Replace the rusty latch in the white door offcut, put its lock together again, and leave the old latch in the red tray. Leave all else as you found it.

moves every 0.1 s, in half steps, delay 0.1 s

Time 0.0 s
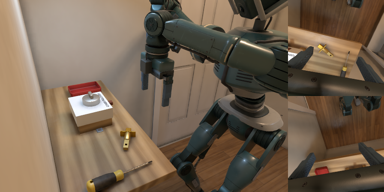C528 R514560477500600501549501413110e536518548 L509572388500600500549500413110e571533346

hold
B502500497
B506501488
B512502475
B519503462
B525503451
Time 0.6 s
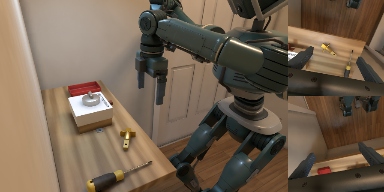C528 R514560480500600501544501410110e537518549 L504572391499600500544500410110e566533346

B530504441
B534504432
B537504426
B538504423
B540504420
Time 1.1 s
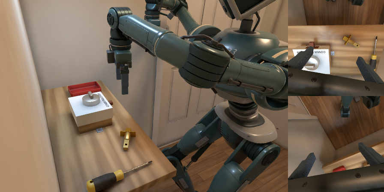C528 R509560493500600500522500402110e548518555 L479572409499600500522500403110e531533351

B540504421
B539504422
B536504427
B533504432
B529504441
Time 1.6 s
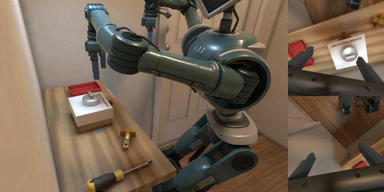C528 R509560510500600500494500400110e564518558 L457572437499600500494500400110e490533367

B524503452
B519502463
B513502475
B506501487
hold
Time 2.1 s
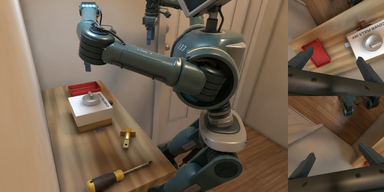C528 R510561518500600500480500402110e573518558 L448572454499600500480500402110e469533382

hold
hold
hold
L507502484502500500460
L517504462504500499460
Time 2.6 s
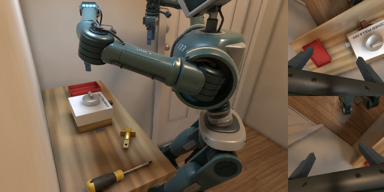C528 R511560518500600500480500402110e573518558 L449572454499600500480500402110e468533382

L530508428505502497460
L539510404507502494460
L548512388509502494460
L551512381511502494463
L553514379511504494500
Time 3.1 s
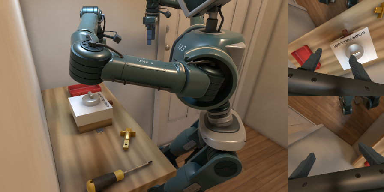C528 R511560518500600500480500402110e573518558 L458574432502600507478507403065e469536359

L553514379509504494500
L551512381509502494500e574528373
L553512381509502494500e591526375
L551512381509502494500e602528389
L551512381509504494500e616530399
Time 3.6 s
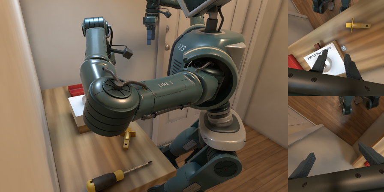C528 R511560518500600500480500402110e573518558 L471578401506598516477517404042e486544325

L551514379511504494500e632528409
L549512382509502494500
L550512384509502494500
L546510395509502496500
L536508417507502496500
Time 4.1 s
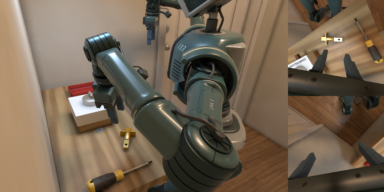C528 R511560518500600500480500402110e573518558 L483581370511596525475527407042e520551303

L522504447504502497500
L509502476
L503502493
hold
hold
hold
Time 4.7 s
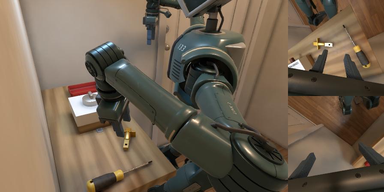C528 R511560518500600500480500402110e573518558 L487582360513595528475530408042e537554300

R498502498498500502500
R488508492495502505500
R478518484487504509500
R468526474482506512500
R458532466475510517500
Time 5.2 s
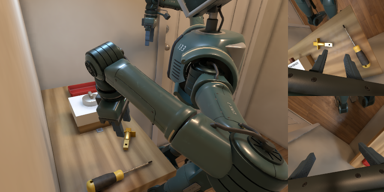C528 R508563516496600495478494403110e573520559 L487582360513595527475530408042e536553300

R448534458468512523500
R443532451462514524500
R440528445458518525500e497534513
R437522442455520528500e499538513
R439514441451522529500e503544514
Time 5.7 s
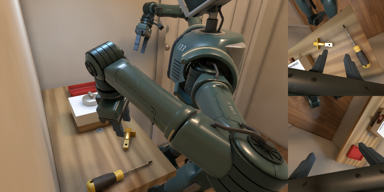C528 R494571504474591466471459413110e571527562 L487582360513595527475530408042e536553300

R441504443446522527500
R447494450446522525500
R454486456448522525500
R460480465450522523500
R468476474453520520500
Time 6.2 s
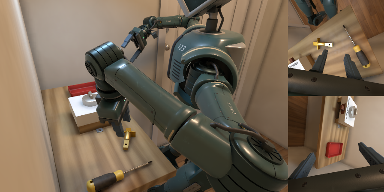C528 R481571491449563441470423444110e572539565 L487582360513595527475530408042e536554300

R474476483459518517500
R482478490464514514500
R487480495471512510500
R491486498479508506500
R496492499489504504500
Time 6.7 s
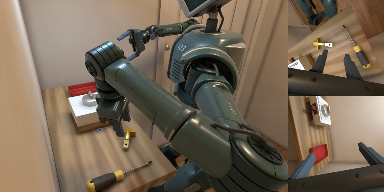C528 R475565487432530433477405481110e574547566 L487582360513595527475530408042e536554300

hold
hold
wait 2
R498498502500502500500
R499498504498502500500
R499498506498502498500
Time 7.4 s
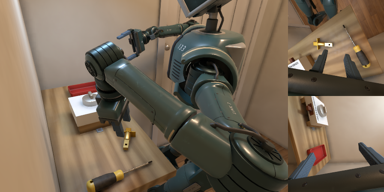C528 R474564487431527433478404485110e574549566 L487582360513595527475530408042e536554300

R500500510498504498500
R500498510496504499500
R500500508493504497500
R497498507493504497500
R499498504493502497500e504512499
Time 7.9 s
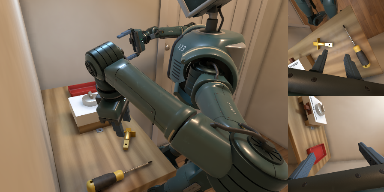C528 R474563489429525434476404489110e576553566 L487582360513595527475530408042e536554300

R498498500493500497500e502502500
R497498496493500495500
R498498490493498495500
R499498484493498495500
R498498480493496497500
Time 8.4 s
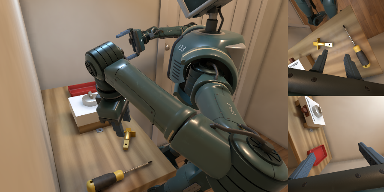C528 R473563488430523433473404495110e575552566 L487582360513595527475530408042e536554300

R497498474495494497500e475454499
R496498472495492497500e471456498
R497496468497492496500e469458496
R499498467499492496500
R499498467501492496500
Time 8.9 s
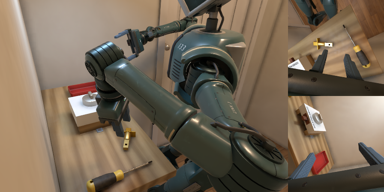C528 R473563483434522429470405498110e569541566 L487582360513595528475530408042e536553300

R499500467501492496500e468476494
R500500471502492498500e472476493
R501500475502492500500e476476493
R502498479502494500500e480474492
R501500484504496497500e484478493
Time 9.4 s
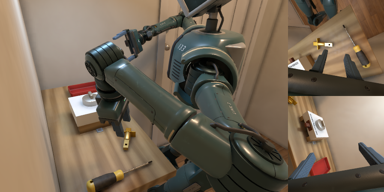C528 R473562474440525424467406494110e561535564 L487582360513595527475530408042e536553300

R501500487e487506499
R501500494e495528507
R500500498e498534509 L500498500
hold
hold
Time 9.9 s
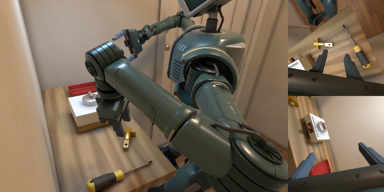C528 R473562471442527423466406492110e559536565 L487582360513595527475530408042e536553300

hold
hold
hold
R500500502
hold
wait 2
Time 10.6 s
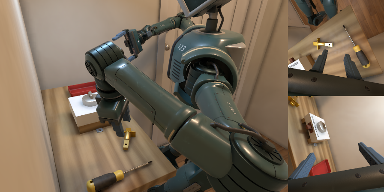C528 R473562471442527423466406492110e559537565 L487582360513595527475530408042e536554300

hold
R501500504
R500500508
R499500515502502500500
R500500520502506500500
R501500524502506500500
R502502528502506500500
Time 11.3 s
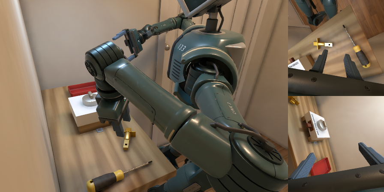C528 R473562474441528425466406492110e561538565 L487582360513595527475530408042e536553300

R501502533502508500500e529508502
R503502534500510500500e535506501
R505502534500508498500
R504502532498508498500
R504502530498508498500e529528502
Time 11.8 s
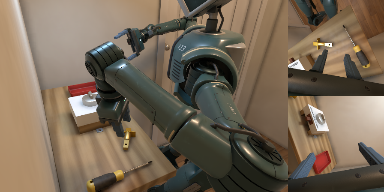C528 R474563482436529429465406494110e569542566 L487582360513595527475530408042e536554300

R505504524496506499500e527528503
R506504517496504499500e518534500
R506506511495502497500e515542501
R507506505493500497500e508544500
R505506497493498497500
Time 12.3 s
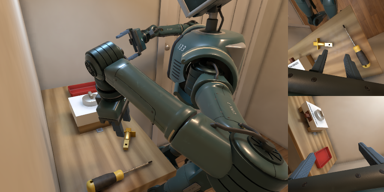C528 R475563488433527431464407499110e575551566 L487582360513595527475530408042e536554300

R504506489493496497500
R504506481496494499500
R503506475496494499500
R504504471498492498500
R505504466498490498500e473470499
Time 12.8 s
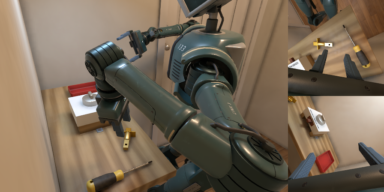C528 R476565485436524427462408503110e574548566 L487582360513595527475530408042e536554300

R505504464500488498500
R505504466500488500500
R504502469502490500500
R504502471502490500500
R505502473502492500500e474476495
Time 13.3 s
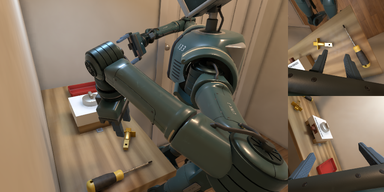C528 R477566476443525422460408499110e566541566 L487582360513595527475530408042e536554300

R505504476502494500500e478470492
R505502483502494500500e482470491
R501500487e488502500
R501500494500498500500e495528505
Re501530506
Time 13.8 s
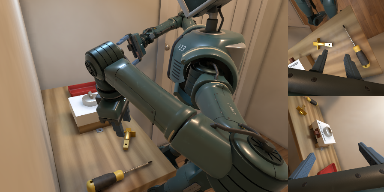C528 R478567470448527419460408495110e561536565 L487582360513595528475530408042e536553300

Re503514504
Re500504500
Re500500500
Re500500500
Re500500500
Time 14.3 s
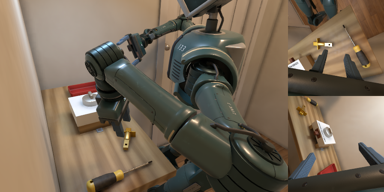C528 R479567470448526418460408495110e561540566 L487582360513595527475530408042e536554300

Re500500500
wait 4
R499498504
R498496509
R499496513500502500500
R499494515500504500500
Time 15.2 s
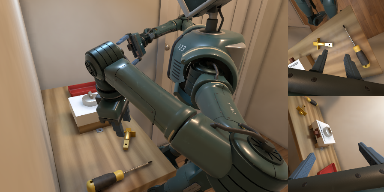C528 R478566471448526419460408495110e562540566 L487582360513595527475530408042e536554300

R497492517
R498492521500504500500
R497492525500504498500
R497488527498504498500
R497486527498506498500
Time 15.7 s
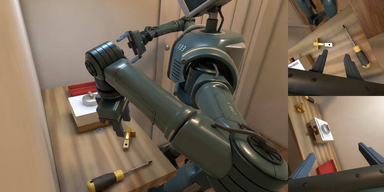C528 R478564477446527420460409497110e566542566 L487582360513595527475530408042e536554300

R498486529498506498500
R498486531498506498500
R499488533498504498500
R501488533496504499500
R500488531495504497500
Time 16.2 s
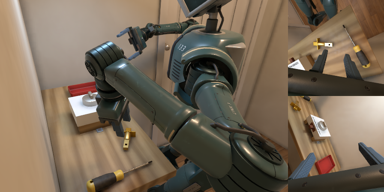C528 R477560485442525422458409501110e573548566 L487582360513595528475530408042e536554300

R502488528493504495500
R501488524493504495500e514530497
R500490520493502495500
R497490517493500495500
R499492513493500493500
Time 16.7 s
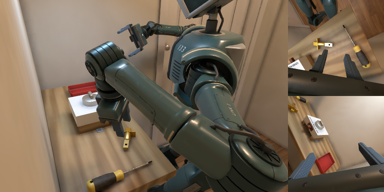C528 R477558491441523422455411508110e577556566 L487582360513595527475530408042e536554300

R497494507494498493500
R496494501494496493500e492480502
R493494495496494493500
R491496487496494491500e485416495
R490496480498492490500
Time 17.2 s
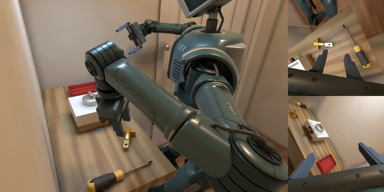C528 R476556492445523419449415510110e575552566 L487582360513595527475530408042e536554300

R487492478500494490500
R488496470504492489500
R488496464506490491500
R488494460510488490500e451432479
R486492454512490489500e450438478
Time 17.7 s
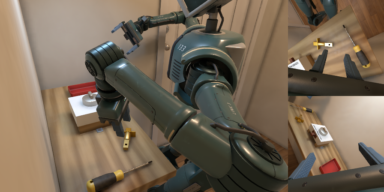C528 R473555484454530416441420504110e567532564 L487582360513595527475530408042e536554300

R486492450514490491500e448448476
R487494446518492490500e445452470
R486498440520492488500e440452465
R485500428522492487500e432450457
R485506415524492489500e426448446
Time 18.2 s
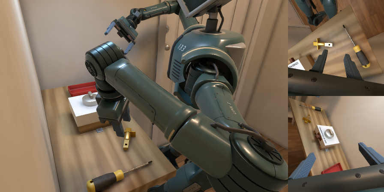C528 R470554470465547419433427486110e552517556 L487582360513595527475530408042e536554300

R488514404528494488500e420444431
R494520399532494489500e422446420
R498524400535496491500e429450413
R501528408536500495500
R503528418537502501500
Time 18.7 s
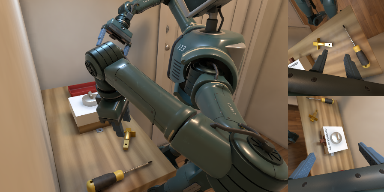C528 R468558445475572435428442463110e532503537 L487582360513595527475530408042e536554300

R498530429536506505500 Le500500500
R484530432539514512500
R486538423548518515500
R499540406562514516500
R496540399576518513500
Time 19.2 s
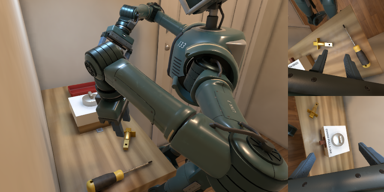C528 R469564436468577444432441457110e511525538 L487582360513595527475530408042e536553300

R485534397586526511500e502506502 Le500502500
R479534390597532515500
R476524384602540508500
R466512383605550505500
R465520379613554512500
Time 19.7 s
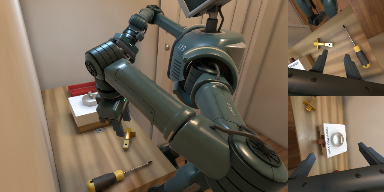C528 R471569435457572446442432455110e511528538 L487582360513595527475530408042e536554300

R462522377618558517500 Le502494500
R467516368612566508500 Le506488499
R468504364608572500500
R468510364611574502500
R466512362611576504500
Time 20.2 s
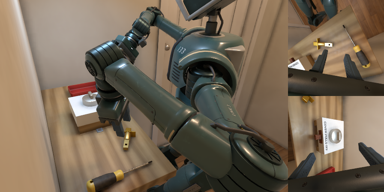C528 R469571436448569449452427451110e511530538 L487582360513595528475530408042e536554300

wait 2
R470510375605570505500
R473508389595564503500e502490500
R479506417576552503500
R487502448558538502500
R496500478537524503500e401582404
R504496507518512500500e500482498
R507494523508506500500e530422498
R509494525496498501500
R506496517492494500500e529484521 Le498508500
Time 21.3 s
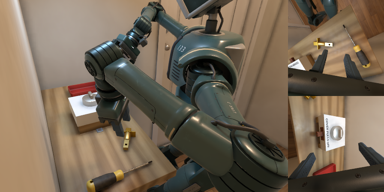C528 R470570439447570452451429450110e513524538 L487582360513595528475530408042e537553300

hold
hold
hold
hold
R500500502
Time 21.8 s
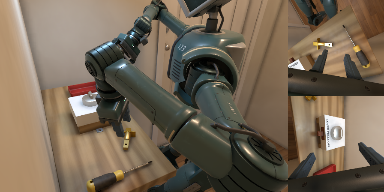C528 R471570440449569449452428451110e517522541 L487582360513595528475530408042e536554300

hold
R501500504500502500460
R500496518501508496460e515484505
R500488539502516491460e537464509
R501476573503532487460e565448517
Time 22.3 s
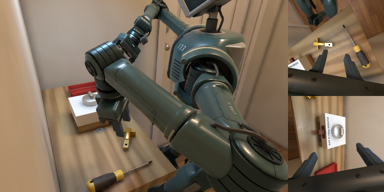C528 R471570443448570451448429452095e518521542 L487582360513595527475530408042e536553300

R505470603505548483460e577458527
R505464622505558483460e576476533
R504464628505560483461e570490533 L500500500
R504464628505560487500e565494527
R504462630506562491500e560498524
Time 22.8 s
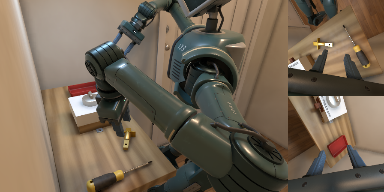C528 R472561471443579479423439480050e536513549 L487582360513595528475530408042e536553300

R505460632505564493500e555502521
R508464629502562498500e552512522
R516472619491552504500
R527482603476536513500
R536500564461510518500
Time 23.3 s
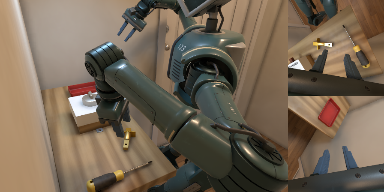C528 R474552503441580506422441522034e552516556 L487582360513595528475530408042e536553300

R540514524451488522500
R540522494451474522500
R541524481451468522500
R541524479451466520500
R543522481451464520500
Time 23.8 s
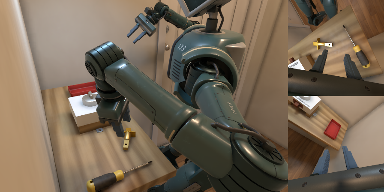C528 R485556506430561464429440537034e577551566 L487582360513595528475530408042e536553300

R545522481451464520500e572618461
R547522480451464520500
R545520482453464520500
R546518484453462520500
R550520484453462520500
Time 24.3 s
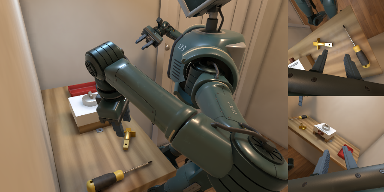C528 R497561501441523423427444539034e594582556 L487582360513595528475530408042e536553300

R550518486453462518500
R551518488455460518500
R553518489455460519500
R553518489455462519500
R553520491455460518500e488550453
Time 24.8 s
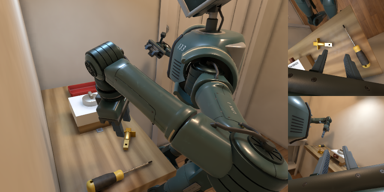C528 R509566498468482407423447536034e596603541 L487582360513595527475530408042e536553300

R552520493455460518500e486542460
R550520496457460517500e484538462
R542516497464466515500e487524476
R531512500474476512500e491512486
R516508501487488507500
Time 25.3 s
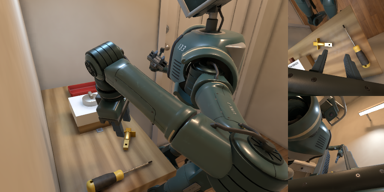C528 R523571497507442419420448530034e592614530 L487582360513595527475530408042e536554300

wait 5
R500500498
hold
hold
hold
R489502486510498500500
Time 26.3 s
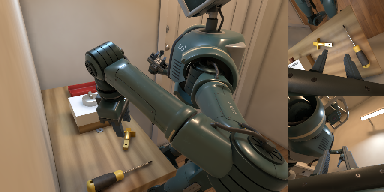C528 R524571496511440421420447529034e592615529 L487582360513595527475530408042e536553300

R475502466522496499500
R455502442538496498500
R442504424553496499500
R432506416563496499500
R429508414565498499500
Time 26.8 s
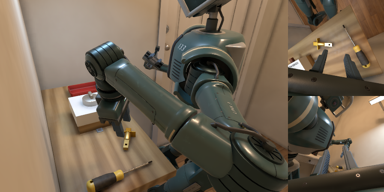C528 R516572486514461409419442512034e581613536 L487582360513595527475530408042e536553300

R430508416563500499500
R430508418563502499500
R429508421563502499500
R429508423563504497500
R429506423563506499500
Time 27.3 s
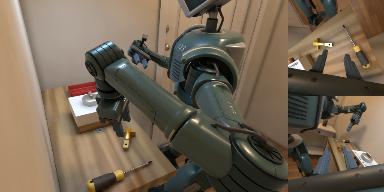C528 R500574466515511402419444481034e548602548 L487582360513595527475530408042e536553300

R427506425565506499500
R428506427565506499500
R427504425566508501500
R427504425564508503500
R428502427564508503500
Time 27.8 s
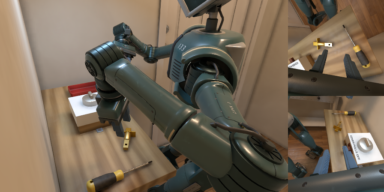C528 R481576447512563423417463457034e510581536 L487582360513595527475530408042e536553300

R429500431564510503500
R429498431564510505500
R431498431562510506500
R433498434560510506500e480380345
R446498448549508508500e502394369
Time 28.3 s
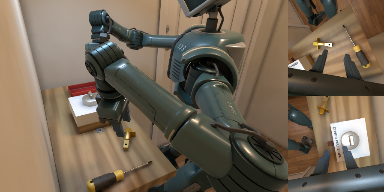C528 R460576427505596474414491450034e489553503 L487582360513595527475530408042e536553300

R463494467534506507500e512430400
R480496482517504505500e511464443
hold
hold
hold
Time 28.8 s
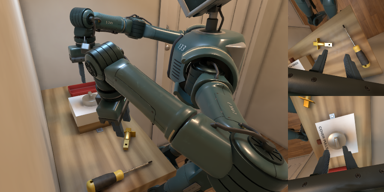C528 R451575419500600500412500453034e490536481 L487582360513595527475530408042e536553300

R500520498
R500540498500498500500
R499558496
R499564496
R500558498
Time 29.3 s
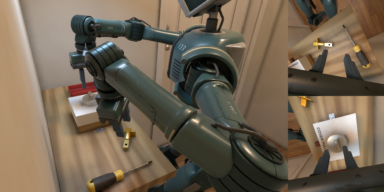C528 R451582419500600500412500452034e489540482 L487582360513595527475530408042e536553300

R500544500
R500522500
hold
hold
R500500500500500500466
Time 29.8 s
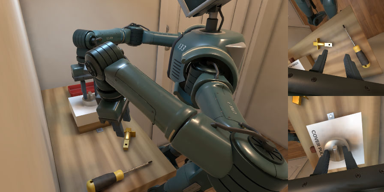C528 R451592418500600500412500452034e488545483 L487582360513595527475530408042e536553300

hold
hold
hold
hold
hold
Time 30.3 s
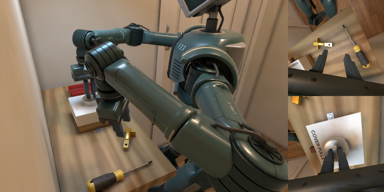C528 R451592418500600500412500452011e488545483 L487582360513595527475530408042e536553300

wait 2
R502492500
R502486500
R502478498
R502478498
R500470498
R500460500
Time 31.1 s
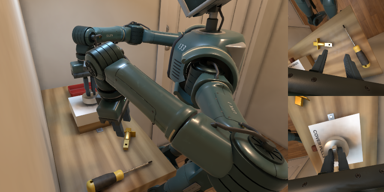C528 R451588418500600500412500452011e489543482 L487582360513595527475530408042e536553300

R500458500
R500466500
R500480500
R500492500
hold
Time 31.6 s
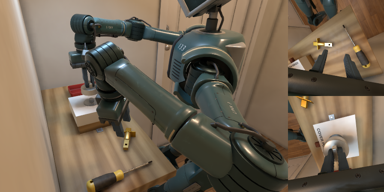C528 R451580418500600500412500452011e490539481 L487582360513595527475530408042e536553300

hold
R497500517 L500502498497488496500
R496498540 L499504496494472493500
R491496575 L497506495490456490500
R489496604 L497508495487442488500
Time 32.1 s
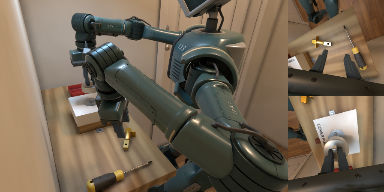C528 R451579423500600500412500452011e489539484 L487583359512596527488528405042e537553300

R486504619 L498510492487436486500
R486520619 L498510492487434486500
R489556596 L496510491487434486500
R492592571 L496510493487434488500
R495608544 L498510492489434488500e504504497
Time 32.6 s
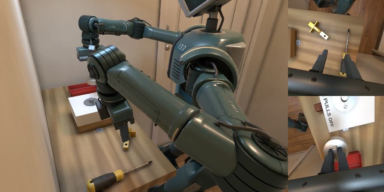C528 R448584449500600500412500452011e491543509 L487585358510597522540517410042e538552300

R497604525 L498510490490432490500
R499580513 L498510490490432490500
R499556506 L498512492488432490500
R498538502 L498510492490434490500
R500528500 L496510493490434492500
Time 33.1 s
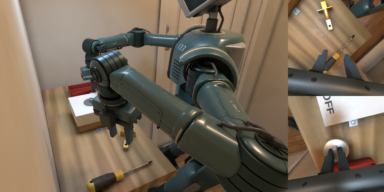C528 R447608456500600500412500452011e492555516 L486588355506598517589502455042e539552299

R500516500 L496510491491432494500
R500506500 L498510492491432494500
L498508492491432494500
L498508492493434493500e502502500
L496510491493432495500e504504499
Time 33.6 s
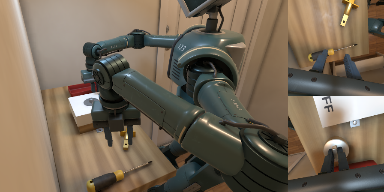C528 R447611456500600500412500452011e492557516 L485590353503599512599495514042e541551299

L496510491493432495500e504504499
L498510492493430497500
L498510492493432497500
L498510490493432497500
L496510493493432497500
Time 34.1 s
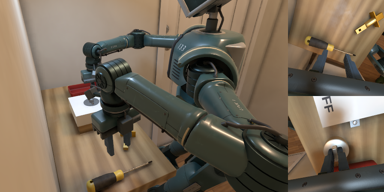C528 R447611456500600500412500452011e492557516 L484593351500600508572494569042e542551299

L496510493494432499500
L498508492494432501500
L498510492496432501500
L498510492496432501500
L496510491496432501500e500502500
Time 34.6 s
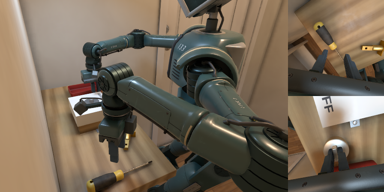C528 R447611456500600500412500452011e492557516 L484596349497600503518498598042e543550299

L496508491496432503500e502506500
L498508492496432503500
L498510492497434505500
L499508494499446504500
L499506496498462502500
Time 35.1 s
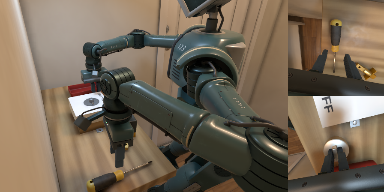C528 R447611456500600500412500452011e492557516 L483598347494600498459500591042e544550299

L500502498500480500500
hold
hold
hold
R500500500500500500510
R500500500500500500508
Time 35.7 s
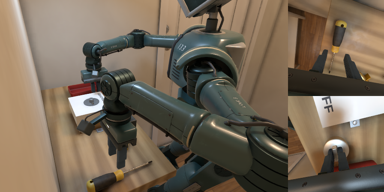C528 R447611456500600500412500452011e492557516 L483599346494600497448499585042e544550300

hold
hold
R500488500 L498510498
R500468500 L497530496498500502500
R500450500500500500531 L497552496
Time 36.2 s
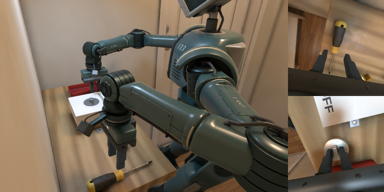C528 R447610456500600500412500452019e492556516 L483600346494600497448499585042e544550299

R500446500 L495566497
R500458500 L495564497
R500480500 L495552497
L498532498
hold
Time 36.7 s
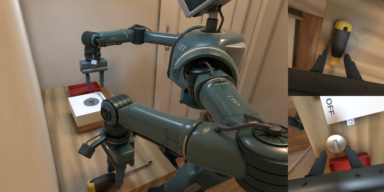C528 R447600456500600500412500452050e492551516 L481615345493600496448500585042e543549300

L500502500
hold
L500500500500500500460
L500500500500498500460
L500500500500500500463
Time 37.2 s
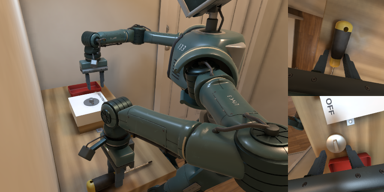C528 R447600456500600500412500452050e492551516 L481616345493600497448499585032e543548300

L500500500500500500500
hold
hold
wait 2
R503482493494508499500 L500484500
R505460487487520497500 L500466502
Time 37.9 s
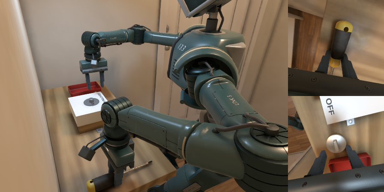C528 R447600456500600500412500453050e492551516 L481616345493600497447499585028e543548300

R509428476478538494500 L499440506500506502500e506506501
R509406465470550492500 L495424513503514504500e502512500
R508396458467556486500 L480422531507530505500
R505398454463558481500 L465430546510546508500
R499408453465556479500 L456444556511556512500
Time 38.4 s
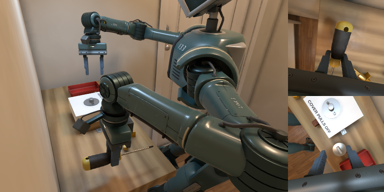C528 R449578448503597475400501491050e493546517 L479599350490599501461495592028e542550299

R494410450466556474500 L453450559511560516500
R491416445467554470500 L451452561512560518500
R486424444467552468500 L453454559512560518500
R480430445466550464500 L453454559508560521500
R476432444465548460500 L451452561507560525500
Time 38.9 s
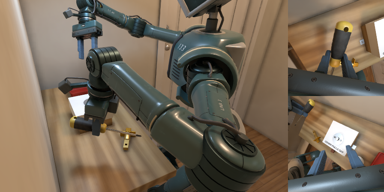C528 R447556434506583445411530535050e492542513 L467586365481596518516485597028e528552301

R473438440467546458500 L453452561508558527500
R471442439469542457500 L453452559506558527500
R475456450476532464500 L452452557504556530500
R481470465482522473500 L453450559504556532500
R490484482489512486500 L453450561503556534500
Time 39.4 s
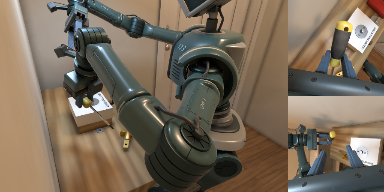C528 R440542420509563423444567548050e490540503 L455573381472589535566491574028e514552305

L453450561501554536500e454492524
L453450559500552539500
L454452556500550539500
L465462546499538533500
L474472532499526525500
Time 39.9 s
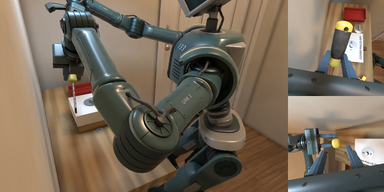C528 R439540418508560420449571548050e490540501 L444561395466580550591515539028e501551311

L487484515501514514500
hold
L500500500500500500500
hold
hold
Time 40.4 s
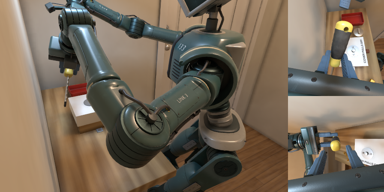C528 R439541418508560420448571548050e490540501 L440557400463576554593526528028e498550313

R501508487
R505518474500502500500
R508530460
R509536453
R508536449
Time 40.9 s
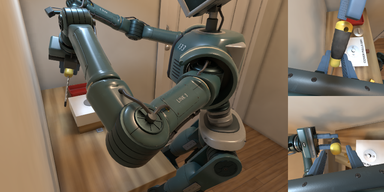C528 R440545413508560420449571548050e489542500 L441557400463576554593525528028e498550314

R504534452
R504530462
R502522471
R501512484
hold
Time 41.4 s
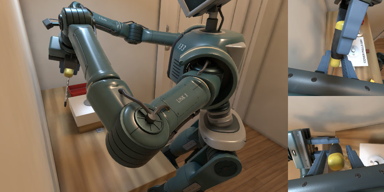C528 R441552403508560420449571548050e488546495 L440557400463576554593525528028e498550314

hold
R500500502500500500460
R500500500500500500460
R500500500500500500460
R500500500500500500460
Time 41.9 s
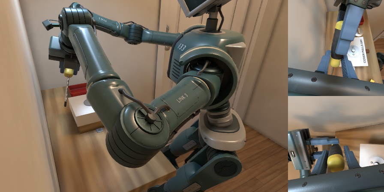C528 R441553402508560420449571548035e488546494 L441557400463576554593525528028e498550314

hold
hold
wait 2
L500500500500500500518
hold
hold
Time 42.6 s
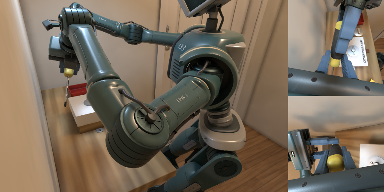C528 R441553402508560420449571548029e488546494 L441557400463576554593525528032e498550314

hold
hold
hold
L503494495
L510484488
R502498500 L523466483496504503500
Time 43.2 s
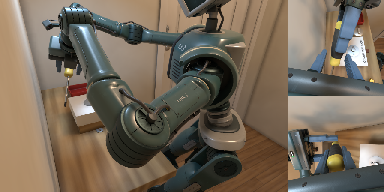C528 R441553402508560420449571548029e488546494 L441557399463576554593525528046e498550313

L543452483488510511500
R501498504503504495500 L564456501475518519518
R504494507508510488500 L575474529464526526500
R509488513516522476500 L576490552457532527500e456464536
R513482522525536462500 L575496556455536528500e449452551
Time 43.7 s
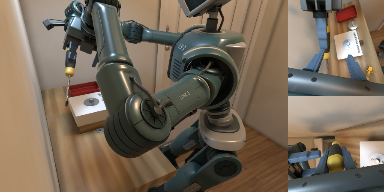C528 R442552403508562422453572552029e488545494 L453548399459579546591540512057e498546314

R518478529533548452500 L574500554452538526500e447448558
R521474532538558447500 L572506553452538524500
R521474532539564449500 L565512550451538520500
R519474533537566454500 L558518545452536516500e462434581
R519474535538572455500 L556526544450538514500e483416577
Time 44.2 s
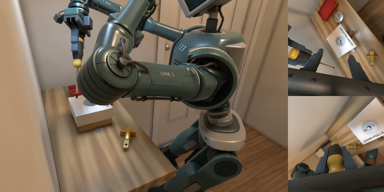C528 R447546411505581442519556581029e491531494 L474549414451584523573554457064e484533331

R521474534539574461500 L553532540449540512500e501406575
R519480533538574468500 L546538537451538510500e502418581
R512492528537578472500 L542544536450538506500e502430591
R505508525536582476500 L540550535448538505500e503440602
R502524522535582481500 L540550535449538502500e502454610
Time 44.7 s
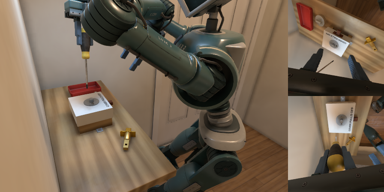C528 R451542419502596471581515556029e497517488 L486559424446584501545530416064e482511353

R495538517534578487500 L532544528457532499500e510462596
R490552512533576491500 L523534522467524499500e513472573
R489550506528564496500 L515520511479516498500e510486547
R490538502518544500500 L507508505
R494524501510526500500
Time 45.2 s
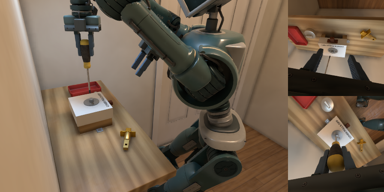C528 R449553423500600498600500497029e499515478 L493568430445582487524500403064e485502375

L500500500500500500500
R498502500500502500500
hold
hold
R504510501
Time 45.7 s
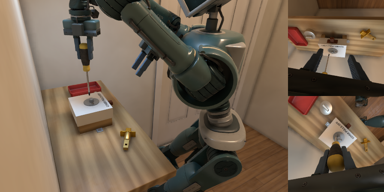C528 R448555423500600500599500489029e499516476 L493568430445582487524500403064e484502376

R507520503500500502500
R505524503
R500522502500492500500
R498514500500454500500 L500500500
R498508502500412498500
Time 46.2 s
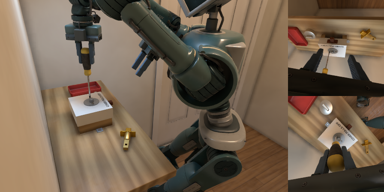C528 R449559423499600500600501495029e498517480 L493568430445582487524500403064e484502376

R498508502502390498500
R498508502502384500500
R498506502502386500500
R496506503502386500500
R496506501502384500500
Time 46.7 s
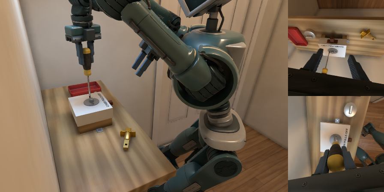C528 R449560424499600499560501580029e496520481 L493568430445582487524500403064e484502376

R496506501504384499500
R496506501504384499500
R496506501502384500500
R496506501502386502500
R498506498502384502500
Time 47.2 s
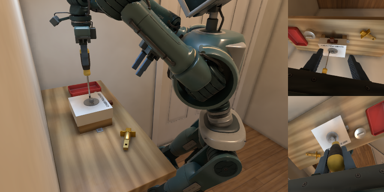C528 R448559423500600499462501592029e495523480 L493568430445582487524500403064e484502376

R498506498502384502500
R498506498502384502500
R498506498502384502500
R498506498502384502500
R498506498502384502500
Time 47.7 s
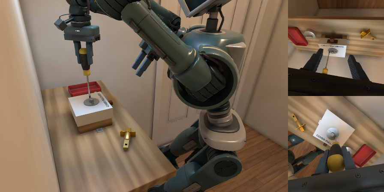C528 R448559422500600500401500515029e494525478 L493568430445582487524500403064e484502376

R500506498500384502500
R500506498500384502500
R500506498500384502500e501498504
R500506498500382502500
R500506500498384502500e500496510
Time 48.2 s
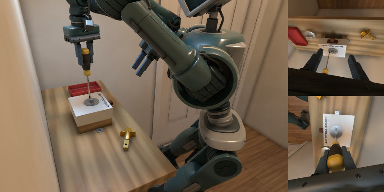C528 R449559422500600500437500423029e494526478 L493568430445582487524500403064e484502376

R500506500498384502500
R502504500500392500500
R500496498500428500500
R500486498500478500500e507486496
R498484498498542500500e511478496
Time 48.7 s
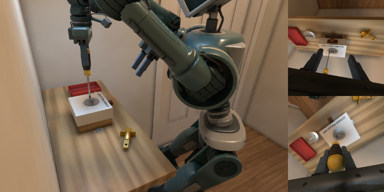C528 R449559422500600501513501401029e494525478 L493568430445582487524500403064e485502376

R498490498498592502500e509480496
R496498499500618500500
R496500499500622500500
R496500501498620500500
R498500500498620500500
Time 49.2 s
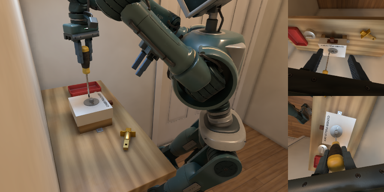C528 R448557422499600500433500426029e496522477 L493568430445582487524500403064e485502375

R496498503500620500500
R498498502500620500500
R499500504500620500500
R499500504500622500500
R499500504500622500500
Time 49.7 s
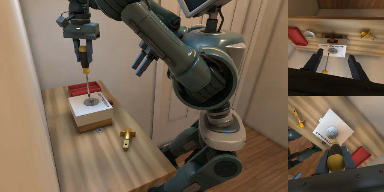C528 R448557423499600500403499525029e497520477 L493568430445582487524500403064e485502375

R500498502498620500500
R501498504498622500500e507482505
R503500504500622500500
R503500504500620500500
R502500502500620500500
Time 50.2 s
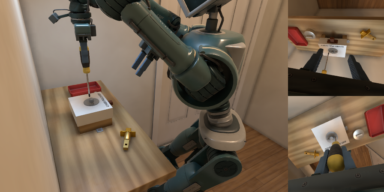C528 R448557423499600500478499598029e498516477 L493568430445582487524500403064e485502375

R502498502500622500500
R504498501500622500500
R506500499498620500500
R504500499498622500500
R504500497500622500500
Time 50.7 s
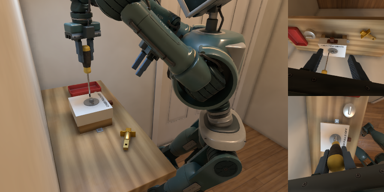C528 R449557424499600500569500573029e500513477 L493568430445582487524500403064e485502376

R504498497500612498500
R502498498500572500500
R500500500500528500500
R500500500
hold
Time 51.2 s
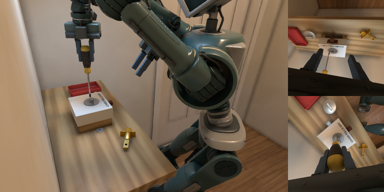C528 R449557423500600501600500505029e502511476 L493568430445582487524500403064e485502376

R500502500498500500500
R500512500
R500520500500492500500
R498516500502452500500
R498506500502408500500
R498506502502384500500
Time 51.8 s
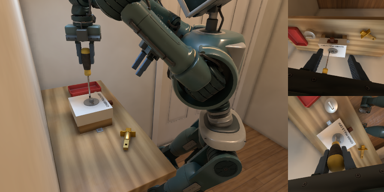C528 R449560423499600500598501518029e501512477 L493568430445582487524500403064e485502376

R498506502500378500500
R498506500502378500500
R498506500502376500500
R496506499502376500500
R498506500502376500500
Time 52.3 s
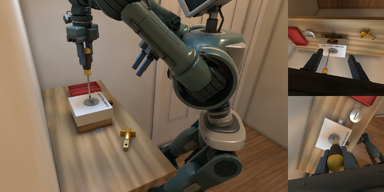C528 R449559423499600500532500595029e498516479 L493568430445582487524500403064e485502376

R498506498502378500500
R498506498502378500500
R498506498502378500500
R500506498502376500500
R500508498502378500500
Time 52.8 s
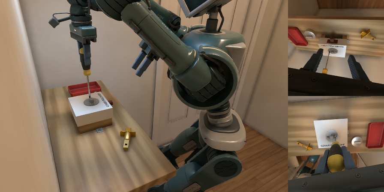C528 R448559423499600500430500572029e496520479 L493568430445582487524500403064e485502376

R500508498502376500500
R502508500502376500500
R502508500500378500500
R502508500500378500500
R502508500502376500500
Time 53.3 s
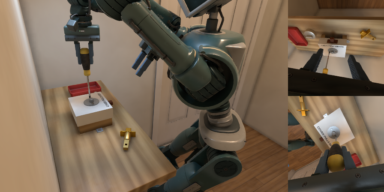C528 R449559422499600500402499482029e495522479 L493568430445582487524500403064e485502376

R502508500502376500500e498504500
R502508500502376500500
R500508500502378500500
R500506500502384500500
R500496500500426500500
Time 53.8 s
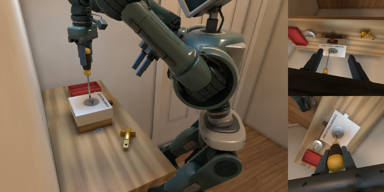C528 R449559422499600500482500402029e495524479 L493568430445582487524500403064e485502376

R500488500500478500500
R500486500500542500500
R500492498500592500500
R498498498500616500500
R498500500500620500500
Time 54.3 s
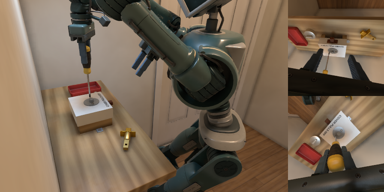C528 R449557422499600500481500402029e495523478 L493568430445582487524500403064e485502375

R498500500500620500500
R498498500498622500500
R496498501498622500500
R496500503500620500500
R498500502500622500500
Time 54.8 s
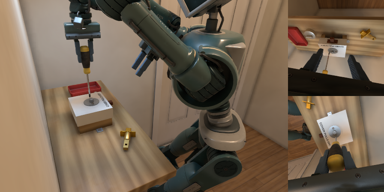C528 R448557422499600500404499471029e496521478 L493568430445582487524500403064e485502375

R498500502500620500500
R500498502500622500500e508484500
R499500504500622500500
R500498502500622500500
R500500502500622500500
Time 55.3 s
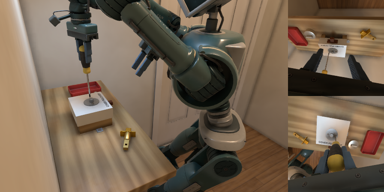C528 R448557423500600500430499571029e497518477 L493568430445582487524500403064e485502376

R502500502500622500500
R502500502500620500500
R502498502500620500500
R502500502500622500500
R502500500500622500500
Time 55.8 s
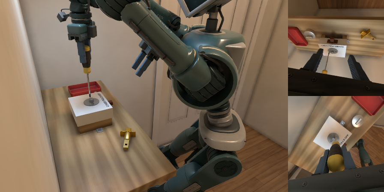C528 R448557423500600500531500595029e499516478 L493568430445582487524500403064e485502376

R502498500500620500500
R504498499500622500500e513480495
R502498500500612500500
R502500500500572500500
R500500500500528500500
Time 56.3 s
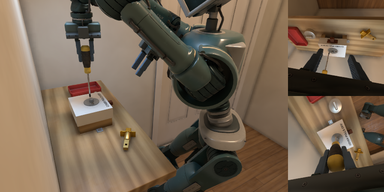C528 R449557423500600501599500517029e501512477 L493568430445582487524500403064e484502376

hold
hold
R500502498
R499504496
R500512498
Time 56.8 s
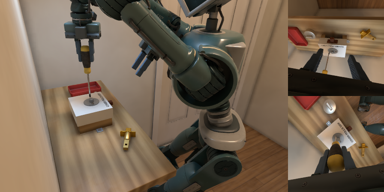C528 R449557423500600501600500505029e501512476 L493568430445582487524500403064e484502376

R500518500500492500500
R498514502500452500500
R498508500500408500500
R496508501500384500500
R496508501500376500500
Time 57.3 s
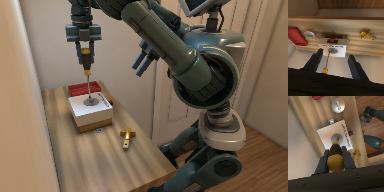C528 R449559423499600500589500546029e500513477 L493568430445582487524500403064e484502376

R496508499500376500500
R498508498500378500500
R497508496500376500500
R497508496500378500500
R497508496500378500500
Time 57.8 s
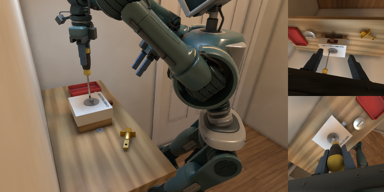C528 R448559423500600500510500599029e497517478 L493568430445582487524500403064e484502376

R499508496500376500500
R499508496500376500500
R499508496500376500500
R500508498500378500500
R502508498500376500500
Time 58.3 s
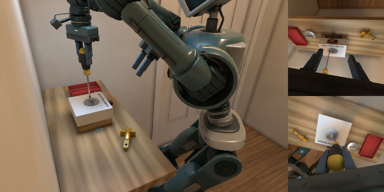C528 R448559422499600501417499555029e496521478 L493568430445582487524500403064e484502376

R502508498500376500500
R502508498500378500500
R500508498500378500500
R500508498500378498500
R500508500500376498500
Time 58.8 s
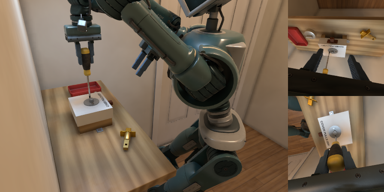C528 R449559422499600500419499442029e495523478 L493568430445582487524500403064e484502376

R502508500500376500500
R502508500500376500500
R502506500500386500500
R500498500500426500500
R500488500500476498500
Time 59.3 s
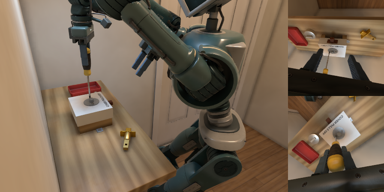C528 R449559422499600500509500400029e494525479 L493568430445582487524500403064e484502376

R500486498500542498500
R500492498500592500500e509484494
R498498498500616502500
R498500500500620500500
R498500500500620500500
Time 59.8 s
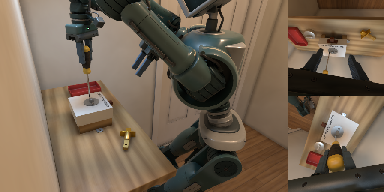C528 R449557422499600500451500413029e495523478 L493568430445582487524500403064e485502375

R498500500500620500500
R496498501500622500500
R498498500498622500500
R498500500500622500500
R498500502500620500500
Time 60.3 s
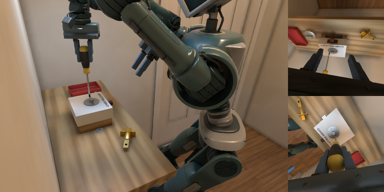C528 R448557422500600500400499504029e496521477 L493568430445582487524500403064e485502375

R498500502500620500500
R498500502500622500500
R500500502500622500500
R500498502500620502500
R502498502500620500500e509482502
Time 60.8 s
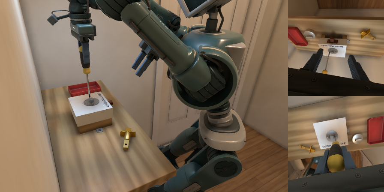C528 R448558423500600500457500590029e497519477 L493568430445582487524500403064e485502375

R503500504500622500500
R500500502500622500500
R500500502500622500500
R502498500500622500500
R504498499498622500500
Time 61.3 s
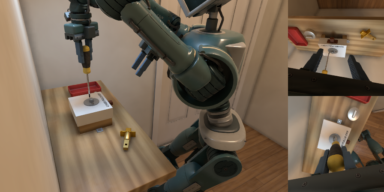C528 R448558423500600501561500580029e499515477 L493568430445582487524500403064e484502376

R504500499498620500500
R502500502500614500500
R500498500500572500500
R500498500500530500500
hold
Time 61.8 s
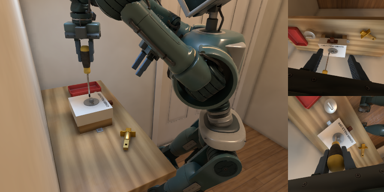C528 R449557423499600500600501507029e501512477 L493568430445582487524500403064e484502376

R500500500
R500502500
R502512500
R502520500500492500500
R500516500500452500500
R498508500500408500500
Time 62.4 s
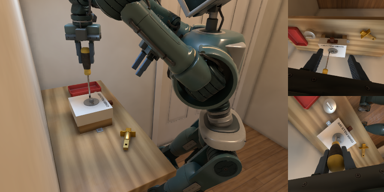C528 R449559423499600500600501507029e500513478 L493568430445582487524500403064e484502376

R498508500502382500500
R498508498502378500500
R498508498502378500500
R498508498502376500500e494514499
R498508498500376498500e494512499
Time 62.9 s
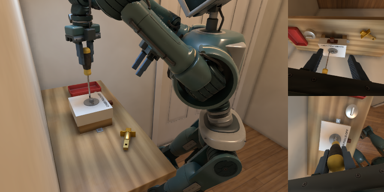C528 R449559423499600500552500585029e498516479 L493568430445582487524500403064e484502376

R498508498500378500500
R500508498502376500500
R500508498502376500500
R500508498502378500500
R500508498502376500500
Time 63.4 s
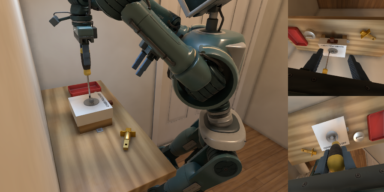C528 R448559423499600500448499585029e497519479 L493568430445582487524500403064e484502376

R500508498502378498500
R500508498502378498500
R502508498502376500500
R502508498500376500500
R502508500500378498500
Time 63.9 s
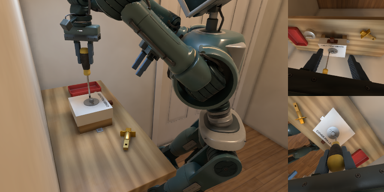C528 R449559422499600500400499493029e495522478 L493568430445582487524500403064e484502376

R500508500500378498500
R502508500502376500500
R502508500502374500500
R502508500502376500500
R500508500502386498500
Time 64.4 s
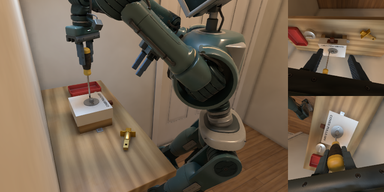C528 R449559422499600500451500413029e494524479 L493568430445582487524500403064e484502376

R500498500500426498500
R500490500500476498500
R500488498500542500500
R502492498500592500500
R500498498500616500500
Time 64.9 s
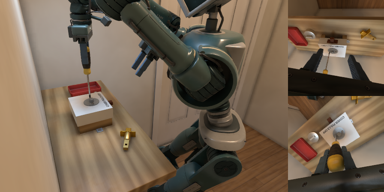C528 R449558422500600500501500400029e494524478 L493568430445582487524500403064e484502376

R498498500500620500500
R496500501500622500500
R498500500500620500500e505488497
R498500500498622500500
R498498500500620502500
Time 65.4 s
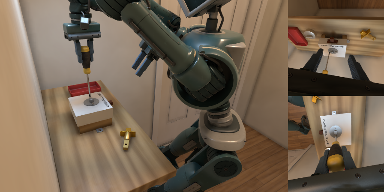C528 R449558422500600501413500451029e495522477 L493568430445582487524500403064e485502376

R498498502500620500500
R498498502500620500500
R498500502498620500500
R500500502500622500500
R500500502500622500500
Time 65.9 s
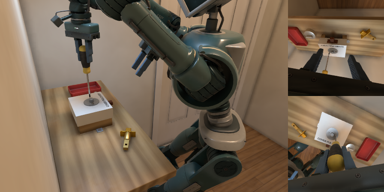C528 R448557422499600500416499554029e496520477 L493568430445582487524500403064e485502376

R500498502500622500500
R500498502500620500500e508484500
R502500502500622500500
R502500500500620500500
R502500502500622500500
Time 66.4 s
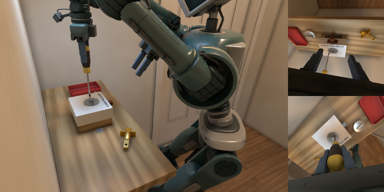C528 R448557423500600500499500600029e498517478 L493568430445582487524500403064e484502376

R502500502500620500500
R502500500500620500500
R502498498500622500500
R502498500500612500500
R500498500500574500500
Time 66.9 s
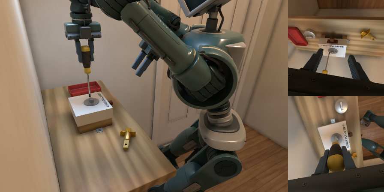C528 R449557423500600501593500537029e500514477 L493568430445582487524500403064e484502376

R500500500
R500500500500504500500
hold
R500502500
R500512500
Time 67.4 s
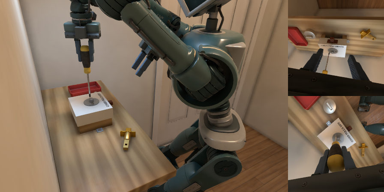C528 R449557423500600501600500505029e500513476 L493568430445582487524500403064e484502376

R500520500500492500500
R498516500500452500500
R498508500500408500500
R498508500500384500500e495510503
R498508500500376500500e493510504
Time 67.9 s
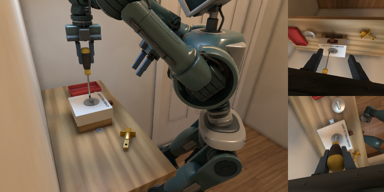C528 R449559423499600500589500546029e499514478 L493568430445582487524500403064e484502376

R498508498502376500500
R498508498502378500500
R498508498502378500500
R500508498500376500500
R500508498500376500500
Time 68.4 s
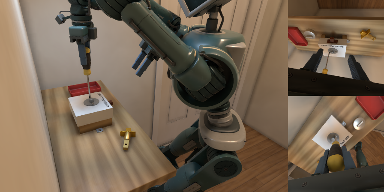C528 R448559423499600500500500600029e498517478 L493568430445582487524500403064e485502376

R500508498502378500500
R500508498502378500500
R500510498502376500500
R500510498502376498500
R500510498502376498500
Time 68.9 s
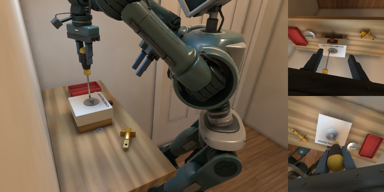C528 R448559422499600500411499545029e496520479 L493568430445582487524500403064e485502376

R500510498502378500500
R502510498500376500500
R502510500500378498500
R500510500502376498500
R502510500502376500500
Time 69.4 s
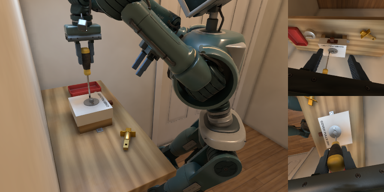C528 R449559422499600500413499451029e495523479 L493568430445582487524500403064e484502376

R502510500502378500500
R500510500502376498500
R500508500502386498500
R500498500500424500500
R500490500500478500500
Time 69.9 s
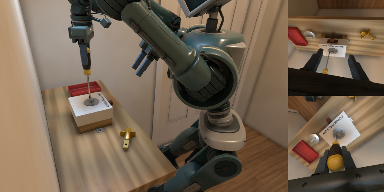C528 R449559422499600500501500400029e494525479 L493568430445582487524500403064e485502376

R500488500500542500500
R502492498500592500500
R500498498500614500500
R498498498500620500500
R498500500500622500500e506486499
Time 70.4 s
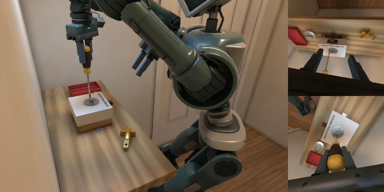C528 R449557422499600501452500412029e495524478 L493568430445582487524500403064e485502376

R498500500498622500500
R498498500498622500500
R498498502500620500500
R498500500500620500500
R498500500500622500500
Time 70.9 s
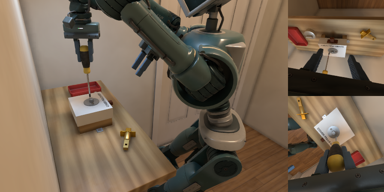C528 R448557422500600500400500503029e496521478 L493568430445582487524500403064e484502376

R498500502500622500500
R500498502500622500500
R500500502500622500500
R500500502500622500500
R500500502500620502500
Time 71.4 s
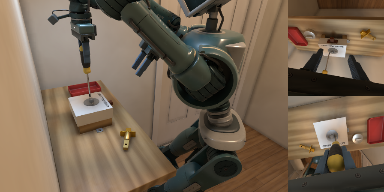C528 R448557423500600500456500590029e497519477 L493568430445582487524500403064e484502376

R500498502500622502500
R500498502500620500500e511484496
R502500500498622500500
R502500500498622500500
R502498502500622500500
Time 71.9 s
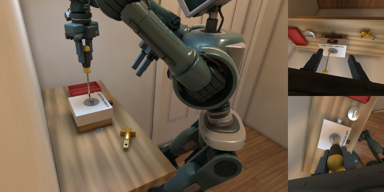C528 R449557423499600500560500580029e499516477 L493568430445582487524500403064e485502376

R502498502500622500500
R502500500500612500500
R502500500500572500500
R500500498500530500500
hold
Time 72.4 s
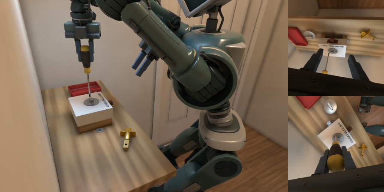C528 R449557423499600501600501506029e501513477 L493568430445582487524500403064e485502376

hold
R500510500
R502520500498492500500
R500516500500452500500
R498508500500406500500
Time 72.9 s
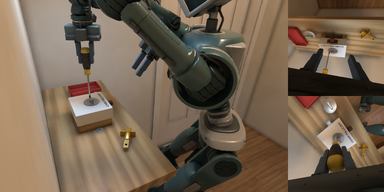C528 R449559423499600500599501510029e500513477 L493568430445582487524500403064e485502376

R498508498502382498500
R498508500502378498500
R498508500500378500500
R498508500500376500500
R498508498502376500500
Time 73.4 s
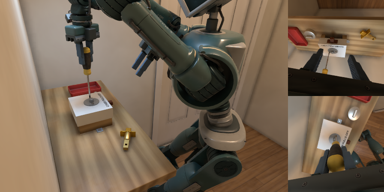C528 R449559423499600500542500591029e498517478 L493568430445582487524500403064e485502376

R497508496502376500500
R500508498502374500500
R500508498500376500500
R500510498500376500500
R500510498502376500500
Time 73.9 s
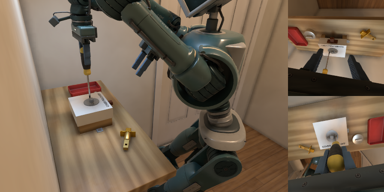C528 R448559423499600500438499578029e496520478 L493568430445582487524500403064e485502376

R500510498502378500500
R500510498502376498500
R500510498502374498500
R500510498500376498500
R502510500500376500500
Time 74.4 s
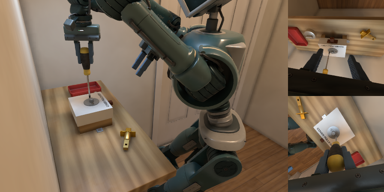C528 R449559422499600501402499480029e495523478 L493568430445582487524500403064e485502376

R502510500500378500500
R500510500502376498500
R500508500502384498500
R500500500502424498500
R500490500500476498500
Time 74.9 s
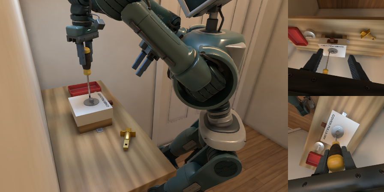C528 R449559422499600501468500405029e494525479 L493568430445582487524500403064e485502376

R500484498500538500500
R502484498500586502500
R501490496500610500500e509482494
R501492496498614500500
R501494494500614500500
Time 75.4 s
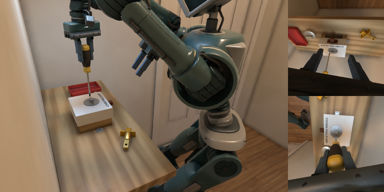C528 R449556422500600501422500437029e495523477 L493568430445582487524500403064e485502376

R503496493500612500500
R502496491500614500500
R503496493500614502500
R505498493500614500500
R506500491498616500500
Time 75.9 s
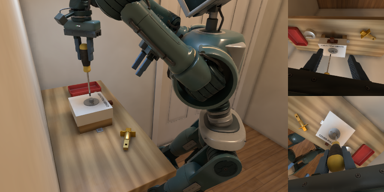C528 R449555420499600501403499523029e497520475 L493568430445582487524500403064e484502376

R506500491498616500500
R506500491500614500500
R506500491500614500500
R506502491500612500500
R507502493500614500500
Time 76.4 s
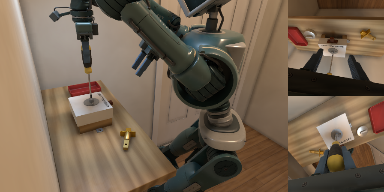C528 R451555417499600500480500598029e498518473 L493568430445582487524500403064e484502376

R507502493500614500500
R507504493500616500500
R507506493500614500500e511486494
R505506493500614500500
R503504495500612500500
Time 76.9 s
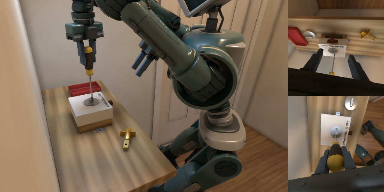C528 R453556415499600501574500567029e500515472 L493568430445582487524500403064e484502376

R503506495498614500500
R504508497498606500500
R502506500500570500500
R500502500
R500500498500504500500
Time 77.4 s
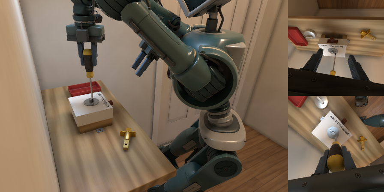C528 R453558415499600500600501494029e502513471 L493568430445582487524500403064e485502376

R500500500
hold
hold
R500510500
R502518500500494500500
R500516500500456500500
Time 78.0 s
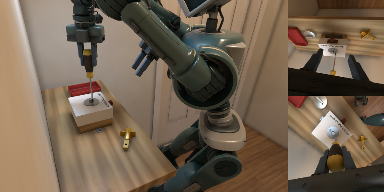C528 R453559415499600500600501492029e502513472 L493568430445582487524500403064e485502376

R498510500500412500500
R498510500502388500500
R498510500502384500500
R498508500502384500500
R498508498502384500500
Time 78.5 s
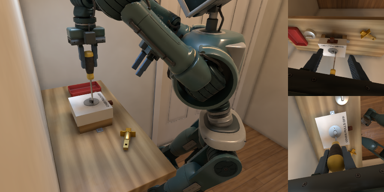C528 R453560415499600500580501560029e500516473 L493568430445582487524500403064e484502376

R498508498502382500500
R498508498502384500500
R498508498500382500500
R498508498500382500500
R498508498500384500500
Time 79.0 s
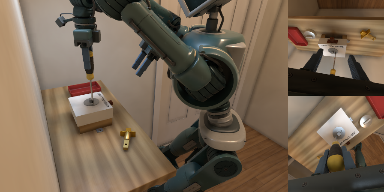C528 R453560414499600500489499599029e498519473 L493568430445582487524500403064e484502376

R498508498502384500500
R499508496502384500500
R500508498500382500500
R500508498500384500500
R500508498500386498500
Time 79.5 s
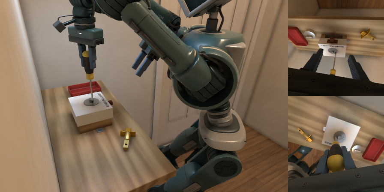C528 R453560414499600501409499541029e496522473 L493568430445582487524500403064e485502376

R500508498502382498500
R502508498500382500500
R502508500500384500500
R502508500500384498500
R500508500502382498500
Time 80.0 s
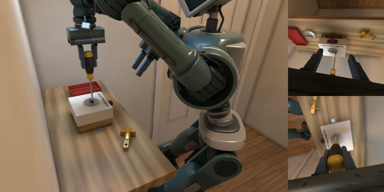C528 R453560414498600500418499443029e495524473 L493568430445582487524500403064e485502376

R502508500502382498500
R502508500500384498500e500498502
R502506500500390498500e503492504
R500498500500430498500
R502488498502478498500
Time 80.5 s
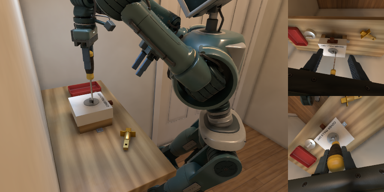C528 R454559414499600500506500400029e495524474 L493568430445582487524500403064e485502376

R502486498500542498500
R500492498500592500500
R496498501500616502500
R498500500500620500500
R500500500500620500500
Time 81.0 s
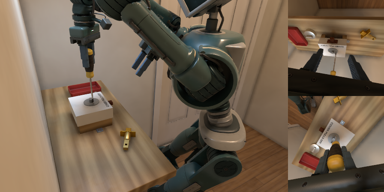C528 R453558414499600501464500407029e497522472 L493568430445582487524500403064e485502376

R498500500498622500500
R498500500500622502500
R498498500500620500500
R498498500500620500500e507486496
R498500500500622500500
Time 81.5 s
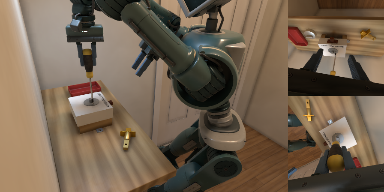C528 R453558414500600501401500488029e497520472 L493568430445582487524500403064e485502376

R500500502500622502500
R500500502498622500500
R500498502498620500500
R498498502500622500500
R500500502500622500500
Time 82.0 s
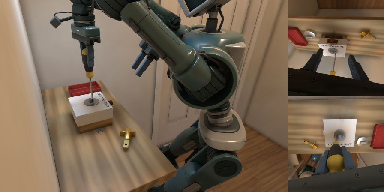C528 R453558414499600500444500583029e499517472 L493568430445582487524500403064e484502376

R500500502500622500500
R500500502500622500500
R502498500500622500500
R502500500500620500500
R502498500500622500500
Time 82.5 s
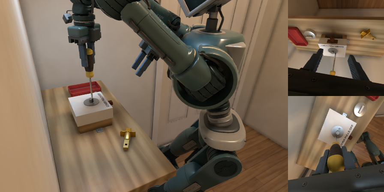C528 R453558415500600501548500588029e500515472 L493568430445582487524500403064e484502376

R502500500500622500500
R502500500500612500500
R502500500500572500500
R500500500500528500500
R500500500
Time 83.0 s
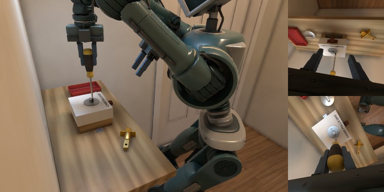C528 R453558415500600501599500514029e502512470 L493568430445582487524500403064e484502376

hold
R500500500
R500510500
R500518500498492500500
R500516500500452500500
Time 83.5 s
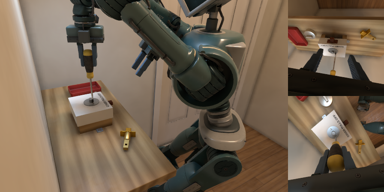C528 R453559415500600501600500509029e502512471 L493568430445582487524500403064e484502376

R500506500500408500500
R498506500502384500500
R498506500500376500500
R498506500500376500500
R498506498500376500500
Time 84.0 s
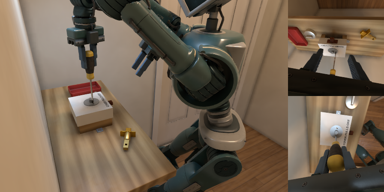C528 R453560415499600500558500582029e500515473 L493568430445582487524500403064e484502376

R498506498502376500500
R498508498502378500500e496512499
R498508498500378500500e494510501
R500508498500376500500
R500508498502376500500
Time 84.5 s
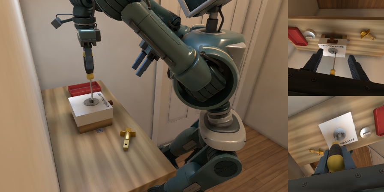C528 R453560414499600500454499589029e499518473 L493568430445582487524500403064e485502376

R500508498502376498500
R500508498500378498500
R500508498500376498500
R500508498500378498500
R502508498500378500500
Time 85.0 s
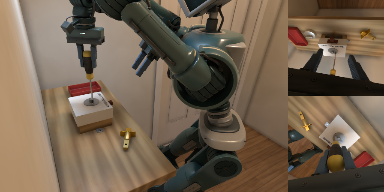C528 R453559414499600500400499500029e497521473 L493568430445582487524500403064e485502376

R502508498500376500500
R502508498500376498500
R500508498502374498500
R502508500500376498500
R502508500500376498500
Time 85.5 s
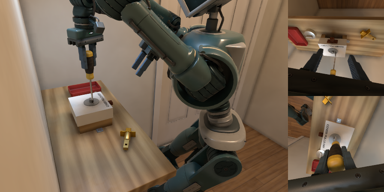C528 R453559414499600501455500411029e496523473 L493568430445582487524500403064e485502376

R502506500500386498500
R500496500502424498500
R500488500500478498500
R500486500500544500500
R500492500500592500500
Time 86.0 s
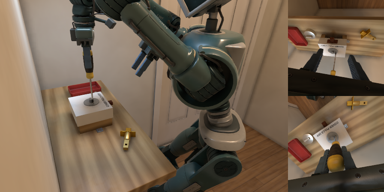C528 R453558414500600500513500401029e495524473 L493568430445582487524500403064e485502376

R500498498500616500500
R498500498500620500500
R500500500500622500500
R498500500498622502500e505486503
R498500500498620502500
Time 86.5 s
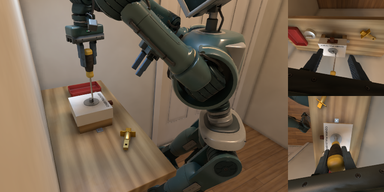C528 R453558414500600501421500439029e496523472 L493568430445582487524500403064e485502376

R498498502500620500500
R498498502500622500500
R500500502500620500500
R500500502500622500500
R500498502498622500500
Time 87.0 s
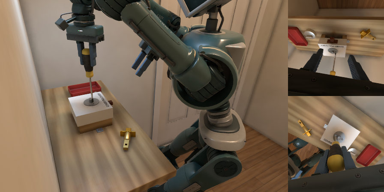C528 R453558414500600501409499542029e498520472 L493568430445582487524500403064e485502376

R500500500500620500500
R500500502500622500500
R500500502500620500500e510484498
R500498502500620502500
R502498500500622500500
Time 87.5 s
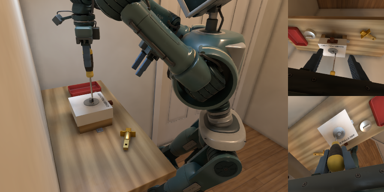C528 R453558415500600501495499600029e499517472 L493568430445582487524500403064e485502376

R502500500500620500500
R500500500498620500500
R502500500500620500500
R502498500500622500500
R502498500500614500500
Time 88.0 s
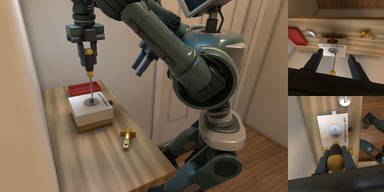C528 R453558415500600501587500550029e501514471 L493568430445582487524500403064e485502375

R500498500500572500500
R500500500
R500500500500504500500
hold
hold
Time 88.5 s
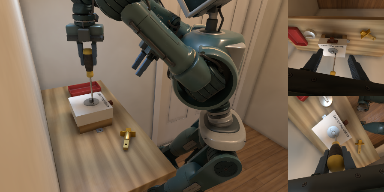C528 R453558415500600501600500509029e502512470 L493568430445582487524500403064e485502375

R500512500
R500522498500492500500
R500518498500452500500
R500508500500408500500
R498508500500382500500
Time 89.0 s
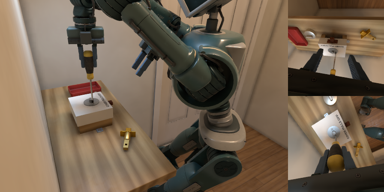C528 R453560415499600501595501530029e502513471 L493568430445582487524500403064e485502375

R498508498500376498500
R498508498500378498500
R500508498500378500500
R500508498500376500500
R500508498500376498500
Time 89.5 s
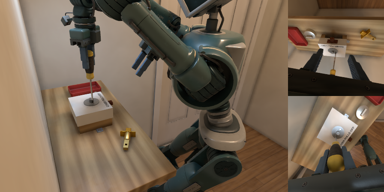C528 R453559415499600501518500598029e499517473 L493568430445582487524500403064e485502376

R498508498500378498500
R500508498500376498500e494508501
R500508498500376500500
R502508498502376500500
R500508498502376498500
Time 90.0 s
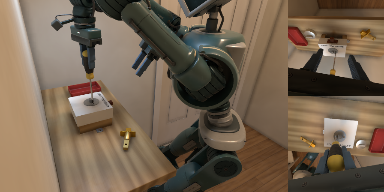C528 R453559414499600500421499561029e498519473 L493568430445582487524500403064e485502376

R500508498502376498500
R500508500500378498500
R502508500500376500500
R502508500502376498500
R500508498502378498500
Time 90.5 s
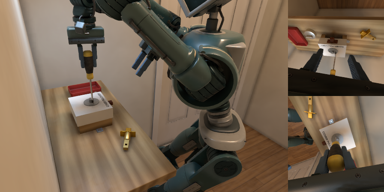C528 R453559414499600500410499457029e496522473 L493568430445582487524500403064e485502376

R500508500502378498500
R502508500500376500500
R502508500500376500500
R500506500502384498500
R500498500502426498500
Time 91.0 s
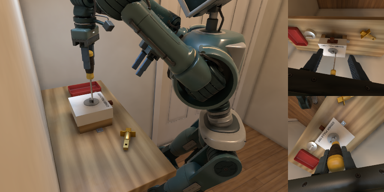C528 R454559414499600500496500400029e495524473 L493568430445582487524500403064e485502376

R500488500500478498500e510484498
R500486500500542500500e513476495
R500490500500592500500e511480496
R500500498500616500500
R498500498500620500500
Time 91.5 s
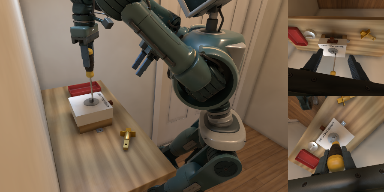C528 R453558414500600501475501403029e497521472 L493568430445582487524500403064e485502376

R498498500500620500500
R498498500500620502500
R500500500498622502500
R500500502498622502500
R498500502500622500500
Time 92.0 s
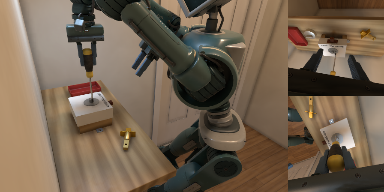C528 R453558414499600500403499477029e498519472 L493568430445582487524500403064e485502375

R498498502500622500500
R500498500500620500500
R500500502500620500500e510484498
R500500500498622500500
R500500500498622500500
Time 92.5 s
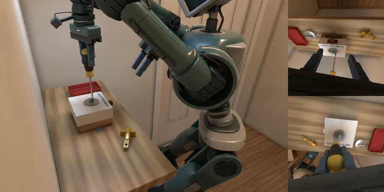C528 R453558414500600501435499576029e500517471 L493568430445582487524500403064e485502376

R502500502500620500500
R500500502500622500500
R502498500500620500500
R502498500500622500500
R500498500500620500500
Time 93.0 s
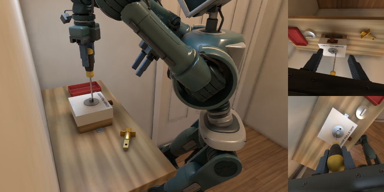C528 R453558415500600501538500592029e502513471 L493568430445582487524500403064e485502376

R500500500500620500500
R502500500500622500500e504496499
R502500500500616500500e497504505
R500500500500572500500
R500500500500528500500
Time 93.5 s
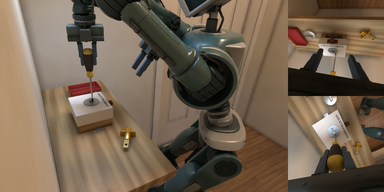C528 R453558414500600501598500522029e503512470 L493568430445582487524500403064e485502376

hold
hold
R500510500
R500520500500494500500
R498516500500452500500
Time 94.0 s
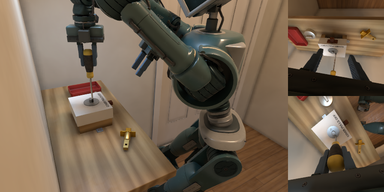C528 R454559414500600501600500510029e502512470 L493568430445582487524500403064e484502376

R498508500500408500500
R498508500500382500500
R498508500500378500500
R498508500500376500500
R498508498500378500500
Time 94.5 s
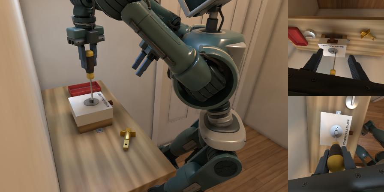C528 R453559415499600500558500582029e500515472 L493568430445582487524500403064e484502376

R498508498502376500500
R498508498502378500500
R498508498500376500500
R498508498500376498500
R500508498500376498500
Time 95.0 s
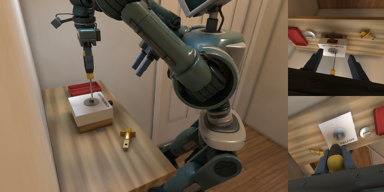C528 R453559414499600501454499589029e498518473 L493568430445582487524500403064e484502376

R499508496500376500500
R502508498500376500500
R500508498500376498500
R500508498500376498500
R502508498502378498500
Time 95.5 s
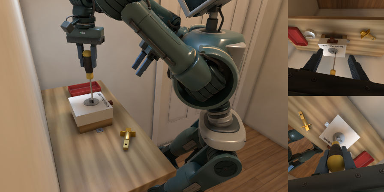C528 R453559414499600500400499500029e497521473 L493568430445582487524500403064e484502376

R502508498500376500500
R502508498500374498500
R502508500500376498500
R502508500502378498500
R502508500502378498500
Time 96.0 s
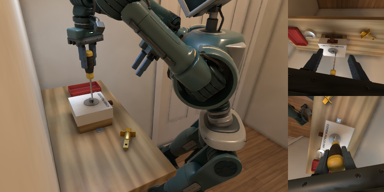C528 R453559414499600500445500416029e496524473 L493568430445582487524500403064e484502376

R502506500502384498500
R502498500500426498500e502496500
R502488500500476498500
R500486500500542498500e513478495
R500492498500592500500
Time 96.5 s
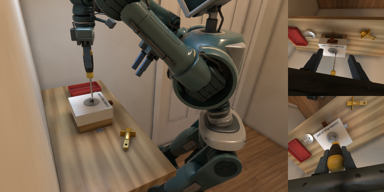C528 R454558414500600500513500401029e496524473 L493568430445582487524500403064e485502376

R498498498500616502500
R500500498500620500500
R498500500500622500500
R498500500498620500500
R498500502500620502500
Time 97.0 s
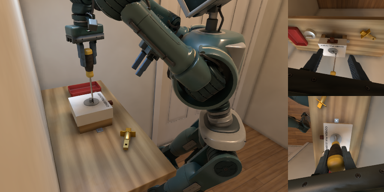C528 R453558414500600501421500439029e497520471 L493568430445582487524500403064e485502376

R500498502500620500500
R500498500500620500500
R498500500498622500500
R498500502500622502500e508484500
R500498502500622500500
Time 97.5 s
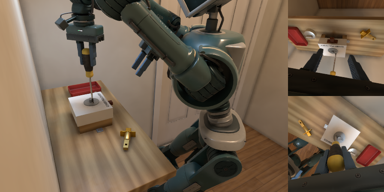C528 R453558414499600500409499542029e498518471 L493568430445582487524500403064e485502376

R502498500500620500500
R500500500500622500500
R500500502500620500500
R500500502498620502500
R500500502500620502500
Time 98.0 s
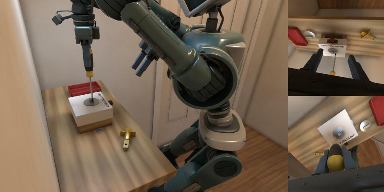C528 R453557414500600501495499600029e500515471 L493568430445582487524500403064e484502376

R502498500500622500500
R502500500498620500500
R502500500498622500500
R502498502500622500500
R502498498500614500500e503498495
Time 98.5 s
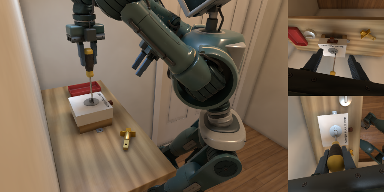C528 R453558415499600500586500551029e502512471 L493568430445582487524500403064e484502376

R500500498500574500500
hold
hold
R502498500500500500500
hold
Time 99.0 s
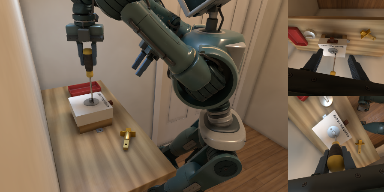C528 R453558414499600501600500509029e503512470 L493568430445582487524500403064e484502376

hold
R500510500
R500520500500492500500
R498518500500452500500
R498508500500408500500
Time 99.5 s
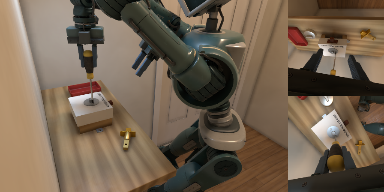C528 R454559414499600501599501514029e502512471 L493568430445582487524500403064e484502376

R498508500500384500500
R498508500500378500500
R498508500500378500500
R498508498502378500500
R498508498502378500500
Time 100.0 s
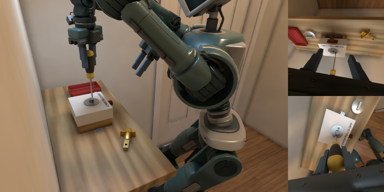C528 R453559415499600500538500592029e500515473 L493568430445582487524500403064e484502376

R498508498500376500500
R498508500500376498500
R498508498500378498500
R500508498502378500500
R500508498500376500500
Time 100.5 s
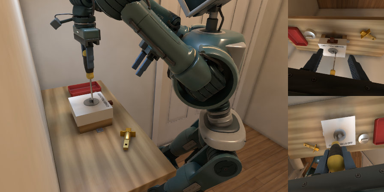C528 R453559415499600501445499583029e498519473 L493568430445582487524500403064e484502376

R500508498500378498500
R500508498500376498500
R500508498502376498500
R500508498502376498500
R502508498500378498500
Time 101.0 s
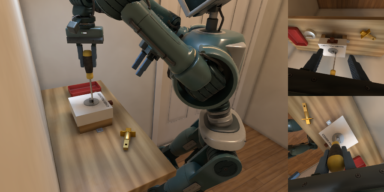C528 R453559414499600501402499478029e496522473 L493568430445582487524500403064e484502376

R502508500500376498500
R502508500500378498500
R502508500502376498500
R500508500502376498500
R500506500502384498500
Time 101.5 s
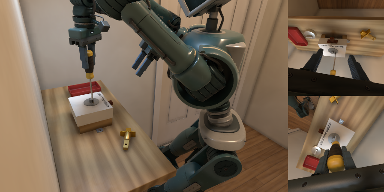C528 R453559414499600501475500403029e495524473 L493568430445582487524500403064e484502376

R500498500500426498500e504496497
R502488500500478500500
R502486500500542500500e511478494
R500490500500592500500e509480494
R498498500500616500500e507486496
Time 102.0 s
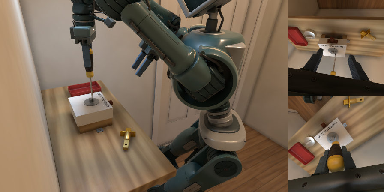C528 R453557414499600501496501400029e496522472 L493568430445582487524500403064e485502375

R498500498500620500500
R500500500500622500500
R500500500500622502500
R498500502500622502500
R498500502498620500500
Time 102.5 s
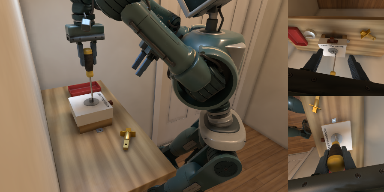C528 R453557414499600501410500457029e498520471 L493568430445582487524500403064e485502375

R500498500498622500500
R500498500500622500500
R500500500500620500500
R500500502500620500500
R500500502500622500500e510482500
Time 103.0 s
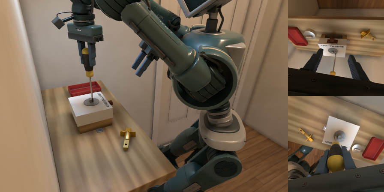C528 R453557414500600501420499560029e499518471 L493568430445582487524500403064e485502375

R500500500500620502500
R502498500500620502500
R502500500500622500500
R500500502498622500500
R500500500498622500500
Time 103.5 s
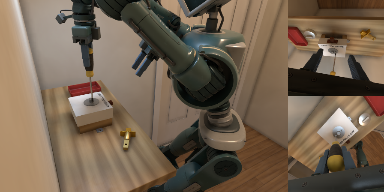C528 R453557414499600501506499600029e501514471 L493568430445582487524500403064e484502376

R502498500500622500500
R502498500500620500500e505496495
R500500500500620500500
R500500500500614500500e498506502
R500498500500574500500
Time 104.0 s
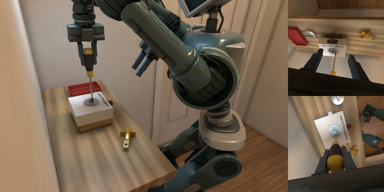C528 R453557415500600501595500531029e503512470 L493568430445582487524500403064e485502376

R500500500500528500500
hold
R500500500500500500500
R500502500
R500512500
R500520498500492500500
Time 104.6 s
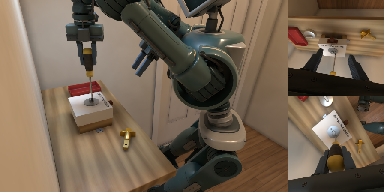C528 R453557414499600501600500509029e502512470 L493568430445582487524500403064e485502376

R500516498500452500500
R500508498500408500500
R500508498500382500500
R500508500500378498500
R500508500500378498500
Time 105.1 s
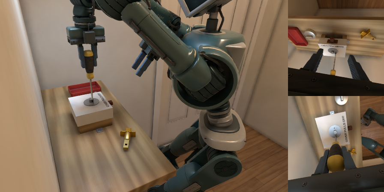C528 R453559414499600501587500550029e501514471 L493568430445582487524500403064e485502376

R500510498500376498500
R500510498500376498500
R500510498500376498500
R500510500500376498500
R500510500500376498500
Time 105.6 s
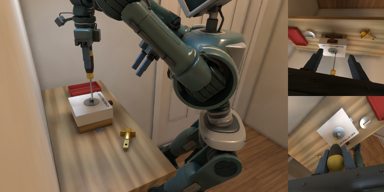C528 R453559414499600501496499600029e499518472 L493568430445582487524500403064e485502376

R500510498502376498500
R500510498502376498500
R500510498502376498500
R500510500500374498500
R500510500500378498500
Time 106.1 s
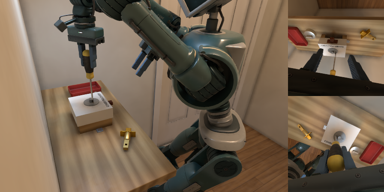C528 R453559414499600501405499531029e497521473 L493568430445582487524500403064e485502376

R500510500502376500500
R500510498502376500500
R500510500502376498500
R500510500502376498500
R500506500502386498500
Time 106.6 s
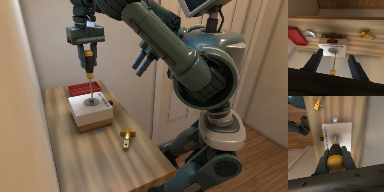C528 R453559414499600500429499430029e496523473 L493568430445582487524500403064e485502376

R500492500502426500500
R500476500
R502474500500494500500
hold
hold
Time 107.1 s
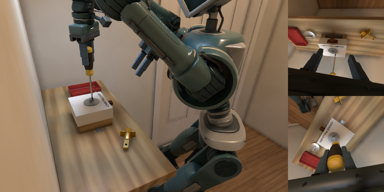C528 R453556414499600501476500403029e496523471 L493568430445582487524500403064e485502376

hold
hold
R500484502e509482494
R504466507e516468497 L500500500502498500474
R520446529503502504500e516454529 L500502498508490498500
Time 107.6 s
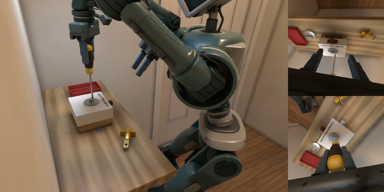C528 R453553414499600501476501403029e497522471 L493568430445582487524500403064e485502375

R540436553506502507500e520440565 L499504496515478495500
R552432573506502511500e531428590 L494506493525464491500
R560436582508504511500e544428593 L490508492531452490500
R565440587508504511500e553430591 L483512489534444487500
R567444588508504511500e565434587 L479512488532442487500
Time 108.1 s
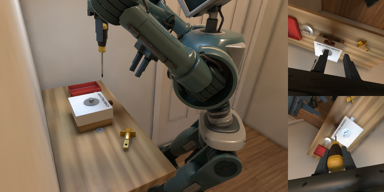C528 R465538430491599506473504404029e504506487 L492570428454588489552516416038e483504370

R568452592510504510500e567446588 L473514487530440488500
R571464596511504512500e577450588 L467514488528440486500
R571482598511504512500e580466590 L459516488525442485500
R574496599509504513500e574484593 L452518487523440485500
R573512597509504513500e566500595 L444520487521438485500
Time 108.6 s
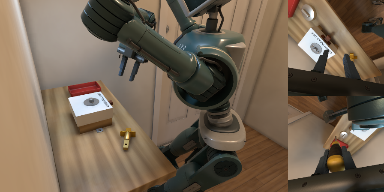C528 R483529455481597515469508405029e523492511 L483574425472596493589523461038e481510357

R571526596508504511500e564510593 L436522487519438484500
R568538592508504511500e563522587 L429524484515438485500
R566546591508504511500e562532583 L421524484513438483500
R565548587509504513500e559540580 L413526485511438483500
R559544578508504511500e547546572 L413526485509442484500
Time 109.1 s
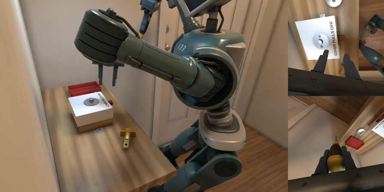C528 R502538479471593522465511407029e541496535 L464579421490599497598510519038e479519348

R543532559506502507500e535540552 L430522488506456489500
R526522539505502503500 L451514492505470493500
R512510518 L477508497501486496500
R505502505 L492502500
hold
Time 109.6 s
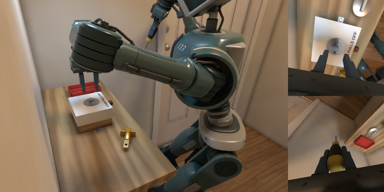C528 R510544490467590527463513408029e549504547 L451584419500600499588501547038e477525348

R500498500500500502500 L500498500500500502500
L502500500
hold
L500502500
L500512502
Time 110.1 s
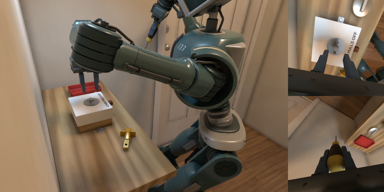C528 R510544490466590527463513408029e549504547 L451584419499600500588501547038e477525348

L500526502
L500542500
L500550500
L500546500
L500534500
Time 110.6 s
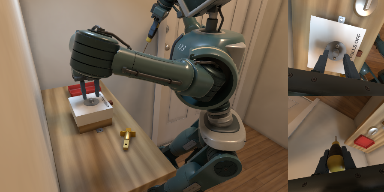C528 R510544490466590527463513408029e549504547 L451593419499600500588501547038e475528348

L500518500
R500500500
hold
L500500500500500500462
hold
hold
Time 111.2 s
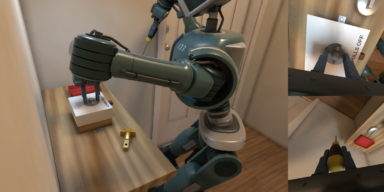C528 R510544490466590527463513408029e549504547 L451596419499600500588501547035e474530348

hold
hold
hold
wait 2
L500492500
L500482500
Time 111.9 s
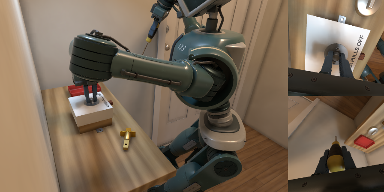C528 R510544490466590527463513408029e549504547 L451596419499600500588501547017e474530348

L500472500
L500468500
L500456500
L500450500
L500452500
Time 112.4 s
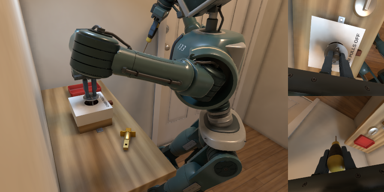C528 R510544490466590527463513408029e549504547 L451589419499600500588501547017e476528348

L500464500e509478502
L500478500e507484503
hold
hold
hold
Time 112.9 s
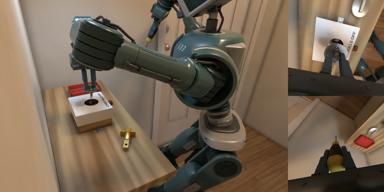C528 R510544490466590527463513408029e549505547 L451581419499600500588501547017e477524348

L483492508496502509500
L464484515490502520500
L444478526484502534500
L427478531479502545500
L417488535476504550500
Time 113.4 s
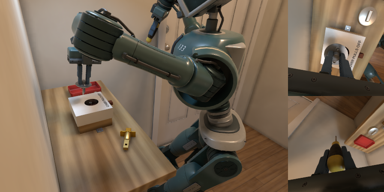C528 R510544490466590527463513408029e549505547 L444578422486599493588516546017e476521354

L418504537476504550500
L422528537477504548500
L423550534477502548500e487512584
L433570530480502541500e484528583
L444580526483502534500e483542577
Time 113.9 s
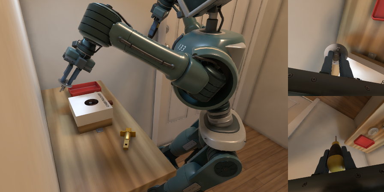C528 R510544490466590527463513408029e549505547 L422584433442577473569563534017e473519375

L450588525484502532500
L454586524486502529500
L465572517488502523500e488568549
L476560511493502516500e487566527
L489544504496502509500e492546510
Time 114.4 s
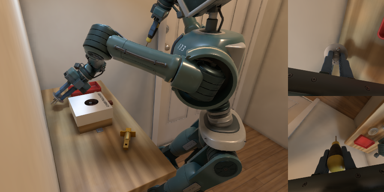C528 R510544491466590527463513408029e549505547 L410604439425557466552582524017e470533394

L496534501499500504519
L500518500
hold
hold
hold
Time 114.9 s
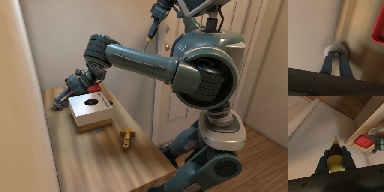C528 R510544490466590527463513408029e549504547 L409609439424554466549584523017e468540396

hold
hold
R500500500
hold
hold
L513492505
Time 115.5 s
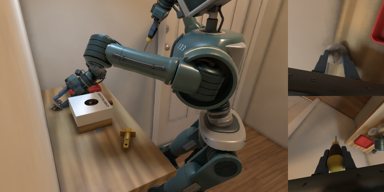C528 R510544490466590527463513408029e549504547 L409609439424555466549584523036e468540396

L527478513
L543454520495504495500
L551432518489510488504
L549408508483518477500
L542394497475526468500
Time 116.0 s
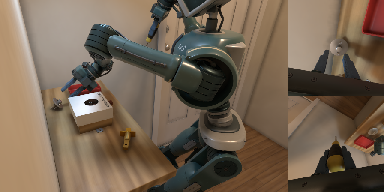C528 R510544491466590527463513408029e549504547 L418598443425557467555582516040e470533396

L547406490470534461500
L560432486468540455500
L574466483470544455500
L580494480471544457500
L585514478473546457500
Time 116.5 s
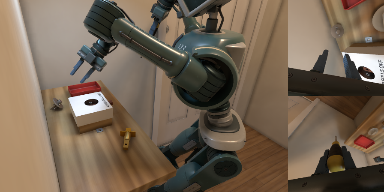C528 R510544490466590527463513408029e549504547 L434581439438573472578556474040e474517384

L588522480475550456500
L590526479477552460500
L592526479479552459500e501500465
L592526479484552460500e501504465
L586524480486552462500e497510466
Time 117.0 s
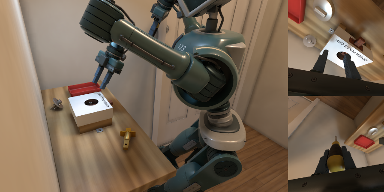C528 R510544490466590527463513408029e549505547 L457586433456588479569517430040e475516374

L570520484490544469500e496512472
L551514490494532479500
L527508494498518488500
hold
hold
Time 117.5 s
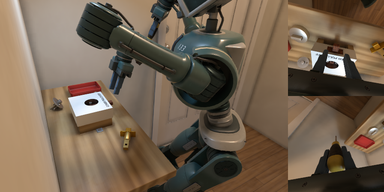C528 R510544491466590527463513408029e549505547 L471590430469594484546500411040e475518368

hold
L495518497
L489536494
L484550491500498500500
L482554490
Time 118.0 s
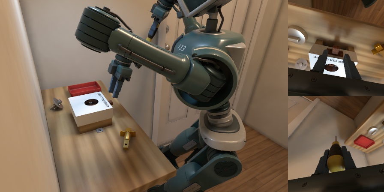C528 R510544490466590527463513408029e549505547 L469595430469594484547500412040e473520367

L484550491
L489538494
L495520497
hold
hold
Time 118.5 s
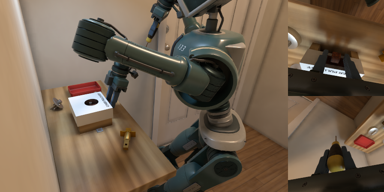C528 R510544490466590527463513408029e549505547 L466605428469594484548500412040e471526367

L500498500500500500460
hold
hold
L500500500
hold
hold
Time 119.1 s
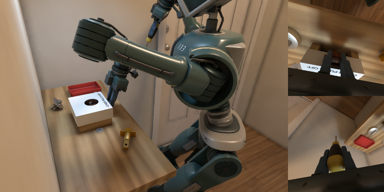C528 R510544491466590527463513408029e549505547 L466604428469594484547500412020e471526367

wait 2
L509500504
L518500509
L528500515
L537500519
L541500522
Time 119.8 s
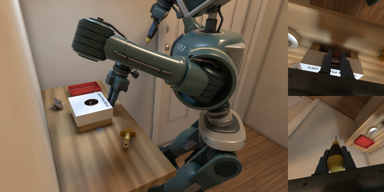C528 R510544490466590527463514408029e549505547 L467604428468593483548501412019e471525369

L546500525501500496500
L560500533e502490549
L569500539
L565500536
L544498524500500500500
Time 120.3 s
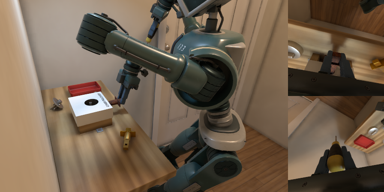C528 R510544490466590527463513408029e549504547 L479605435469594483548500412019e471524379

L523500512
hold
hold
hold
L498484500
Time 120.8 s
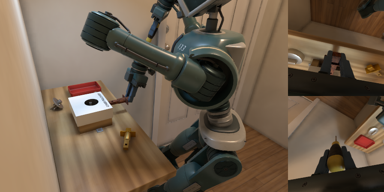C528 R510544490466590527463513408029e549504547 L485605438469594483548500412019e471524385

L497466505
L484444524
L471432547500500500500
L456442572
L442458587502500500500
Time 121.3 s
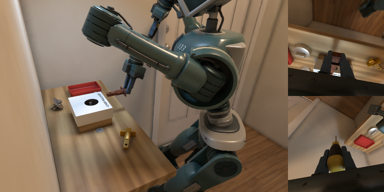C528 R510544490466590527463513408029e549504547 L483596441469594483548500412019e473520385

L431476592
L422488589504500499500
L414506579
L406520570502502500500
L402534559502502500500
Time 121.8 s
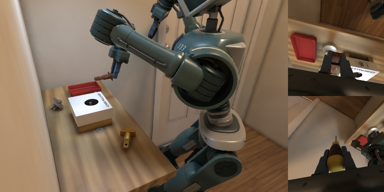C528 R510544490466590527463513408029e549504547 L464589466472595484549500413019e474524399

L400542551
L403544546502500502500
L413542542502500502500
L433530532
L457520521
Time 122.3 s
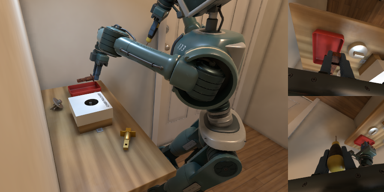C528 R510544490466590527463513408029e549504547 L440598479473595486548500412019e477538415

L479510508500502502500
L492504502
hold
hold
L502514502
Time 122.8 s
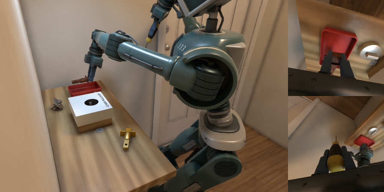C528 R510544490466590527463513408029e549504547 L434601482473595486548501412019e479543420

L505530503500502500500
L509546502500504500500
L508550500
L504544499
L502532502500502500512
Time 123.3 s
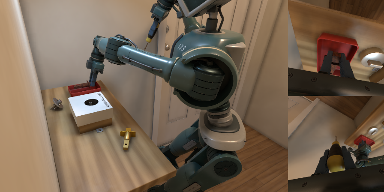C528 R510544490466590527463513408029e549504547 L436609482473595487546501411019e478547420

L502516502
L502506500
hold
hold
hold
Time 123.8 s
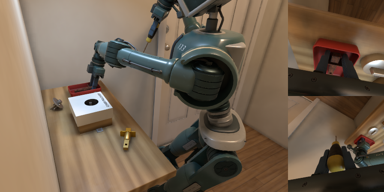C528 R510544490466590527463513408029e549504547 L436614482472595487545501411031e478549420

L502484502
L509466502500498500500
L526440499500496500500
L546428486502492500509
L565442458502482498500e480436443
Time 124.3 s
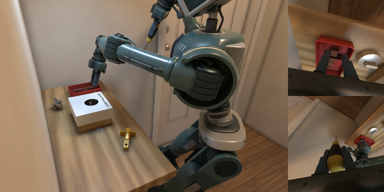C528 R510544491466590527463513408029e549504547 L440605482473595487547501412031e478545419

L578472431501474496500e476442425
L587488415501470496500
L588492412502470498500
L587494409501468496500
L585494407501466496500
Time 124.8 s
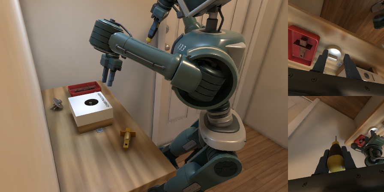C528 R510544490466590527463513408029e549505547 L460598463477596483566503425040e472530400

L580496402501464496500
L575498397499462496500
L565500391497458496500
L556504386498456498500
L546508384498454498500e510488408
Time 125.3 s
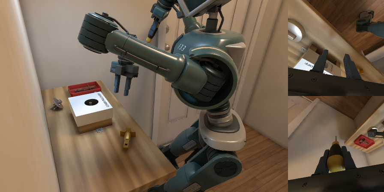C528 R510544491466590527463513408029e549505547 L479598436486596478587502451040e471524379

L539510382498454498500e517492403
L529512382496454499500e522496398
L522514389494456499500
L513510416494466499500
L507506445496478499500
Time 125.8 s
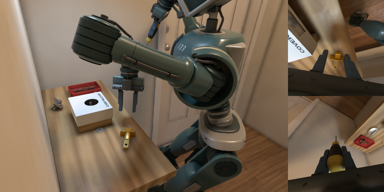C528 R510544490466590527463513408029e549505547 L486600407495596472599501489040e475523354

L503504473498488498500
hold
hold
L500500500
L500502498
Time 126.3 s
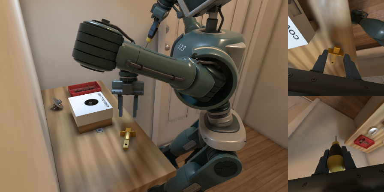C528 R510544491466590527463513408029e549504547 L487601402498596470600501496040e478524347

L502516491
L503532485
L504548479
L503556477500502502500
L504552481
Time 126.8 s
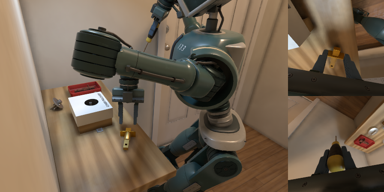C528 R510544490466590527463513408029e549504547 L487608398498595470600501496040e477527345

L501540485
L501522494
hold
hold
L500500500500500500460
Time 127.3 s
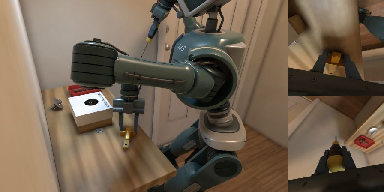C528 R510544490466590527463513408029e549504547 L488616396497596471600501495040e476533344

hold
hold
hold
hold
hold
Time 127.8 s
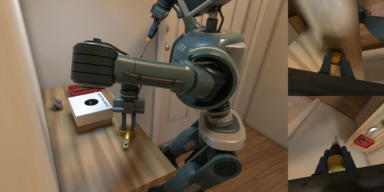C528 R510544490466590527463513408029e549504547 L488616396497596471600502495020e476533344

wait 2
L500482500
L501460504500502500500e511472496
L502438528500516502500e506456519
L504426558502534502500e498450547
L506428591502550500500e488452580
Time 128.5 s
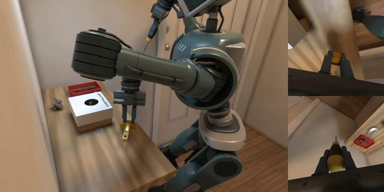C528 R510544490466590527463514408029e549505547 L488607399494596471599502488019e477528345

L508438611500562500500e483458606
L507452621498570502500e486466619
L503466622498576502500e491478616
L489506606495578503500e489504604
L476546583493574506500e487526586
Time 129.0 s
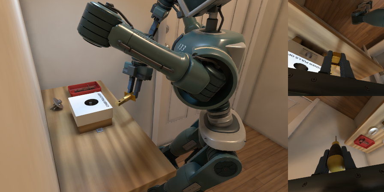C528 R510544491466590527463513408029e549504547 L490593429478595478575502433019e474518371

L474560550495556505500
L480550522496532503500
L489528504498514502500
L496510501
L500500500
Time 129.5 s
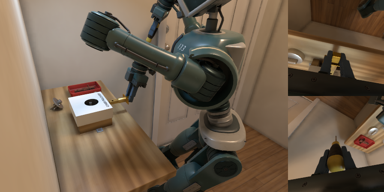C528 R510544490466590527463513408029e549504547 L485604438468593484547501412019e471524384

hold
L498500498
L489500494502498500500
L479500488
L467500480502498498500
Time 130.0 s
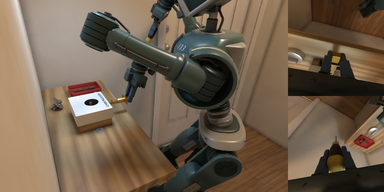C528 R510544491466590527463513408029e549504547 L484604437469594485547501412019e471524383

L459500478
L456500476
L461500479
L470498482
L477498486
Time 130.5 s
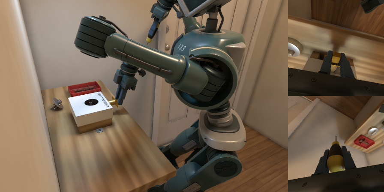C528 R510544490466590527463513408029e549504547 L475605432470594485548501412019e470525373

L486498493
hold
hold
hold
L491500494
L483500489
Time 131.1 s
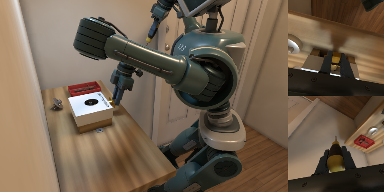C528 R510544491466590527463513408029e549504547 L472604431470594485548501412019e470526370

L479500486
L477500486
L477500486498498502500
L479500488
L486500491
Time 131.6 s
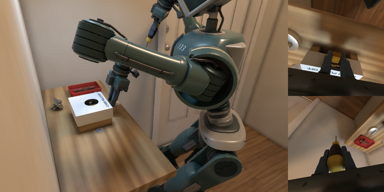C528 R510544491466590527463513408029e549504547 L467604428470594485548501412019e471526367

hold
hold
hold
L497500496
L500500498500498500513
hold
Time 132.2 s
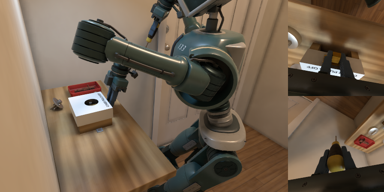C528 R510544491466590527463513408029e549504547 L466604428469594485548501412021e471526366

L500500500500500500500
hold
L502498502
L507484503
L507466507500498502500
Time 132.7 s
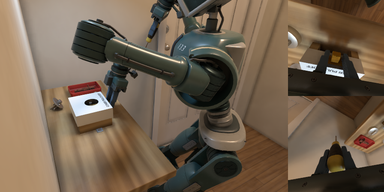C528 R510544490466590527463513408029e549504547 L466604428470594485548501412032e471526366

L499442513502488508500e514464509
L482426520505474513506e518456517
L454436524509460523500e513464526
L429458523511450532500e507478535
L417472521514446536500e504486540
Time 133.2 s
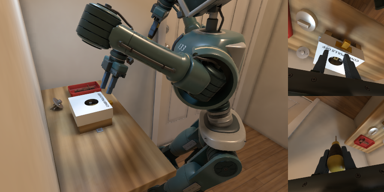C528 R510544490466590527463513408029e549504547 L460589432461590481565512425038e474518369

L415472522516446538500
L417474521519448541500
L419480521521452541500
L422492520525454542500
L424504520527454543500
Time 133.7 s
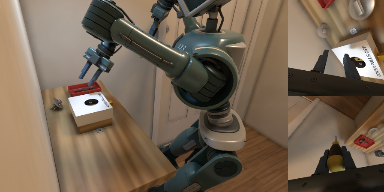C528 R510544490466590527463513408029e549504547 L439583438443577473581548466038e474517380

L431524520527456543500
L436544517529458543500
L446566515529462543500
L457580511528468539500
L473572508523478530500
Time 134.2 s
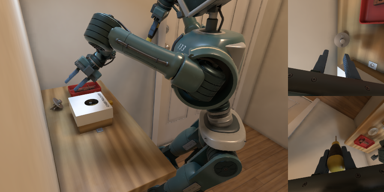C528 R510544490466590527463513408029e549504547 L422593443428560466561579512038e472526392

L485552505514488520500
L495524503506496509500
hold
hold
L489510494
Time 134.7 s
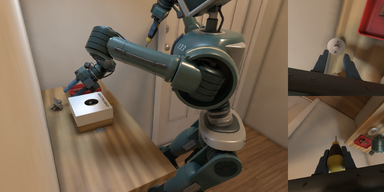C528 R510544490466590527463513408029e549504547 L419602444424554466549584524038e470535397

L475520489
L466528483
L461530481
L466526484
L473520489
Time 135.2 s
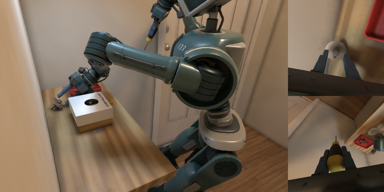C528 R510544490466590527463513408029e549504547 L412608440424555465549584524038e469539396

L487510495
hold
L500500500
L500500500500498500462
hold
hold
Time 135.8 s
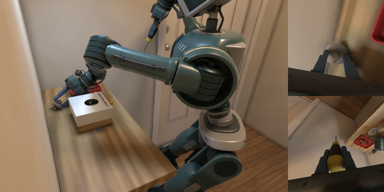C528 R510544490466590527463513408029e549504547 L409610439424555465549584524038e468541396

hold
hold
hold
hold
hold
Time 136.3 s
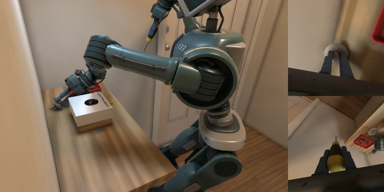C528 R510544490466590527463513408029e549504547 L409610439424555465549584524017e468541396

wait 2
L502484500
L504464499502500498500
L507438494503500495500
L516426489506498491500e508442468
L529416484510498482500
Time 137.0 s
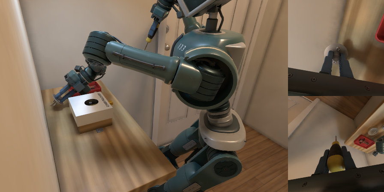C528 R510544491466590527463513408029e549504547 L410603439425556466551583525017e469536393

L541414479513498473500
L548412476514498471500
L550412475516498470500
L554414475518498468500
L558420472519498463500
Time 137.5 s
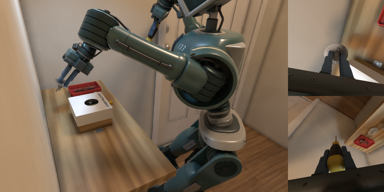C528 R510544490466590527463513408029e549504547 L420581433440575472567566534017e472521377

L567448468520498457500
L578478463523498452500
L584512462524496450500
L583534465524496450500
L571550469519498455500
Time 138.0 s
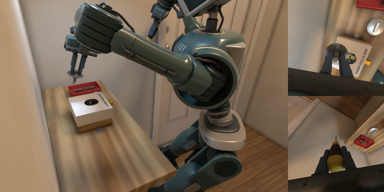C528 R510544490466590527463513408029e549504547 L439571425473596488585529545017e476519358

L556556476517498464500e502540449
L534554487510498478500e500530469
L515542493e498520488
L504526499e497512496
L500508500500500500500e500504498
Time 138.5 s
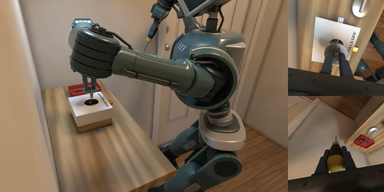C528 R510544490466590527463513408029e549504547 L451582419499600500588501547017e476528347

hold
hold
L498510498
L498520498
L498524500
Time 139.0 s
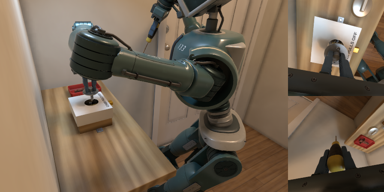C528 R510544491466590527463513408029e549505547 L451585419499600500588501547017e475529347

L498520500
L500518500
L500516500
hold
L500502500
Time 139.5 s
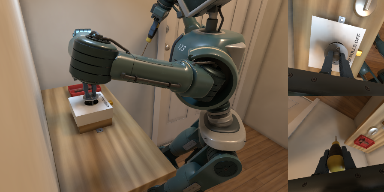C528 R510544490466590527463513408029e549505547 L450591419499600500588501547017e474531347

hold
hold
L500506500
L500514500
L500518500
L500516498
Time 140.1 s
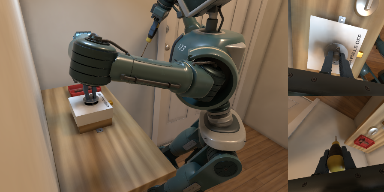C528 R510544490466590527463513408029e549505547 L450592419499600500588501547017e474532347

hold
L500502500
hold
hold
L500504500
L500510500500500500513
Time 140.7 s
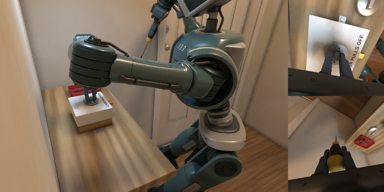C528 R510544490466590527463513408029e549505547 L450595419499600500588501547017e474533347

L500510500
hold
hold
hold
hold
R492490491500498498500 L500484500
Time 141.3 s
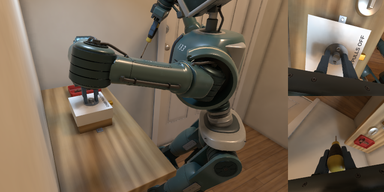C528 R510544490466590527463513408029e549505547 L450596419499600500588501547030e474534347

R481478479499494496500 L504464501500502502500
R465460460498490492500 L519440504499512504500
R449448443500486488500e452464445 L542430506495526507534e516458499
R436444429499482484500e441462431 L570438512495544513500e516454501
R431446422497480484500e435468423 L589460514491556516500e513460505
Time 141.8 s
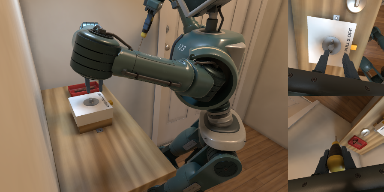C528 R502535481471593524472515405029e542500540 L456583420495600498593506536039e476528347

R426456419497478484500e434478420 L595470515489560517500
R424468418495476485500e447476413 L591472516485562517500
R421482412495476485500e447484409 L585472517483562516500
R423494412495476487500e439498411 L575474515482560514500
R421514412495474487500e431516412 L562478514480560514500
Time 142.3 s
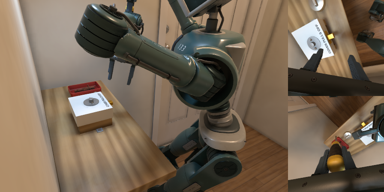C528 R482526459482597515494514401029e526493518 L480575424477597494596522480064e479518352

R421530414493474485500e434528416 L550482514477560515500
R423544416491476486500e436538417 L540484514474560513500
R429554421491478487500e441544420 L531484512472558512500
R431566424494480489500 L521486512472558512500
R436574429494480491500 L515488511470556512500
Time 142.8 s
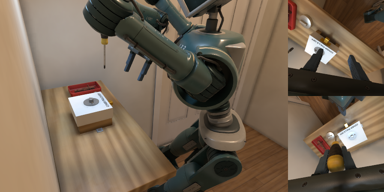C528 R464535439492599507515508401029e509501495 L491571427461592490571523434064e480509365

R444576436492482491500 L508490511468554511500
R450572445493484493500 L504490511468552511500e516474538
R463556459495488495500 L502492510471542508500e526464527
R476536474497492496500 L501494504479530506500e522474518
R489516488 L502498502491514504500
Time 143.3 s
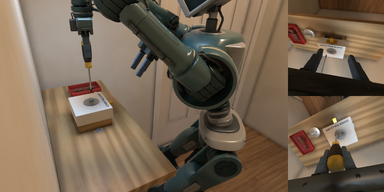C528 R450553423500600501531501405029e499515478 L493568430446583486528503404064e484503375

R495506497 L500500502496504501500
L500500502500500500500
L500500500
hold
R500500500
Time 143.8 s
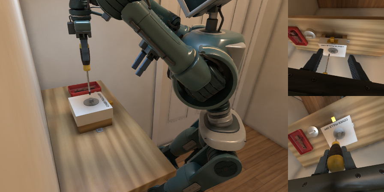C528 R449555422500600501531501405029e498517476 L493568430444582486524500403064e485502376

R498510500
R498520502
R500524502498500502500
R500522500498508502500
R500514500500546500500
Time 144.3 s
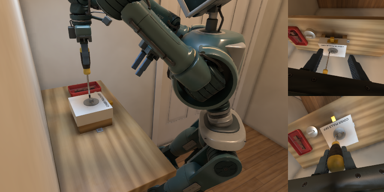C528 R449559423499600500531500405029e498518478 L493568430445582486524500403064e485502376

R498510498500588500500
R498510498500610498500
R498510498500616498500e509488492
R498508498500616500500
R498508498500616500500
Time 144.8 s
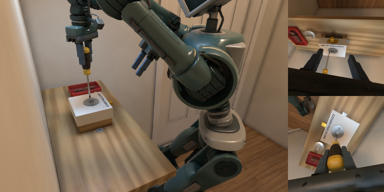C528 R448559423500600500451500413029e499516477 L493568430444582486524500403064e485502376

R498508498500616500500
R498508498500616500500
R498508498500616500500
R498508498500616500500e511486492
R498508500500618502500
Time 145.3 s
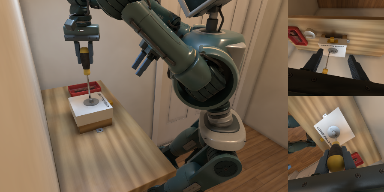C528 R448559423500600500400500497029e500513476 L493568430444582486524500403064e485502376

R500508498500618502500
R498508500500616500500
R498508500500614500500
R498508500500616500500
R500508498500618502500e504494499
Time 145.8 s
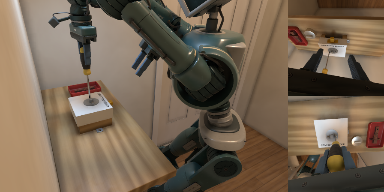C528 R448559423500600500447500585029e503510474 L493568430444582486524500403064e485502376

R500508498500616502500e500500502
R498508498500618500500e500500502
R498508500500616500500e498500502
R498508500500616500500e500498502
R500508500500618500500e500502502
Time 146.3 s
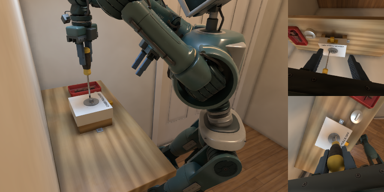C528 R449559423500600500546500589029e503509474 L493568430444582486525500403064e485502376

R500508498500618500500e502500500
R500508498500614500500e500500500
R498506498500608500500e502498498
R498498498500570500500
R500488500500520500500
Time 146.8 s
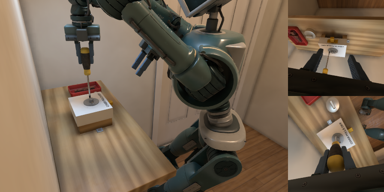C528 R449559423500600500600500509029e504509474 L493568430444582486524500403064e485502376

R500486500500458502500
R500490500500408502500
R498500500500384500500
R498502500500380500500
R498500500500378500500
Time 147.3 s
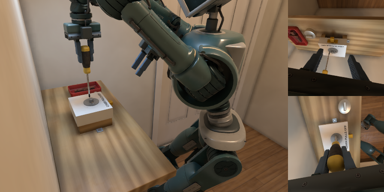C528 R448558423499600500576500565029e503510474 L493568430445582486524500403064e485502376

R500500500502380500500
R500500500502380500500
R500500500500380500500
R500500500500378500500
R500500500500380500500e498504502
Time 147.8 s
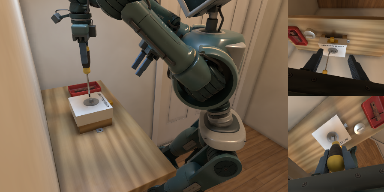C528 R448558423500600500477500597029e500514476 L493568430445582486524500403064e485502376

R500500498500380500500
R500498498500378500500
R500500498500380500500
R500500500500380500500
R500500500500380500500
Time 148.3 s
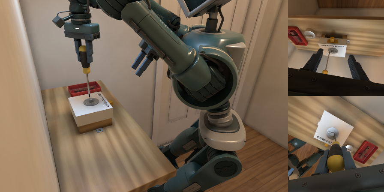C528 R448558423500600500403500525029e498516477 L493568430445582486524500403064e485502376

R500500500500380500500e496506503
R500500500500376500500
R502500500500378500500
R502500500500378500500
R500500500500378500500
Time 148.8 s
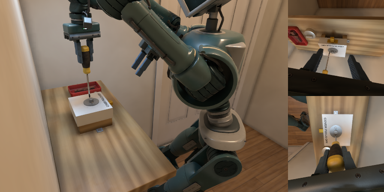C528 R448558422500600500433500426029e497519477 L493568430445582486524500403064e485502376

R500500500500378500500
R502500500500388500500
R502500500500428500500
R500500500500472500500
hold
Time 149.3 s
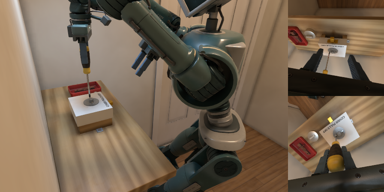C528 R449558422500600500512500401029e496521478 L493568430445582486524500403064e485502376

hold
R500500500500500500500
R498502500
R498510500
R500518500500508500500
R500514502500548500500
R498510500500592500500
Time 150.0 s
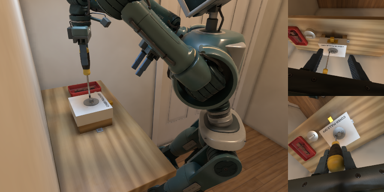C528 R448559423500600500512500401029e495522478 L493568430444582486524500403064e485502376

R498510500500618500500e506488499
R498510498502622500500e510488498
R498510500500622500500e504488499
R498510500500620500500
R498510500500622500500
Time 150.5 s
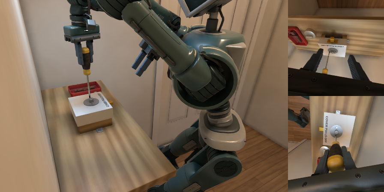C528 R448559423500600500426500433029e497519478 L493568430444582486524500403064e485502376

R498510500500624500500
R498510500500624500500
R498510500500622500500
R498510498502624500500
R500510498502622500500
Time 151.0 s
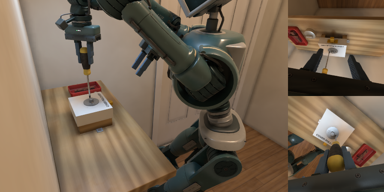C528 R448559423500600499407500536029e498517478 L493568430444582486524500403064e485502376

R500510498500622500500e509484496
R500510500500622500500e512482498
R500510498500624500500
R500510498502622500500
R498510498500624500500
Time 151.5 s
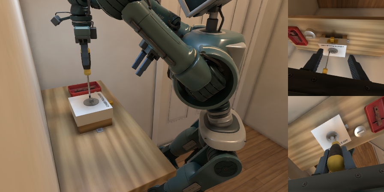C528 R449559423500600500488500599029e500513477 L493568430444582486524500403064e485502376

R498510498500622500500
R498510498500622502500
R499510496502622502500
R498510498500624500500
R498508498500616500500
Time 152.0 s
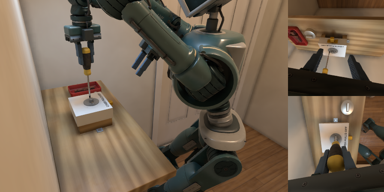C528 R449559423500600500583500556029e503510474 L493568430444582486524500403064e485502376

R498500498500574500500
R498490498500520502500
R498488500500458502500
R500492500500408502500
R500498500500386500500
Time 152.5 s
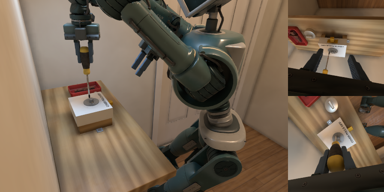C528 R448558423499600500598501518029e504509473 L493568430445582486524500403064e485502376

R500500500500380500500
R500500502500380500500
R500500502502380500500
R500500500502378502500
R500500500500380502500
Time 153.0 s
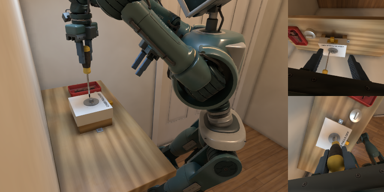C528 R448558423500600500532500595029e501512476 L493568430444582486524500403064e485502376

R500500500500378500500
R498500500500378500500e494510501
R498500500500378500500
R500500500500380500500
R500500500500380500500
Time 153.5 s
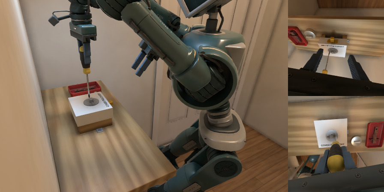C528 R448558423499600500430499572029e499515477 L493568430445582486524500403064e485502376

R498500498500378500500
R500500500502378500500
R500500500502378500500e498506498
R500500500500380500500
R500500498500378500500
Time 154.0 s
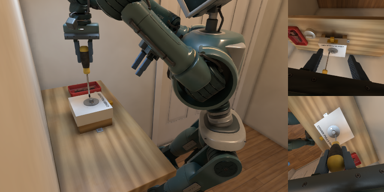C528 R448558423500600501404500471029e497518477 L493568430445582486525500403064e485502376

R500500498500378500500
R502500500500378500500
R502500500500378500500
R500500500500388500500
R500500500500430500500
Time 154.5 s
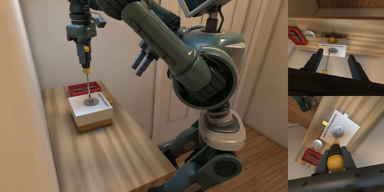C528 R448558423500600500482500402029e496521478 L493568430445582486524500403064e485502376

R500500500500472500500
hold
hold
R502510500
R502518500500508500500
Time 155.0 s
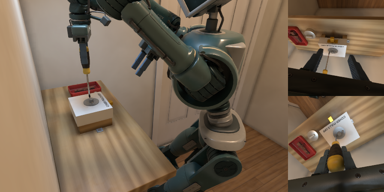C528 R448558423500600500514500401029e495522478 L493568430445582486524500403064e485502376

R500514500500548500500
R498510500500592500500
R498510500500616500500e504488499
R498510500500622500500
R498510500500624500500
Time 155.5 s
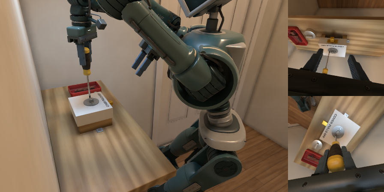C528 R448559423499600500461499408029e496521479 L493568430444582486524500403064e485502376

R498510500500624500500
R498510500500622498500
R498510498500624500500
R500510498502622500500
R500510498500624500500e507486496
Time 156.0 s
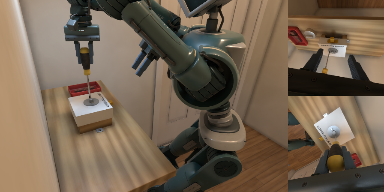C528 R448559423500600500400500492029e497518479 L493568430444582486524500403064e485502376

R500510500500622500500e508484498
R500510500500622500500e508486498
R500510498500624500500e507488496
R500510498500622500500e509488494
R500510498500620500500
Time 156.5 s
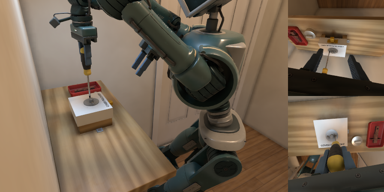C528 R449560423500600500448500586029e499515478 L493568430444582486525500403064e485502376

R498510498500624500500
R498510498500624500500
R498510498500624500500
R499510496500622500500
R499510496500622500500
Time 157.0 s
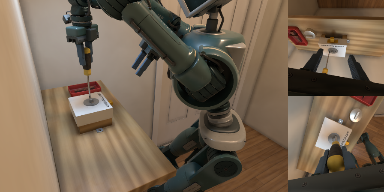C528 R449560423500600500552500586029e502512476 L493568430444582486524500403064e485502376

R497510496500622500500
R498508498500614500500
R498498498500576500500
R498490498500522502500
R500488498500458502500
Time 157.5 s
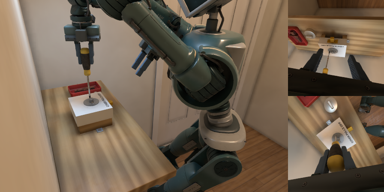C528 R449560423500600500600500507029e504509473 L493568430444582486524500403064e485502376

R500492500500408502500
R500498502500384500500
R500500502500380500500
R500500502500380500500
R500500500502380500500
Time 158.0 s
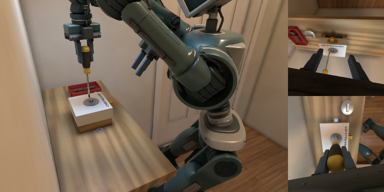C528 R449558423499600500576500564029e502511475 L493568430445582486524500403064e485502376

R498500500502378500500
R500500500500378500500
R500500500500378500500
R500500500500378502500e495504505
R498500500500378500500
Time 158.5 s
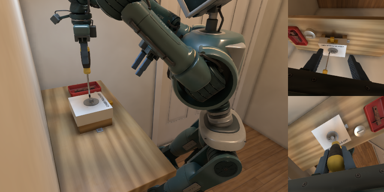C528 R448558423500600500468500595029e499515477 L493568430445582486524500403064e485502376

R498500500500380500500
R500502500500378500500
R500500500500378500500
R500500500500380500500
R500500498500380500500
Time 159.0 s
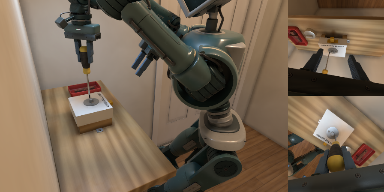C528 R448558423499600500401499514029e498518478 L493568430445582486524500403064e485502376

R500500498500378500500
R500500500500378500500
R500500500500380500500e498504500
R500500500500378500500
R502498498500378502500
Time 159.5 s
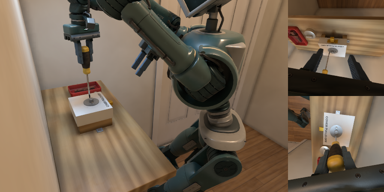C528 R448558423500600500441500419029e496520478 L493568430445582486524500403064e485502376

R502500498500388502500
R500500500502428500500
R500500502502472500500
R500500500500494500500
hold
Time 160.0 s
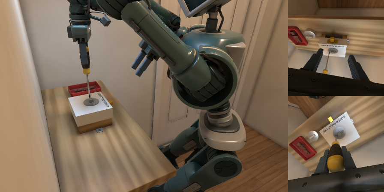C528 R448558422500600501513501401029e495522478 L493568430445582486524500403064e485502376

hold
R500510498
R502518498500508500500
R500516500500548500500
R498510502500594500500
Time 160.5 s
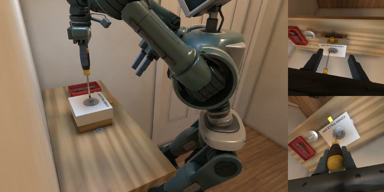C528 R448559422499600500514500401029e495522478 L493568430445582486524500403064e485502376

R498510500500618498500
R498510500500622498500
R500510500500620500500
R500510500500624500500e506486501
R500510500500624498500
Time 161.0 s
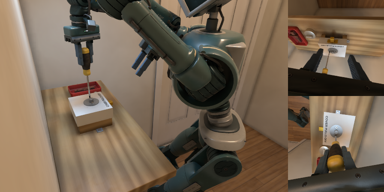C528 R448560423499600500426499433029e496521479 L493568430444582486524500403064e485502376

R500510500500622498500
R500510500500622500500
R502510500500622500500
R500510498500622500500
R500510498500624498500
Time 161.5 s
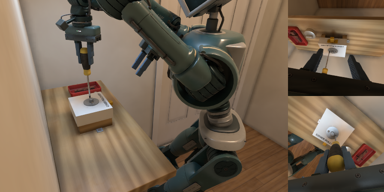C528 R448560423499600500403499525029e498517479 L493568430444582486524500403064e485502376

R500510498500624500500e511484496
R502510498500622500500
R501510496500622500500
R499510496500624500500
R499510496500622500500
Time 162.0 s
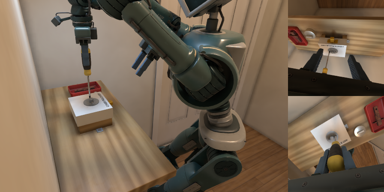C528 R449560423500600500489500599029e500514477 L493568430444582486524500403064e485502376

R499510496500622500500
R499510496500624500500
R497510496500622500500e514486489
R497510496500622500500e516484487
R497508496500616502500e507492494
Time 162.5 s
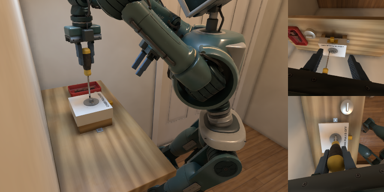C528 R449560423500600500577500564029e502510475 L493568430444582486524500403064e485502376

R498498498500574502500
R498490500500522500500
R498488500500458500500
R500492500500408502500
R500498502500384502500
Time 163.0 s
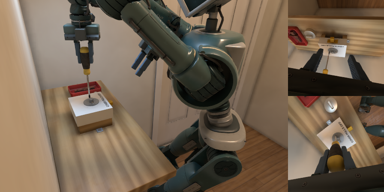C528 R449559423500600500599500517029e503510474 L493568430445582486524500403064e485502376

R500500502500380500500
R500500502500380500500
R500500502500380500500
R500500502500380500500
R498500502500378500500
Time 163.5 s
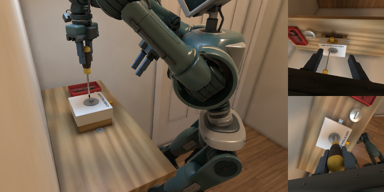C528 R449558423500600500532500595029e500513477 L493568430445582486524500403064e485502376

R498500500500378502500e495508503
R498500500500380502500
R500500500502378500500
R500500500502380500500
R500500498500380500500
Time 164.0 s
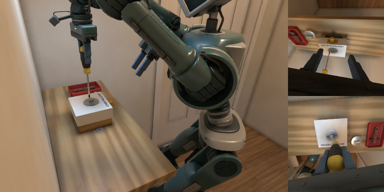C528 R448558423499600500430499572029e498516478 L493568430444582486524500403064e485502376

R500500500500380500500e494508501
R498500500500380500500
R498500498500378500500
R500502498500378500500
R500500498500378500500
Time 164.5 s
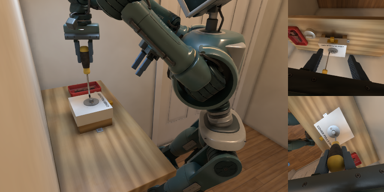C528 R448558423499600500404499472029e497519478 L493568430445582486524500403064e485502376

R500500500500380500500
R502500498500378500500
R502500498502378502500
R502500498502386502500
R500500500500426500500
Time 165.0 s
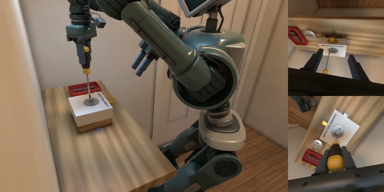C528 R448558422499600500481500402029e495522478 L493568430445582486524500403064e485502376

R500500500
R500500500500496500500
hold
R500500500
R500508500500500500500
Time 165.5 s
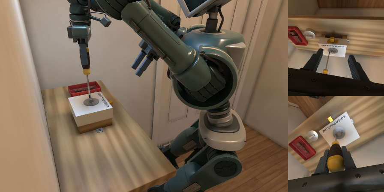C528 R448558422499600500514500401029e495523478 L493568430445582486524500403064e485502376

R500516500500506500500
R498514500500548500500e501498504
R498510502500592500500e505490503
R498510500500616498500
R498510500500622498500
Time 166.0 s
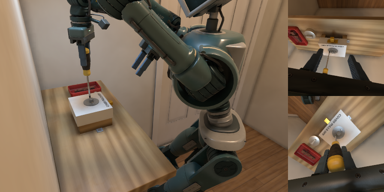C528 R448560422499600500481500402029e495522479 L493568430444582486524500403064e485502376

R498510500500624498500
R500510500500622500500
R500510500500622500500
R500510500500620500500
R498510500500622498500
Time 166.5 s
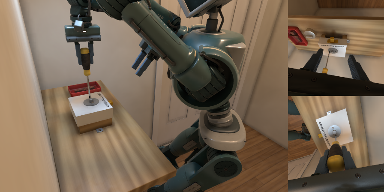C528 R448560423499600500404499471029e496520479 L493568430444582486524500403064e485502376

R498510500500624498500e508486498
R500510498500624500500
R502510498500624500500
R500510498500622500500
R500510498500624500500
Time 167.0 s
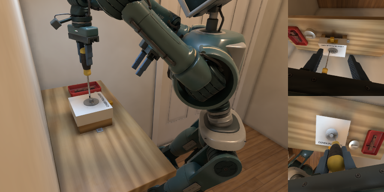C528 R449560423500600500430500572029e498516478 L493568430444582486525500403064e485502376

R500510498500624500500
R500510498500622502500
R499510496500622500500
R497510496500622500500
R497510496500624500500e514484487
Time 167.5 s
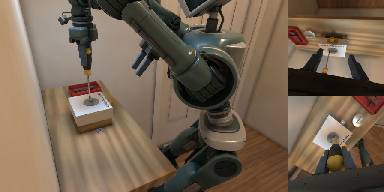C528 R449560423500600500531500595029e500513477 L493568430444582486524500403064e485502376

R497510496500622502500
R497510496500622502500
R497508496500616502500
R498498498500574500500
R498490498500522500500
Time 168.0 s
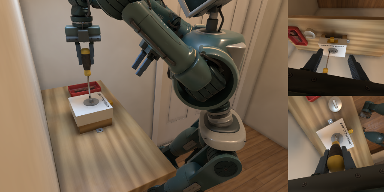C528 R449560423500600500599500516029e504509474 L493568430444582486524500403064e485502376

R498488500500462502500
R500492502500414502500
R500498502500392500500
R498500502500390500500
R500500502500390502500
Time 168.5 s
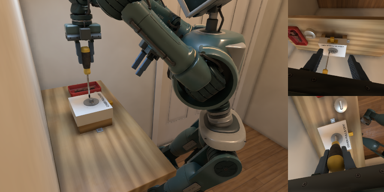C528 R449558423500600500585500553029e503510475 L493568430445582486524500403064e485502376

R500500502502388502500
R500500500502388500500
R498500500500386500500e493510504
R498500500500388500500
R498500502500388500500
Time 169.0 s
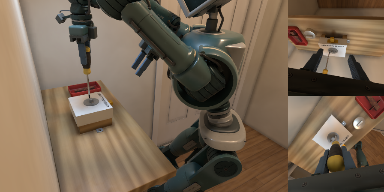C528 R449559423500600500501500600029e500514477 L493568430445582486524500403064e485502376

R500500500500388500500
R498500500500388500500
R500500500500386500500
R500500498500388500500
R500500498500388502500
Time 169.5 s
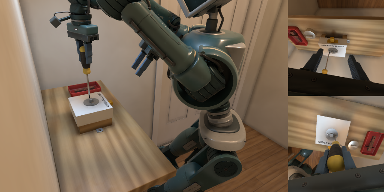C528 R448558423500600500416500554029e498517478 L493568430445582486524500403064e485502376

R500500498500396502500
R500500500500432500500
hold
hold
hold
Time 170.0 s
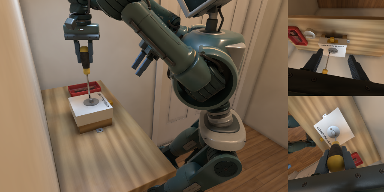C528 R448558423500600500401499486029e497519478 L493568430445582486524500403064e485502376

hold
R500500502
R500508502
R500518502500506500500
R500516500500544500500e503494504
R500508500500586500500
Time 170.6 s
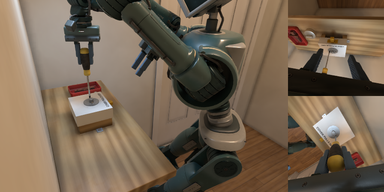C528 R448560423499600499400499491029e496519479 L493568430444582486524500403064e485502376

R500510500502608500500
R500508500502610498500
R502508500500614498500
R502508500500614500500
R502508500500612500500
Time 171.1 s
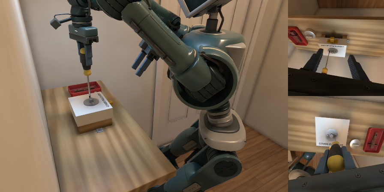C528 R449560423499600500436500577029e498516479 L493568430444582486524500403064e485502376

R502508498500612500500
R500508498500612498500e511484492
R500508498500614498500
R500508498500614500500
R501508496502612500500
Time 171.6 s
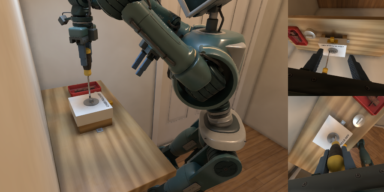C528 R449560423500600499520501598029e501513478 L493568430444582486525500403064e485502376

R499508496500614500500
R500508498500614500500
R498508498500614500500
R497508496500608500500
R498508498500572500500
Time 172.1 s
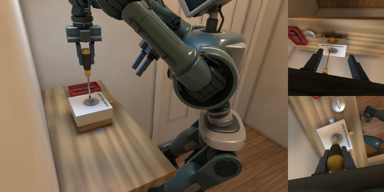C528 R449560423499600500596500528029e503510475 L493568430444582486524500403064e485502376

R498508498500532500500
R498508500
hold
R498508500500504500500
R498508500500496500500
R498506500500488500500
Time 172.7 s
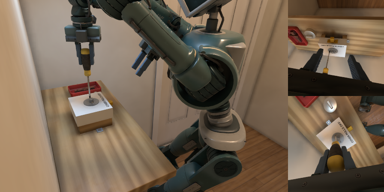C528 R449560423499600500600501508029e504509474 L493568430444582486524500403064e485502376

R500498500
R500488500500488500500
R500482500500450500500
R502484500500406500500
R502490500502382500500e495506503
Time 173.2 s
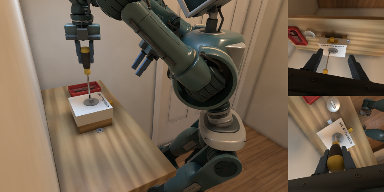C528 R449558423499600500596501526029e504509474 L493568430445582486524500403064e485502376

R502492498500378500500e495506503
R503494495500378500500
R503494495500378502500
R503494493500380502500
R504496491500378500500
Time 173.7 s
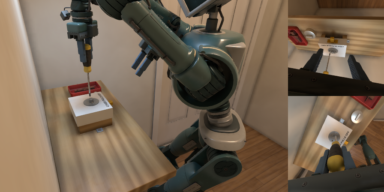C528 R450556422499600500522500598029e502511475 L493568430445582486524500403064e485502376

R504498489500378500500
R504498489500380500500
R504498489500380500500
R504498489500376500500
R504500489500378502500
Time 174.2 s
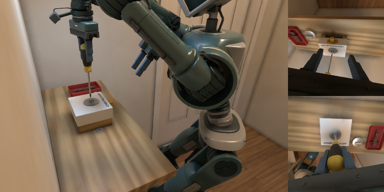C528 R451555419500600500423500564029e499515474 L493568430445582486524500403064e485502376

R504500489500378502500
R504500489502380500500
R504502489502378500500e500506488
R504502489500378500500e501504494
R504502491500380500500
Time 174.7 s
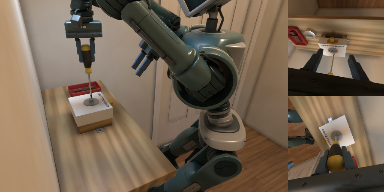C528 R452555416500600500408500461029e498518472 L493568430445582486524500403064e485502376

R505504493500380500500
R505506493500378500500
R503508495500378500500
R503508495500386500500
R502506498500426500500
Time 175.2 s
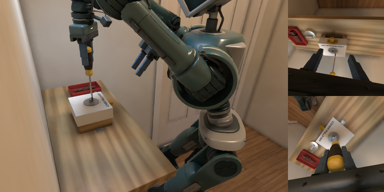C528 R453557414499600500492500400029e497521472 L493568430445582486524500403064e485502376

hold
R500500500500496500500
hold
R500502500
R500510500
R500518500500506500500
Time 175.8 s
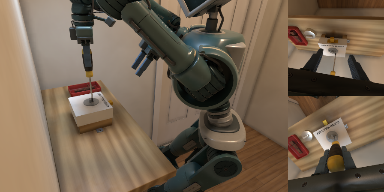C528 R453558414500600500525500403029e497522472 L493568430445582486524500403064e485502376

R500514500500548500500
R498510500500592500500
R498510500500618500500
R498510500500622498500
R498508500500624500500
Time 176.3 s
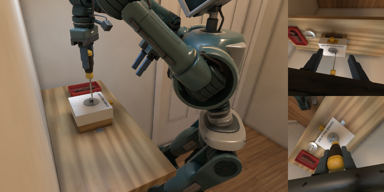C528 R453559414499600500472500404029e497521473 L493568430444582486524500403064e485502376

R498508500500622500500e506488501
R498508500500624500500e508486500
R498508502500624500500e507488503
R498508500500624500500e507492503
R498508500500622500500e506490501
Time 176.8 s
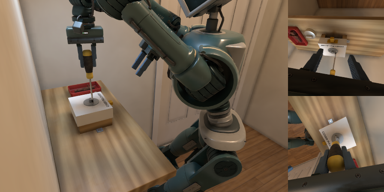C528 R453559415499600500402499482029e498518473 L493568430444582486524500403064e485502376

R500508500500622500500
R500508500500622500500
R500508500500622500500
R500508500500622500500
R500508498500622500500
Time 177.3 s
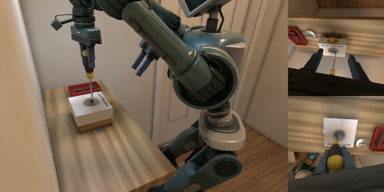C528 R453559415500600500439500579029e500515472 L493568430444582486524500403064e485502376

R500508498500624500500
R500508498500622502500e513482493
R500508498500622502500e515480493
R500508498500622500500
R497508496500624500500e503496495
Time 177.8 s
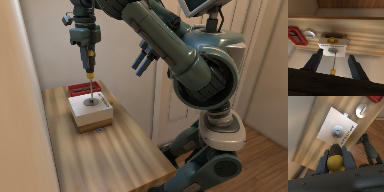C528 R453559415500600500531500595029e503512471 L493568430444582486524500403064e485502376

R497508496500622500500e500502498
R498506498500614500500e498504498
R498498498500572500500
R498488498500522500500e496506501
R500486500500458502500e489510506
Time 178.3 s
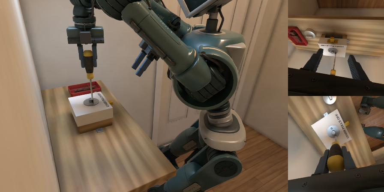C528 R453559414500600500598500518029e503511470 L493568430445582486524500403064e485502376

R501492504500408502500
R500500502500384502500
R498500502502380500500
R498500502502378500500
R498500500500378500500e496506503
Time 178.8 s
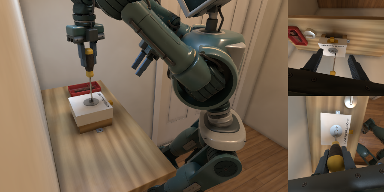C528 R453558415499600500561500579029e501514472 L493568430445582486524500403064e485502376

R498500500500380500500
R500500500500380500500
R500500500500378500500
R498500500500378500500
R498500500500378500500
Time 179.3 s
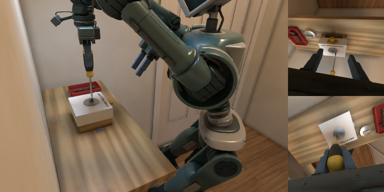C528 R453558415500600500468500595029e499517472 L493568430445582486524500403064e485502376

R498500498500378500500
R498500500500378500500
R500500500500378500500
R500500498500380500500
R500500498500380500500
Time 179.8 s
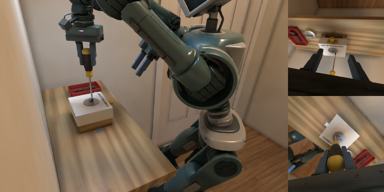C528 R452558415500600500400500503029e497520472 L493568430445582486524500403064e485502376

R502500498500380500500
R502500498500378500500
R502500498500380500500
R502500498500378500500
R502500500500378500500
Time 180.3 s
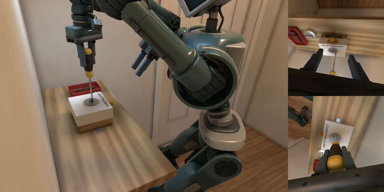C528 R453558414500600500451500413029e496523472 L493568430445582486524500403064e485502376

R502500500500388500500
R500500500500426500500
hold
hold
R500500500500500500500
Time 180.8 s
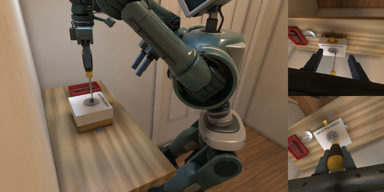C528 R453558414500600500525500403029e496524472 L493568430445582486524500403064e485502376

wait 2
R502510500
R502518500500508500500
R500514500500548500500
R498508500500592500500
R496508499500616500500
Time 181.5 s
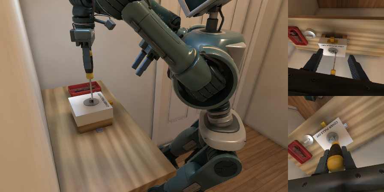C528 R453559414499600500503500400029e495525473 L493568430444582486524500403064e485502376

R496508501500622500500e504490501
R498508500500624500500e505488503
R498508500500622500500e505490503
R498508500500624500500
R498508502500624500500
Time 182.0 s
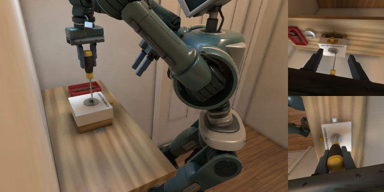C528 R453559414499600500413500450029e496522473 L493568430444582486524500403064e485502376

R498508502500624500500
R498508502500622500500
R498508500500622500500
R500508500500622500500
R500508500500624500500
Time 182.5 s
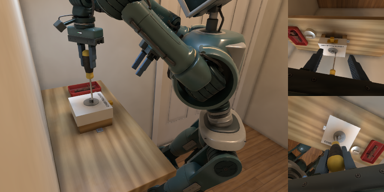C528 R453559415500600500416500554029e497520473 L493568430444582486524500403064e485502376

R500508500500624500500
R500508500500622500500
R500508498500624500500
R500508498500624500500e509484496
R500508498500622500500e511484494
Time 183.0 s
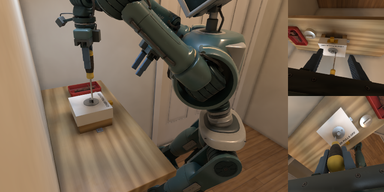C528 R453560415500600500510500599029e499517473 L493568430444582486524500403064e485502376

R500508498500622500500e509486494
R499508496500622500500e509488492
R499508496500624500500e511486492
R498506498500614500500
R498498498500574500500
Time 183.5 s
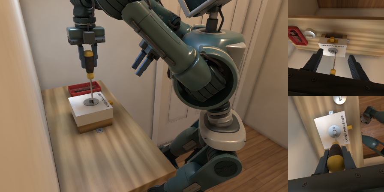C528 R454560415500600500593500537029e502513471 L493568430444582486525500403064e485502376

R498488498500522500500
R500486500500458502500
R500492502500408502500
R498498502500384500500
R498500500500380500500
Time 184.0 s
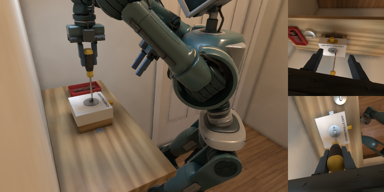C528 R453558415499600500583500556029e502512471 L493568430444582486524500403064e485502376

R498500500500380500500
R500500502500380502500
R498500502500380502500
R498500500500378500500
R498502498502380500500
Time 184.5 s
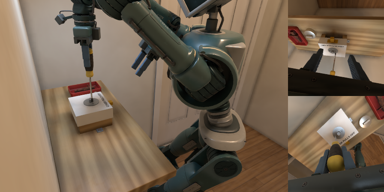C528 R453558415499600500488500599029e500516473 L493568430444582486524500403064e485502376

R500500498500380500500
R500500500500378500500
R498500500500378500500
R498500500500378500500
R500500498500378500500
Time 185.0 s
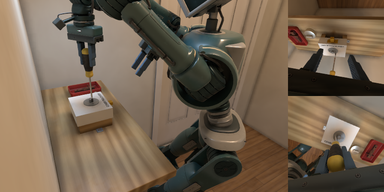C528 R452558415500600500407500536029e498519472 L493568430445582486524500403064e485502376

R500500498500378502500
R502500498500378500500
R502500500500378500500
R500500498500378500500
R500500498500380500500
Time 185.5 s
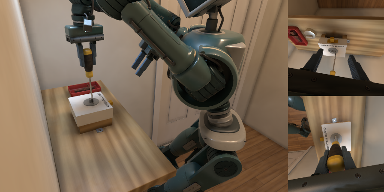C528 R453558414499600500426499433029e496522472 L493568430445582486524500403064e485502376

R502500498502380500500
R502500500500380502500
R502500500500386500500
R500500500500428500500
R502500500500470500500
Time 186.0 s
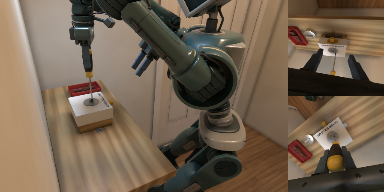C528 R453558414499600500512500401029e496524472 L493568430445582486524500403064e485502376

hold
hold
R500510500
R500518500500508500500e497500507
R498514500500548500500
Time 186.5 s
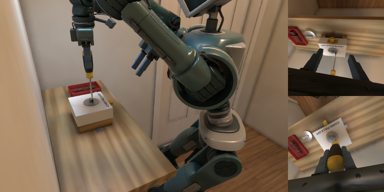C528 R453559414499600500525500403029e495525473 L493568430445582486524500403064e485502376

R498508500500592500500
R498508500500616500500
R498508500500622500500
R496508501500624498500
R496508501500622498500
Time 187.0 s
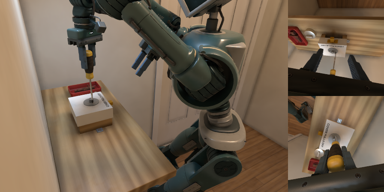C528 R453560414499600500442499419029e496523473 L493568430444582486524500403064e485502376

R498508500500622500500
R500508500500624500500
R498508500500624500500
R498508500500624500500
R498508500500622500500
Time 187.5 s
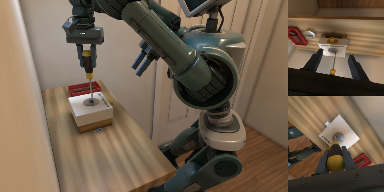C528 R453560415500600500401500514029e497521473 L493568430444582486524500403064e485502376

R500508500500624500500e506486501
R500508500500622500500e508484500
R500508498500622500500
R500508498500624500500
R500508498500624500500
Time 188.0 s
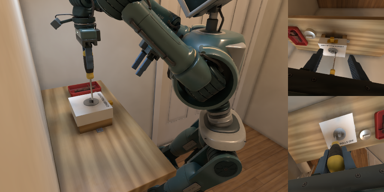C528 R453560415500600500467500594029e499518473 L493568430444582486524500403064e485502376

R500508498500624500500
R500508498500624502500
R500508498500622502500
R498508498500624500500
R498508498500624500500
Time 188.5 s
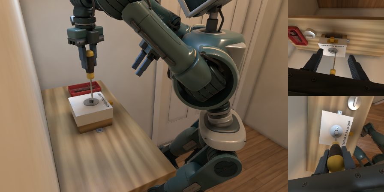C528 R453560415500600500569500573029e500515473 L493568430444582486524500403064e485502376

R497506496502614500500
R498498498502572502500
R498488498500522502500
R498486502500458502500
R500490502500408502500e498500502
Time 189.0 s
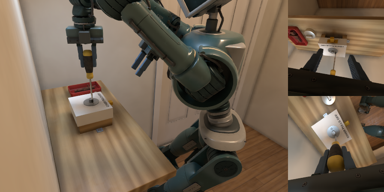C528 R453559415500600500598500521029e502513471 L493568430445582486524500403064e485502376

R500500500500384500500e495506505
R498500500500380500500
R498500502500380500500
R498500500500380500500
R500500500500378500500
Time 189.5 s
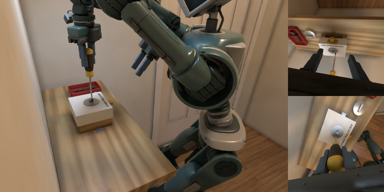C528 R453558415500600500532500595029e501514472 L493568430445582486524500403064e485502376

R500500500500380502500
R498500500500378502500
R498500500500380500500
R500500498500378500500
R500500498500380500500
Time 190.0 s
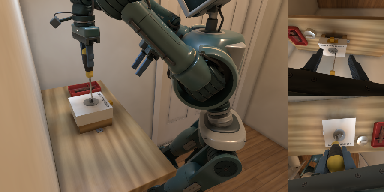C528 R453558415500600500430500572029e498518473 L493568430445582486524500403064e485502376

R500500498500378500500
R500500498502378500500
R500500498500378500500
R500500498500378500500
R500500500500378500500
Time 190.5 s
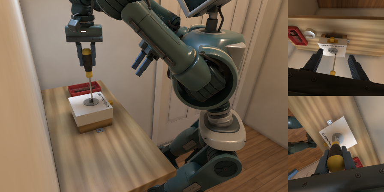C528 R452558414500600500404500472029e497521472 L493568430445582486524500403064e485502376

R502500500500378500500
R502500498500378500500
R502500500500378500500
R502500500500378500500
R502500500500386502500
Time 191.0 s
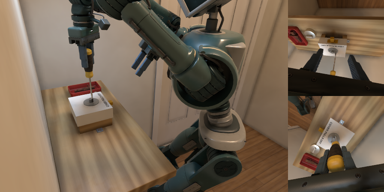C528 R453558414500600500482500402029e496523472 L493568430445582486524500403064e485502376

R502500500500428500500
R500500500500472500500
hold
hold
R500510500500500500500
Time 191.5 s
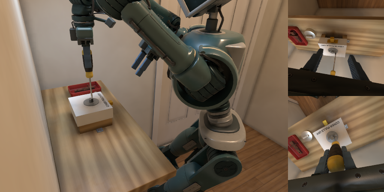C528 R453558414500600500525500403029e495524472 L493568430445582486524500403064e485502376

R500518500500506500500
R498516500500548500500
R498510500500594500500e502492502
R496510501500616500500
R496510501500622500500
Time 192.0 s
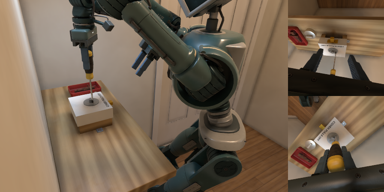C528 R453560414499600500482500402029e495524473 L493568430444582486524500403064e485502376

R496510501500624500500
R498510500500622500500
R498510500500624500500
R498510500500624500500
R498510500500624500500
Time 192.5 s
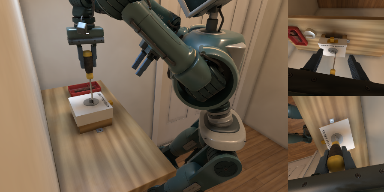C528 R453560415499600500404499471029e496522473 L493568430444582486524500403064e485502376

R498510500500622500500
R498510500500622500500
R500510500500622500500e507486503
R500510500500622500500
R500510500500622500500
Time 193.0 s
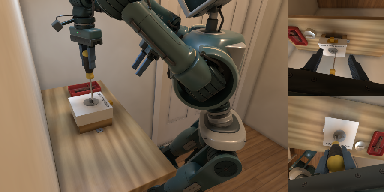C528 R453560415500600500430500572029e498519473 L493568430444582486524500403064e485502376

R500510498500622500500
R500510498502622500500
R500510498502622500500
R500510498500622500500
R500510498500622500500
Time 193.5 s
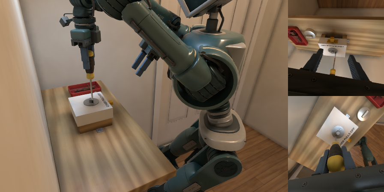C528 R453560415500600500532500595029e500516473 L493568430444582486524500403064e485502376

R499510496500622500500
R497510496502622500500e512486489
R497508496502616500500e514484487
R498498498500574500500e510488490
R500490498500522502500
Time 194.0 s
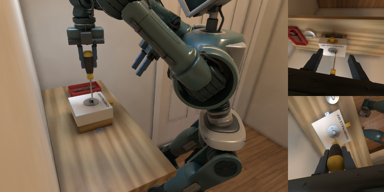C528 R453560414500600500598500521029e502512471 L493568430444582486525500403064e485502376

R500488500500458502500
R500492502500408502500
R498498502500386500500
R498500502500380500500
R500500500500378500500
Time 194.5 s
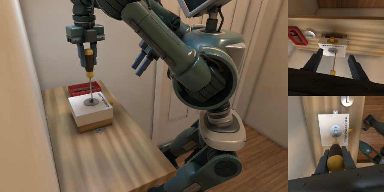C528 R453558415500600500569500572029e502513471 L493568430445582486524500403064e485502376

R500500502500378500500
R498500500500380502500
R498500500500380502500
R498500500500378500500
R498500500500378500500
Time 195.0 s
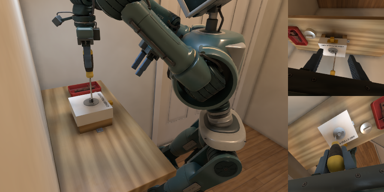C528 R453558415499600500467500594029e499517473 L493568430445582486524500403064e485502376

R498500500500380500500
R500500498500380500500
R500500498500378500500
R498500498502378502500
R498500498500378502500
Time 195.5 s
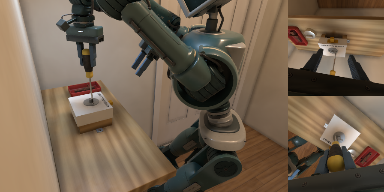C528 R453558415500600500401500514029e497520473 L493568430445582486524500403064e485502376

R500500498500380500500
R502500500500380500500
R502500498500380500500
R502500498502380500500
R502500498502378500500
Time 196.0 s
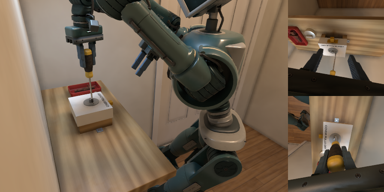C528 R452558414499600500442500419029e496523472 L493568430445582486524500403064e485502376

R502500500500378500500
R502500500500386500500
R500500500500426500500
hold
R500500500500496500500
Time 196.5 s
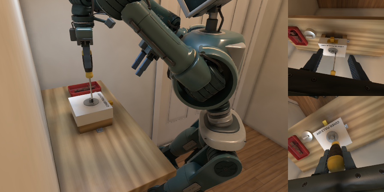C528 R453558414499600500524500403029e496524472 L493568430445582486524500403064e485502376

hold
R500502500
R502510500500500500500
R502518500500508500500
R500512500500548500500e502496508
R498510500500592500500
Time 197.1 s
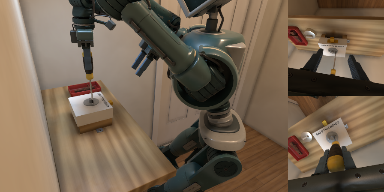C528 R453560414499600500520500402029e495525473 L493568430444582486524500403064e485502376

R496510501500616498500
R496510501500624498500
R498510500500624500500
R498510500500624500500
R498510500500622500500
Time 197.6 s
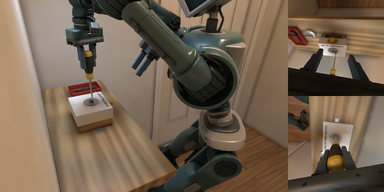C528 R453560414499600500425499433029e496523473 L493568430444582486524500403064e485502376

R498510500500622500500
R498510500500624500500
R498510500500620500500
R498510500500622500500
R498510500500624500500e507486503
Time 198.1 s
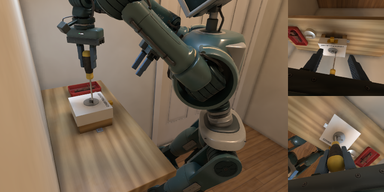C528 R453560415500600500406500535029e497521473 L493568430444582486524500403064e485502376

R500510500500624500500e509484502
R500510500500622500500
R500510498500622500500
R500510498500624500500
R500510498500622500500
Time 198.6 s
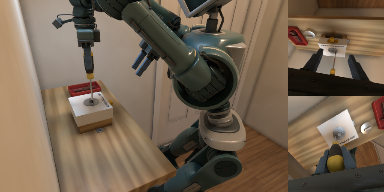C528 R453560415500600500478500597029e499517473 L493568430444582486524500403064e485502376

R500510498500622500500
R498510498500624500500
R499508496502624500500
R499508496502624500500
R498508498502614500500
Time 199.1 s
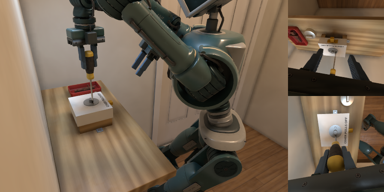C528 R453560415500600500583500555029e501514472 L493568430444582486524500403064e485502376

R498498498500572502500
R498490500500522502500
R498488500500462502500
R500492502500416500500
R500498502500392500500e493506506
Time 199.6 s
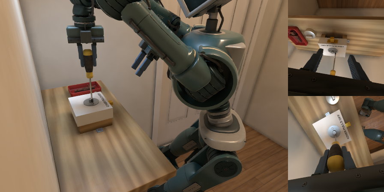C528 R453559414499600500594500535029e502513471 L493568430445582486524500403064e485502376

R498500500500388500500
R500500500500386502500
R500500500500386500500
R498500502500388500500
R498500500500390500500
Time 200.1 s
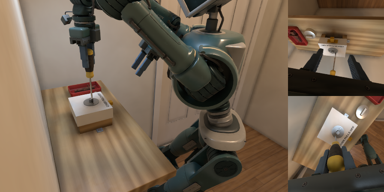C528 R453559415500600500529500596029e500515472 L493568430444582486524500403064e485502376

R498500500500386500500
R498500500500388500500
R498500500500388502500
R500500500500388502500
R500498498500386500500
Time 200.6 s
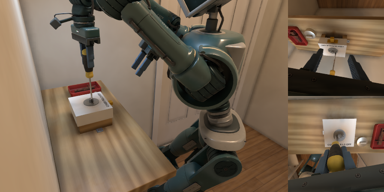C528 R453559415499600500428499569029e498518473 L493568430445582486524500403064e485502376

R500500498500388500500
R500500498500388500500
R500500500500394500500
R500500498500434500500
R500500500500474500500
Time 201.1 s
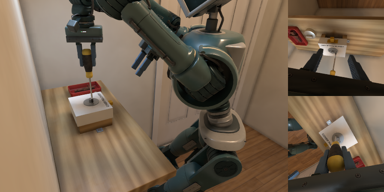C528 R452559414500600500402499480029e497521473 L493568430445582486524500403064e485502376

R500500500
hold
hold
R502498500
R502500500
R502508500
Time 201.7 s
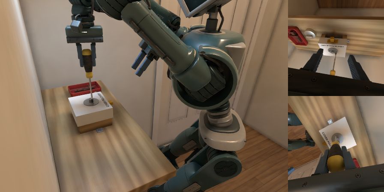C528 R453559414500600500403500475029e497521473 L493568430445582486524500403064e485502376

R500518500500508500500
R500514502500548500500e501494504
R502508500500590500500
R502508500502612500500
R502508500500620498500
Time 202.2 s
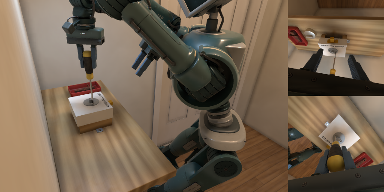C528 R453560415499600500401499517029e497520474 L493568430444582486524500403064e485502376

R502508500500620498500
R502508500500618498500
R504508497502618500500
R504508497500620500500
R502508498500620498500
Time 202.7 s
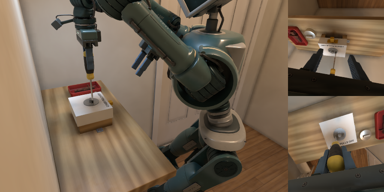C528 R453560415499600500467499594029e498518474 L493568430444582486524500403064e485502376

R502508498500618498500
R501508496500618498500e510484490
R501508496500618500500
R501508496500618500500
R499508494500622498500
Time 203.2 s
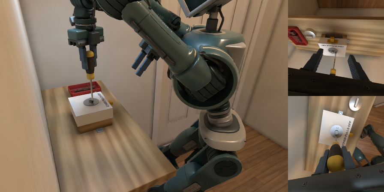C528 R454560415499600500566500576029e501514472 L493568430444582486525500403064e485502376

R499508494500622498500
R499508496498614500500
R500508498498576500500
hold
hold
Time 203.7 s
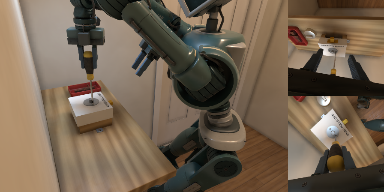C528 R454560414499600500600501502029e503511470 L493568430444582486524500403064e485502376

hold
Re492510502
Re487516509
hold
R498508500500502500500e485516507
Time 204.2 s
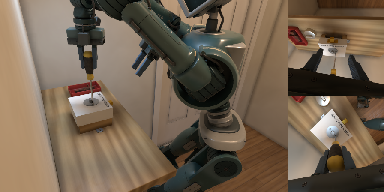C528 R454560414499600500600501502029e502513471 L493568430444582486524500403064e485502376

R498508500502494500500e491514504
R498502500502488500500
R500484500
R500472500500496500500
R500476500
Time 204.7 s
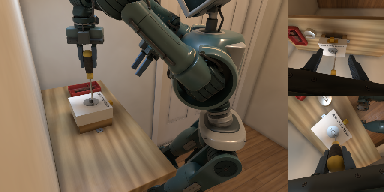C528 R453558414500600501600500507029e501514471 L493568430445582486524500403064e485502376

hold
hold
R500484500498496500500 L490490492508494500482
R502470500496488499500 L478478482516488501500
R506476499484466501500 L460458465533478501500
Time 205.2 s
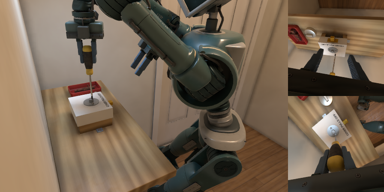C528 R453555414500600500600500509029e502514470 L492567430445582487526502403063e485502374

R508490498474442503500 L443442452545468499500
R508498498466428505500 L434432446551462498500
R509504496465426509500 L431430445552462495500
R505504495464426515500 L431430445554460493500e541552379
R501502494465426519500 L431428443553460489500
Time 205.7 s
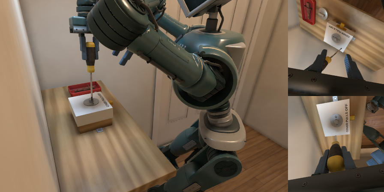C528 R456553413502597474579514559029e499514485 L476551416448585507554539426046e488511342

R494502491464426524500 L431428443552460487500
R489504486463430528500 L431434445550460486500
R480504484462432532500 L436448446549460482500
R476502481463436536500 L441468451549460478500
R467500476462438543500 L446492456548462476500
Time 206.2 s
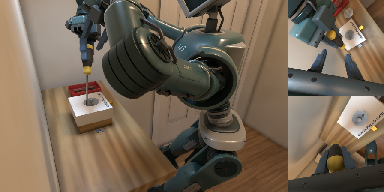C528 R454553410505585448528548583029e493526497 L460535403453584528578554468046e497524321

R462500473461440547500 L451514461548462474500
R462500473461444549500 L458542466547462472500
R464500475465450548500 L465558470543466471500
R472500481473464538500 L476556481534474475500
R481500486481476526500 L485544487521482483500
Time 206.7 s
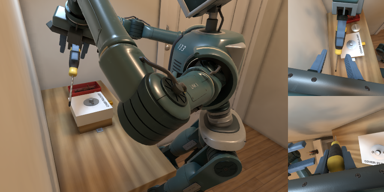C528 R444553404507566425464571560029e489541497 L448541393461578548592535517046e504537312

R491500494491488514500 L495524495511492492500
hold
hold
hold
L494512511498502502500
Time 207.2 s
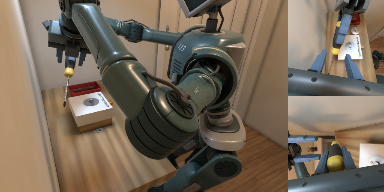C528 R442553402508561421449571549029e489544495 L446546392463576553593525528046e507541309

R500498500498500500500 L488524521499504504500e495496503
L483536528
L481538528500502502500
L481538528
L484530522
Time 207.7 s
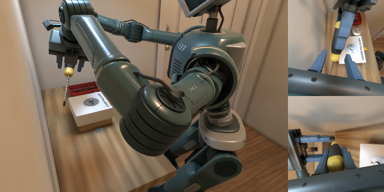C528 R442553402508560420449571548029e488544495 L442554398463576554593527526046e504541311

L492516512
hold
hold
L500500500500500500460
L500500500500500500460
L500500500500500500460
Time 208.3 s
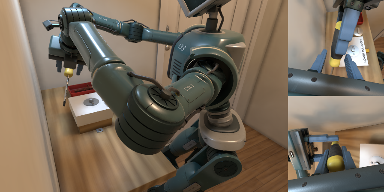C528 R442553402508560420449571548029e488544495 L441557400463576554593527526041e502541312

L500500500500500500464
hold
hold
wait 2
R500500500500500500521
hold
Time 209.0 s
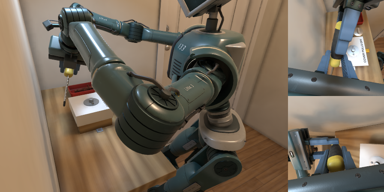C528 R442553402508560420449571549030e488544495 L441557400463576554593527526028e502541312

hold
hold
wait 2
R500496508
R498486521
R496468542
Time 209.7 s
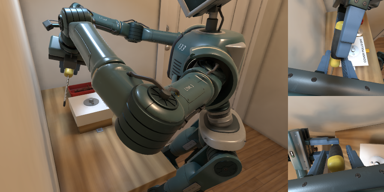C528 R442553402508560420449571549050e489544496 L441557400463576554593527526028e502541312

R493450567
R496462578506494509484 L507504493499494496500
R500498580515482523500 L514514481501484487500
R506538568524468536500 L528528466501470475500
R505560556529462541500 L541542449501458465500
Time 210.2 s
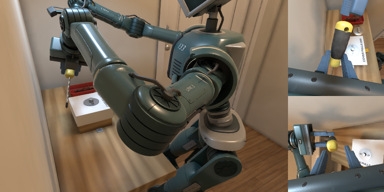C528 R441546419507564424441564549039e490540504 L442558398463577552592523531028e504542311

R509570551531458541500 L547548439500448459500
R510572549532456538500 L550550437500444459500
R509572551532454534500 L550552437498440462500
R508572549531454532500 L550552437497440464500
R508570549533452530500 L550550437495440466500
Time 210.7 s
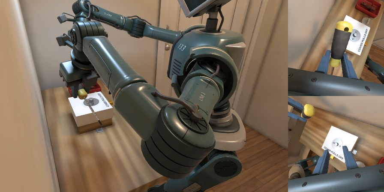C528 R443563433505584447409526531034e492542510 L454571383470588537571495570028e514547305

R510570551534448526500 L550548435496438468500
R510568551533448522500 L548548437494436471500
R509568551533446520500 L550550437492434473500
R509566551532446516500 L550548437491436477500
R509566551533446514500 L550548437490434480500e552528493
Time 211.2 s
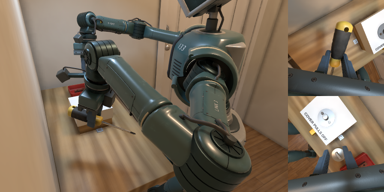C528 R445580445503596473400501494034e492544514 L465583368479595521525485596028e526553301

R507556544530452508500 L550548437488434482500e546528497
R505544534524464505500 L548546437487434484500
R504528522515476503500 L545556442487440486500
L533570452490452490500
L520578469493470493500
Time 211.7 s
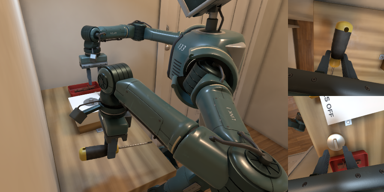C528 R447595456500600499412499453034e493546516 L479597349489599499460496591028e540559300

L507574482497486496500
R500500500 L499558494e506504501
R500500500 L496540499500500502500
L498522500
hold
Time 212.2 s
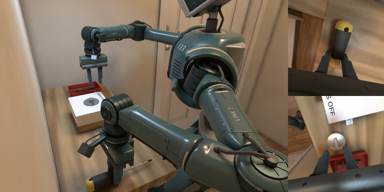C528 R447595456500600500412500452034e493546516 L481614345492600495447500585028e544560300

L500502500
hold
hold
L500500500500500500514
hold
hold
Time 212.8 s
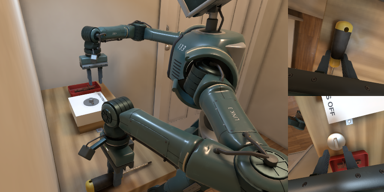C528 R447595456500600500412500452034e493546516 L481616345492600495447500585029e544560300

hold
R500510500 L500492500
R500528500 L502476502
R498548502500498500500 L502454502
R498560502 L503428504
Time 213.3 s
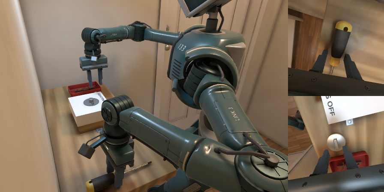C528 R447598456500600500412500452034e493548516 L481613345492600495447500585042e544560300

R500560502 L503426504
R500548500502500500500 L502442502498500500500
R500532500 L502466500
L502486500
hold
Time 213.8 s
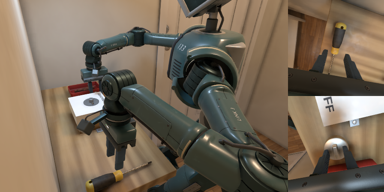C528 R447611457500600501413500451034e492554516 L482598345491599494447500585042e543560300

hold
R500498500500500500466
R500500500
hold
hold
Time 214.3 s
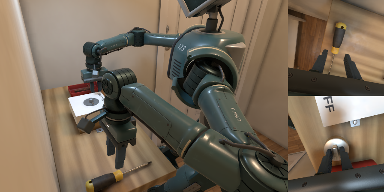C528 R447611457500600501413500451016e492554516 L482598345491599494447500585042e543560300

hold
hold
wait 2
R500482500 L504490509506508499500
R500460500 L510480520513516495500
R499424496 L517464535523528491500e492508502
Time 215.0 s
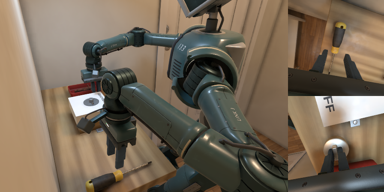C528 R447610457500600501413500451011e492554516 L482597346492600496449499586042e543560300

R500398490 L524454548532536487500e490510500
R504386471 L527446554536542488500
R506392450 L529446551535540493500
R509424416 L523458540530532496500
R512460389 L514472528522520496500
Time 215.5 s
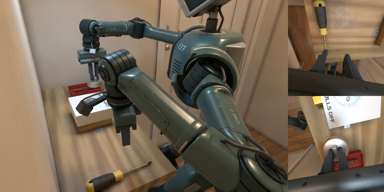C528 R447585451500600501413500451011e492541510 L489585357503597523477478595042e540561300

R513484377 L507486513512510498500
R512494379498502500500
R511514406
R507534437
R502544471
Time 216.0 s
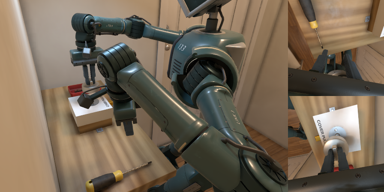C528 R451581422500600501412500452011e489538485 L491582361507594532486469594042e540561300

R500542490
R500526500
hold
hold
hold
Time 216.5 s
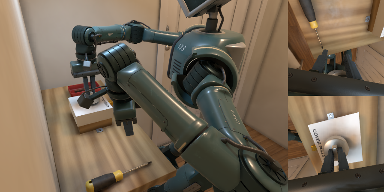C528 R451589418500600500412500452011e489542482 L491582361508594532486469594042e540561300

R500508500
R500516500
R500524500
R498524500
R500526500
R498532500500500500500
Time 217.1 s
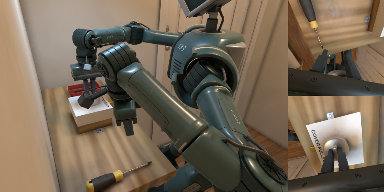C528 R451591418500600500412500452011e489543483 L491582361507594532486469594042e540561300

R498534500
hold
hold
R498524500
R498514500
R498504500
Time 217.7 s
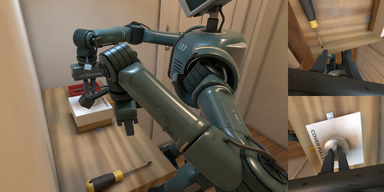C528 R451591418499600500412499452011e489543483 L491582361507594532486469594042e540561300

R500496500
R500494500
hold
hold
hold
R498496500500500500529
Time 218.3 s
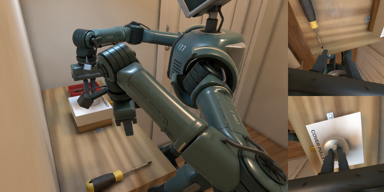C528 R451591418500600500412500452011e489543483 L491582361508594532486469594042e540561300

hold
hold
hold
hold
hold
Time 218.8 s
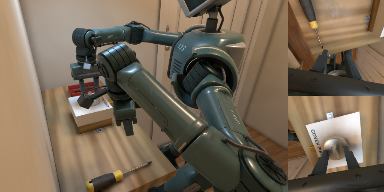C528 R451591418499600500412500452040e489543483 L491582361508594532486469594042e540561300

R502500500
R502488500
R502470502
R513442503
R528422508
R546416515
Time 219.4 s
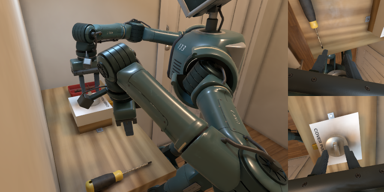C528 R452585419500600500412500452040e489540483 L491582361508594532486469594042e540561300

R553424518
R544446513e511458524
R528466508e513456516
R513484505e510470508
Re502492502
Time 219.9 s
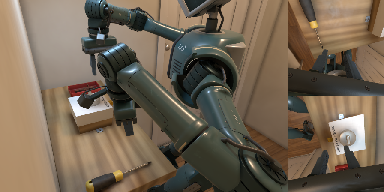C528 R462568422499600500412499452040e492528489 L491582361508594532486469594042e540561300

hold
hold
hold
hold
hold
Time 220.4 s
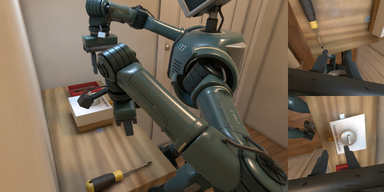C528 R463567422500600500412500452040e492527490 L491582361508594532486469594042e540561300

hold
hold
hold
hold
hold
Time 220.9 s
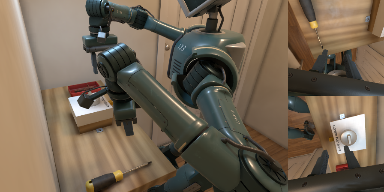C528 R463567422500600500412500452040e492527490 L491582361507594532486469594042e540561300

done
